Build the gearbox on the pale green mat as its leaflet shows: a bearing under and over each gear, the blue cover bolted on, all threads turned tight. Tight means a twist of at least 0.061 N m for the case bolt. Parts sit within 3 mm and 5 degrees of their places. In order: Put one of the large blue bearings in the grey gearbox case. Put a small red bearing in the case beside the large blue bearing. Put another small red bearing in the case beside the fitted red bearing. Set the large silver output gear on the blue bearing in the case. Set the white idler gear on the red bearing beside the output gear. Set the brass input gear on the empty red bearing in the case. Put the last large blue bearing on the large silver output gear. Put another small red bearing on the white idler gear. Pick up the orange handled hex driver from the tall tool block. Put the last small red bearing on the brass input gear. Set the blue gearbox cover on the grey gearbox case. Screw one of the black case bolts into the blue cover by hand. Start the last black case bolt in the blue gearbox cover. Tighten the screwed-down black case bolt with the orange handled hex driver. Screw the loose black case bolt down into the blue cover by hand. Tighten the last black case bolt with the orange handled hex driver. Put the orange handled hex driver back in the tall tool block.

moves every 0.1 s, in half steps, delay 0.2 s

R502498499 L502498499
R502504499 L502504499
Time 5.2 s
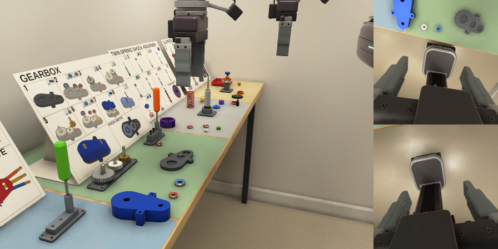C520 R567530472501600500529500596094e601411468 L503538423500600500530500595094e548432401

R502516499e498518501 L502516499e500520500
R502532499e502536499 L502532499e500536500
R502546499e498548501 L502546499e498546501
R502550499e490548501 L502550499e496548501
R502550499e492546501 L502550499e496548501
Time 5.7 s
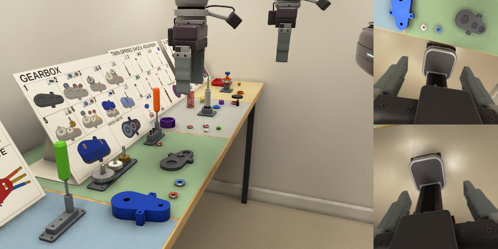C520 R567538472501600500529500596094e600418468 L503546423500600500530500596094e548438401

R502542499e498544501 L502540499e500542500
R502538499e502540499 L502536499e500540500
R504534499e504538499 L504534499e502538499
R502524499e510532499 L504524499e504532499
R502508499 L502508499
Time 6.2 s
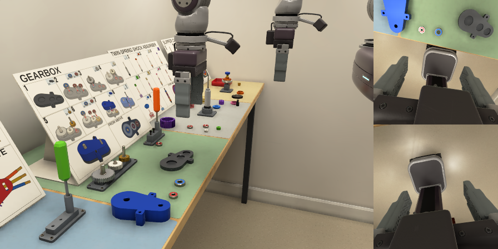C520 R567549472501600500529500596094e600429468 L503556423500600500530500596094e547450401

hold
hold
hold
hold
L496524501500488500500
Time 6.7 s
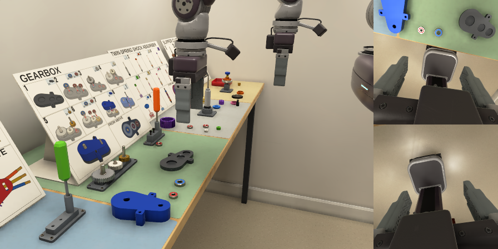C520 R567550472501600500529500596094e601431468 L503557423500600500530500596094e548451401

L491552505500476500460
L487574506500468500460
L489582506500464500466
L492586503501462502500
L494586502501462502500
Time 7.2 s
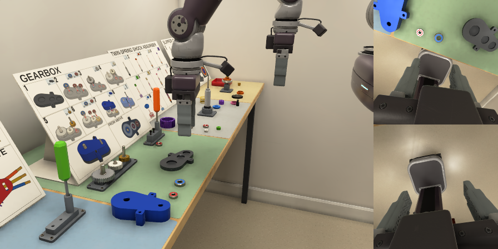C520 R567550472501600500529500596094e601431468 L500572424501600500508500600042e542462404

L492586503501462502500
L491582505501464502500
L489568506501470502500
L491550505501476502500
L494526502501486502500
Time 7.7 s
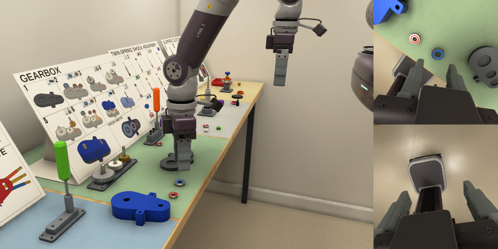C520 R567550472501600500529500596094e601431468 L497593425501600500476501597042e535480407

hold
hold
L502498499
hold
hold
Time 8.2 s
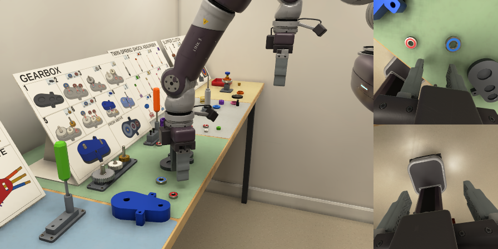C520 R567550472501600500529500596094e601431468 L497597426500600500470500595042e534484408

hold
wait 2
L511468496500500500540
L523436494500500500540
L537416490500500500540
L546416486500500500516
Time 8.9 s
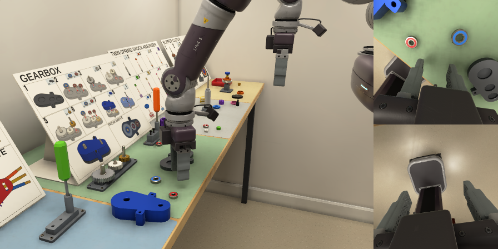C520 R567550472501600500529500596094e601431468 L498593425500600500470500595063e536477407

L546434486
L540460488
L523482492
hold
hold
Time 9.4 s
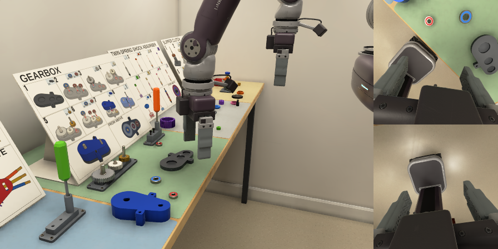C520 R567550472501600500529500596094e601431468 L508577422499600500470499595094e543461405

L504500499
L500500500
L475506507
L445518513500500500460
L426534517500500500460
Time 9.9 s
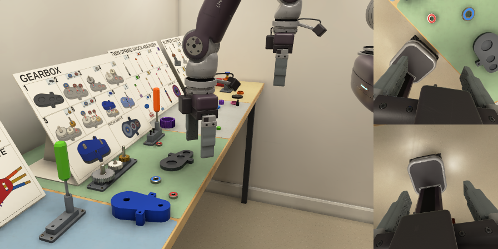C520 R567550472501600500529500596094e601431468 L507577423500600500470500595094e542463405

L420550519500500500460
L422560520
L430564518
L449558511
L467550507
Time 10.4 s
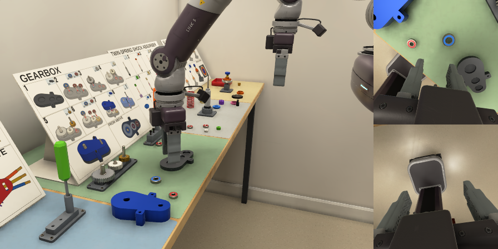C520 R567550472501600500529500596094e601431468 L488589428501600499470501595042e532487407

L483528506
hold
hold
hold
L502498499
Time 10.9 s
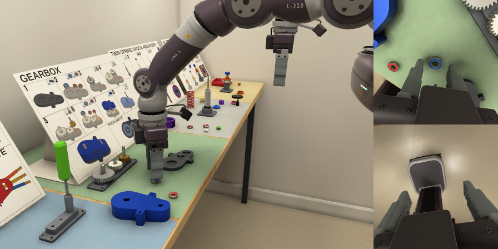C520 R567550472501600500529500596094e601431468 L481598429501600500470500595042e531497407

L502500499
L502510499
L504520499
L503520497
L501514497
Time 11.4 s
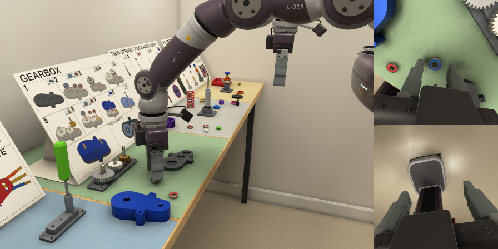C520 R567550472501600500529500596094e601431468 L482601429500600500470500595042e531499407

L502506499
hold
hold
L502498499500500500475
hold
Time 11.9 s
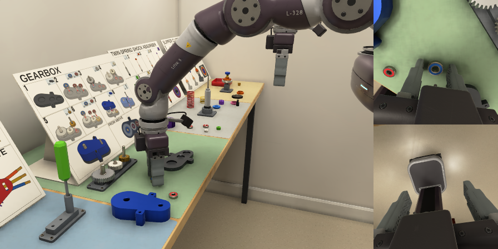C520 R567550472501600500529500596094e601431468 L482602429500600500470500595042e531501407

hold
hold
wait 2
L527480493
L555464483
L583460476
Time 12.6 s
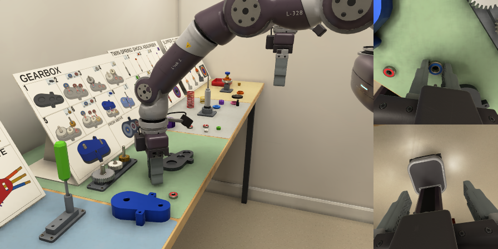C520 R567550472501600500529500596094e601431468 L482602429500600500470500595026e531498407

L598468471
L605474468
L607480467
L606488470
L604492471
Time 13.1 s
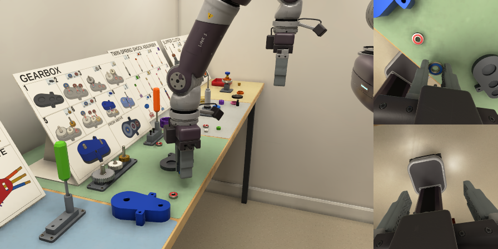C520 R567550472501600500529500596094e601431468 L505594422499600500470499595026e538475406

L586502474
L563508480
L534508488
hold
hold
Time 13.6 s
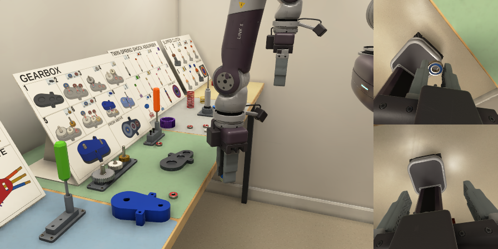C520 R567550472501600500529500596094e601431468 L526594416500600500470500595026e542470407

hold
hold
B506501499
B517503498
B530506496
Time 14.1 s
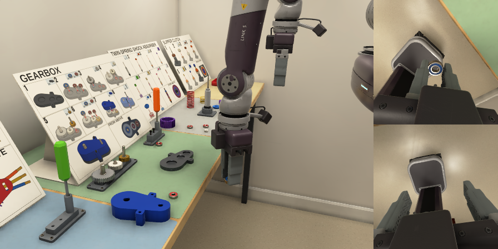C520 R566549472501600500530500596094e600431468 L525594416500600500470500596026e541470407

B541508495
B550510494
B556511493
B561511493
B561511493
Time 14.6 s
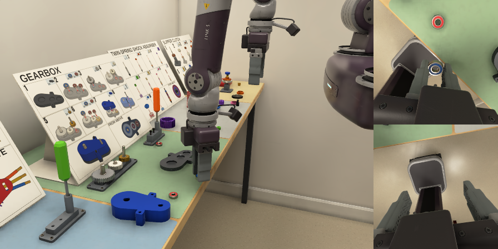C520 R544550476501600500531500595094e579431471 L503595420500600500472500596026e518470411

B559511492
R504498499 B556510493
B549509494
B540508495
B528506496
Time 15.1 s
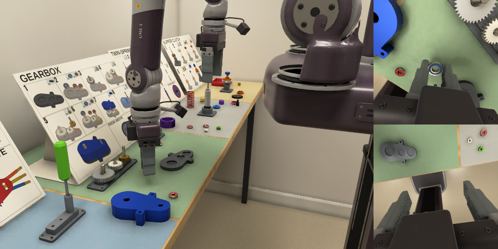C520 R515550482501600499534500594094e550431476 L472595427501600500475500597026e488470418

L506496500501500502500 B516503498
hold
L506496500
hold
hold
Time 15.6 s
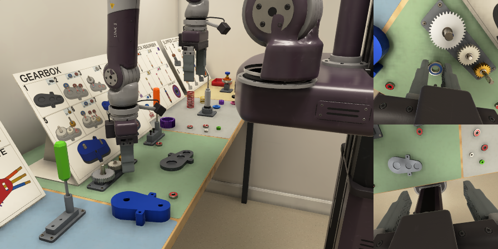C520 R508550484501600500534500594094e543431478 L465594429500600500475500597026e480469420

hold
hold
hold
hold
hold
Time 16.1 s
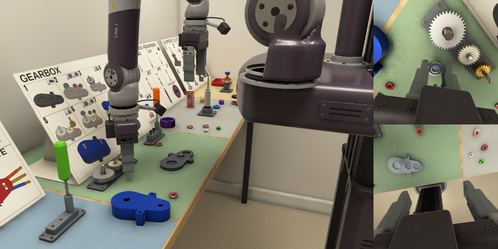C520 R508550484501600499535500594094e542431478 L465595430500600500475500597026e480470420

hold
R500508530500478500500 L520486516500482500500
R497520560500456500460 L542476536500462500500
R500538578501442502460 L563480553500448500500
R499552583503434501460 L575494563500442500500
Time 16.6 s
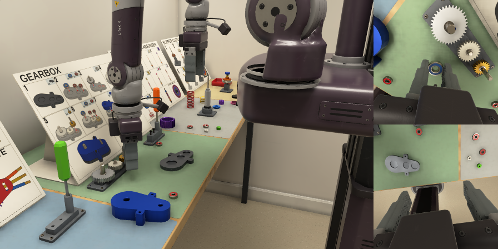C520 R508552489501600499520501598089e540433481 L469592433500600500463500593026e483467423

R498562581503432501478 L578506566499438498500
R497568577503430501500 L575514563499440498500
R498572573504430501500 L561522549500450500500
R498574568504430501500 L543524534503462501500
R499576564503430501500 L523516517502478499500
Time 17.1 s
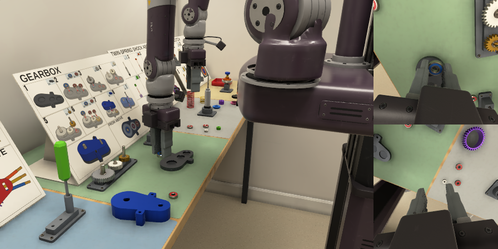C520 R507569510501600499459501591036e529445498 L487594449500600499421501562026e496469438

R497576560503432501500 L508506506
R499568547503444501500
R500552530503458501500
R502528512503476501500
R501508504
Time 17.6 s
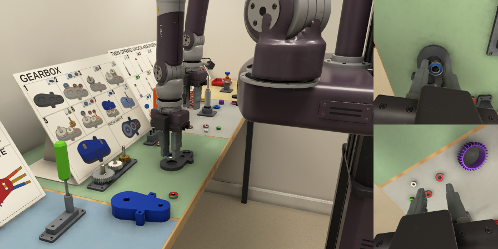C520 R506587524501600499418501557036e522462512 L490597451500600500416500554026e498471440

hold
R501498497503500501500
hold
hold
L501498497
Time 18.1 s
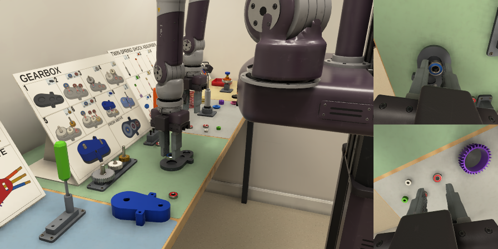C520 R506589524500600500416500554036e522463512 L490597451500600500416500554026e498471440

hold
R501496497
L501498496
hold
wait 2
L503506497
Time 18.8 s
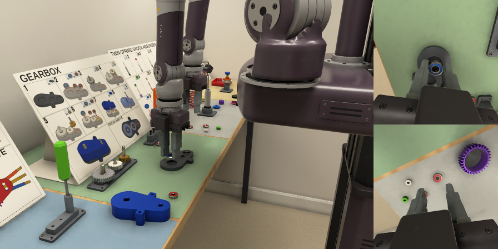C520 R506589524500600500416500554036e522463512 L490597451500600500416500554026e498471440

L507514496
L506514498
L502508499
L501506497
L501508497
L501506497
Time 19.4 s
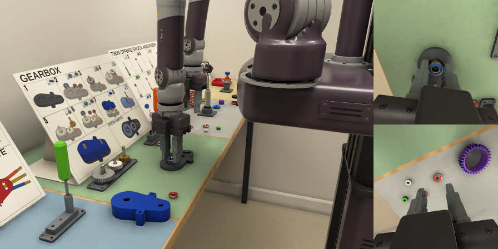C520 R506589524500600500416500554036e522463512 L491600451500600500416501554026e497473441

L501502497
hold
hold
R497528499
R494556500
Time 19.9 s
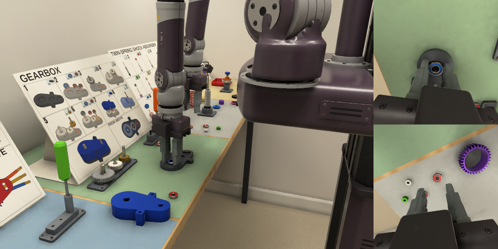C520 R506589524500600500416500554036e522463512 L491601451500600500416500554026e497474442

R494564500
R497556499
R501538497
R503520497
hold
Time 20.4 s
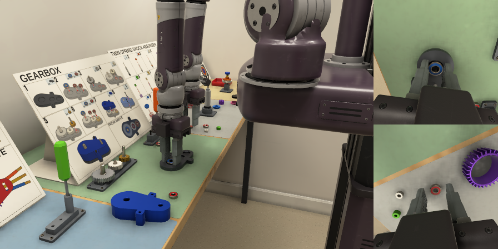C520 R505603525500600500416500554036e517476516 L491601451500600500416501554026e497474442

R501500497
hold
R501498497500500500476 L501500497500500500510
hold
hold
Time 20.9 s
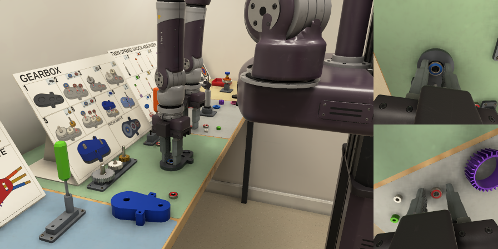C520 R505604525500600500416500554034e517477516 L491601451500600500416501554036e497475442

hold
L502490487
L503476465501504502500
L504472439500508500500
L507476422500510500500
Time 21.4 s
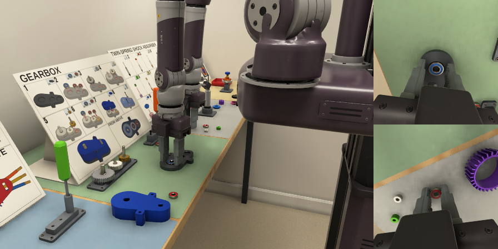C520 R505604525500600500416500554020e517477516 L491599448500600500416500555036e497472440

L507484411500512500500
R500498500 L507490409500512500500
L507498409500510500500
L507502409500510500500
R501498497 L507508417498510501500
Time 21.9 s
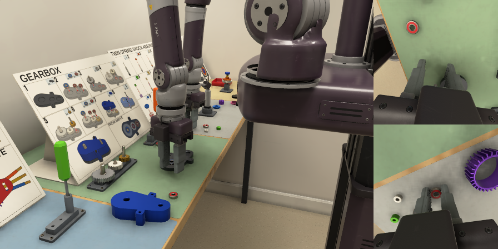C520 R505604525500600500416500554020e517477516 L492595423500600501423500564036e489468427

L506514437498508501500
L503514461498506501500
L500508483
hold
hold
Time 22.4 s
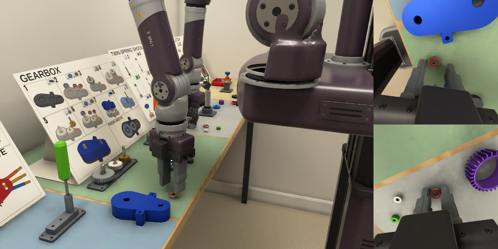C520 R505604525500600500416500554020e517477516 L493598412500600500427500568036e481472418

hold
hold
R498484471
R493472443
R491470418
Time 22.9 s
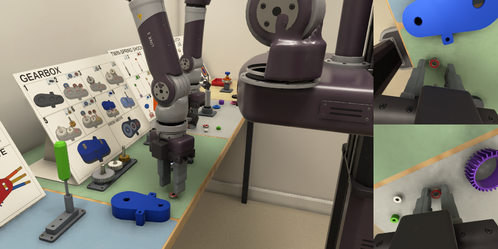C520 R505603523500600500416500554020e516476514 L493598412500600500427500568036e482472418

R490476404
R488482398
R490486398
R488490398
R488490396
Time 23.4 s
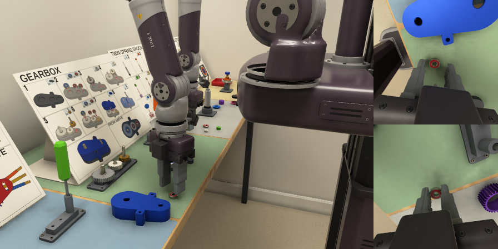C520 R502597499500600500416500554020e510470496 L493598412500600500427500568036e482472418

R486492397
R486492397498500501500
R484494398
R484496400
R484504417
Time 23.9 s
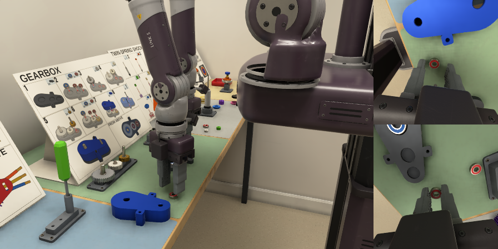C520 R499596471500600501416499554020e506468472 L493598412500600500426500568036e482472418

R487508439
R491506467
Re534508499
Re534506507
Re532506508
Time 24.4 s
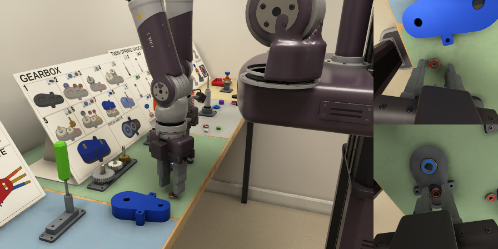C520 R497598460500600500416500554020e505470461 L492598411500600500427500568036e481472418

R502498499e532506508
Re532506506
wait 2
R508506499
R513514500
R511514501
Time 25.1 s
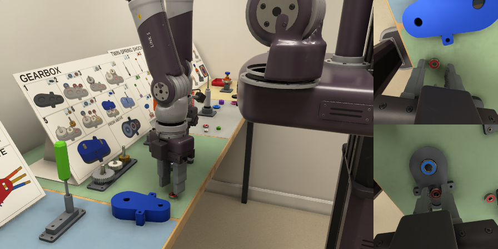C520 R497598460500600500416500554020e505471461 L493598412500600500426500568036e481472418

R504508501
R503506501
R503508501
R502506499
hold
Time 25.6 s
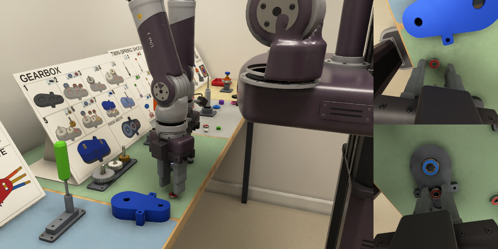C520 R498602460500600500416500554020e506474461 L493598412500600500426500568036e481472418

hold
hold
hold
R503500501
R503500503
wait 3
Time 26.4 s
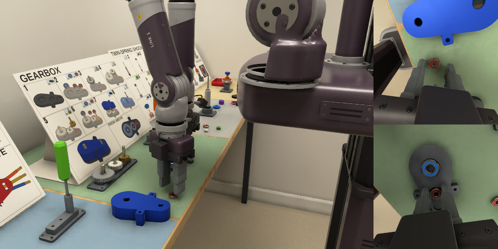C520 R498602460500600500416500554020e507474461 L493598411500600500426500568036e481472418

L506510500
L508522499
L504522501
L503514501
L503506501
hold
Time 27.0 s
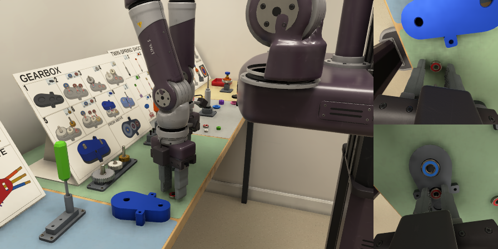C520 R498602460500600500416500554020e507474461 L493602412500600500426500568036e480477419

hold
R503498501500500500510 L502498499500500500475
hold
hold
hold
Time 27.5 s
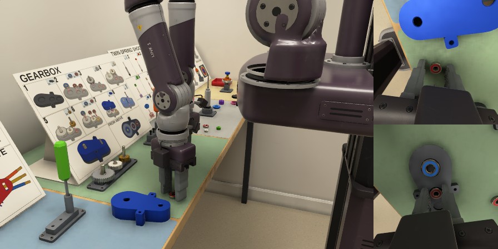C520 R498602460500600500416500554030e507474461 L493603411500600500426500568021e480477419

R503496503
R513482525
R525468553
R533462577e532464569 Le498500501
R541466594e529466579
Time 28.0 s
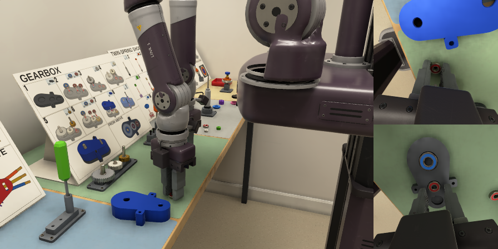C520 R500598466500600500416500554030e509471466 L493603411500600500426500568020e480477419

R545470601e526470586
R547474600e524474589
R547476598e532476586
R545476599e546480584
R543476601502498499500
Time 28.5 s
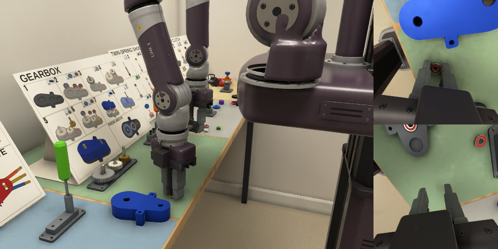C520 R511591491499600500416500554030e518463489 L493603412500600500426500568020e480477419

R542476604
R539478607
R538484605501502497500
R532492588
R522498564
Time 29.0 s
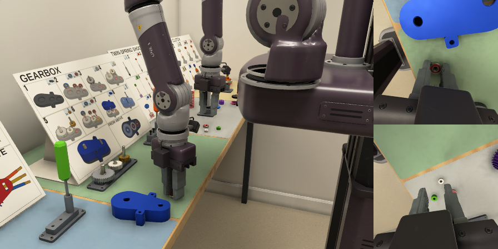C520 R524586519499600499416500554030e528459513 L493603412500600500426500568020e480477419

R510498537504500499500
hold
hold
hold
hold
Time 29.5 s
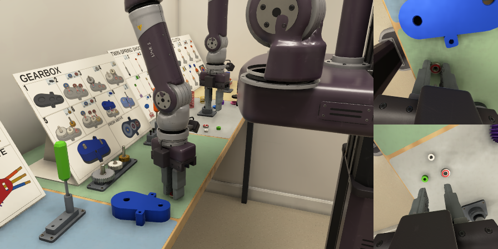C520 R526587525500600500416500554030e532459518 L494603412500600500426500568020e480477419

hold
L500500500
R499498498
hold
hold
hold
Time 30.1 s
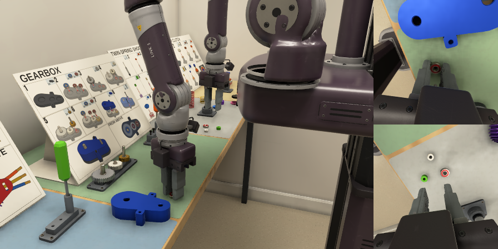C520 R525587525500600500416500554030e532459518 L493603412500600500426500568020e480477419

L505484526501496502500
L508472554501494502500
L512470578500494500500
L515476592500492500500
R502498499 L515482599502490499500
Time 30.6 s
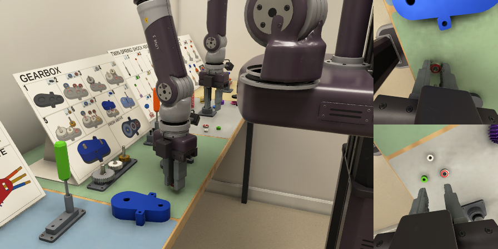C520 R525587525500600500416500554030e532459518 L495598425499600499424500565020e488472428

L514488601502490499500
L513492599502492499500
L514492601502492499500
L513496599502490499500
L510500598500492500500
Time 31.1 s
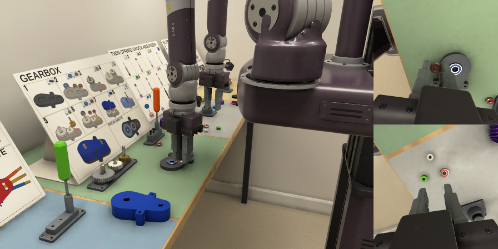C520 R525586526500600500416500554030e532459518 L499596449499600500419500559020e503469442

L508506584500494500500
L509510558500494500500
L507508527
L503502508
L500500500503500501500
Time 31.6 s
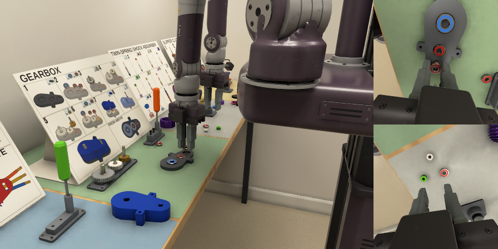C520 R525586526500600500416500554030e532459518 L501597467500600499416500554020e509473450

hold
R501498497
L501500497
L501506497
L503514497
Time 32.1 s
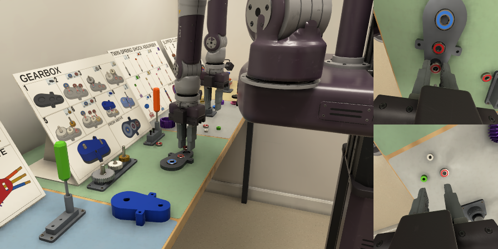C520 R525586525500600500416500554030e532459518 L501598467499600500416500554020e510473450

L501516497
L501512497
hold
L501500497
hold
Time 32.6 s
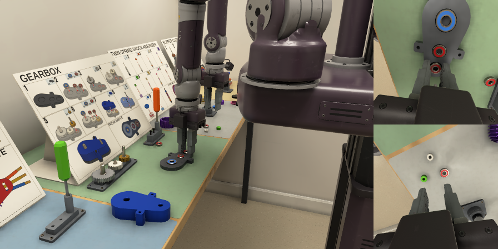C520 R525586525500600500416500554030e532459518 L501601467499600500416500554020e509476451

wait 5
L501498497500500500510
L501498497500500500509
hold
hold
L490490489500510500500
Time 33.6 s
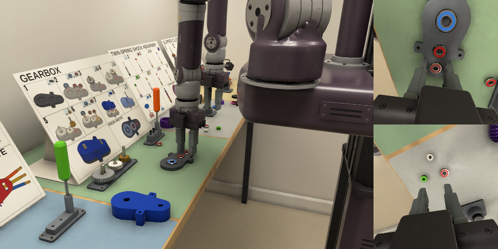C520 R525586525500600500416500554030e532459518 L501601467500600500416500554029e509476451

L470474474500530500500
L450464458502550499496
L434466444499560498500
L428470438499566498500
L423472438500568500500
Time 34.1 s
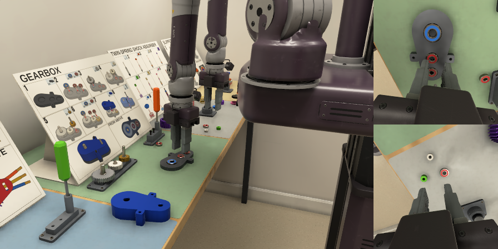C520 R525586525500600500416500554030e532459518 L494596461500600501432499574025e501470444

L423476438500568500500
L423478436498568501500
L423480436498566501500
L423482436500566500500
L420484434500568500500
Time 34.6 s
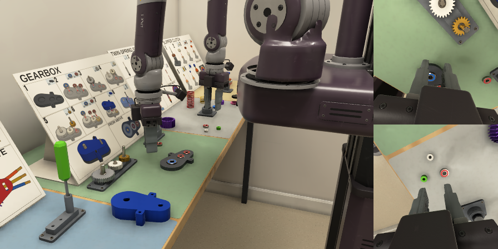C520 R525586525500600500416500554030e532459518 L473589445501600500488500599025e487465429

L420488434499568503500
L429494442499560503500
L446502453498548501500
L466506469498532501500
L487504486
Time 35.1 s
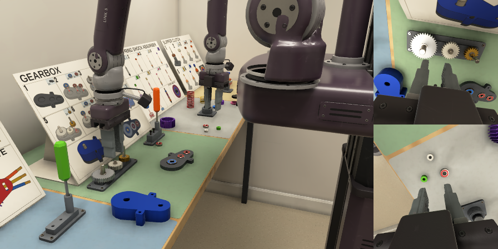C520 R525586525500600500416500554030e532459518 L453586430501600501545499589025e478466415

L496500495501504502500
hold
hold
hold
L499510503
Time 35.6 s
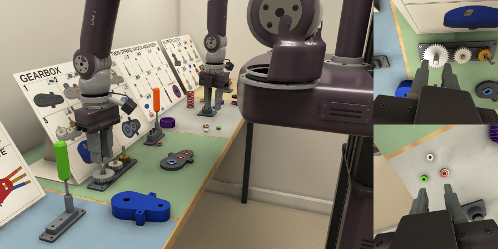C520 R525586525500600500416500554030e532459518 L450587427500600500554500584025e476467414

L499522503
L500536500
L500540500
L502526499
L501508497
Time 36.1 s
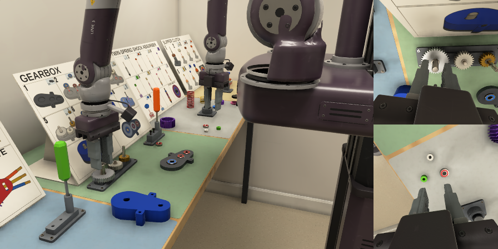C520 R525586525500600500416500554030e532459518 L449594428501600500554500584025e474473415

hold
L503498497500500500474
L502498499
hold
hold
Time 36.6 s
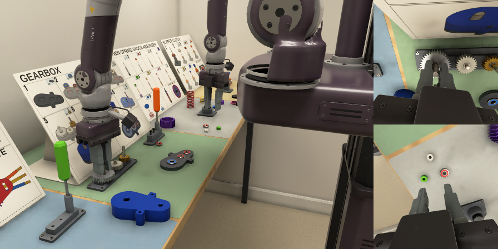C520 R525586525500600500416500554030e532459518 L449595427500600500554500584011e474474415

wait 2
L501482497
L504464501500504500500
L526458514500530500500
L554464528500562500500
L578476541500584500500
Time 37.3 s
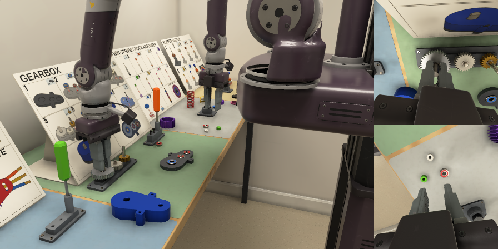C520 R525586525500600500416500554030e532459518 L451590429500600500561500579011e477469416

L589486550500596500500
L595494554500602500500
L597498553502602499500
L599504553501602497500
L593510550499600498500
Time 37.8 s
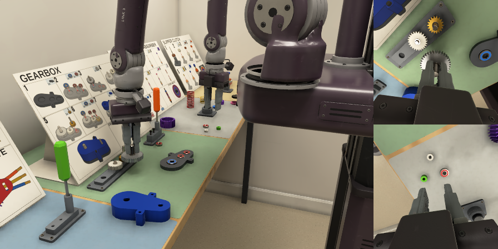C520 R525586525500600500416500554030e532459518 L471587440499600500599501515011e490463428

L575516540499584498500
L554518528502562499500
L530514513502534499500
L511504502502512499500
hold
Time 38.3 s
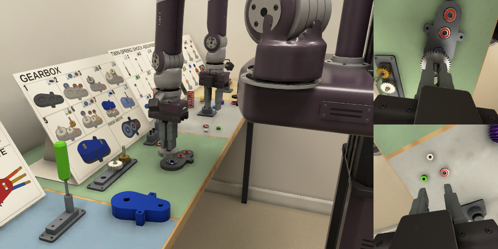C520 R525586526500600500416500554030e532459518 L491591451500600500583500444011e500466439

L499498498500500500500
hold
hold
L501500497500502500500
L499506498
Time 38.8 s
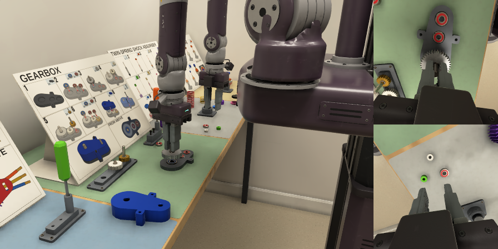C520 R525586525500600500416500554030e532459518 L491591451500600500582500442011e500466439

L499512498
L501516497
L501510497
hold
hold
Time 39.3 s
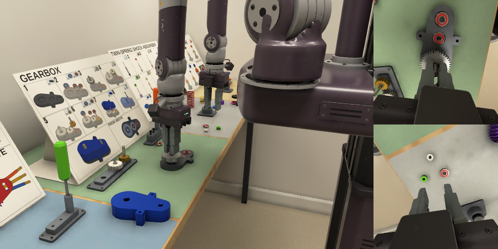C520 R525586525500600500416500554030e532459518 L491595451500600500581500442011e499469440

L501502497
L501506497500500500511
L502504499
hold
hold
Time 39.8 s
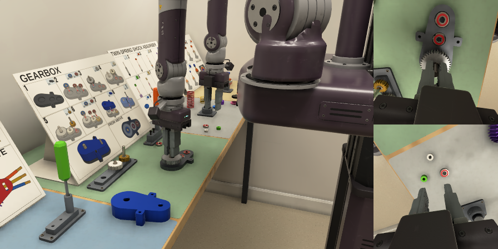C520 R525586525500600500416500554030e532459518 L491596451500600500581500442022e499470440

L501494497500502500500
L501472496500512500500
L499446496502524499500
L497424497502532499500
L494414494500536500500
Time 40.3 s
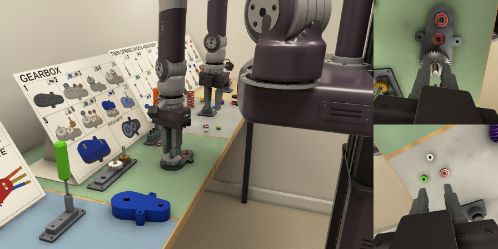C520 R525586526500600500416500554030e532459518 L491592451500600500578500437022e500464438

L487412492500538500500
L478416491500538500500
L464424487497538499500
L447436482497538499500
L433466477500538500500
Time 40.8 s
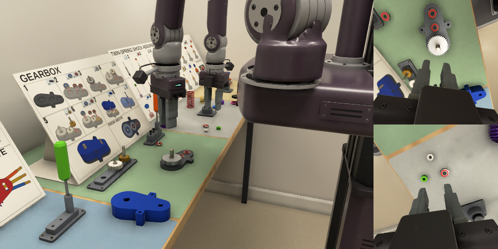C520 R525586525500600500416500554030e532459518 L487570450500600501553501415022e504447427

L423498474500538500500
L423528474500538500500
L430546475500538500500
L440560478501538502500
L447566480499538503500
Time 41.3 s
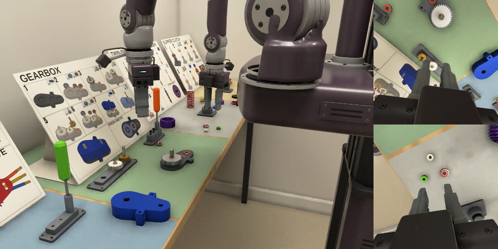C520 R525586525500600500416500554030e532459518 L469568445501600501520500402022e494451422

L454574482499538503500
L459576485501536502500
L473566488501530502500
L487550492501524502500
L494528496
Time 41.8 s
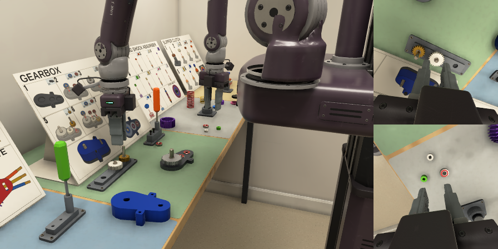C520 R525586525500600500416500554030e532459518 L456586441501600500486500401022e481468423

L499510498
hold
hold
L501510497
L499522498
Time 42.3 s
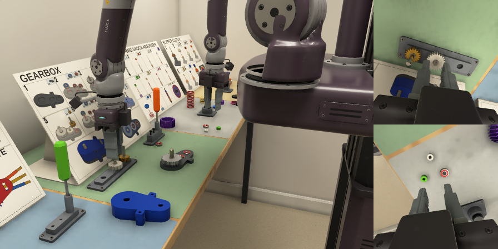C520 R525586525500600500416500554030e532459518 L454591441500600500479500402022e480471423

L499524498
L499516498
L501508497
hold
hold
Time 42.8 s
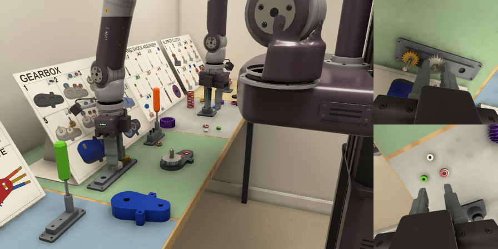C520 R525586525500600500416500554030e532459518 L454596441500600500479500402022e479476424

L501498497500502500478
hold
hold
hold
hold
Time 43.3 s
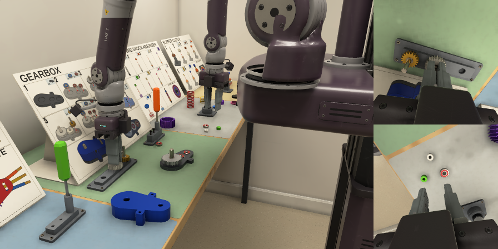C520 R525586525500600500416500554030e532459518 L454596440500600500478500402006e479476424

hold
L502482499
L504462501502496499500
L516448505500478500500
L532442512500458500500
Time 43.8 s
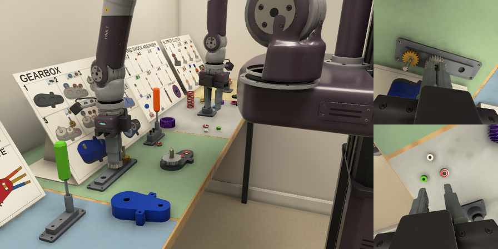C520 R525586525500600500416500554030e532459518 L454593441500600500479500402006e480472424

L555448525500444500500
L576460535500436500500
L588476540500432500500
L593488542499432498500
L593500542499432498500
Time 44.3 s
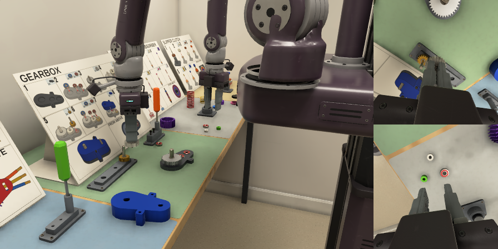C520 R525586525500600500416500554030e532459518 L470581448499600500529500404006e492460428

L591512543502430499500
L588526540502432499500
L580538536501434497500
L559546524501444497500
L534546514502458499500
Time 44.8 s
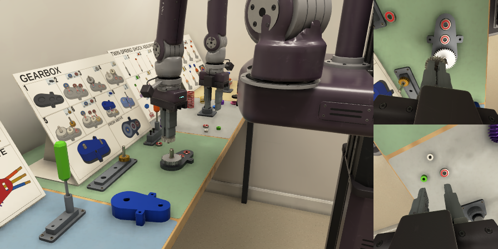C520 R525586525500600500416500554030e532459518 L493586459499600500580500440006e505462440

L516528505500476500500
hold
L503500497
hold
L501500497
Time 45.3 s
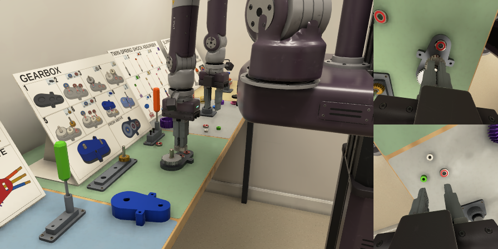C520 R525586525500600500416500554030e532459518 L497592461500600500590500457006e507468444

hold
L499500498
L499504496500498500500
L499510496
L501516497
L501514497
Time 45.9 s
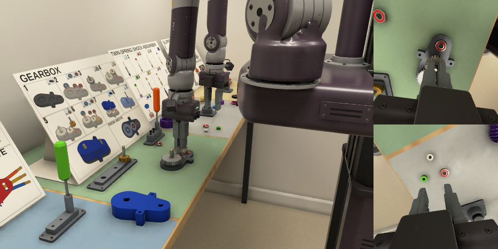C520 R525586525500600500416500554030e532459518 L497594461500600499590500457006e506469444

L501508497
hold
hold
hold
L500488494
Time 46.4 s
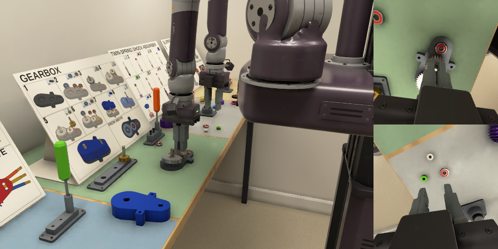C520 R525586526500600500416500554030e532459518 L497595461500600500590500457006e506471445

L501476496
L501480497
hold
hold
hold
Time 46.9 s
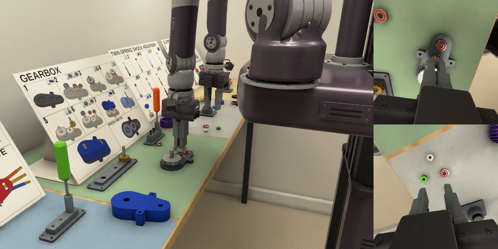C520 R525586525500600500416500554030e532459518 L497592461500600499590500457006e506468444

L501502497
L501506497
L501514497
L501516497
L501510497
L501504497
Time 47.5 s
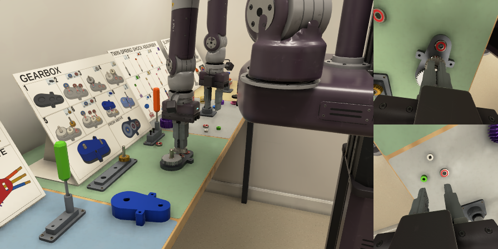C520 R525586525500600500416500554030e532459518 L497595461500600499590500457006e506470445

hold
hold
L501488497
L501478497
L501480497
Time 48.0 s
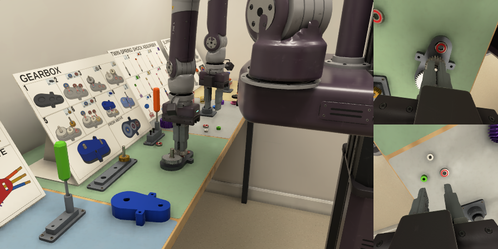C520 R525586525500600500416500554030e532459518 L497595461500600499590500457006e506470445

hold
hold
hold
L499504498
L500508500
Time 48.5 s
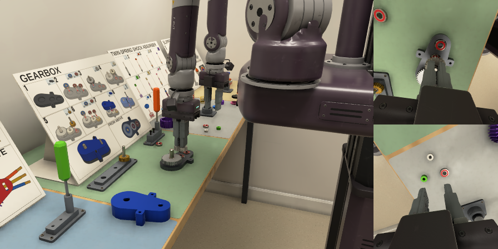C520 R525586525500600500416500554030e532459518 L497592461500600499590500457006e507468444

L502514499
L502516499
L501510497503502501500
hold
L501500496500500500500
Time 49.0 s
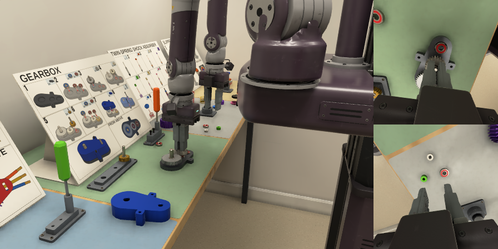C520 R525586526500600500416500554030e532459518 L497596461500600500590500457006e506471445

hold
hold
L501504496
L501508496500500500512
L501508496
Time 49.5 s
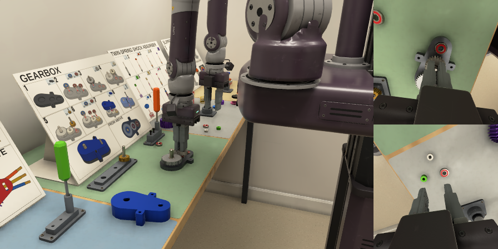C520 R525586526500600500416500554030e532459518 L497596461500600500590500457006e506471445

L497498499500504500500
L486472496500526500500
L470448491500552500504
L446444485500570500500
L425452477502580499500
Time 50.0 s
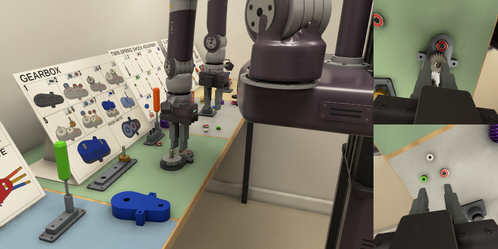C520 R525586526500600500416500554030e532459518 L494592460500600500580500440022e504467443

L411464474502584499500
L404476474500586500500
L402488474500584500500
L404498474501582502500
L423508478501570502500
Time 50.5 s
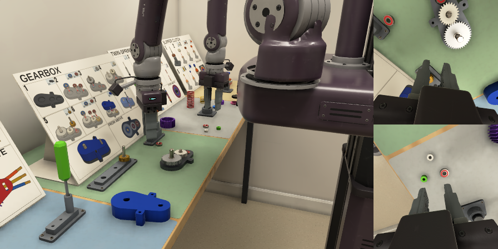C520 R525586525500600500416500554030e532459518 L471583455501600500517500401022e492464432

L447516482499552503500
L471512489499528503500
L490502495501510502500
hold
hold
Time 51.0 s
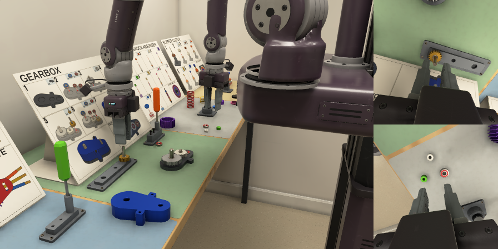C520 R525586525500600500416500554030e532459518 L458586451501600500477500403022e485468428

L500512500
L500524500
L500536500
L502540499
L501526497
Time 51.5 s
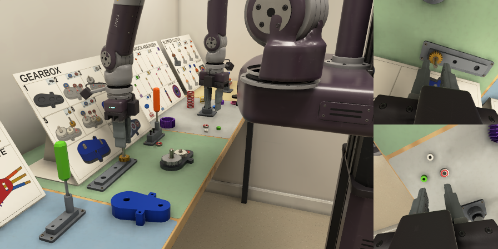C520 R525586525500600500416500554030e532459518 L458590452500600500478500403022e484472429

hold
hold
L503498497500500500478
hold
hold
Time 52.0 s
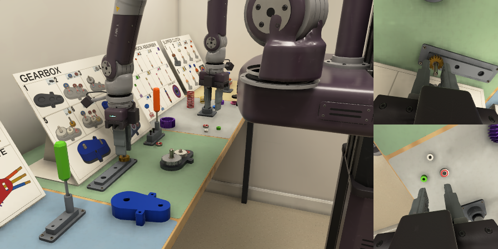C520 R525586525500600500416500554030e532459518 L458594451500600500478500403014e483475430

hold
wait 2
L502482499
L504464501500496500500
L526454508500478500500
L555454517500456500500
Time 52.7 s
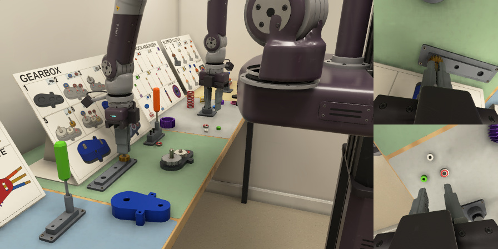C520 R525586525500600500416500554030e532459518 L458592452500600500478500402006e485472430

L582462529500438500500
L598472534500430500500
L606482538500428500500
L608492537499426498500
L606506538499426498500
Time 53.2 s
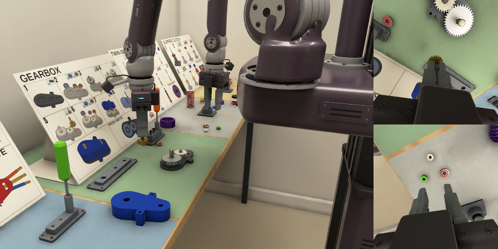C520 R525586525500600500416500554030e532459518 L476582458499600500526501403006e499462435

L599520536499428498500
L574536525502440499500
L545542514502454499500
L521528505502474499500
L506510500
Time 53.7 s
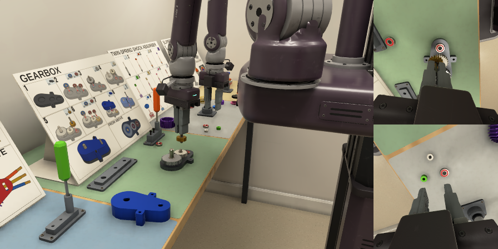C520 R525586526500600500416500554030e532459518 L501588467499600499578500438006e511466445

hold
hold
L502502499500486500500
L502506499500474500500
L499512498500480500500
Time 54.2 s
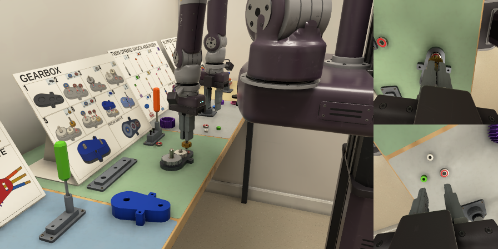C520 R525586525500600500416500554030e532459518 L501590467500600500582500442006e511467446

L499516498
L501510497
L501502497
hold
hold
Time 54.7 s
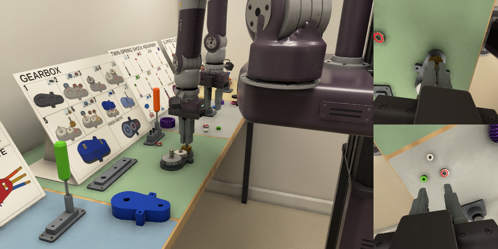C520 R525586525500600500416500554030e532459518 L501593467500600500588500452006e511470447

L501502497
L501506497500500500512
hold
hold
hold
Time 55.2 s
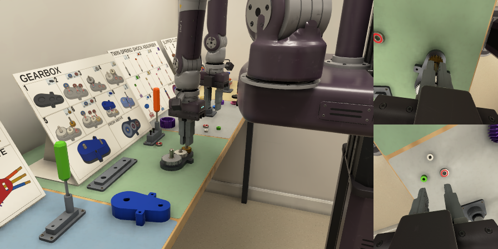C520 R525586525500600500416500554030e532459518 L501594467500600500588500452018e511471447

L501494497
L499466496
L495434491
L487412481500502500500
L477406470
L466408457
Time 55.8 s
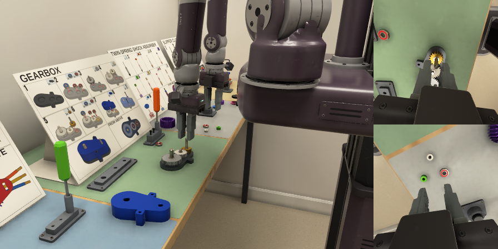C520 R525586526500600500416500554030e532459518 L500585466500600500588500452018e512460442

L458416445
L451428437
L444438430499502498524
L440448425
L438456420498502501500
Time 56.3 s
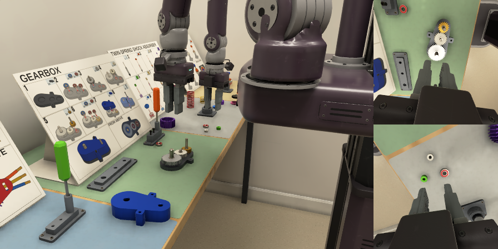C520 R525586525500600500416500554030e532459518 L489564454500600501587500451021e509444424

L436464418
L433470417
L433478415
L433484415498502501500
L431490416
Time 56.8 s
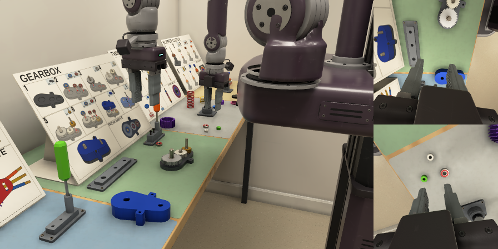C520 R525586525500600500416500554030e532459518 L472554434500600501587500450042e503438409

L430494414
L430498414
L432504413498502501500
L432510413
L433512415499502503500
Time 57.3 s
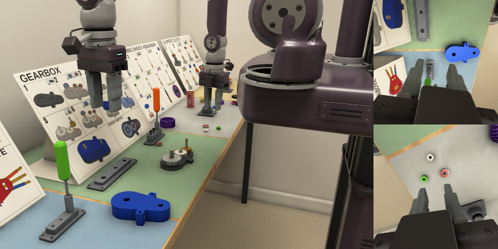C520 R525586525500600500416500554030e532459518 L454552412501600501586500449042e493441397

L431516416
L433522415
L433528417
L434534419
L437540420499502503500
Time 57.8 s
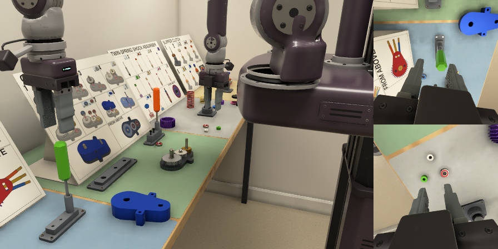C520 R525586525500600500416500554030e532459518 L435557390501600501585500448042e481450386

L440546423
L441554427
L445564432499502503500
L453574442
L462582452
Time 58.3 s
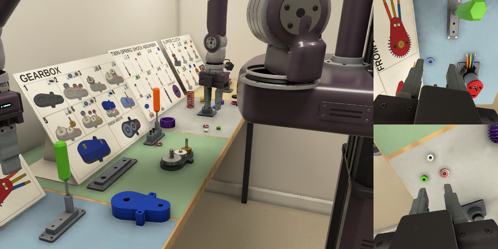C520 R525586525500600500416500554030e532459518 L419569371501600501585500447042e469468375

L476576468
L490562484
L498534494
hold
hold
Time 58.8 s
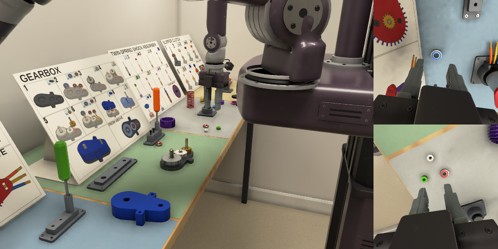C520 R525586525500600500416500554030e532459518 L411588362501600500584500446042e464486371

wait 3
L503498501
hold
L503498501
hold
hold
L503526497
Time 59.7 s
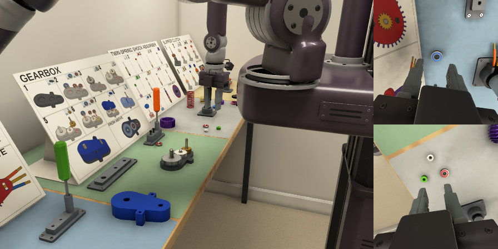C520 R525586525500600500416500554030e532459518 L411588362500600500584500446042e464486371

L504552492
L504560494
L503550497
L502534499
L502520499
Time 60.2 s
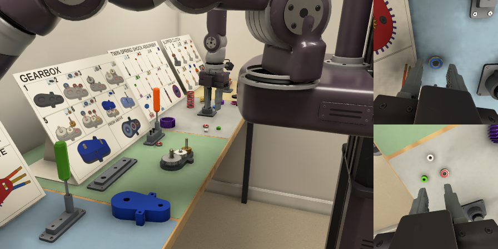C520 R525586525500600500416500554030e532459518 L411600361500600500584500446042e463496370

L503508501
hold
hold
L502498499500500500475
hold
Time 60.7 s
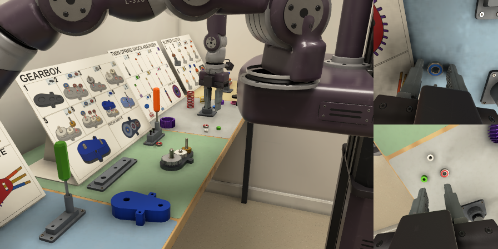C520 R525586525500600500416500554030e532459518 L412603361500600500584500446042e462498370

hold
hold
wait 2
R492504503500488500506 L498462505
R483508506500478500500 L494426513
R482510508500476500500 L498402524
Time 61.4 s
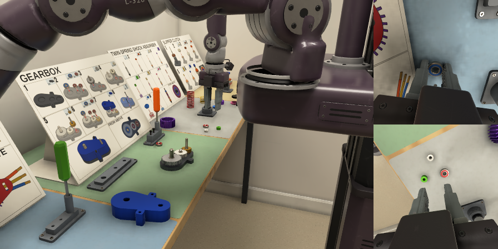C520 R524587525500600500414500551032e531459518 L411600361500600500584500446027e462496370

R484508508500480500500 L507396533
R491504503500488500500 L518396547
L530404557
L542416568
L549426576
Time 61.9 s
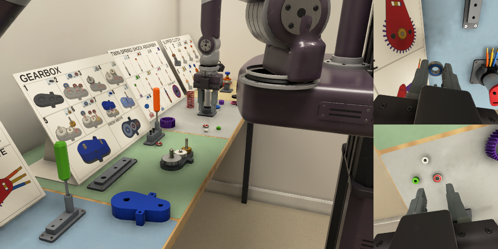C520 R521589527501600500408501538036e528461520 L414575371499600500584501446027e467473377

L556438582e535426547
Re500500500 L563448584e535432547
L567458585
L572468585501502497500
L574476587
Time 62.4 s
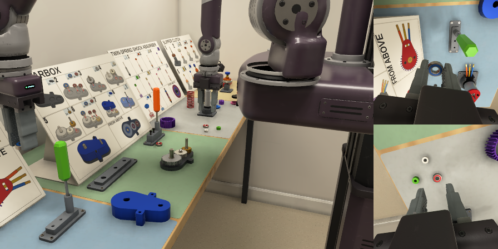C520 R521589527501600500408501538036e528461519 L428560393499600500584501446027e478453389

L574482587
R502498499 L576490586
L578498585
L580504585
L579510583
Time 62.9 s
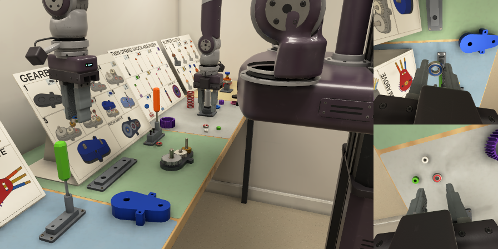C520 R521588527501600500408500538036e528461519 L448556415499600500584500446027e489445401

L580518580499500498500
L582526578
L581534576502500499500
L579542570
L577550564
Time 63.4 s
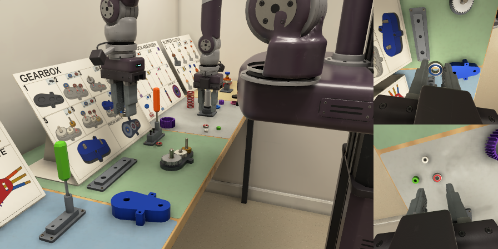C520 R521589527501600500408500538036e528461519 L470563439499600499584500446027e497445416

L576560556
L571574545
L563582535
L548576517
L531560504
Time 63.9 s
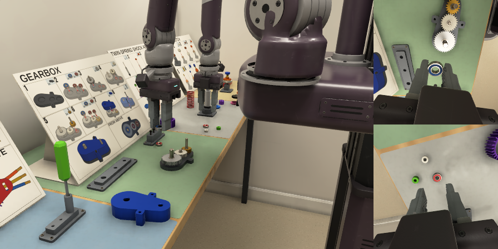C520 R521589527500600500408500538036e528461519 L488582451500600499584500446027e502457432

L516534499
L506512498
hold
hold
hold
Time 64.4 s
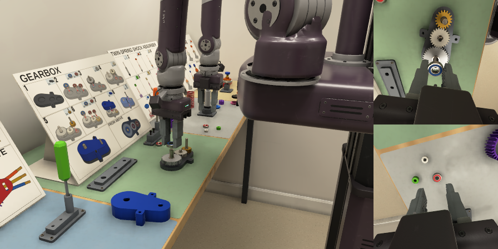C520 R521589527500600500408500538036e528461519 L491588452500600500584500446027e502464437

hold
R503498497
hold
R502498495
hold
R501498497
hold
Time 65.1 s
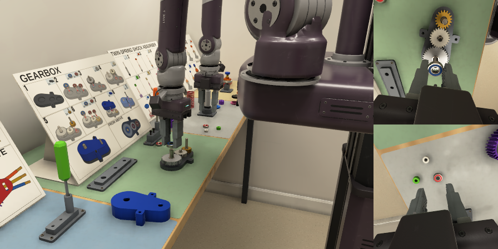C520 R521589527500600500408500538036e528461519 L491588452500600500584500446027e502464437

L501502496
L501506496
L501510496
L501514497
L501512497
hold
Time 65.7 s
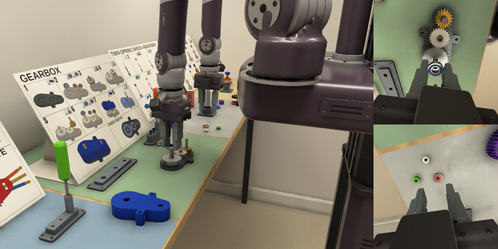C520 R521589527500600500408500538036e528461519 L491591451500600500584500446027e501466437

hold
hold
R496528499 Le495498504
R492558501 L501500497
R494564500 L501514497
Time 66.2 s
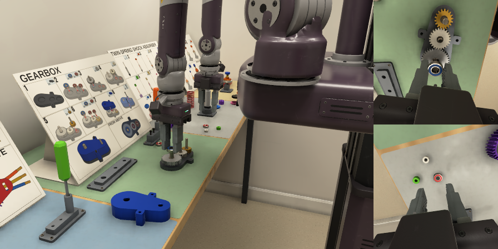C520 R521591527500600500408500538036e527463519 L491592451500600500584500446027e500466438

R497552499501500502500 L499524498
R501536497 L501522497
R501520497 L501512497
R499508498
L501500497
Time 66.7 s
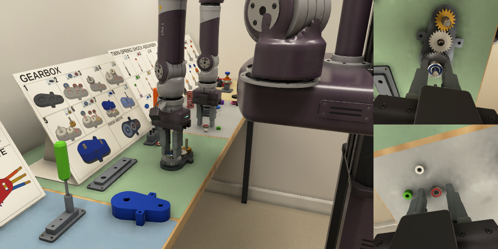C520 R520604527500600500408500538036e526476520 L491596451500600500584500446027e499470440

hold
R501498497500500500475 L501500497500500500510
L501498497500500500509
hold
hold
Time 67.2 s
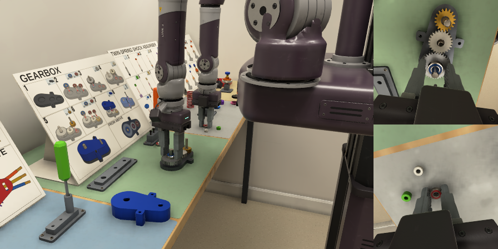C520 R520604527500600500408500538021e526477520 L491596451500600500584500446036e499471440

L499494496
L493474492
L481452483
L461446471
L443454458
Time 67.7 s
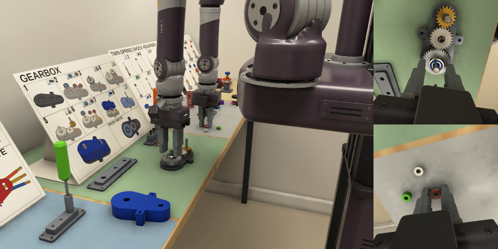C520 R520604527500600500408500538021e526477520 L489591450500600500584500446036e499466437

L432468449
L427480447
L427490447
L429500448
L443510456
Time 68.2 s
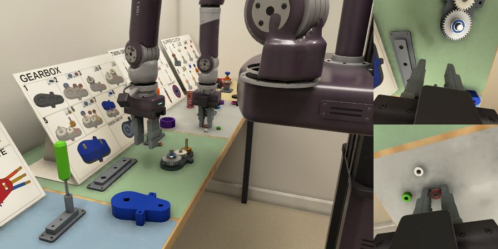C520 R520604527500600500408500538021e526477520 L471584438501600500584500446036e489460423

L459518468
L479514482
hold
hold
hold
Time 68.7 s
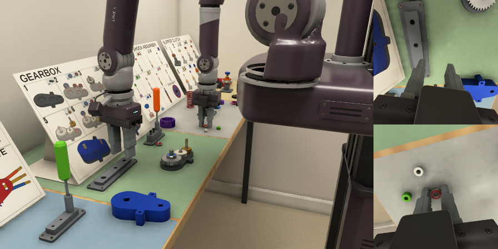C520 R520604527500600500408500538021e526477520 L461586431500600500584500446036e483464418

L501498497
R500494494
R493476475500502500500 L501498497500498500500
R486458452500504500500
R482450428500506500500
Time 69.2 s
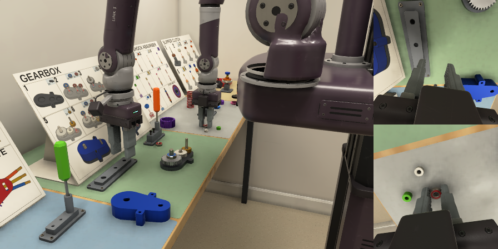C520 R518601524500600500408500539021e526475518 L462586431500600500584500446036e483464418

R478452410500506500500
R475456403498506501500 L501500497
R476460400498506501500
R476464400498506501500e483464421
R476468398498506501500e491472418 Le500502500
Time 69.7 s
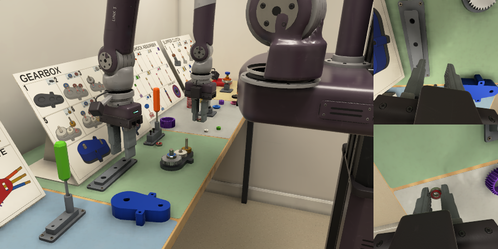C520 R511589502500600501410500544021e523463498 L462586431500600500584500446036e483464418

R477474396496506501500e484476423
R474478395496506501500e485480425
R470486394497506499500e487490424
R468496395497506499500e488504424
R472516402498506501500e482522430 Le498500501
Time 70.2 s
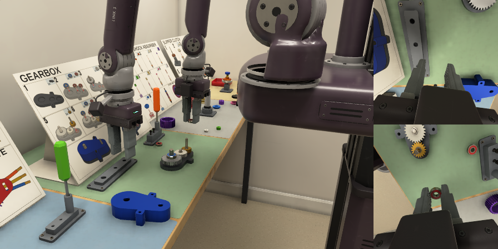C520 R504583478500600501413499549021e521457476 L462586431500600500584500446036e483464418

R476534411498508501500
R484548440
R493550468496504501500
R498532488
R501510497
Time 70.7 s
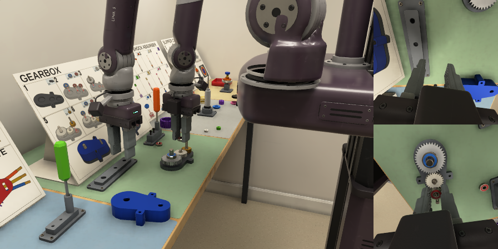C520 R498593460501600501415500553021e515466463 L461586431500600500584500446036e483464418

hold
hold
hold
hold
hold
R501500502
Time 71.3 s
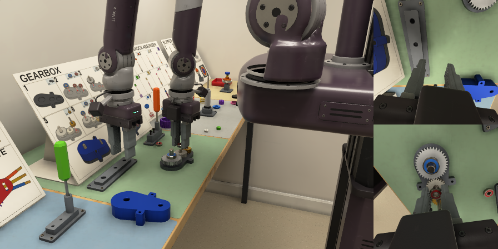C520 R498594460500600500416500554021e514468463 L462586431500600500584500446036e483464418

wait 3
R504502501
R506508500
R504512501
R502512499
R502508499
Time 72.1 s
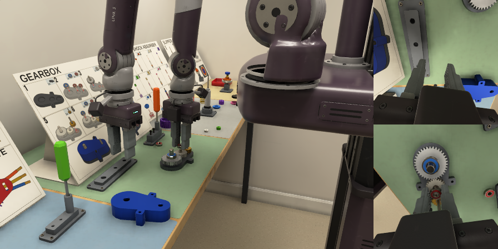C520 R499595460500600500416500554021e514469463 L462586431500600500584500446036e483464418

hold
hold
hold
hold
R500500500
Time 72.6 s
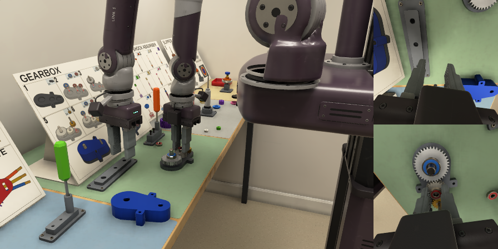C520 R499597460500600500416500554021e513470463 L462586431500600500584500446036e483464418

R500502500500500500510
hold
hold
hold
R503494501500502500500
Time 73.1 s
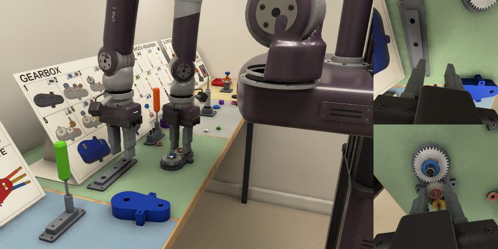C520 R498598460500600500416500554031e513471463 L462586431500600500584500446036e483464418

R499468509500518500500
R493440522500536500509
R485424537500548500500
R479418550500554500500
R471418558502558499500
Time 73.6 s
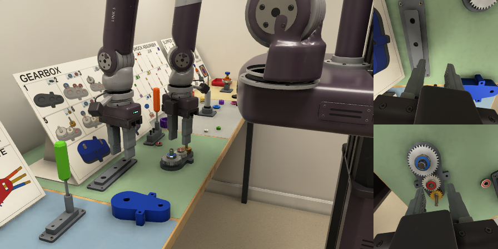C520 R496587464500600500430500571040e517462467 L462586431500600500584500446036e483464418

R469422564501560497500
R468426568501560497500
R467428571500558500500
R466432573500558500500
R463436576502558499500
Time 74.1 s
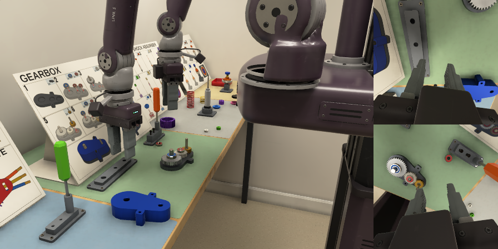C520 R488567481500600500475500597040e524449478 L462586431500600500584500446036e483464418

R462444581502558499500
R462456581502558499500
R469486564502548499500
R479514543502536499500
R491516522500520500500
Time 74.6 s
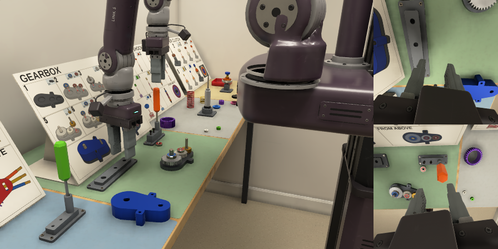C520 R478556500500600500525500597040e525447487 L462586431500600500584500446036e483464418

hold
hold
hold
hold
hold
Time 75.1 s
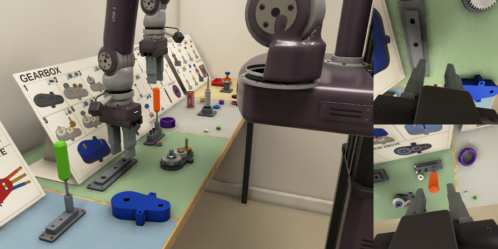C520 R477558503500600500534500594040e523449489 L462586431500600500584500446036e483463418

R504512492
R508522487
R509516489
R504510494
R501536497
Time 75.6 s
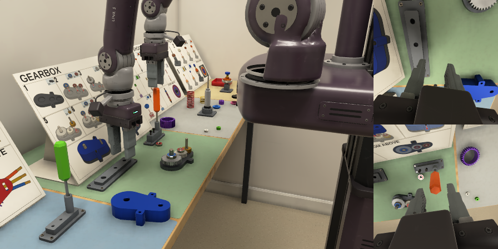C520 R478561502501600500534500594040e522450488 L462586431500600500584500446036e483464418

R499566498
R500570500
R502554499
R502530499
hold
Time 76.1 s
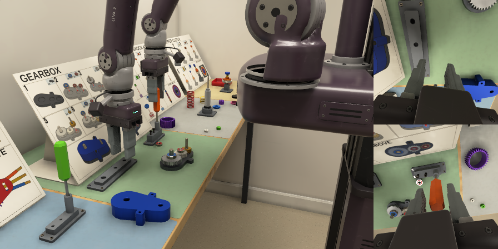C520 R477575502501600500534500594040e516459490 L461586431500600500584500446036e483464418

hold
R502496499501500502471
hold
hold
hold
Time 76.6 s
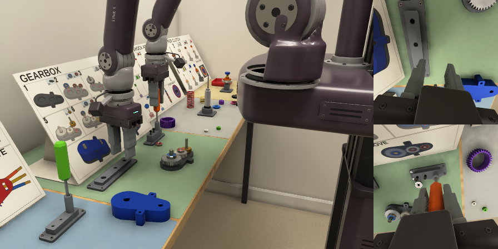C520 R478576502500600500534500594020e516460490 L462586431500600500584500446036e483464418

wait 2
R501474497
R501450497 L503496503500496500500
R504434499 L512492528500474500500
R504434499 L520488557501448502500
R504444499499500498500 L528496581501430502500
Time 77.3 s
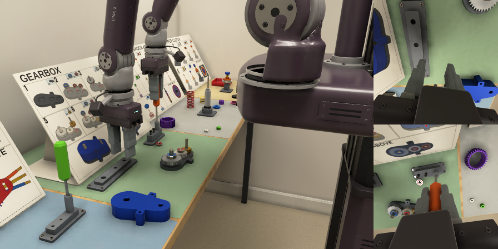C520 R477568501500600500534500594020e519454489 L462586433500600500588500453036e484463420

R507458502 L533506596500418500500
R525468512 L535514600500414500500
R548472524 L535518600502414499500
R571478533 L536522600503414501500
R585486538502500499500 L536524600503414501500
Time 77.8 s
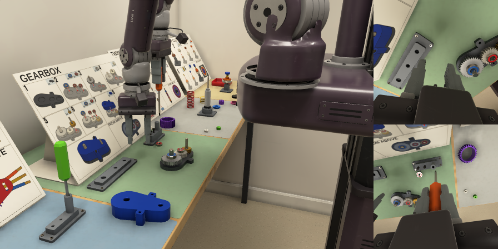C520 R482557504500600500534500594020e527446489 L470588458500600499597500524036e492468435

R590492541 L536526598502412499500
R591496543 L533530595502416499500
R589500543 L526532576502430499500
R591504543 L518530553503446501500
R590508541 L511518526503470501500
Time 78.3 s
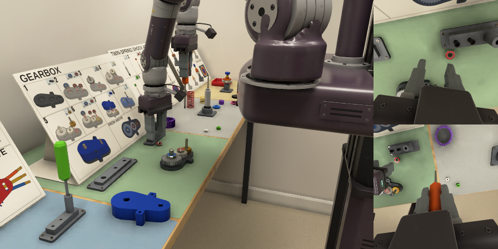C520 R505555515499600500534500594020e540440493 L479596482500600499555501584036e500481448

R587510538
R572514530
R552518522 L499498498
R527512512
hold
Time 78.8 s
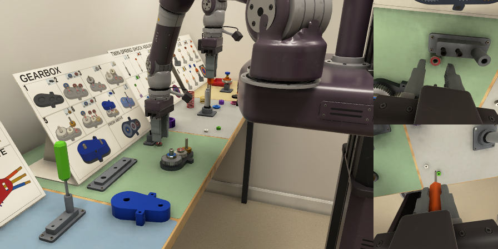C520 R525559525500600500534500594020e549440499 L480598486500600500543501590036e501485450

hold
R501498497
hold
hold
L501510497
L502520495
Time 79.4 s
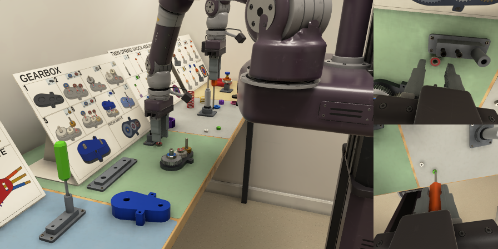C520 R525559525500600500534500594020e549440499 L480598486500600500543500590036e501485450

L502522495
L501516497
L501508497
L501502497
hold
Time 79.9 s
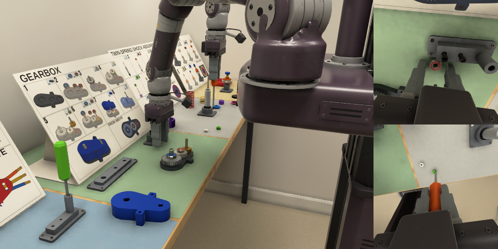C520 R525559525500600500534500594020e549440499 L480603486500600500543500590036e501488451

L501498497500500500476
hold
hold
hold
hold
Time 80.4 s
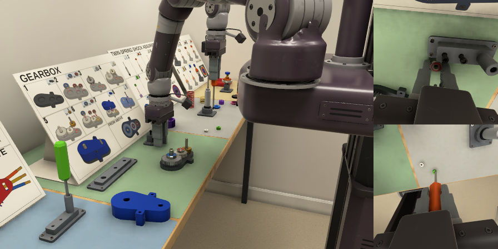C520 R525559525500600500534500594020e549440499 L481603486500600499543501590021e501489451

hold
L508482491502526499500
L516466484502554499500
L525458474500572500500
L533460467497582499500
L536462464499586498500
R501498497 L538466462499586498500
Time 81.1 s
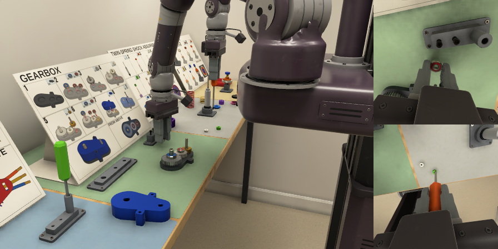C520 R525559525500600500534500594020e549440499 L484596482499600501575500566021e503479449

L538468462500586500500
L539472461498586501500
L541474460497586499500
L541478460499584498500
L534490465499570498500
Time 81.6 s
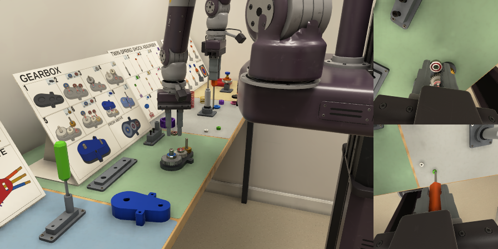C520 R525559525500600500534500594020e549440499 L494588473500600500600500492021e509467445

L523500475500552500500
L512504485500528500500
L504500494500510500500
L501498497
hold
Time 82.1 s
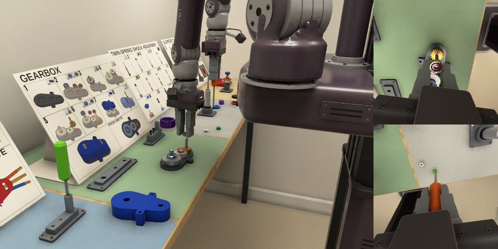C520 R525559525500600500534500594020e548440499 L500587466500600500584500447021e511464444

L501500497
L501504497
L503510497
L503512497
L501512497
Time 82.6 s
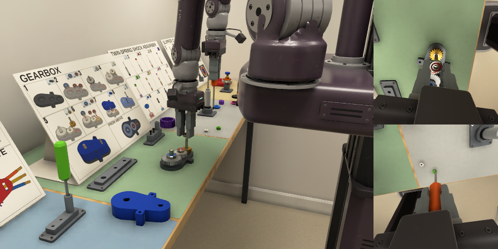C520 R526559525500600500534500594020e549440499 L500588466500600500584500446021e511465444

L501508497
hold
hold
hold
L501518497
L501536497
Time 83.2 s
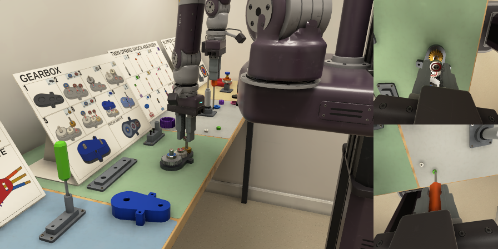C520 R525559525500600500534500594020e549440499 L501590466500600500584500446021e511467445

L499532498
L499516498500500500510
L501504497500500500509
L501496496503496501500
L497474480503480501500
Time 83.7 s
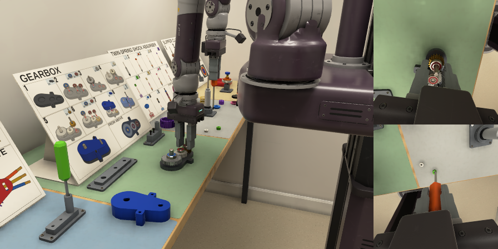C520 R525559525500600500534500594020e549440499 L500597466500600499584499446031e509473447

L493454460500458500500
L486450435500442500500
L481456414500434500540
Re502500499 L478466404498432501540e466458450
L476474400497432499540e463466447
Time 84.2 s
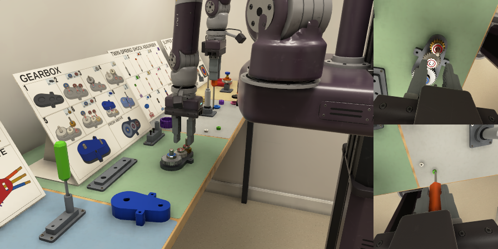C520 R526559525500600500534500594020e549440499 L498588456500600501597500477030e506462438

L476478400497432499534
L478482400500430500500
L478484400500430500500
L479488397500432500500
L481492396499432498500
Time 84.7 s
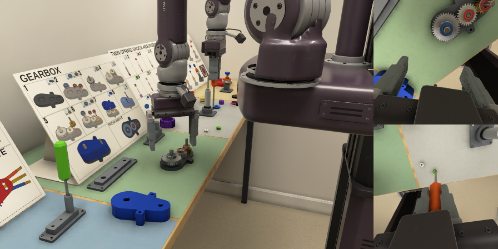C520 R525559525500600500534500594020e549440499 L491582431500600500592500539094e497455422

L480496399499430498500
L480498399500430500500
L479502403500432500500
L483506419498444501500
L486510441498458501500
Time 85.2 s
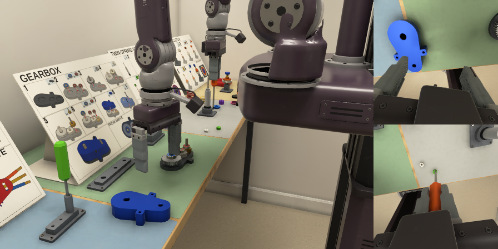C520 R525559525500600500534500594020e549440499 L484580402500600501546499589094e487453400

L492508471498476501500
hold
L502498499
hold
L499504498
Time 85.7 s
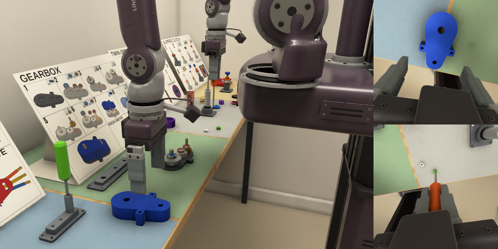C520 R525559525500600500534500594020e549440499 L482582394500600500527500596094e485455393

L492536503
L487564505
L491566503
L496552501
L502542499
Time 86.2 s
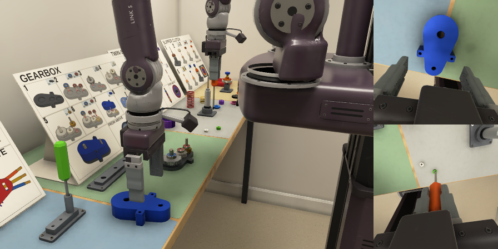C520 R525559525500600500534500594020e549440499 L480591395501600500527500596094e478465395

L504538499
L504524499
hold
hold
L500498500500498500478
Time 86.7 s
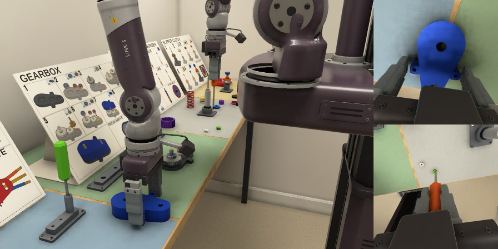C520 R525559525500600500534500594020e549440499 L480601395500600500527500596094e475474395

hold
hold
hold
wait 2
L510478522501482502500
L521460548499460503500
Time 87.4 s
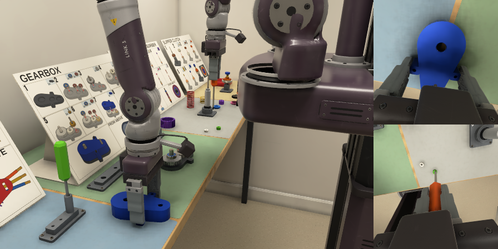C520 R525559525500600500534500594020e549440499 L479601395500600500526500596081e475474395

L529456572500446500500
L534460588502440499500
L536462593502436499500
L535466596502434499500
L534470594502436499500
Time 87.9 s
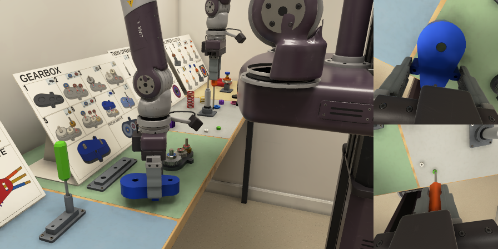C520 R526559525500600500534500594020e549440499 L486592411499600499485501599081e487463414

L534472594502436499500
L534476594502436499500
L532480593500440500500
L526486582500448500500
L520496563500460500500
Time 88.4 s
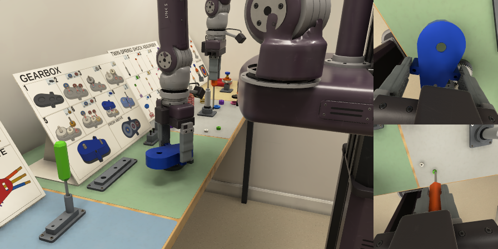C520 R525559525500600500534500594020e549440499 L495585436500600499432500573081e501458433

L509500539500476500500
hold
L501496502501498502500
hold
hold
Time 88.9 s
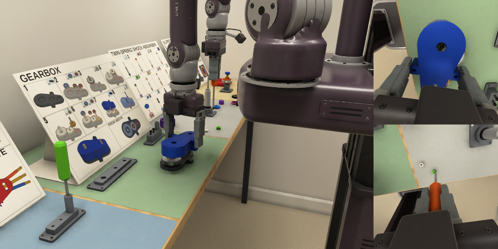C520 R525559525500600500534500594020e549440499 L499585448501600500416501554081e504458440

L498498518500500500500
L493498536
L492500543
L491500548
L492504545
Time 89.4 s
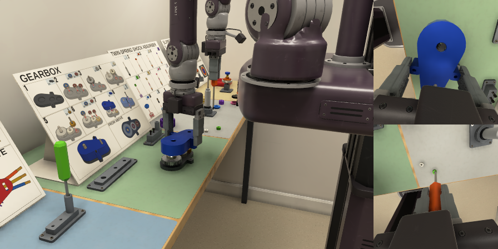C520 R525559525500600500534500594020e549440499 L498585453501600500416501554081e505459442

L495510529
L498520507
L501528497
L501530496
L501518497
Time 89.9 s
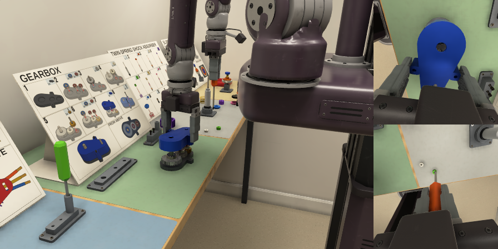C520 R526559525500600500534500594020e549440499 L497588461500600500416501554081e505464446

hold
hold
hold
L501500497
L501504497
L501508497
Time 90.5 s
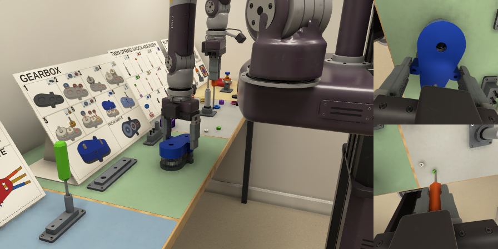C520 R526559525500600500534500594020e549440499 L497592461500600500416500554081e504467447

L501510497
L503510497
L503510497
L501510497
L501510497
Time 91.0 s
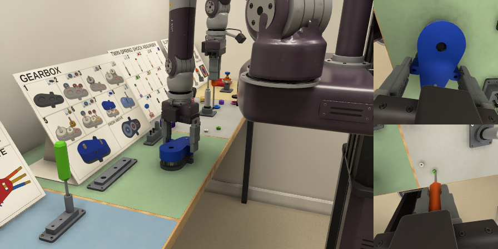C520 R525559525500600500534500594020e549440499 L497595460500600500416500554081e504469448

L501510497
L501508497
L501508497
L501508497
hold
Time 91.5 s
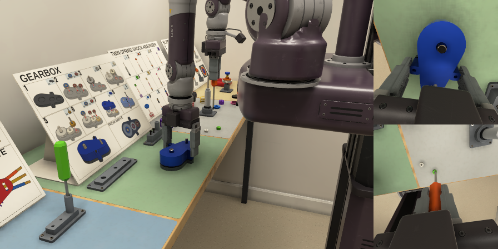C520 R525559525500600500534500594020e549440499 L497598460500600500416500554081e503472449

L501498497
hold
hold
hold
L501498497
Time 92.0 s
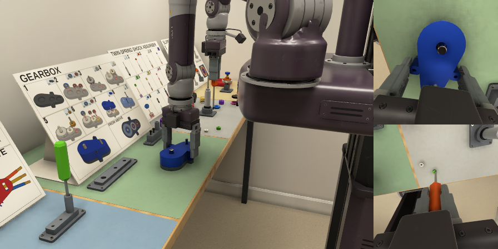C520 R525559525500600500534500594020e549440499 L497598460500600500416500554081e503472449

hold
L501498497500500500512
hold
hold
hold
L499480498
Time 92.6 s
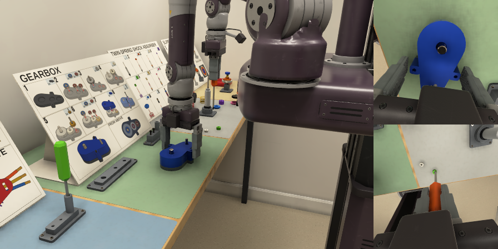C520 R525559525500600500534500594020e549440499 L497598460500600500416500554093e503472449

L500448500500498500500
L497418503500496500500
L494400506500494500500
L489392512500494500460
L482394521498492501460
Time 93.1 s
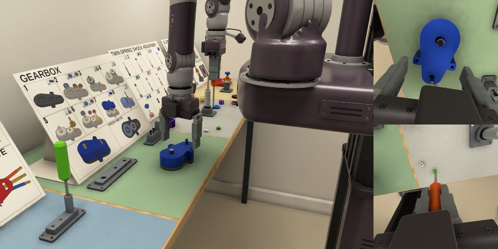C520 R525559525500600500534500594020e549440499 L496586461500600500415500553093e506459443

L471404533498492501460
L457420553500494500464
L447452567499494498500
L439494574499494498500
L439534574500494500500
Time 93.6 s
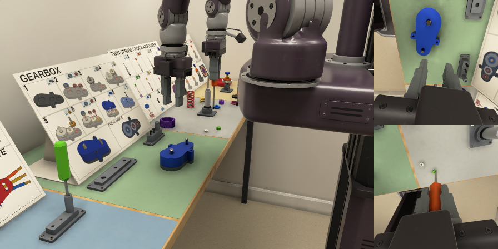C520 R526559525500600500534500594020e549440499 L488561471500600500412499547018e509449436

L446562565501494502500
L457582553501494502500
L467594539503492501500
L477592527503494501500
L488578515503496501500
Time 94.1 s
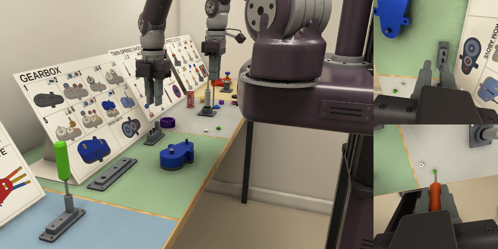C520 R525559525500600500534500594020e549440499 L475575488501600498409501542018e500472447

L496552506
L500524500
hold
hold
hold
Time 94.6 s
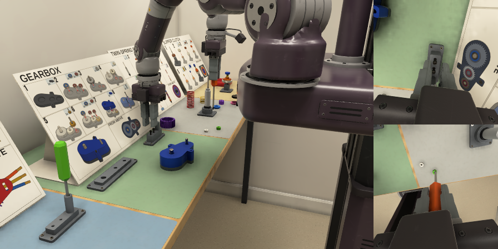C520 R525559525500600500534500594020e549440499 L472589491501600499408501540018e498482450

L501510497
L502520495
L502522495
L502518495
hold
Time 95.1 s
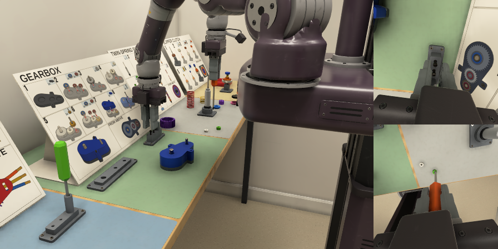C520 R525559525500600500534500594020e549440499 L472592491500600500408500540018e498485450

hold
hold
L500498500500498500482
hold
L501498497
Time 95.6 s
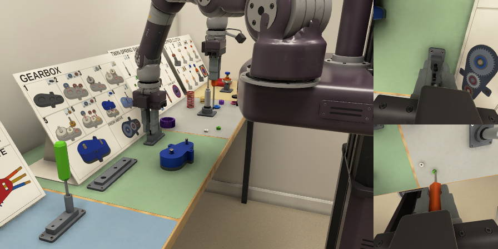C520 R526559525500600500534500594020e549440499 L472594491500600500408500540018e498486451

hold
hold
hold
L501480497
L501460497
L501446497
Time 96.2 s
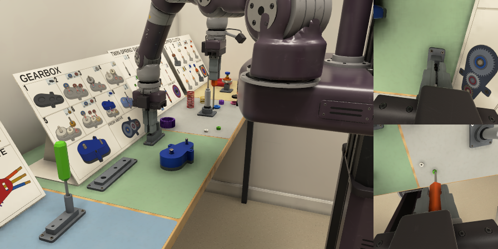C520 R525559525500600500534500594020e549440499 L472594491500600499408501539007e498485450

L504444494500496500500
L516452478500476500500
L528462459500450500500
L542476437500430500500
L552488423498426501500
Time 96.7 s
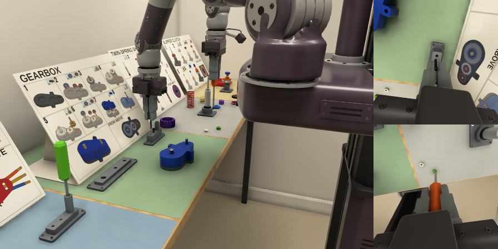C520 R525559525500600500534500594020e549440499 L474581488500600500404500527007e500471447

L557500419498444501500
L554510422499468498500
L544518436499486498500
L531522454
L517514475
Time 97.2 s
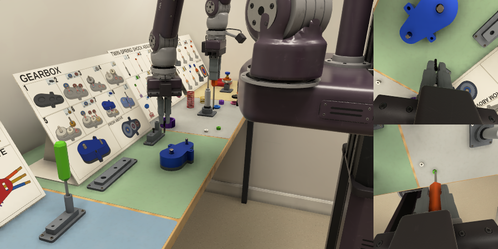C520 R526559525500600500534500594020e549440499 L487581469500600501402500480007e504461442

hold
hold
hold
L501508497
L501516497
L501518497
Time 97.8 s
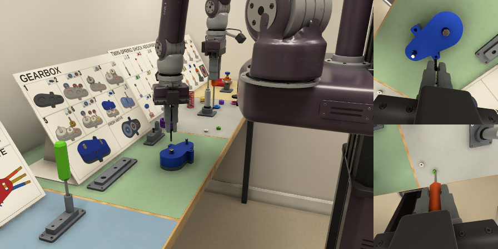C520 R526559525500600500534500594020e549440499 L490584465500600500402500479007e503462443

L501516497
hold
hold
hold
hold
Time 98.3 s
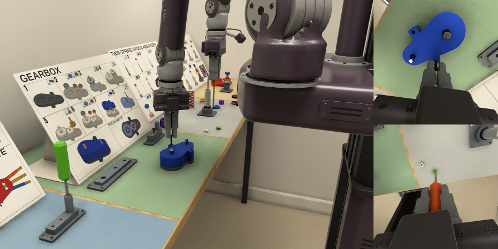C520 R525559525500600500534500594020e549440499 L490587465500600500402500479007e503465444

L499520498
L499538498
L501532497
L501514497
L501504497
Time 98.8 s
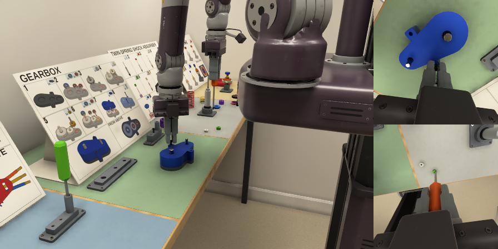C520 R525559525500600500534500594020e549440499 L490593465500600500402500479007e501469446

hold
hold
hold
L501502497500544500500
L501502497500590500500
L501502497500610500500
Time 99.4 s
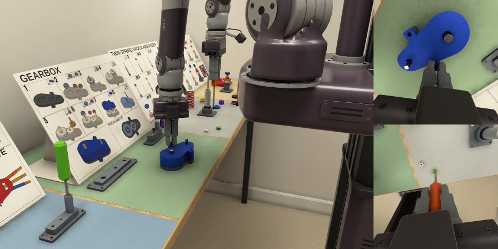C520 R526559525500600500534500594020e549440499 L490593465500600500402500483007e501470446

L501502497500612500500
L501502497502612499500
L501502497502606499500
L501502496500582500500
L501502496500556500500
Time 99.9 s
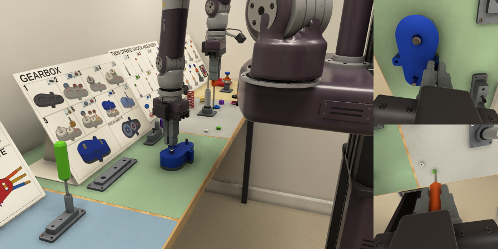C520 R526559525500600500534500594020e549440499 L490593465500600501431499573007e501470446

L499502496500540500500
L499502498500538500500
L499502498500538500500
L499502498500542500500
L499502498500568500500
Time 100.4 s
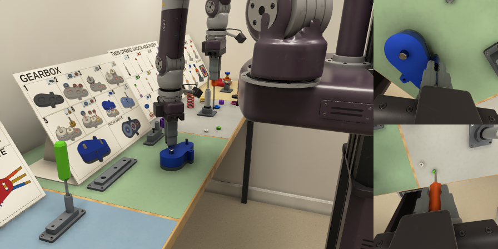C520 R526559525500600500534500594020e549440499 L490593465500600501472499596007e501470446

L499502498500596500500
L499502498500608500500
L499502498500610500500
L499502498500612500500
L499502498500612500500
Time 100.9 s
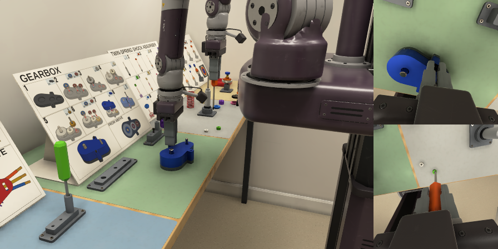C520 R526559525500600500534500594020e549440499 L490593465500600500545500589007e501470446

L499502498500612500500
L499502498502612499500
L500502500502612499500
L500502500500612500500
L500502500501612502500
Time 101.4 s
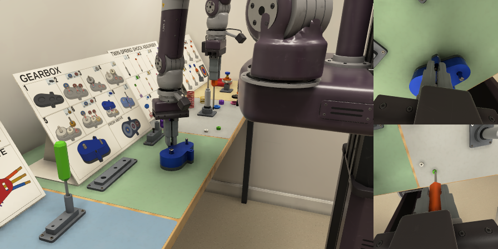C520 R526559525500600500534500594020e549440499 L490593465501600500600499498007e501470446

L500502500502612499500
L500502500502612499500
L500502500502612499500
L500502500503612501500
L502502499503608501500
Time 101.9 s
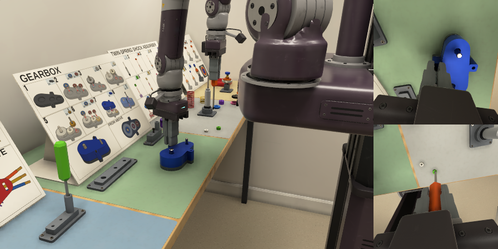C520 R526559525500600500534500594020e549440499 L490593465501600499551499414007e502470446

L502502499500582500500
L502502499500554500500
L502502499502540499500
L502502499502538499500
L502502499500538500500
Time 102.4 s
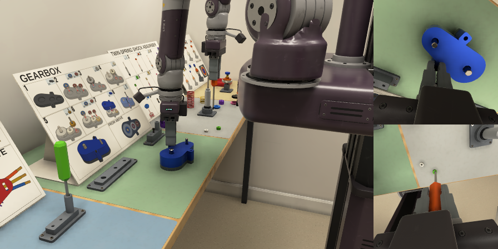C520 R525559525500600500534500594020e549440499 L490593465500600499486499401007e502470446

L502502499500542500500
L502502499502566499500
L501502497502588499500
L501502497500564500500
L501502497500526500500
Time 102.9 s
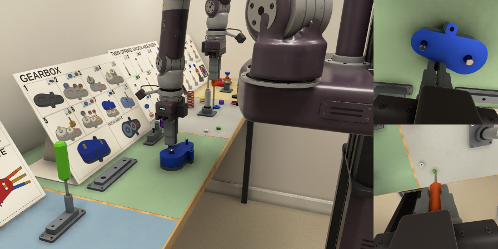C520 R525559525500600500534500594020e549440499 L490593465500600500445500417007e502470446

hold
hold
L501498497
hold
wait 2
L501498497500500500510
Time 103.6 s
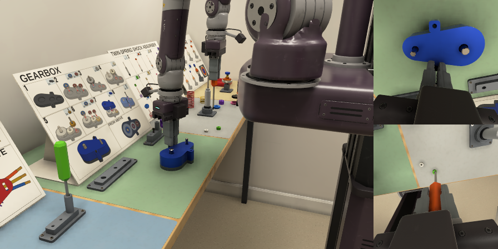C520 R525559525500600500534500594020e549440499 L490593465500600500429499429007e502470446

L501498497500500500509
L501498497500496500500
L501500497500462500500
L502502499500418500500
L502500499500394500500
L501500497501388502500
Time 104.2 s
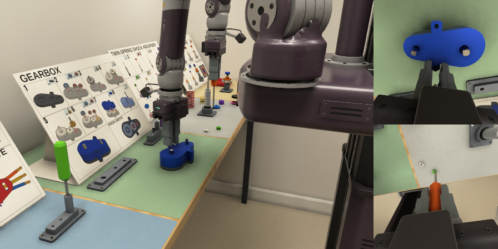C520 R526559525500600500534500594020e549440499 L490594465500600499444499417016e502471446

L499498498501388502500
L499498498500388500500
L499498498500388500500
L501498497500386500500
L501498497500386500500
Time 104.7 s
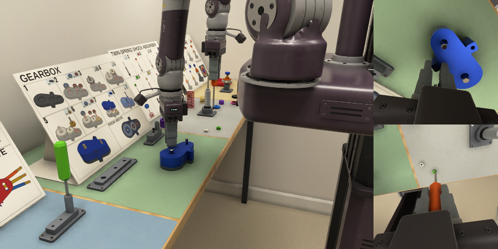C520 R525559525500600500534500594020e549440499 L490594465500600500552500414016e502471445

L501498497500388500500
L499498498498388501500
L499498498498388501500
L501500497500388500500
L501498497500386500500
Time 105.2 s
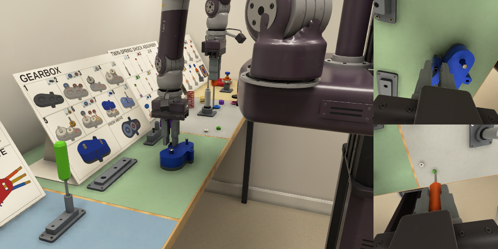C520 R526559525500600500534500594020e549440499 L489594465500600500600500491016e502471445

L501498497500386500500
L501498497501388502500
L501500497501388502500
L503498497500388500500
L503498497500388500500
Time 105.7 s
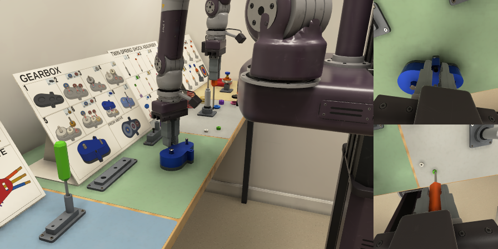C520 R525559525500600500534500594020e549440499 L489594465500600500558500581016e502471445

L501498496500388500500
L501498497500388500500
L501498497500386500500
L503498497500386500500
L501498497501388502500
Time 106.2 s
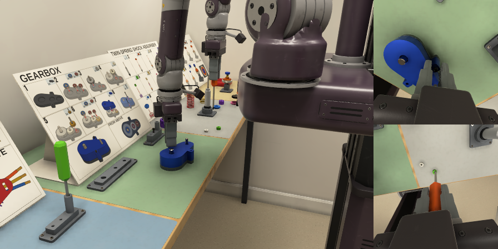C520 R525559525500600500534500594020e549440499 L490594465500600500459500591016e502471445

L501498497501388502500
L502498499500386500500
L502498499500388500500
L502500499500390500500
L501498497501424502500
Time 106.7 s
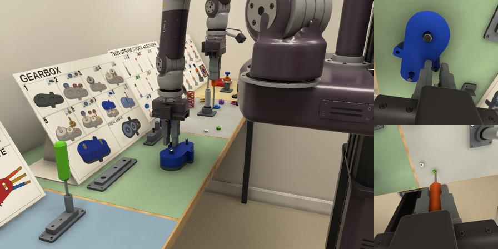C520 R526559525500600500534500594020e549440499 L490594465500600500401500511016e502471445

L501498497500468500500
L501498497500494500500
L501500497500500500484
hold
hold
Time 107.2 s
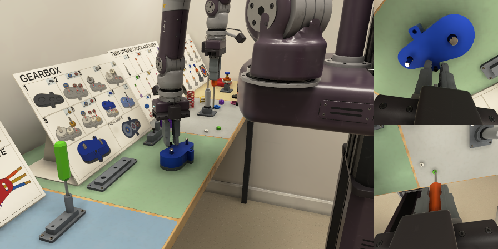C520 R526559525500600500534500594020e549440499 L490594465500600500406500467015e502471445

hold
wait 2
L501498497500548500500
Re502500499 L501498497500594500500e496498506
L501498497500610500500
L501498497500612500500
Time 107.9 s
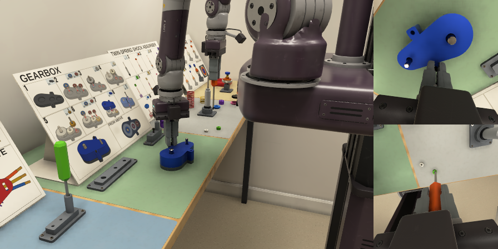C520 R525559525500600500534500594020e549440499 L490594465500600500400500500007e502470445

L499498498502612499500
L499498498502612499500
L499498498500612500500
L499498498500614500500
L499498498500614500500
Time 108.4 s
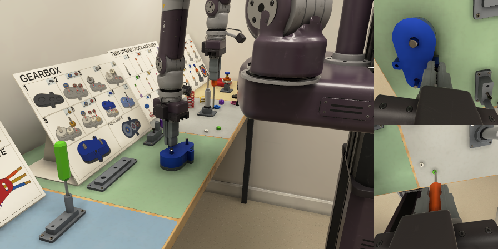C520 R526559525500600500534500594020e549440499 L490594465500600500448500586007e502470445

L499498498500612500500
L501498497500612500500
L501498497500614500500
L501498497500614500500
L501498497499612498500
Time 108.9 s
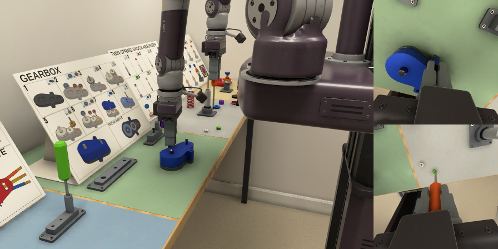C520 R525559525500600500534500594020e549440499 L490594465500600500548500588007e502471445

L501498497499612498500
L501498497500614500500
L501498497502614499500
L501498497502612499500
L501498497500612500500
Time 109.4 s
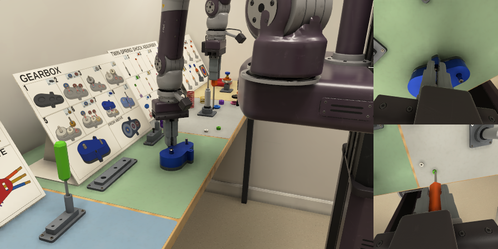C520 R526559525500600500534500594020e549440499 L490594465500600500599500512007e502471445

L501498497500612500500
L501498497500612500500
L501498497502612499500
L501498497502614499500
L502498499502614499500
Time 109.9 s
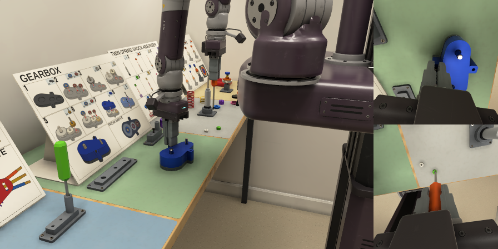C520 R525559525500600500534500594020e549440499 L490594465500600499562499421007e502471445

L501498497500612500500
L501498497500612500500
L501498497502612499500
L501498497502606499500
L501498497502566499500
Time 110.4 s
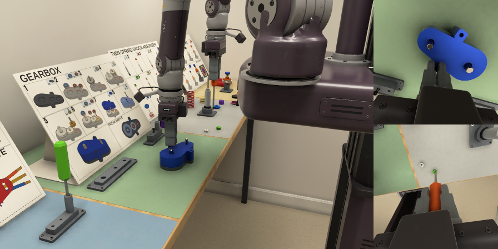C520 R526559525500600500534500594020e549440499 L490594465500600499463499407007e502471445

L501498497500524500500
hold
hold
L502498499500500500510
L502498499500500500509
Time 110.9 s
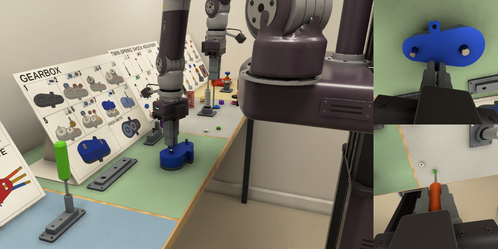C520 R525559525500600500534500594020e549440499 L490594465500600499430499429007e502471445

hold
hold
L501498496500492500500
L501498497500454500500
L501500497501412502500
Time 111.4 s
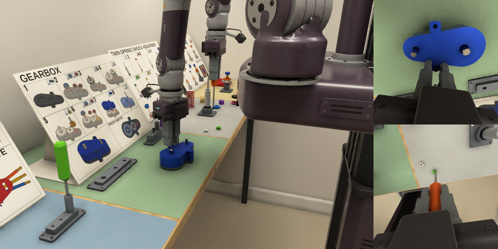C520 R526559525500600500534500594020e549440499 L490594465500600499430499429016e503471445

L499500498501392502500
L499498498500388500500
L499498498500386500500
L501498497500388500500
L502498499501388502500
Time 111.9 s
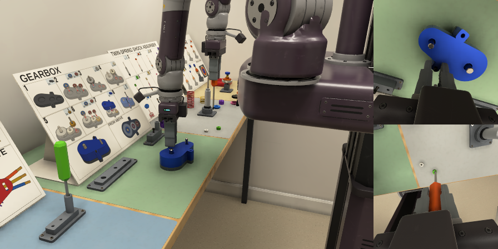C520 R526559525500600500534500594020e549440499 L490594465500600500517499401016e502471445

L502498499500386500500
L501498497500386500500
L499498496498388501500
L499498498498388501500
L501498497500388500500
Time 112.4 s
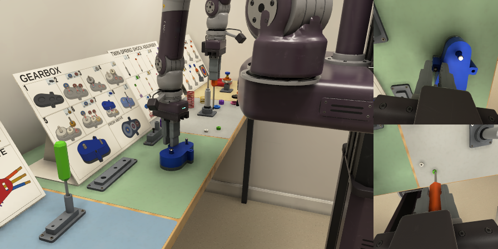C520 R526559525500600500534500594020e549440499 L490594465500600500590500455016e502471444

L501498497500388500500
L501498497500388500500
L501498497501386502500
L501498497501386502500
L501498497500388500500
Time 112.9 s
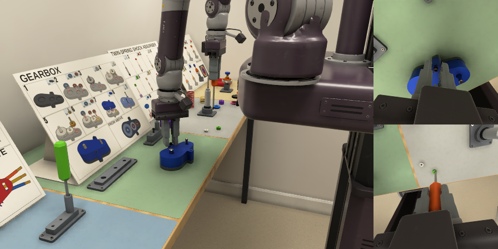C520 R525559525500600500534500594020e549440499 L490594465500600500578500563016e502471444

L501498497500388500500
L501498497500386500500
L501498497500386500500
L501498497500388500500
L501498497501388502500
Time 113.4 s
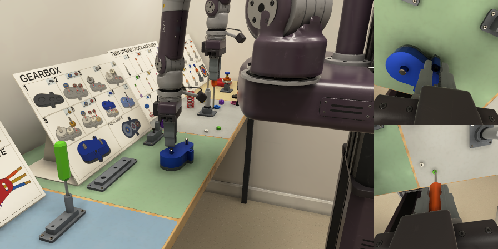C520 R525559525500600500534500594020e549440499 L490594465500600500495500600016e502471444

L501498497501388502500
L503498497500388500500
L503500497500388500500
L502500499500386500500
L502498499501386502500
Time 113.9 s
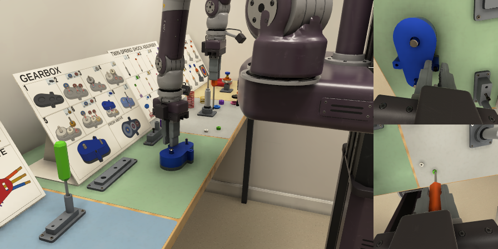C520 R526559525500600500534500594020e549440499 L490594465500600500411500547016e503471444

L501498497499396503500
L501498497500434500500
L501498497500476500500
L501498497500496500500
L501498497500500500484
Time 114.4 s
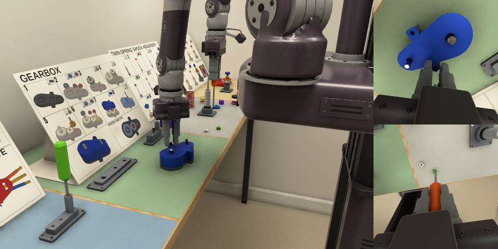C520 R526559525500600500534500594020e549440499 L490594465500600500405500467016e503471444

hold
hold
hold
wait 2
L501498497500546500500
L501498497500592500500
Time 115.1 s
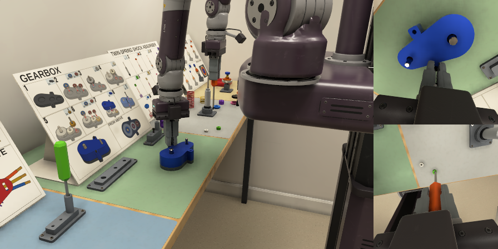C520 R525559525500600500534500594020e549440499 L490594465500600500405500470007e503471444

L501498497500612500500
L501498497502612499500
L501498497502612499500
L501498496500614500500
L501498496500612500500
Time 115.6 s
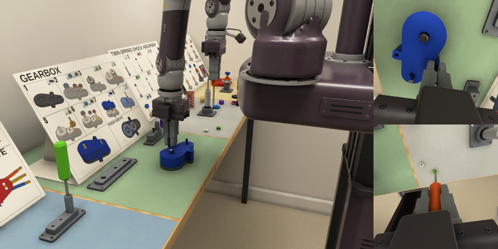C520 R525559525500600500534500594020e549440499 L490594465500600501425499566007e503471444

Re502500499 L501498497499612498500e494500506
L501498497499612498500
L499498498500614500500
L499498498500614500500
L501498497500612500500
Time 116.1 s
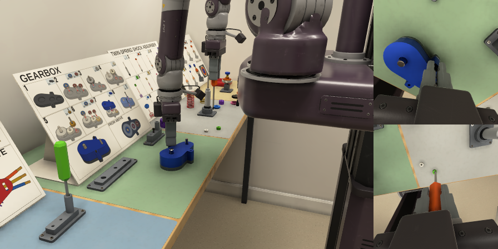C520 R526559525500600500534500594020e549441499 L490594465500600500509500600007e502471445

L501498497500612500500
L501500497502614499500
L499498498502614499500
L499498498500612500500
L501498497500612500500
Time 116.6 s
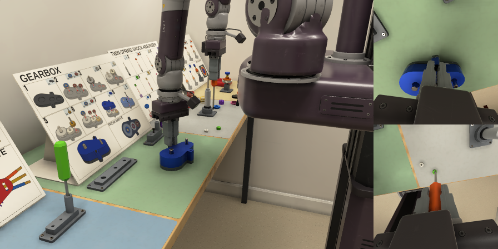C520 R526559525500600500534500594020e549441499 L490594465501600500594499533007e502471444

L501498497500612500500
L501498497500614500500
L502498499500614500500
L502498499502612499500
L502498499502612499500
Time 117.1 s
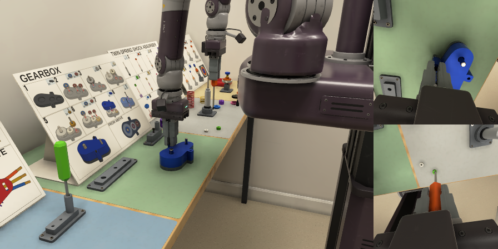C520 R525559525500600500534500594020e549441499 L490594465500600499576499435007e502471444

L501498497502612499500
L501498497500614500500
L501498497500614500500
L501498497502612499500
L501498497502612499500
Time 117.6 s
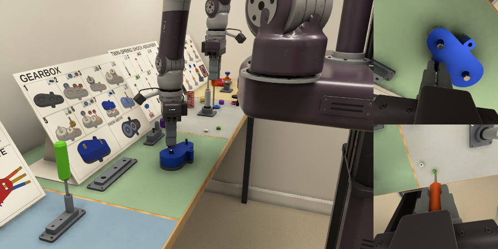C520 R526559525500600500534500594020e549441499 L490594465500600499483499402007e503471444

L501498497502604499500
L501498497500566500500
L502498499500526500500
hold
hold
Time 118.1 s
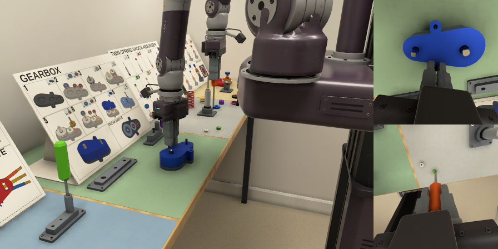C520 R525559525500600500534500594020e549441499 L490594465500600499429499429007e503471444

L501498497502498499510
L501498497502498499509
hold
hold
L501500497500492500500
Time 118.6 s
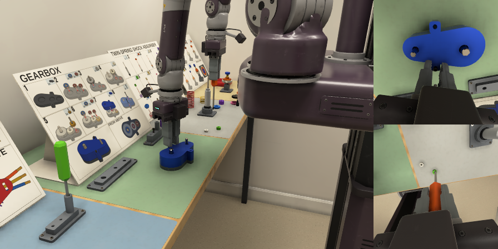C520 R526559525500600500534500594020e549441499 L490594465500600500430500429016e503471444

L501500497500454500500
L501498497500412500500
L500498500499392503500
L499498498498388501500
L501498497500388500500
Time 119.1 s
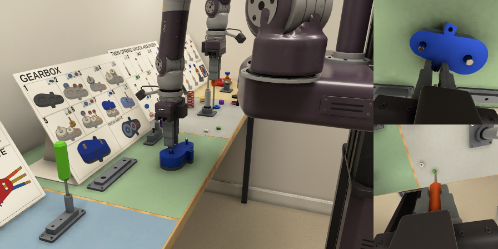C520 R525559525500600500534500594020e549441499 L490594465500600500476500403016e503471444

L501498497500388500500
L501498497500388500500
L501498497500388500500
L501498497498386501500
L499498498498388501500
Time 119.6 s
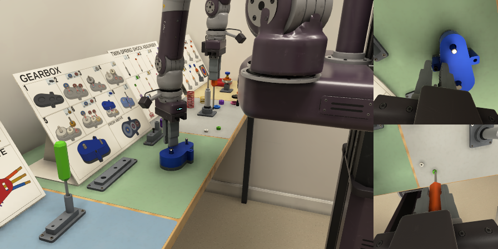C520 R526559525500600500534500594020e549441499 L490594465501600500578500438016e503471444

L499500498500388500500
L501500497501388502500
L501498496500386500500
L501496497500386500500
L501498497500388500500
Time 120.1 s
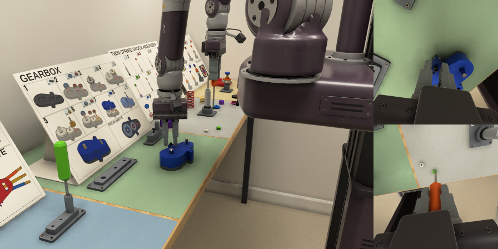C520 R526559525500600500534500594020e549441499 L489594465501600500593499536016e502471444

L501498497500388500500
L501498497500388500500
L501498497500388500500
L501498497500388500500
L501498497500386500500
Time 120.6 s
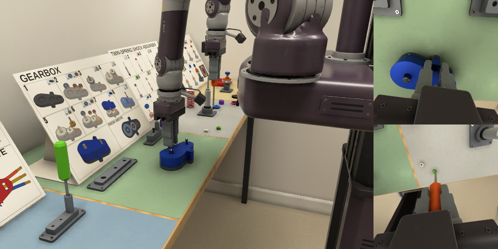C520 R526559525500600500534500594020e549441499 L490594465500600500526500596016e502471444

L501498497501386502500
L501498497499388503500
L503498497500388500500
L502498499500388500500
L502498499500388500500
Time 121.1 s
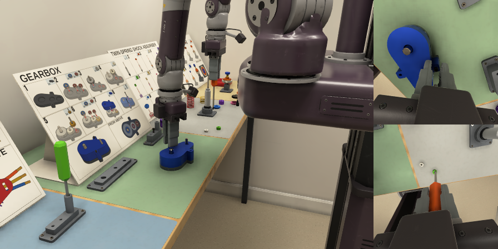C520 R526559525500600500534500594020e549441499 L490594465500600500430500571016e503471444

L502498499501386502500
L501498497501386502500
L501498497500394500500
L501498497500434500500
L501500497500476500500
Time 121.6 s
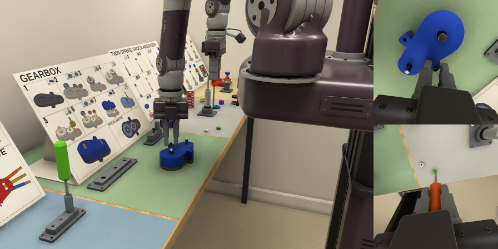C520 R526559525500600500534500594020e549441499 L490594465500600500403500477016e503471444

hold
L501498497500502500484
hold
hold
L501498497
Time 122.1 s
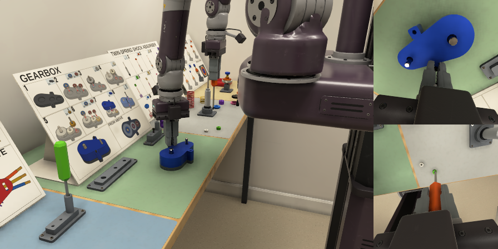C520 R525559525500600500534500594020e549441499 L490594465500600500405500467007e503471444

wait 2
L501498497500546500500
L501498497500592500500
L501498497500610500500
L501498497502612499500
L501498497502612499500
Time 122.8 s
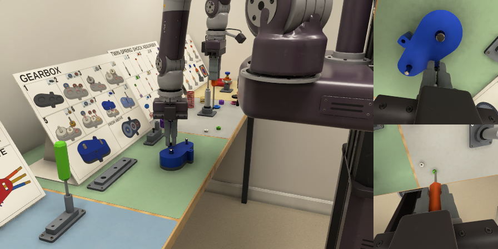C520 R525559525500600500534500594020e549441499 L490594465500600500402500520007e503471444

L501498497500612500500
L501498496500614500500
L501498496500614500500
L501498497499612498500
L501498497499612498500
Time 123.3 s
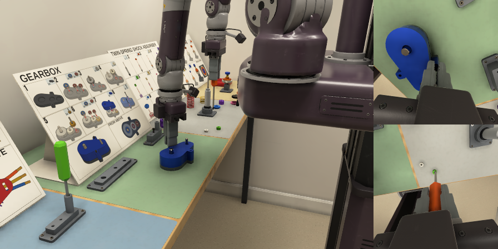C520 R526559525500600500534500594020e549441499 L490594465500600501468499595007e503471443

L501498497500612500500
L501498497500614500500
L501498497500614500500
L501498497500612500500
L501498497500614500500
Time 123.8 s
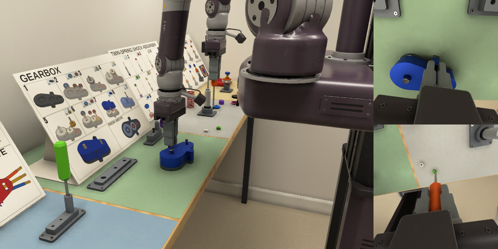C520 R526559525500600500534500594020e549441499 L490594465500600500565500576007e503471443

L501498497500614500500
L499498498500612500500
L499498498500612500500
L499498498500612500500
L502498499500612500500
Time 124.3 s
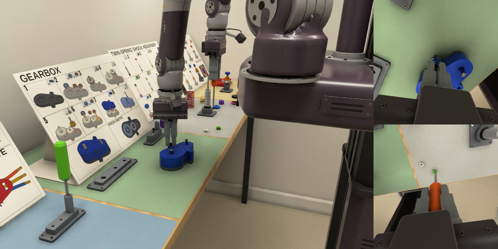C520 R526559525500600500534500594020e549441499 L490594465500600500598500482007e503472443

L502498499502612499500
L502498499502614499500
L501498497500612500500
L501498497500612500500
L501498497502614499500
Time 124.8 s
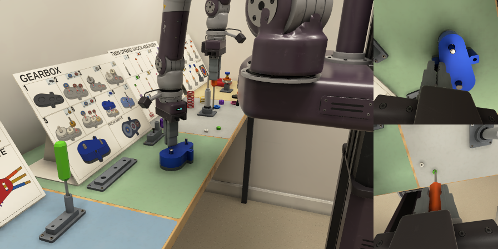C520 R525559525500600500534500594020e549441499 L490594465500600499534499406007e503472444

L501498497502614499500
L501498497502612499500
L502498499500604500500
L502498499500566500500
hold
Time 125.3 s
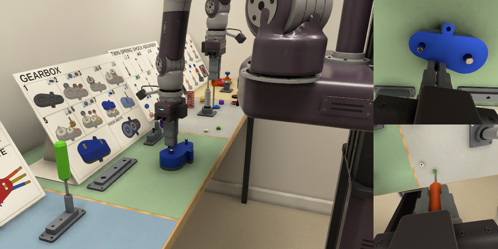C520 R525559525500600500534500594020e549441499 L490594465500600499438499422007e503472444

L501498497502504499500
hold
hold
L501498497500500500510
L501498497500500500509
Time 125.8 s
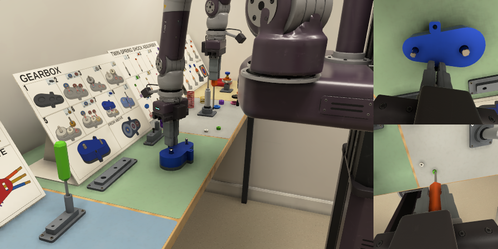C520 R526559525500600500534500594020e549441499 L490594465500600500429500429007e503471443

hold
hold
L500496500500494500500
L496486508500470500500
L489476518500440500503
L483476531500418500500
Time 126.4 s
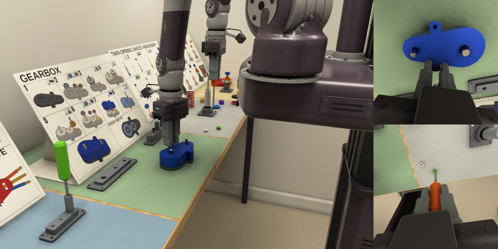C520 R526559525500600500534500594020e549441499 L490593466500600500432500426016e503471443

L478478541500406500500
L478482546499402503500
L476486546499402503500
L476490546500402500500
L476490546502400499500
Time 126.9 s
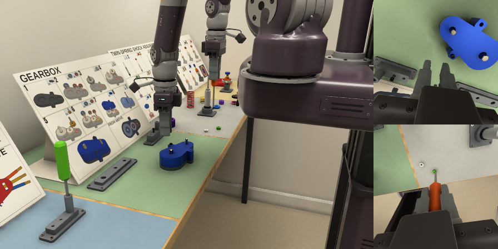C520 R525559525500600500534500594020e549441499 L484588477500600499514499401019e503472445

L476492546501400502500
L476496546501402502500
L476500546501402502500
L476502546500404500500
L481508536500420500500
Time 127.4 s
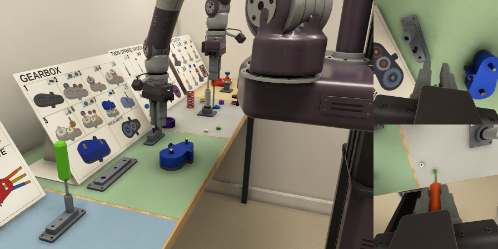C520 R526559525500600500534500594020e549441499 L478587489500600499582499443019e502479449

L489512523503440501500
L495508510503466501500
hold
hold
hold
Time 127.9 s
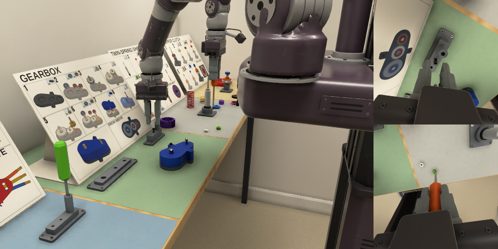C520 R525559525500600500534500594020e549441499 L474589496501600500600499495019e501486451

L501510497
L502522499
L502524499
L501518497
L501508497
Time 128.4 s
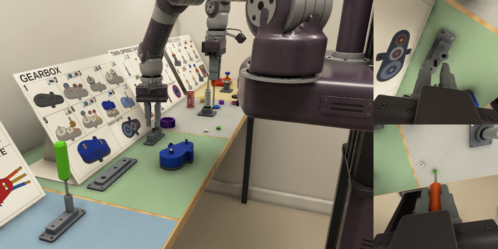C520 R526559525500600500534500594020e549441499 L474592496501600500600499495019e500489451

L501502497
hold
L501498497500500500481
hold
hold
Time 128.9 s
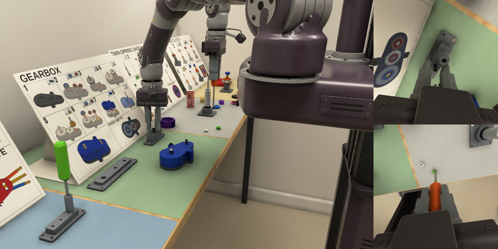C520 R526559525500600500534500594020e549441499 L474594496501600500600499495007e500491451

hold
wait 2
L501478497
L501458497
L501446497
L502446495500496500500
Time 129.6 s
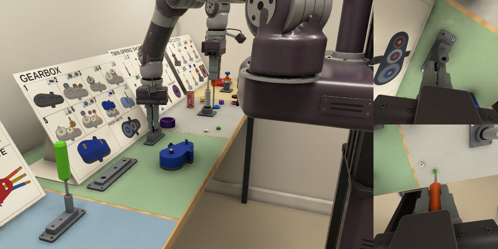C520 R525559525500600500534500594020e549441499 L474590496500600500600500495007e501487451

L508458487500470500500
L516470478498442501500
L525480468498420501500
L531486460500410500500
L533490455500406500500
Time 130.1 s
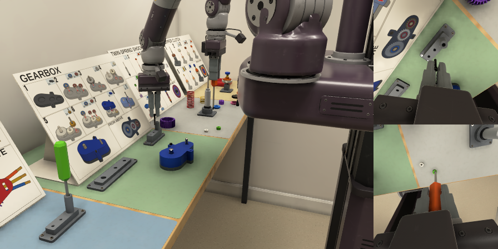C520 R525559525500600500534500594020e549441499 L477580492500600500595500532007e503475448

L533492455500404500500
L533494455497404499500
L533496455497404499500
L533498455500404500500
L531498455500404500500
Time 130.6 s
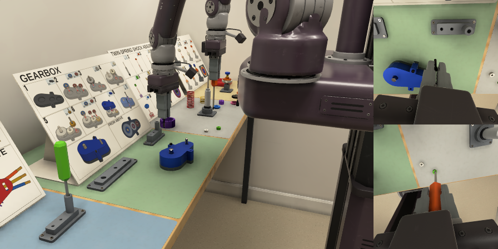C520 R526559525500600500534500594020e549441499 L486579481500600500536500593007e506466444

Re502500499 L533498455500402500500e508476493
L533500455500404500500
L534502457500404500500
L534504457500404500500
L532502457498404501500
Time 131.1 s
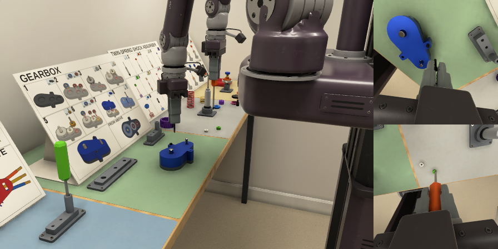C520 R526559525500600500534500594020e549441499 L494579470500600500450500587007e509460441

L531504455500404500500
L531506455500404500500
L532510457500406500500
L524512466499422498500
L517512475500442500500
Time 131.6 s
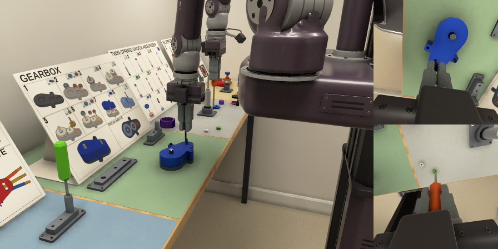C520 R526559525500600500534500594020e549441499 L502581459500600500401500516007e512458439

L508508487500468500500
hold
L501500497500498500500
hold
hold
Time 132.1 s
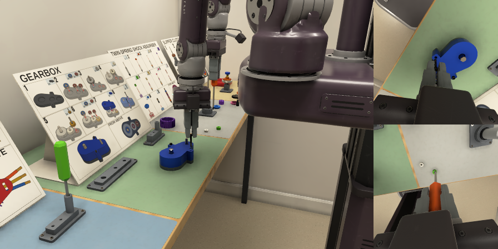C520 R526559525500600500534500594020e549441499 L504583456500600500401500489007e512459439

hold
Le504502492
Re498500501
hold
hold
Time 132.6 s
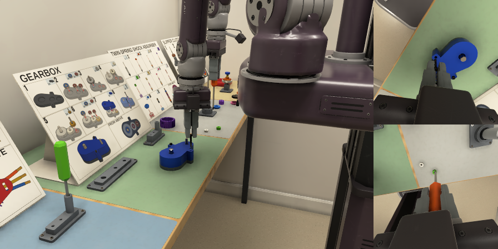C520 R526559525500600500534500594020e549441498 L504584456500600500401500489007e512459439

hold
hold
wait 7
L500506500
L500514500
L500518500
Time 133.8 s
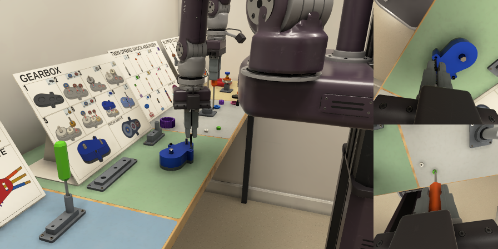C520 R526559525500600500534500594020e549441499 L504583456500600500401500489007e512459440

L501516497
hold
L501502497
hold
hold
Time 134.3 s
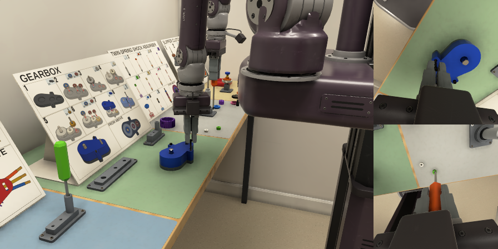C520 R526559525500600500534500594020e549441499 L504587456500600500401500489007e511462441

L501518497
L501536497
L501532497
L499516498
hold
L501502497
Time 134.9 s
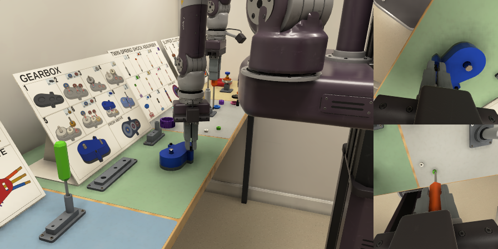C520 R525559525500600500534500594020e549441499 L504593456500600500401500489007e510468443

hold
hold
L501502497500544500500
L501502497500590500500
L501502497500610500500
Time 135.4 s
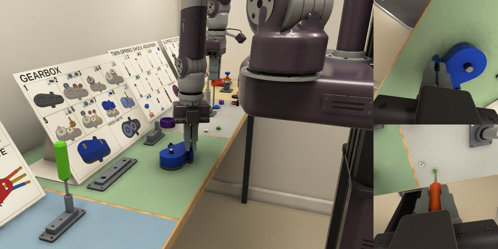C520 R526559525500600500534500594020e549441499 L504593456500600500400500492007e510468443

L501502497502610499500
Re498500501 L501502497501610497500e501504496
L501502497499612498500
L501502497500612500500
L501502497502612499500
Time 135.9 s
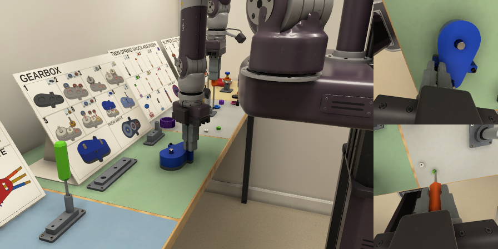C520 R526559525500600500534500594020e549441499 L504593456500600500447500585007e510468443

L501502497501612497500
L501502497499610498500
L501500497500610500500
L501500497500610500500
L501500497500610500500
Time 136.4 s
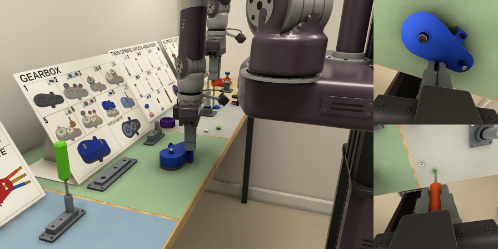C520 R526559525500600500534500594020e549441499 L504593456501600500534500594007e510468442

L501500497502610499500
L501500497502610499500
L501500497500610500500
L501500497500612500500
L501500497500610500500
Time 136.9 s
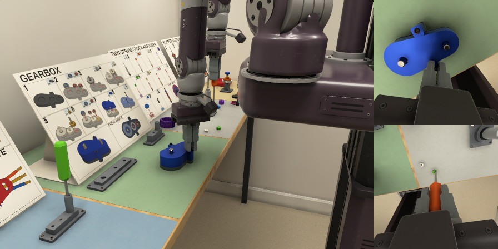C520 R526559525500600500534500594020e549441499 L504594456500600500598500521007e511468442

L501500497500610500500
Re498500501 L501500497502610499500e501504496
L501500497501610497500
L501500497500608500500
L501500497500610500500
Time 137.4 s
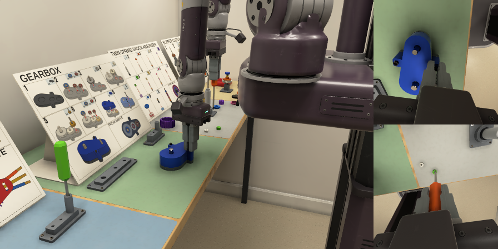C520 R525559525500600500534500594020e549440499 L504594456500600500569500427007e511468442

L501500497502610499500
L501500497502610499500
L501500497502610499500
L501500497500608500500
L501500497500600500500
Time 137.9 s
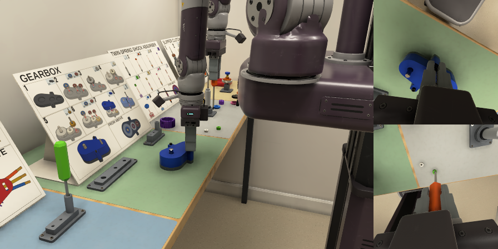C520 R526559525500600500534500594020e549440499 L504594456500600500465500406007e511468442

L501500497502564499500
L501500497502524499500
L501500497500504500500
hold
hold
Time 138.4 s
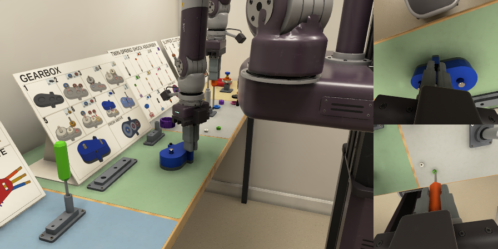C520 R525559525500600500534500594020e549440499 L504594456500600500425500434007e511468442

L501500497500500500510
L501500497500500500509
hold
hold
L501498497500492500500
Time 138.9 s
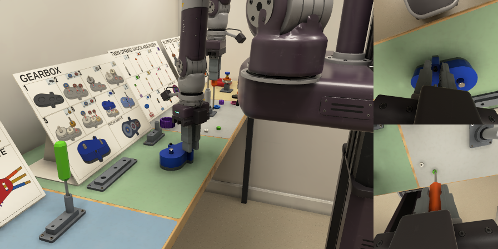C520 R526559525500600500534500594020e549440499 L504594456500600500425500434016e511468442

L501498497500454500500
L501498497500412500500
L501498497501392502500
L501500497501388502500
L501500497500388500500
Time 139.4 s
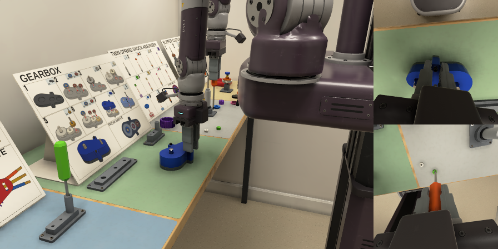C520 R526559525500600500534500594020e549440499 L504594456500600500460500408016e511468442

L499498498500388500500
L499498498498388501500
L501498497498386501500
L503498497500386500500
L501498497501388502500
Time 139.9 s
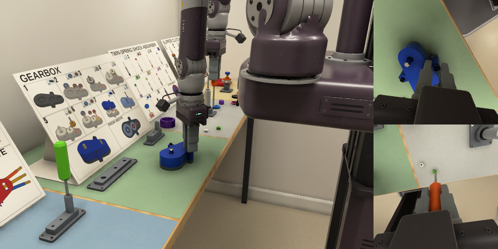C520 R525559525500600500534500594020e549440499 L504594456500600500558499419016e511468443

L501498497498388501500
L502500499500388500500
L499500498500386500500
L499498498500386500500
L501498497500388500500
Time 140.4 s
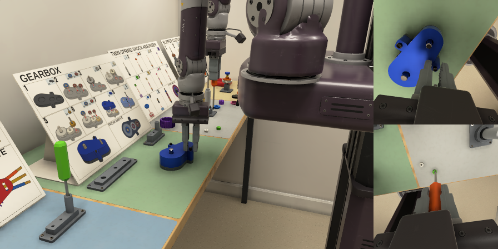C520 R526559525500600500534500594020e549440499 L504594456500600500598500520016e510468443

L501498497498388501500
L501498497498388501500
L501498497501388502500
L501498497501388502500
L499498498501388502500
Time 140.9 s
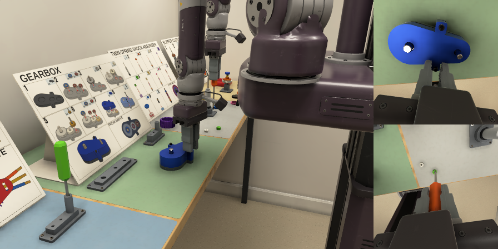C520 R526559525500600500534500594020e549440499 L504594456501600500542500591016e509468445

L499500498498386501500
L501498497498388501500
L501498497498388501500
L502498499501388502500
L501498497501390502500
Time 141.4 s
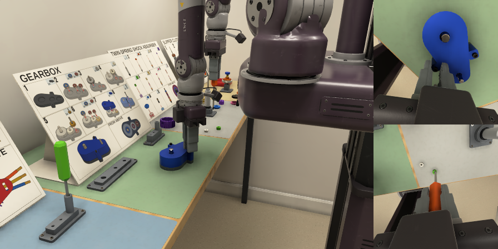C520 R525559525500600500534500594020e549440499 L504594456501600500442501582016e507467448

L501498497501390502500e500498500
L501498497500388500500e499500503
L501500497500396500500e499500503
L501500497500436500500e499500503
L501498497500476500500e519506468
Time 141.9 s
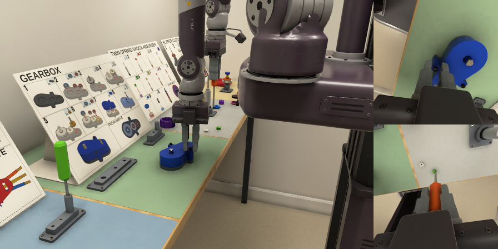C520 R526559525500600500534500594020e549440499 L504594456500600500400500492016e508467448

Le519506468
L501498497501500502484e519506468
Le519506468
L501498497e516506473
Le513504476
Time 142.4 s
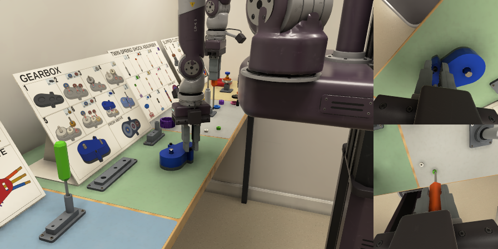C520 R526559525500600500534500594020e548440499 L504594456500600501404500474007e508467447

Le513504476
Le513504476
Le513506476
Le513506476
Le513504476
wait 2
L501498497498544501500
L501498497498592501500
L501498497499612498500
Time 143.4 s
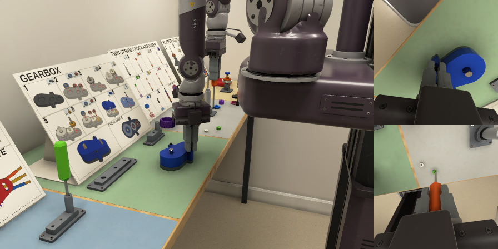C520 R526559525500600500534500594020e548440499 L504594456500600500401500485007e508467448

L501498497501612497500
L501498497502612499500
L501498497502612499500
L501498497500610500500
L501498497500610500500
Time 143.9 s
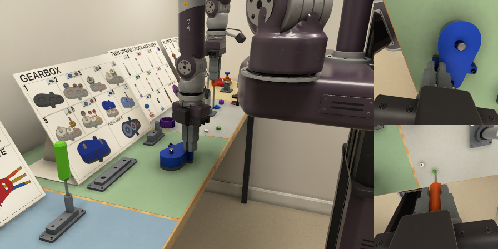C520 R526559525500600500534500594020e548440499 L504594456500600500438500578007e508467448

L502498499500612500500
L501498497499612498500
L501498497499610498500
L501498497502612499500
L501498497502612499500
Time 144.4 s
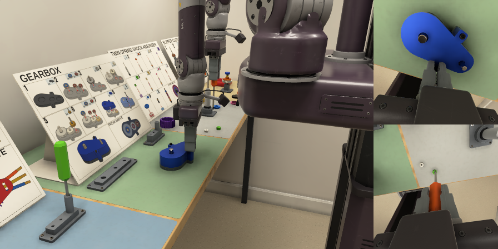C520 R526559525500600500534500594020e548440499 L504594456500600499535500594007e508467448

L501498497499610498500
L501498497499612498500
L501498497500612500500
L501498497502610499500e505500496
L501498497502612499500e502500499
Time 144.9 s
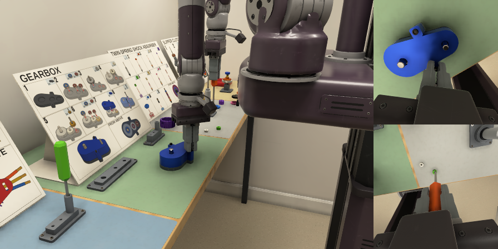C520 R525559525500600500534500594020e548440499 L504594456500600500599500516007e507467449

L501498497500612500500e501500502
L502498499500610500500e501500502
L502498499500610500500e500500500
L501498497502612499500e500500500
L499498498502612499500e500500500
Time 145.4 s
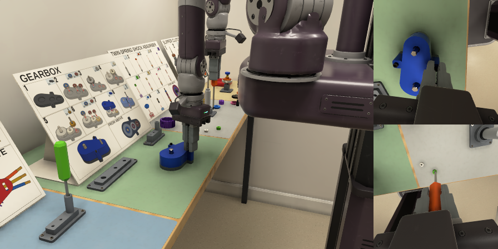C520 R525559525500600500534500594020e548440499 L504594456500600499564499423007e508467449

L499498498502610499500e500500500
L499498498500610500500e500500500
L499498498500612500500e502500499
L499498498502612499500e500500500
L499498498502604499500e499500498
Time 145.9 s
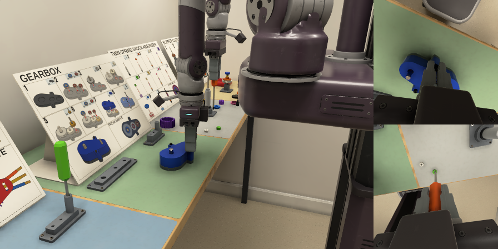C520 R526559525500600500534500594020e548440499 L504594456500600499456500410007e508467449

L499498498502566499500e500498500
Le518506466
Le518506466
Le520506466
hold
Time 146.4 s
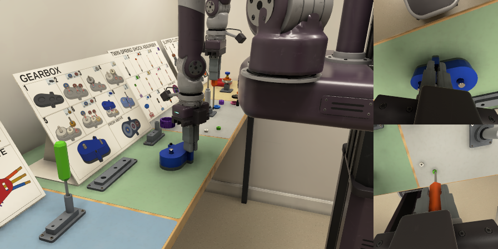C520 R526559525500600500534500594020e549440499 L504594456501600500425500434007e507467448

hold
L501498497501500502510
L501498497501500502509
L501498497500492500500
L501498497500454500500
L501500497500412500500
L501500497500392500500
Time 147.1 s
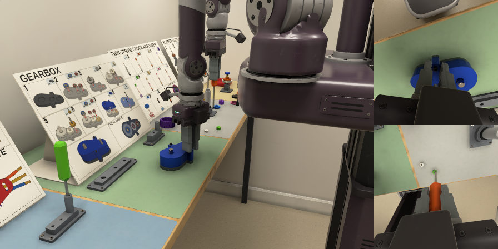C520 R526559525500600500534500594020e549440499 L504594456500600500429500429016e508467448

L501498497500388500500
L501498497498388501500
L501498497498388501500
L503500497500388500500
L501500497501388502500
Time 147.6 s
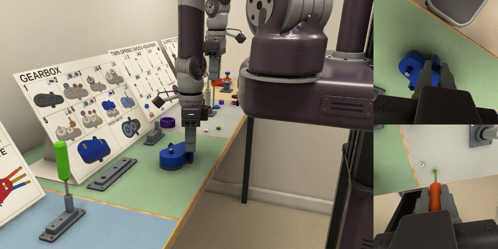C520 R526559525500600500534500594020e549440499 L504594456501600500521499402016e507467449

L501498497499390503500
L503498497500390500500
L503498497500390500500
L501500497500388500500
L501500497500388500500
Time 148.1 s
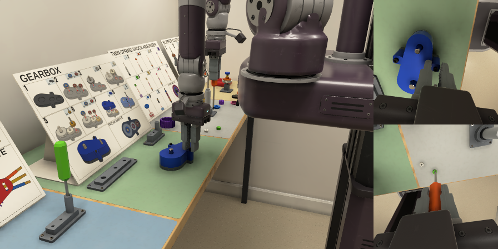C520 R526559525500600500534500594020e549440499 L504594456500600500598500479016e508467448

L501500496500388500500
L501498496500390500500
L501498497500388500500
L501498497500388500500
L501500497500388500500
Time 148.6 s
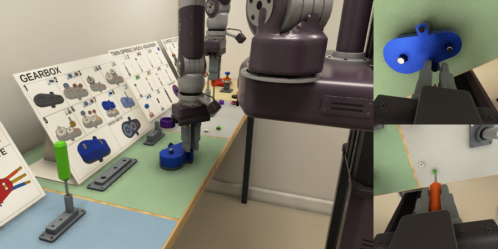C520 R526559525500600500534500594020e549440499 L504594456500600500567500574016e508467449

L501498497500388500500
L501498497500390500500
L499498498500390500500
L501498497500388500500
L499498498501388502500
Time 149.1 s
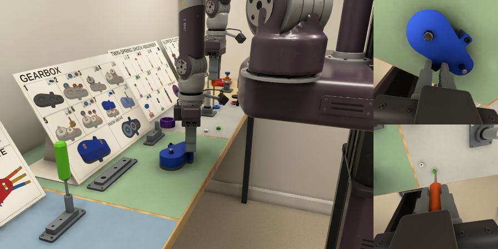C520 R526559525500600500534500594020e549440499 L504594456500600500481501598016e508467448

L501498497501390502500
L501498497500388500500
L502498499500388500500
L501498497498388501500
L501498497498396501500
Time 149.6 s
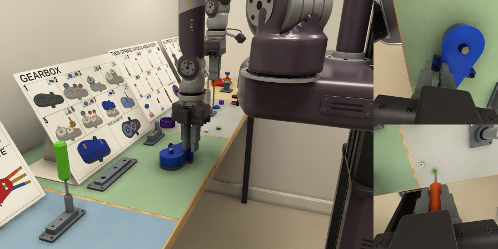C520 R526559525500600500534500594020e549440499 L504594456501600500403501522016e508467448

L501498497501436502500
L501498497501478502500
hold
L501500497500500500484
L501500497
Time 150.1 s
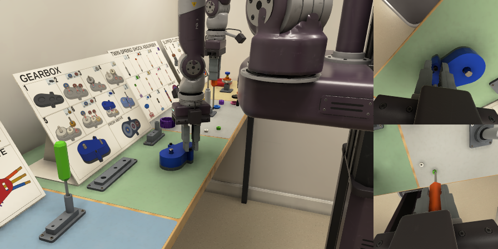C520 R526559525500600500534500594020e549440499 L504594456500600500404500473016e508467448

hold
hold
hold
hold
L501498497500548500500
L501498497502594499500
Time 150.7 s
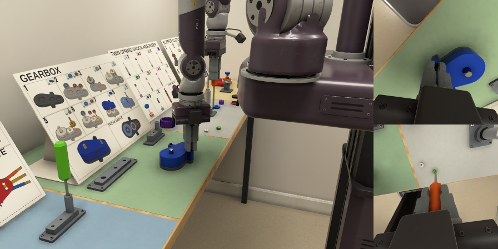C520 R526559525500600500534500594020e549440499 L504594456500600500404500473007e508467448

L501498497501612497500
L501498497499612498500
L501498497500610500500
L501498497502612499500
L502498499502612499500
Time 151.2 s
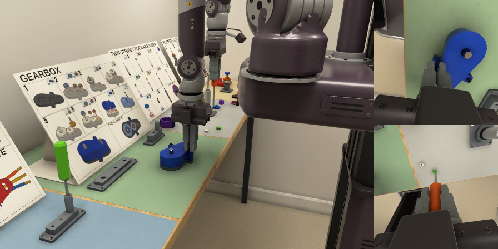C520 R525559525500600500534500594020e549440499 L504594456500600499417501555007e508467449

L502498499502612499500
L502498499500610500500
L502498499499610498500
L502498499499610498500
L501498497502612499500
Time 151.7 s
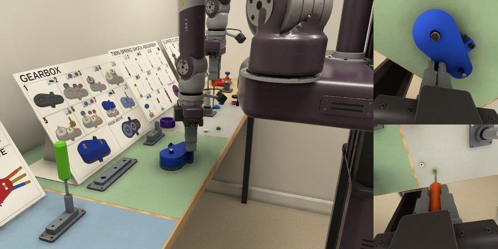C520 R525559525500600500534500594020e549440499 L504594456500600500505500600007e508467448

L501498497502612499500
L501498497500612500500
L501498497500612500500
L501498497502610499500
L501498497502610499500
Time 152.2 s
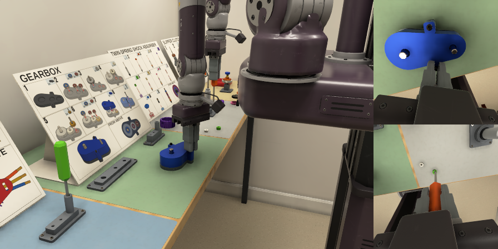C520 R526559525500600500534500594020e549440499 L504594456500600500589500546007e508467448

L501498497499612498500e503502497
L501498497500612500500e504500499
L501498497500606500500e500500500
L501498497500580500500e501500502
L501498497500552500500e501500502
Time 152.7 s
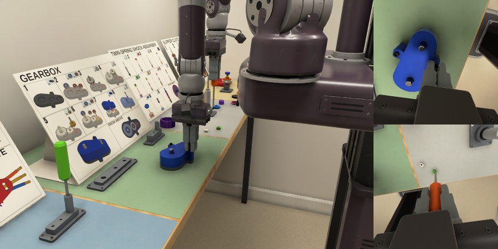C520 R526559525500600500534500594020e549440499 L504594456500600500579500439007e508467448

L501498497500540500500e500500500
L501498497500538500500e500502500
L501498497500536500500e500502500
L501498497500540500500e500502500
L501498497500568500500e498502501
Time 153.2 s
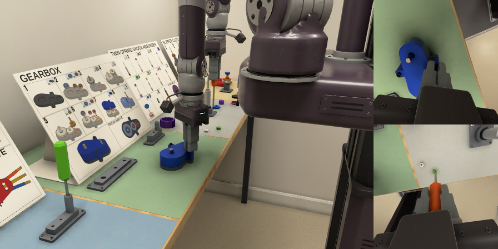C520 R525559525500600500534500594020e548440499 L504594456500600500551500414007e508467448

L501498497501596497500
L501498497501608497500e498500501
L501500496500610500500e500500500
L501498497500612500500e503502497
L501498497502604499500e500500500
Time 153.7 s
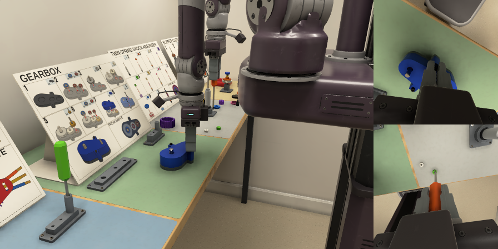C520 R525559525500600500534500594020e549440499 L504594456501600500476500403007e508467449

L501498497502566499500e500500500
Le519506462
Le517506464
Le517506464
L501498497500500500500
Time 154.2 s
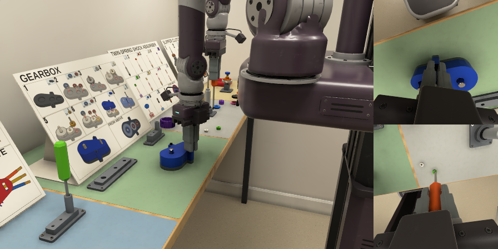C520 R526559525500600500534500594020e549440499 L504594456500600500425500434007e508467448

hold
L501498497500500500510
L501498497500500500509
hold
hold
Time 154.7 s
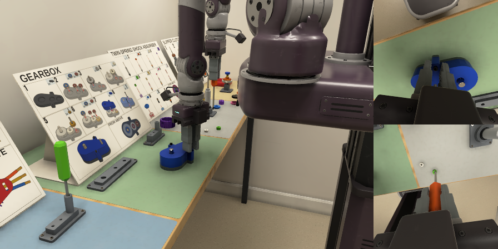C520 R526559525500600500534500594020e549440499 L504594456501600499425500434016e508467449

L499500498500492500500
L501500497500454500500
L501500497501412502500
L501498497501390502500
L503498497500388500500
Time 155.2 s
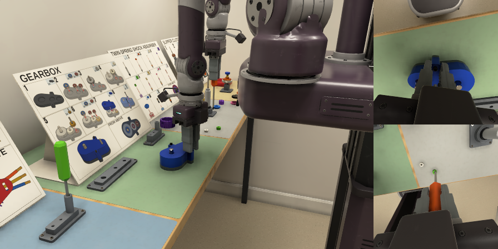C520 R525559525500600500534500594020e549440499 L504594456500600500450500413016e508467448

L501498497500388500500
L501500497498388501500
L501500497498388501500
L501498497500388500500
L501498497501388502500
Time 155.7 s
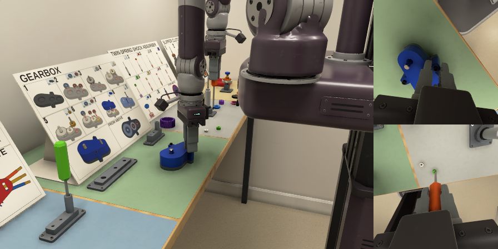C520 R525559525500600500534500594020e549440499 L504594456501600500550499414016e507467449

L501498496501390502500
L501498497500390500500
L501498497500388500500
L501500497498388501500
L501500496500388500500
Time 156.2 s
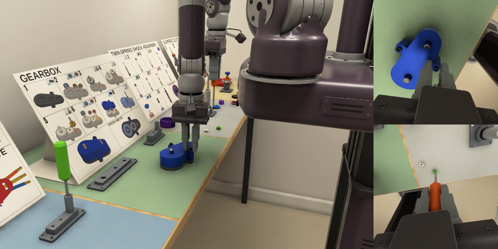C520 R526559525500600500534500594020e549440499 L504594456500600500600500500016e508467448

L502498495500390500500
L502498495500390500500
L501500497500390500500
L499498498500388500500
L501498497500388500500
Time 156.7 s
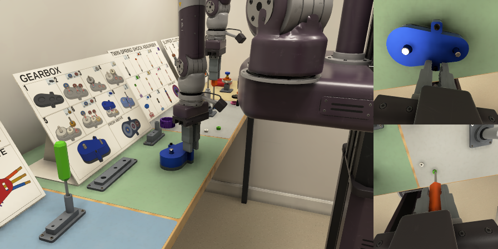C520 R526559525500600500534500594020e549440499 L504594456500600500551500586016e508467448

L502498499501388502500
L500498500501390502500
L499498498500390500500
L501498497500388500500
L501498497500388500500
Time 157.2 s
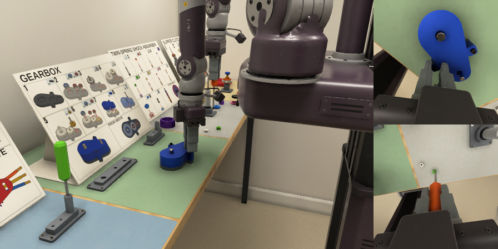C520 R526559525500600500534500594020e549440499 L504594456500600500451500587016e508467448

L501498497500390500500
L501498497500390500500
L501498497499388503500
L502498499499396503500
L502498499500434500500
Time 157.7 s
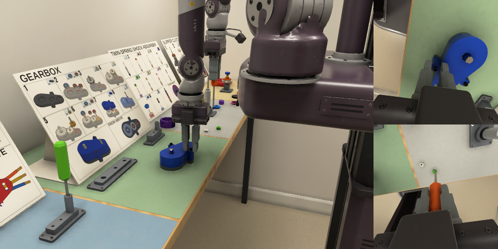C520 R526559525500600500534500594020e549440499 L504594456500600500400500502016e508467448

hold
hold
L501500497500502500484
hold
hold
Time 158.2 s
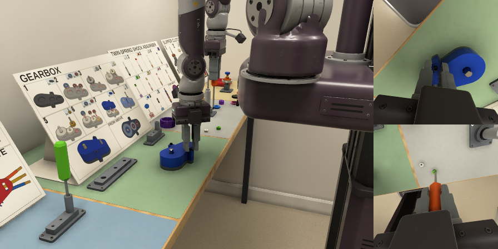C520 R526559525500600500534500594020e549440499 L504594456501600500404500473007e507467448

hold
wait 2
L501500497500546500500
L501500497500592500500
L501500497502612499500
L499500498502614499500
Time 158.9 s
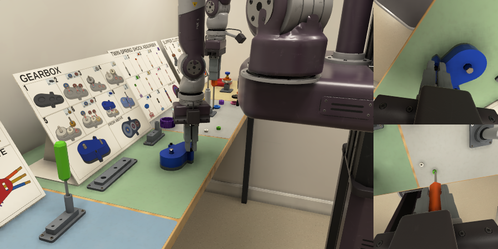C520 R526559525500600500534500594020e549440499 L504594456500600499400500505007e508467449

L499500498502614499500
L499500498500612500500
L499500498500612500500
L499500498500612500500
L499500498502612499500
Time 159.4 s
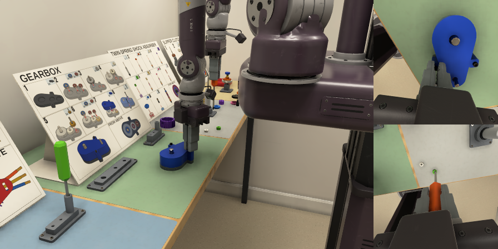C520 R526559525500600500534500594020e549440499 L504594456500600500455500589007e508467449

L499500498502612499500
L499500498502610499500
L501500497500612500500
L501500497500612500500
L501500497500612500500
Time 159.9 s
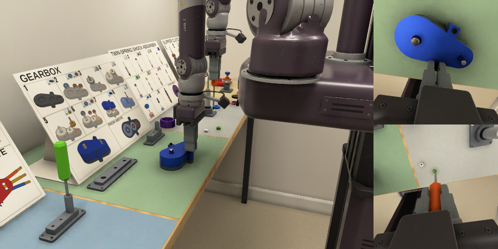C520 R526559525500600500534500594020e549440499 L504594456500600500554500584007e508467448

L501500497500610500500
L502500499502610499500
L502500499502612499500
L501500497502612499500
L501500497500612500500
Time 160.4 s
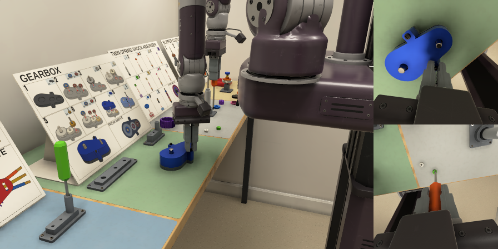C520 R525559525500600500534500594020e549440499 L504594456500600500600500496007e508467448

L501500497500612500500
L501500497500612500500
L501500497499612498500
L501500497500612500500
L501498497500606500500
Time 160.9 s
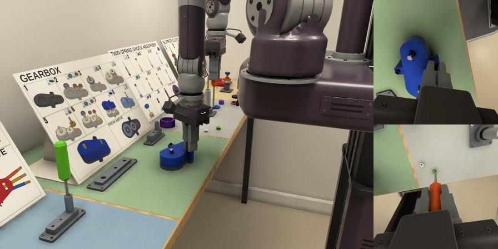C520 R525559525500600500534500594020e549440499 L504594456500600500547500411007e508467448

L501498497500580500500
L501498497502552499500
L501498497502538499500
L501498497500536500500
L501498497500536500500
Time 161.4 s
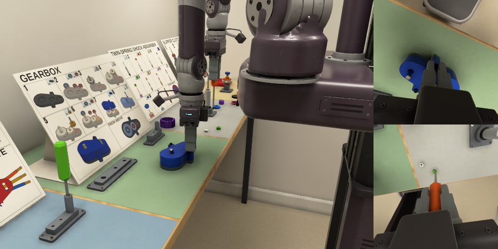C520 R526559525500600500534500594020e549440499 L504594456500600500481500402007e508467448

L501498497500542500500
L501498496500568500500
L501498496500588500500
L501498497500562500500
L501498497502524499500
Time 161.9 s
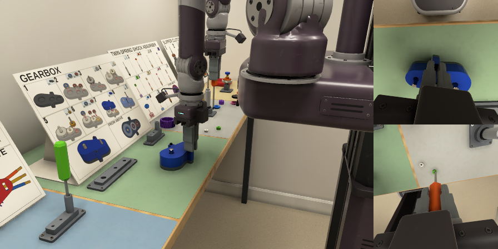C520 R526559525500600500534500594020e549440499 L504594456500600499432500426007e508467448

hold
L501498497500498500500
hold
hold
L501498497500500500510
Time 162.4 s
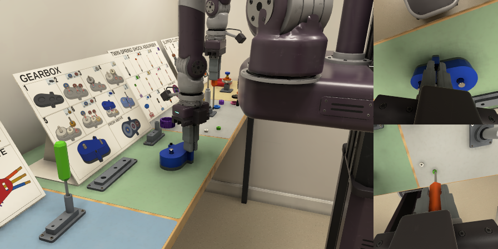C520 R525559525500600500534500594020e549440499 L504594456500600500425500434007e508467448

L501498497500500500509
hold
hold
R500496494500494500500 L501496496500496500500
R489488474500470500500 L495478487500470500500
R476482453500440500500 L491460474500442500500
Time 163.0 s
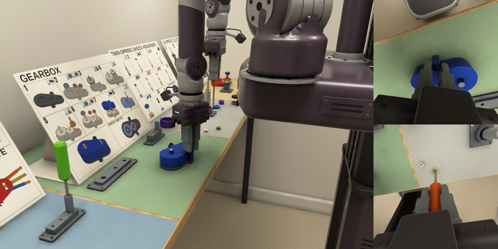C520 R525559525500600500533500594020e549440499 L504594456500600499425500433016e507467448

R465484434500416500500 L484458453501420502500
R457490419500404500500 L475466434500410500500
R456496416500400500500 L472476425500404500500
R456500416498400501500 L471482421498404501500
R456502416498400501500 L471488421498404501500
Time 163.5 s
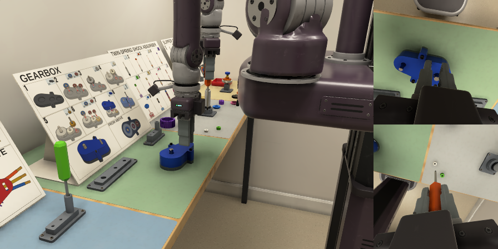C520 R517556511500600501469499595020e546438489 L499585446501600501479501402016e503458436

R456502416498400501500 L471492423498404501500
R456504416498398501500 L471496423498404501500
R457506418498398501500 L471498423498404501500
R457508418498398501500 L471500421498402501500
R456510416498398501500 L469502422498402501500
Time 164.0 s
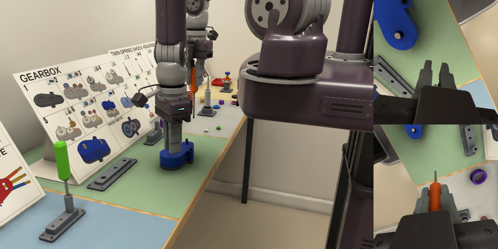C520 R505558490500600501405500532020e538439480 L491583426500600501562500421016e497456418

R457512418498400501500 L470506424498404501500
R458514421498404501500 L471510429498408501500
R467516435498418501500 L476514443498420501500
R478518455498438501500 L484516459498440501500
R490512476498464501500 L492510477498468501500
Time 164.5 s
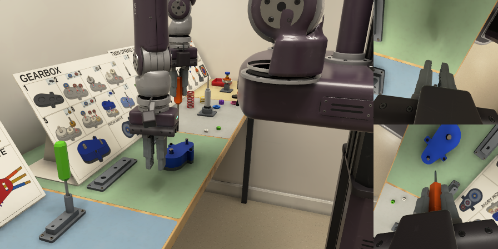C520 R493561469500600501416501446020e529444470 L482585407500600501600500497016e490458402

hold
L502498499498498501500
hold
hold
hold
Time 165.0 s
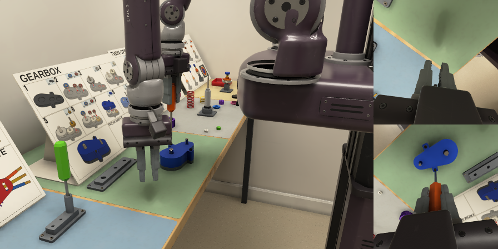C520 R491564465500600500430500429020e528446468 L481587403500600500598500518016e489460400

L501498502
hold
hold
hold
R503506501
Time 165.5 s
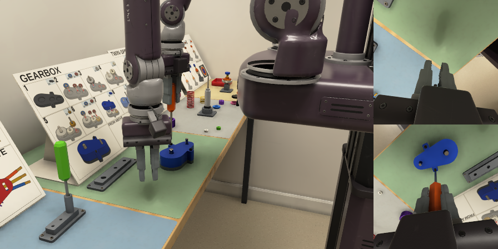C520 R491564465500600500430500429020e528446468 L480586403500600500598500517016e489460400

R503514503
R503512501
R503508501
hold
hold
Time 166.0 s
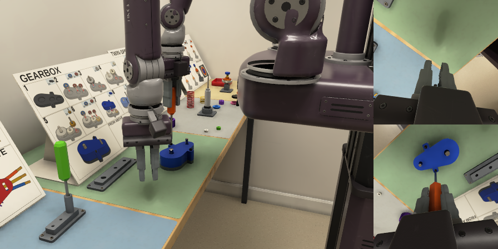C520 R491566465500600500430500429020e526447468 L480586403500600500598500517016e489460400

hold
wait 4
R502498499500506500500
R502502499500518500500
R503504501500530500500
R503504501500540500500
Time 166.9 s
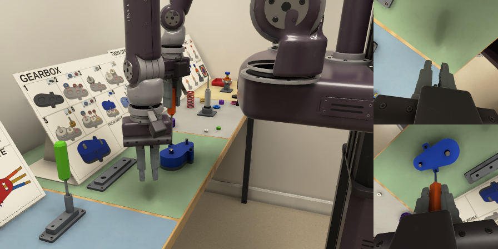C520 R491566465500600500427500431020e526448468 L480586403500600500598500517016e489460400

R504504501500548500500
R504504501500558500500
R503504501500568500500
R503504501499578498500
R503502501499588498500
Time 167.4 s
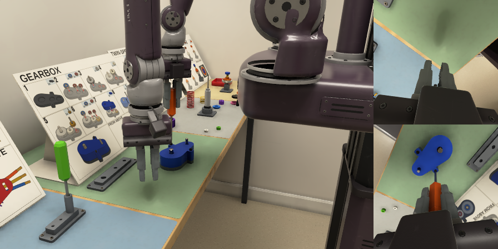C520 R491567465500600500403500475020e526448468 L480586403500600500598500517016e489460400

R504502501500598500500
R504504501500604500500
R504504501498606501500
R503504501498608501500
R503504501497606499500
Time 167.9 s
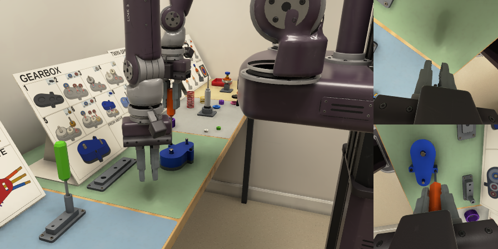C520 R491567465499600500420499560020e526448468 L480586403500600500598500517016e489460400

R503504501499606498500
R504504501500606500500
R504504501500606500500
R505504502498608501500 L503498501
R503498501500486500500
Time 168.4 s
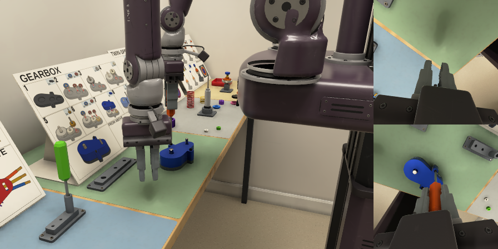C520 R491567465500600501504499600020e525448468 L480587403500600500598500517016e489460400

hold
hold
hold
hold
R503502501500514500500
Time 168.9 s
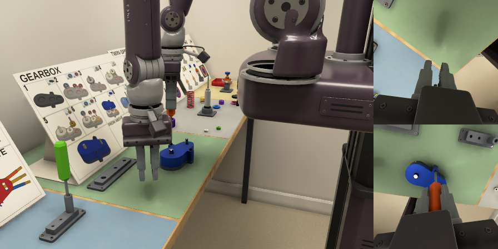C520 R491567465500600500498500600020e525448468 L480586403500600500598500517016e489460400

R503502501500528500500
R503502501500536500500
R503502501500536500500
R503502501500534500500
R503502501500530500500
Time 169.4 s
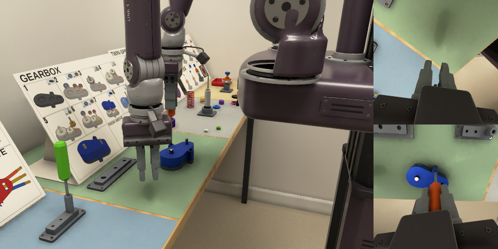C520 R491567465500600500518500598020e525448468 L480586403500600500598500517016e489460400

R503502501500518500500
hold
hold
R503500501501484502500
R503498501503468501500
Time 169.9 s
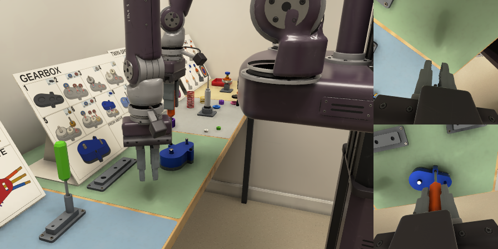C520 R491567465500600500534500594020e525448468 L480586403500600500598500517016e489460400

R503492501502474499500
R503488501
R503490501500498500500
hold
hold
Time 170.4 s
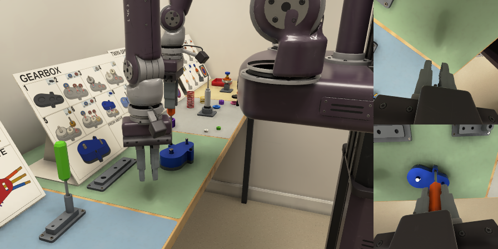C520 R491566465500600501519499598020e526447468 L480586403500600500598500517016e489460400

hold
R504490499500470500500
R507482496500436500500
R513480494500416500500
R518482490502406499500
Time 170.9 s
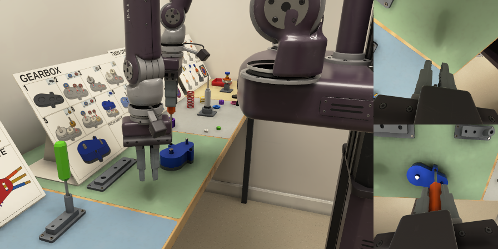C520 R492564465500600500496500600020e527446468 L480586403500600500598500517016e489460400

R521486488502400499500
R523490486500400500500
R523492486499400498500
R525492485502400499500
R525494485500400500500
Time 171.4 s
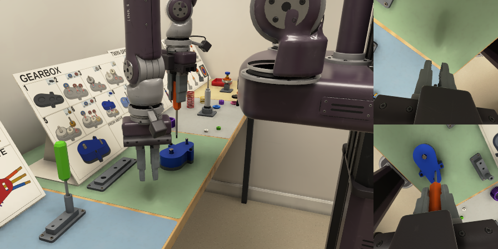C520 R496561461500600500419500559020e532443467 L480586403500600500598500517016e489460400

R525498485500400500500
R525500485500402500500
R523502486500402500500
R523506488502400499500
R521510488500404500500
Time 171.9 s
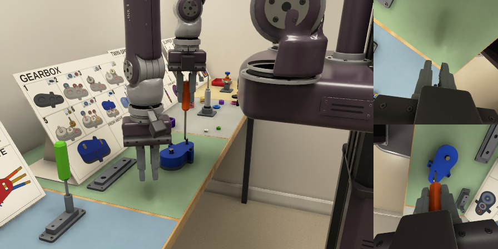C520 R502561457500600500404500471020e535441465 L480586403500600500598500517016e489460400

R516512490500420500500
R511510494500438500500
R506506498500466500500
hold
hold
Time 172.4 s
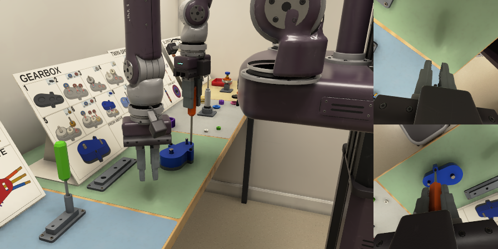C520 R505564455501600500441500419020e534442463 L480586403500600500598500517016e489460400

R502498499500500500500
hold
R503506501
R501512504
R501512502
R502506499
R502502499
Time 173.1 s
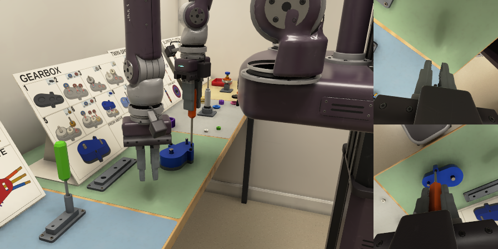C520 R505565456501600500441500419020e532444463 L480586403500600500598500517016e489460400

hold
hold
hold
R503500501501510502500
R503502501501524502500
R504504501500536500500
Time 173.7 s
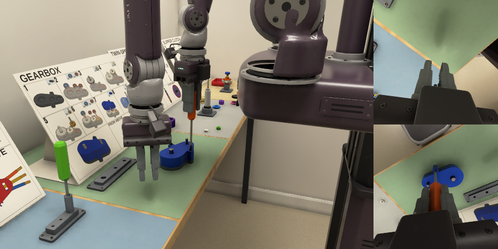C520 R505566456501600500440500420020e532444462 L480586403500600500598500517016e489460400

R503504501500544500500
R503504501500554500500
R503504501500562500500
R503504501500574500500
R503504501500582500500
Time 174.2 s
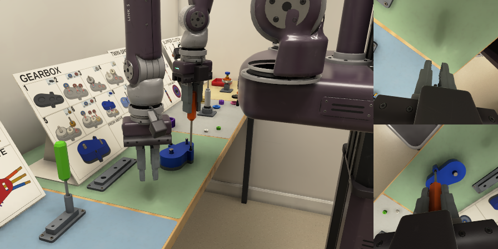C520 R505567456500600500414500449020e532444462 L481586403500600500598500517016e489460400

R503502501498594501500
R503502501498602501500
R503504501499606498500
R504504501499606498500
R504502501500606500500
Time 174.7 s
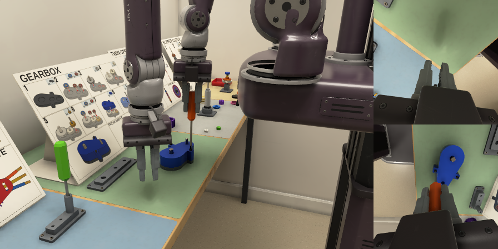C520 R505567456500600500404500529020e532444462 L480586403500600500598500517016e489460400

R504502501500606500500
R504504501497606499500
R505504502497608499500
R504504501497608499500
R504502501499606498500
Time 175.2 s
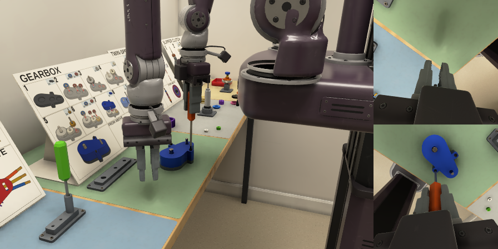C520 R505567456500600500480500598020e532444462 L480586403500600500598500517016e489460400

R504504499499606498500
R504502501499606498500
R504502501499606498500
R503498501500496500500
hold
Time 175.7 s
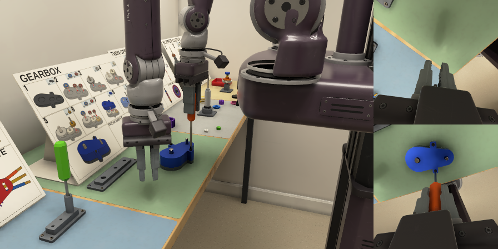C520 R505567456500600500563500578020e532445462 L480586403500600500598500517016e489460400

hold
hold
hold
R502500499500514500500
R502502499500526500500
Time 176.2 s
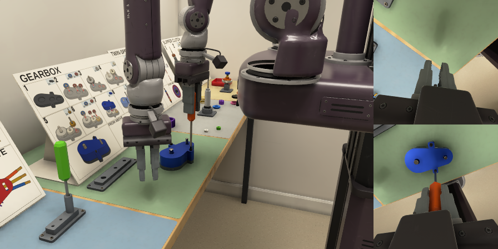C520 R505567456500600500554500584020e532444462 L480586403500600500598500517016e489460400

R503502501500534500500
R503502501500536500500
R503502501500534500500
R503502501500528500500
R503502501500518500500
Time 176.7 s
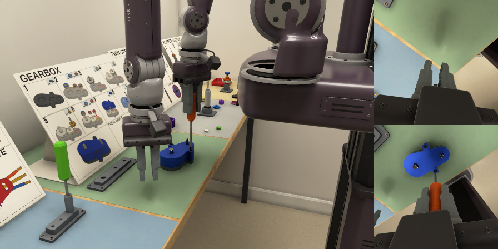C520 R505567456501600500575499566020e531445462 L480586403500600500598500517016e489460400

hold
hold
R504500501500482500500
R504498501500468500500
R503494501500474500500
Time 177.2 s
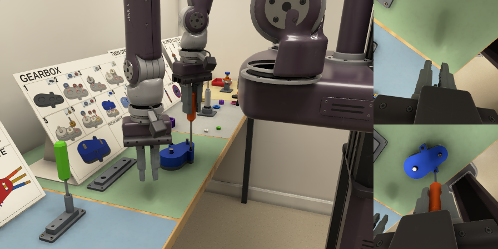C520 R505567456500600500577500564020e531445462 L480586403500600500598500517016e489460400

R503490501
R503490501
hold
R502498499
hold
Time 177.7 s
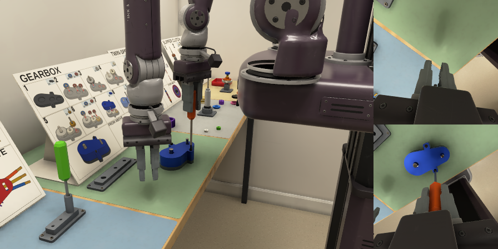C520 R505566456501600500569500572020e532444463 L480586403500600500598500517016e489460400

R499496503500498500500
R489482523500494500500
R477470544501488502500
R465470565503482501500
R455476579503478501500
R452480586502478499500
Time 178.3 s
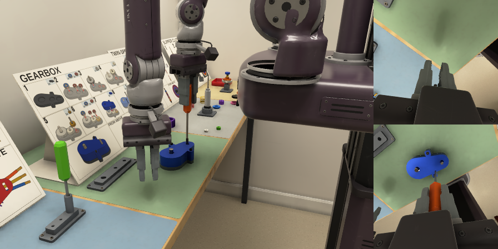C520 R500561464500600500563500578020e533441468 L480586403500600500598500517016e489460400

R452484586503480501500
R452488586503480501500
R450490587503478501500
R452494586504478501500
R453498584504478501500
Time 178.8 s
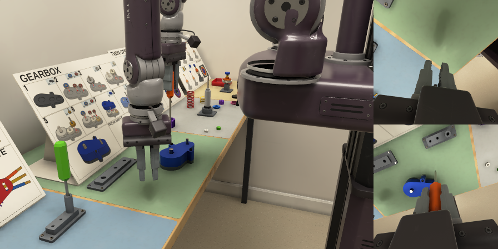C520 R487558486500600499547501589020e528443480 L480586403500600500598500517016e489460400

R460504569503482501500
R473510550503488501500
R486508526503494501500
hold
hold
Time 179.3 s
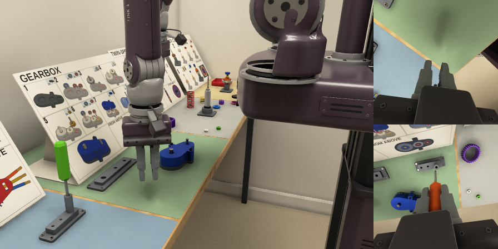C520 R478560502500600500534500594020e522448488 L480586403500600500598500517016e489460400

hold
R504510499
R502520499
R502518499
R502510499
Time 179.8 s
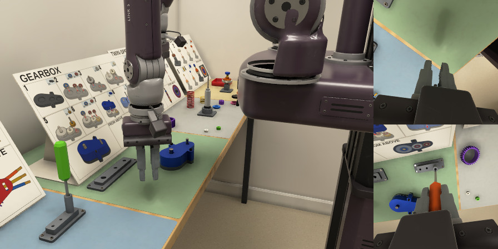C520 R478562501500600500534500594020e521450488 L480586403500600500598500517016e489460400

R502506499
R502508499
R502506499
hold
hold
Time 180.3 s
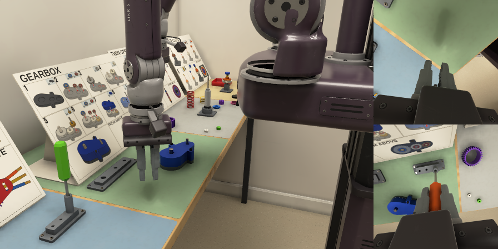C520 R478565501500600500534500594020e520452489 L480586403500600500598500517016e489460400

hold
R502516499
R502536499
R500546500
R502544499
R502530499
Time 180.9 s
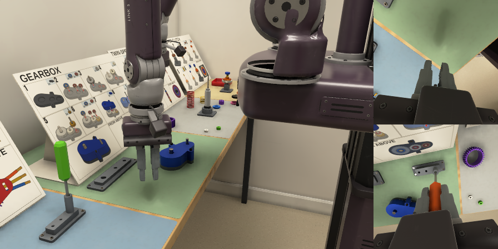C520 R478570501500600501534500594020e517456489 L480586403500600500598500517016e489460400

R502516499
hold
hold
hold
R502498499500498500520
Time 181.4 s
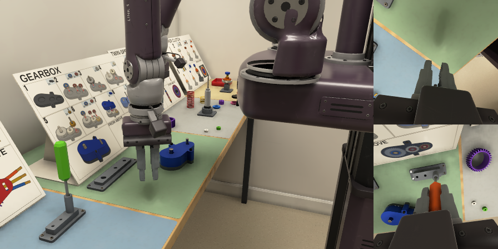C520 R478576501500600501534500594020e515459490 L480586403500600500598500517016e489460400

hold
hold
hold
R502486499
R502462499
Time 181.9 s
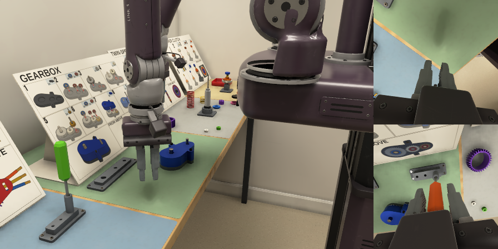C520 R478576501500600500533500594040e515459490 L480586403500600500598500517016e489460400

R504438499
R504422499
R519432493
R543458485
R568476477497500499500
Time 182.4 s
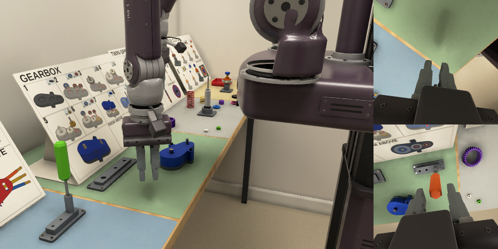C520 R479561501499600501533500594040e522449488 L480586403500600500598500517016e489460400

R583476471
R581482472
R564496476
R540506486
R517504494
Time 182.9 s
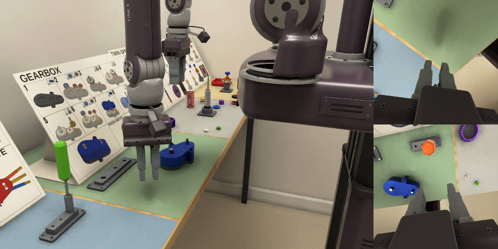C520 R498557494499600500533500594040e534440484 L481586403500600500598500517016e489460400

hold
hold
R504500499
hold
hold
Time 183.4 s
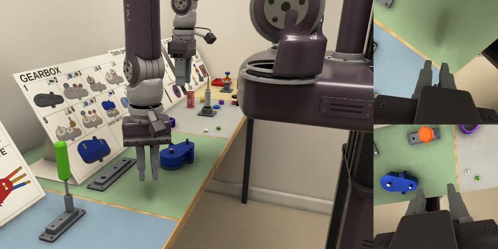C520 R499557494500600500533500594040e535440484 L480586403500600500598500517016e489460400

hold
hold
hold
hold
hold
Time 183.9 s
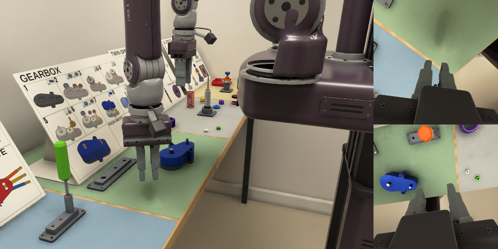C520 R499557494500600500533500594040e535440484 L480586403500600500598500517016e489460400

hold
hold
hold
hold
hold
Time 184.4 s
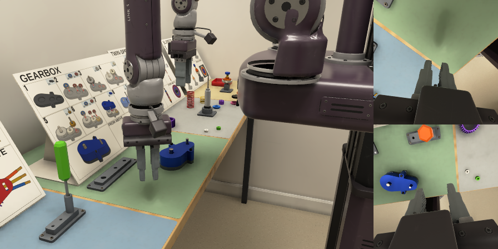C520 R499557494500600500533500594040e535440484 L480586403500600500598500517016e489460400

done
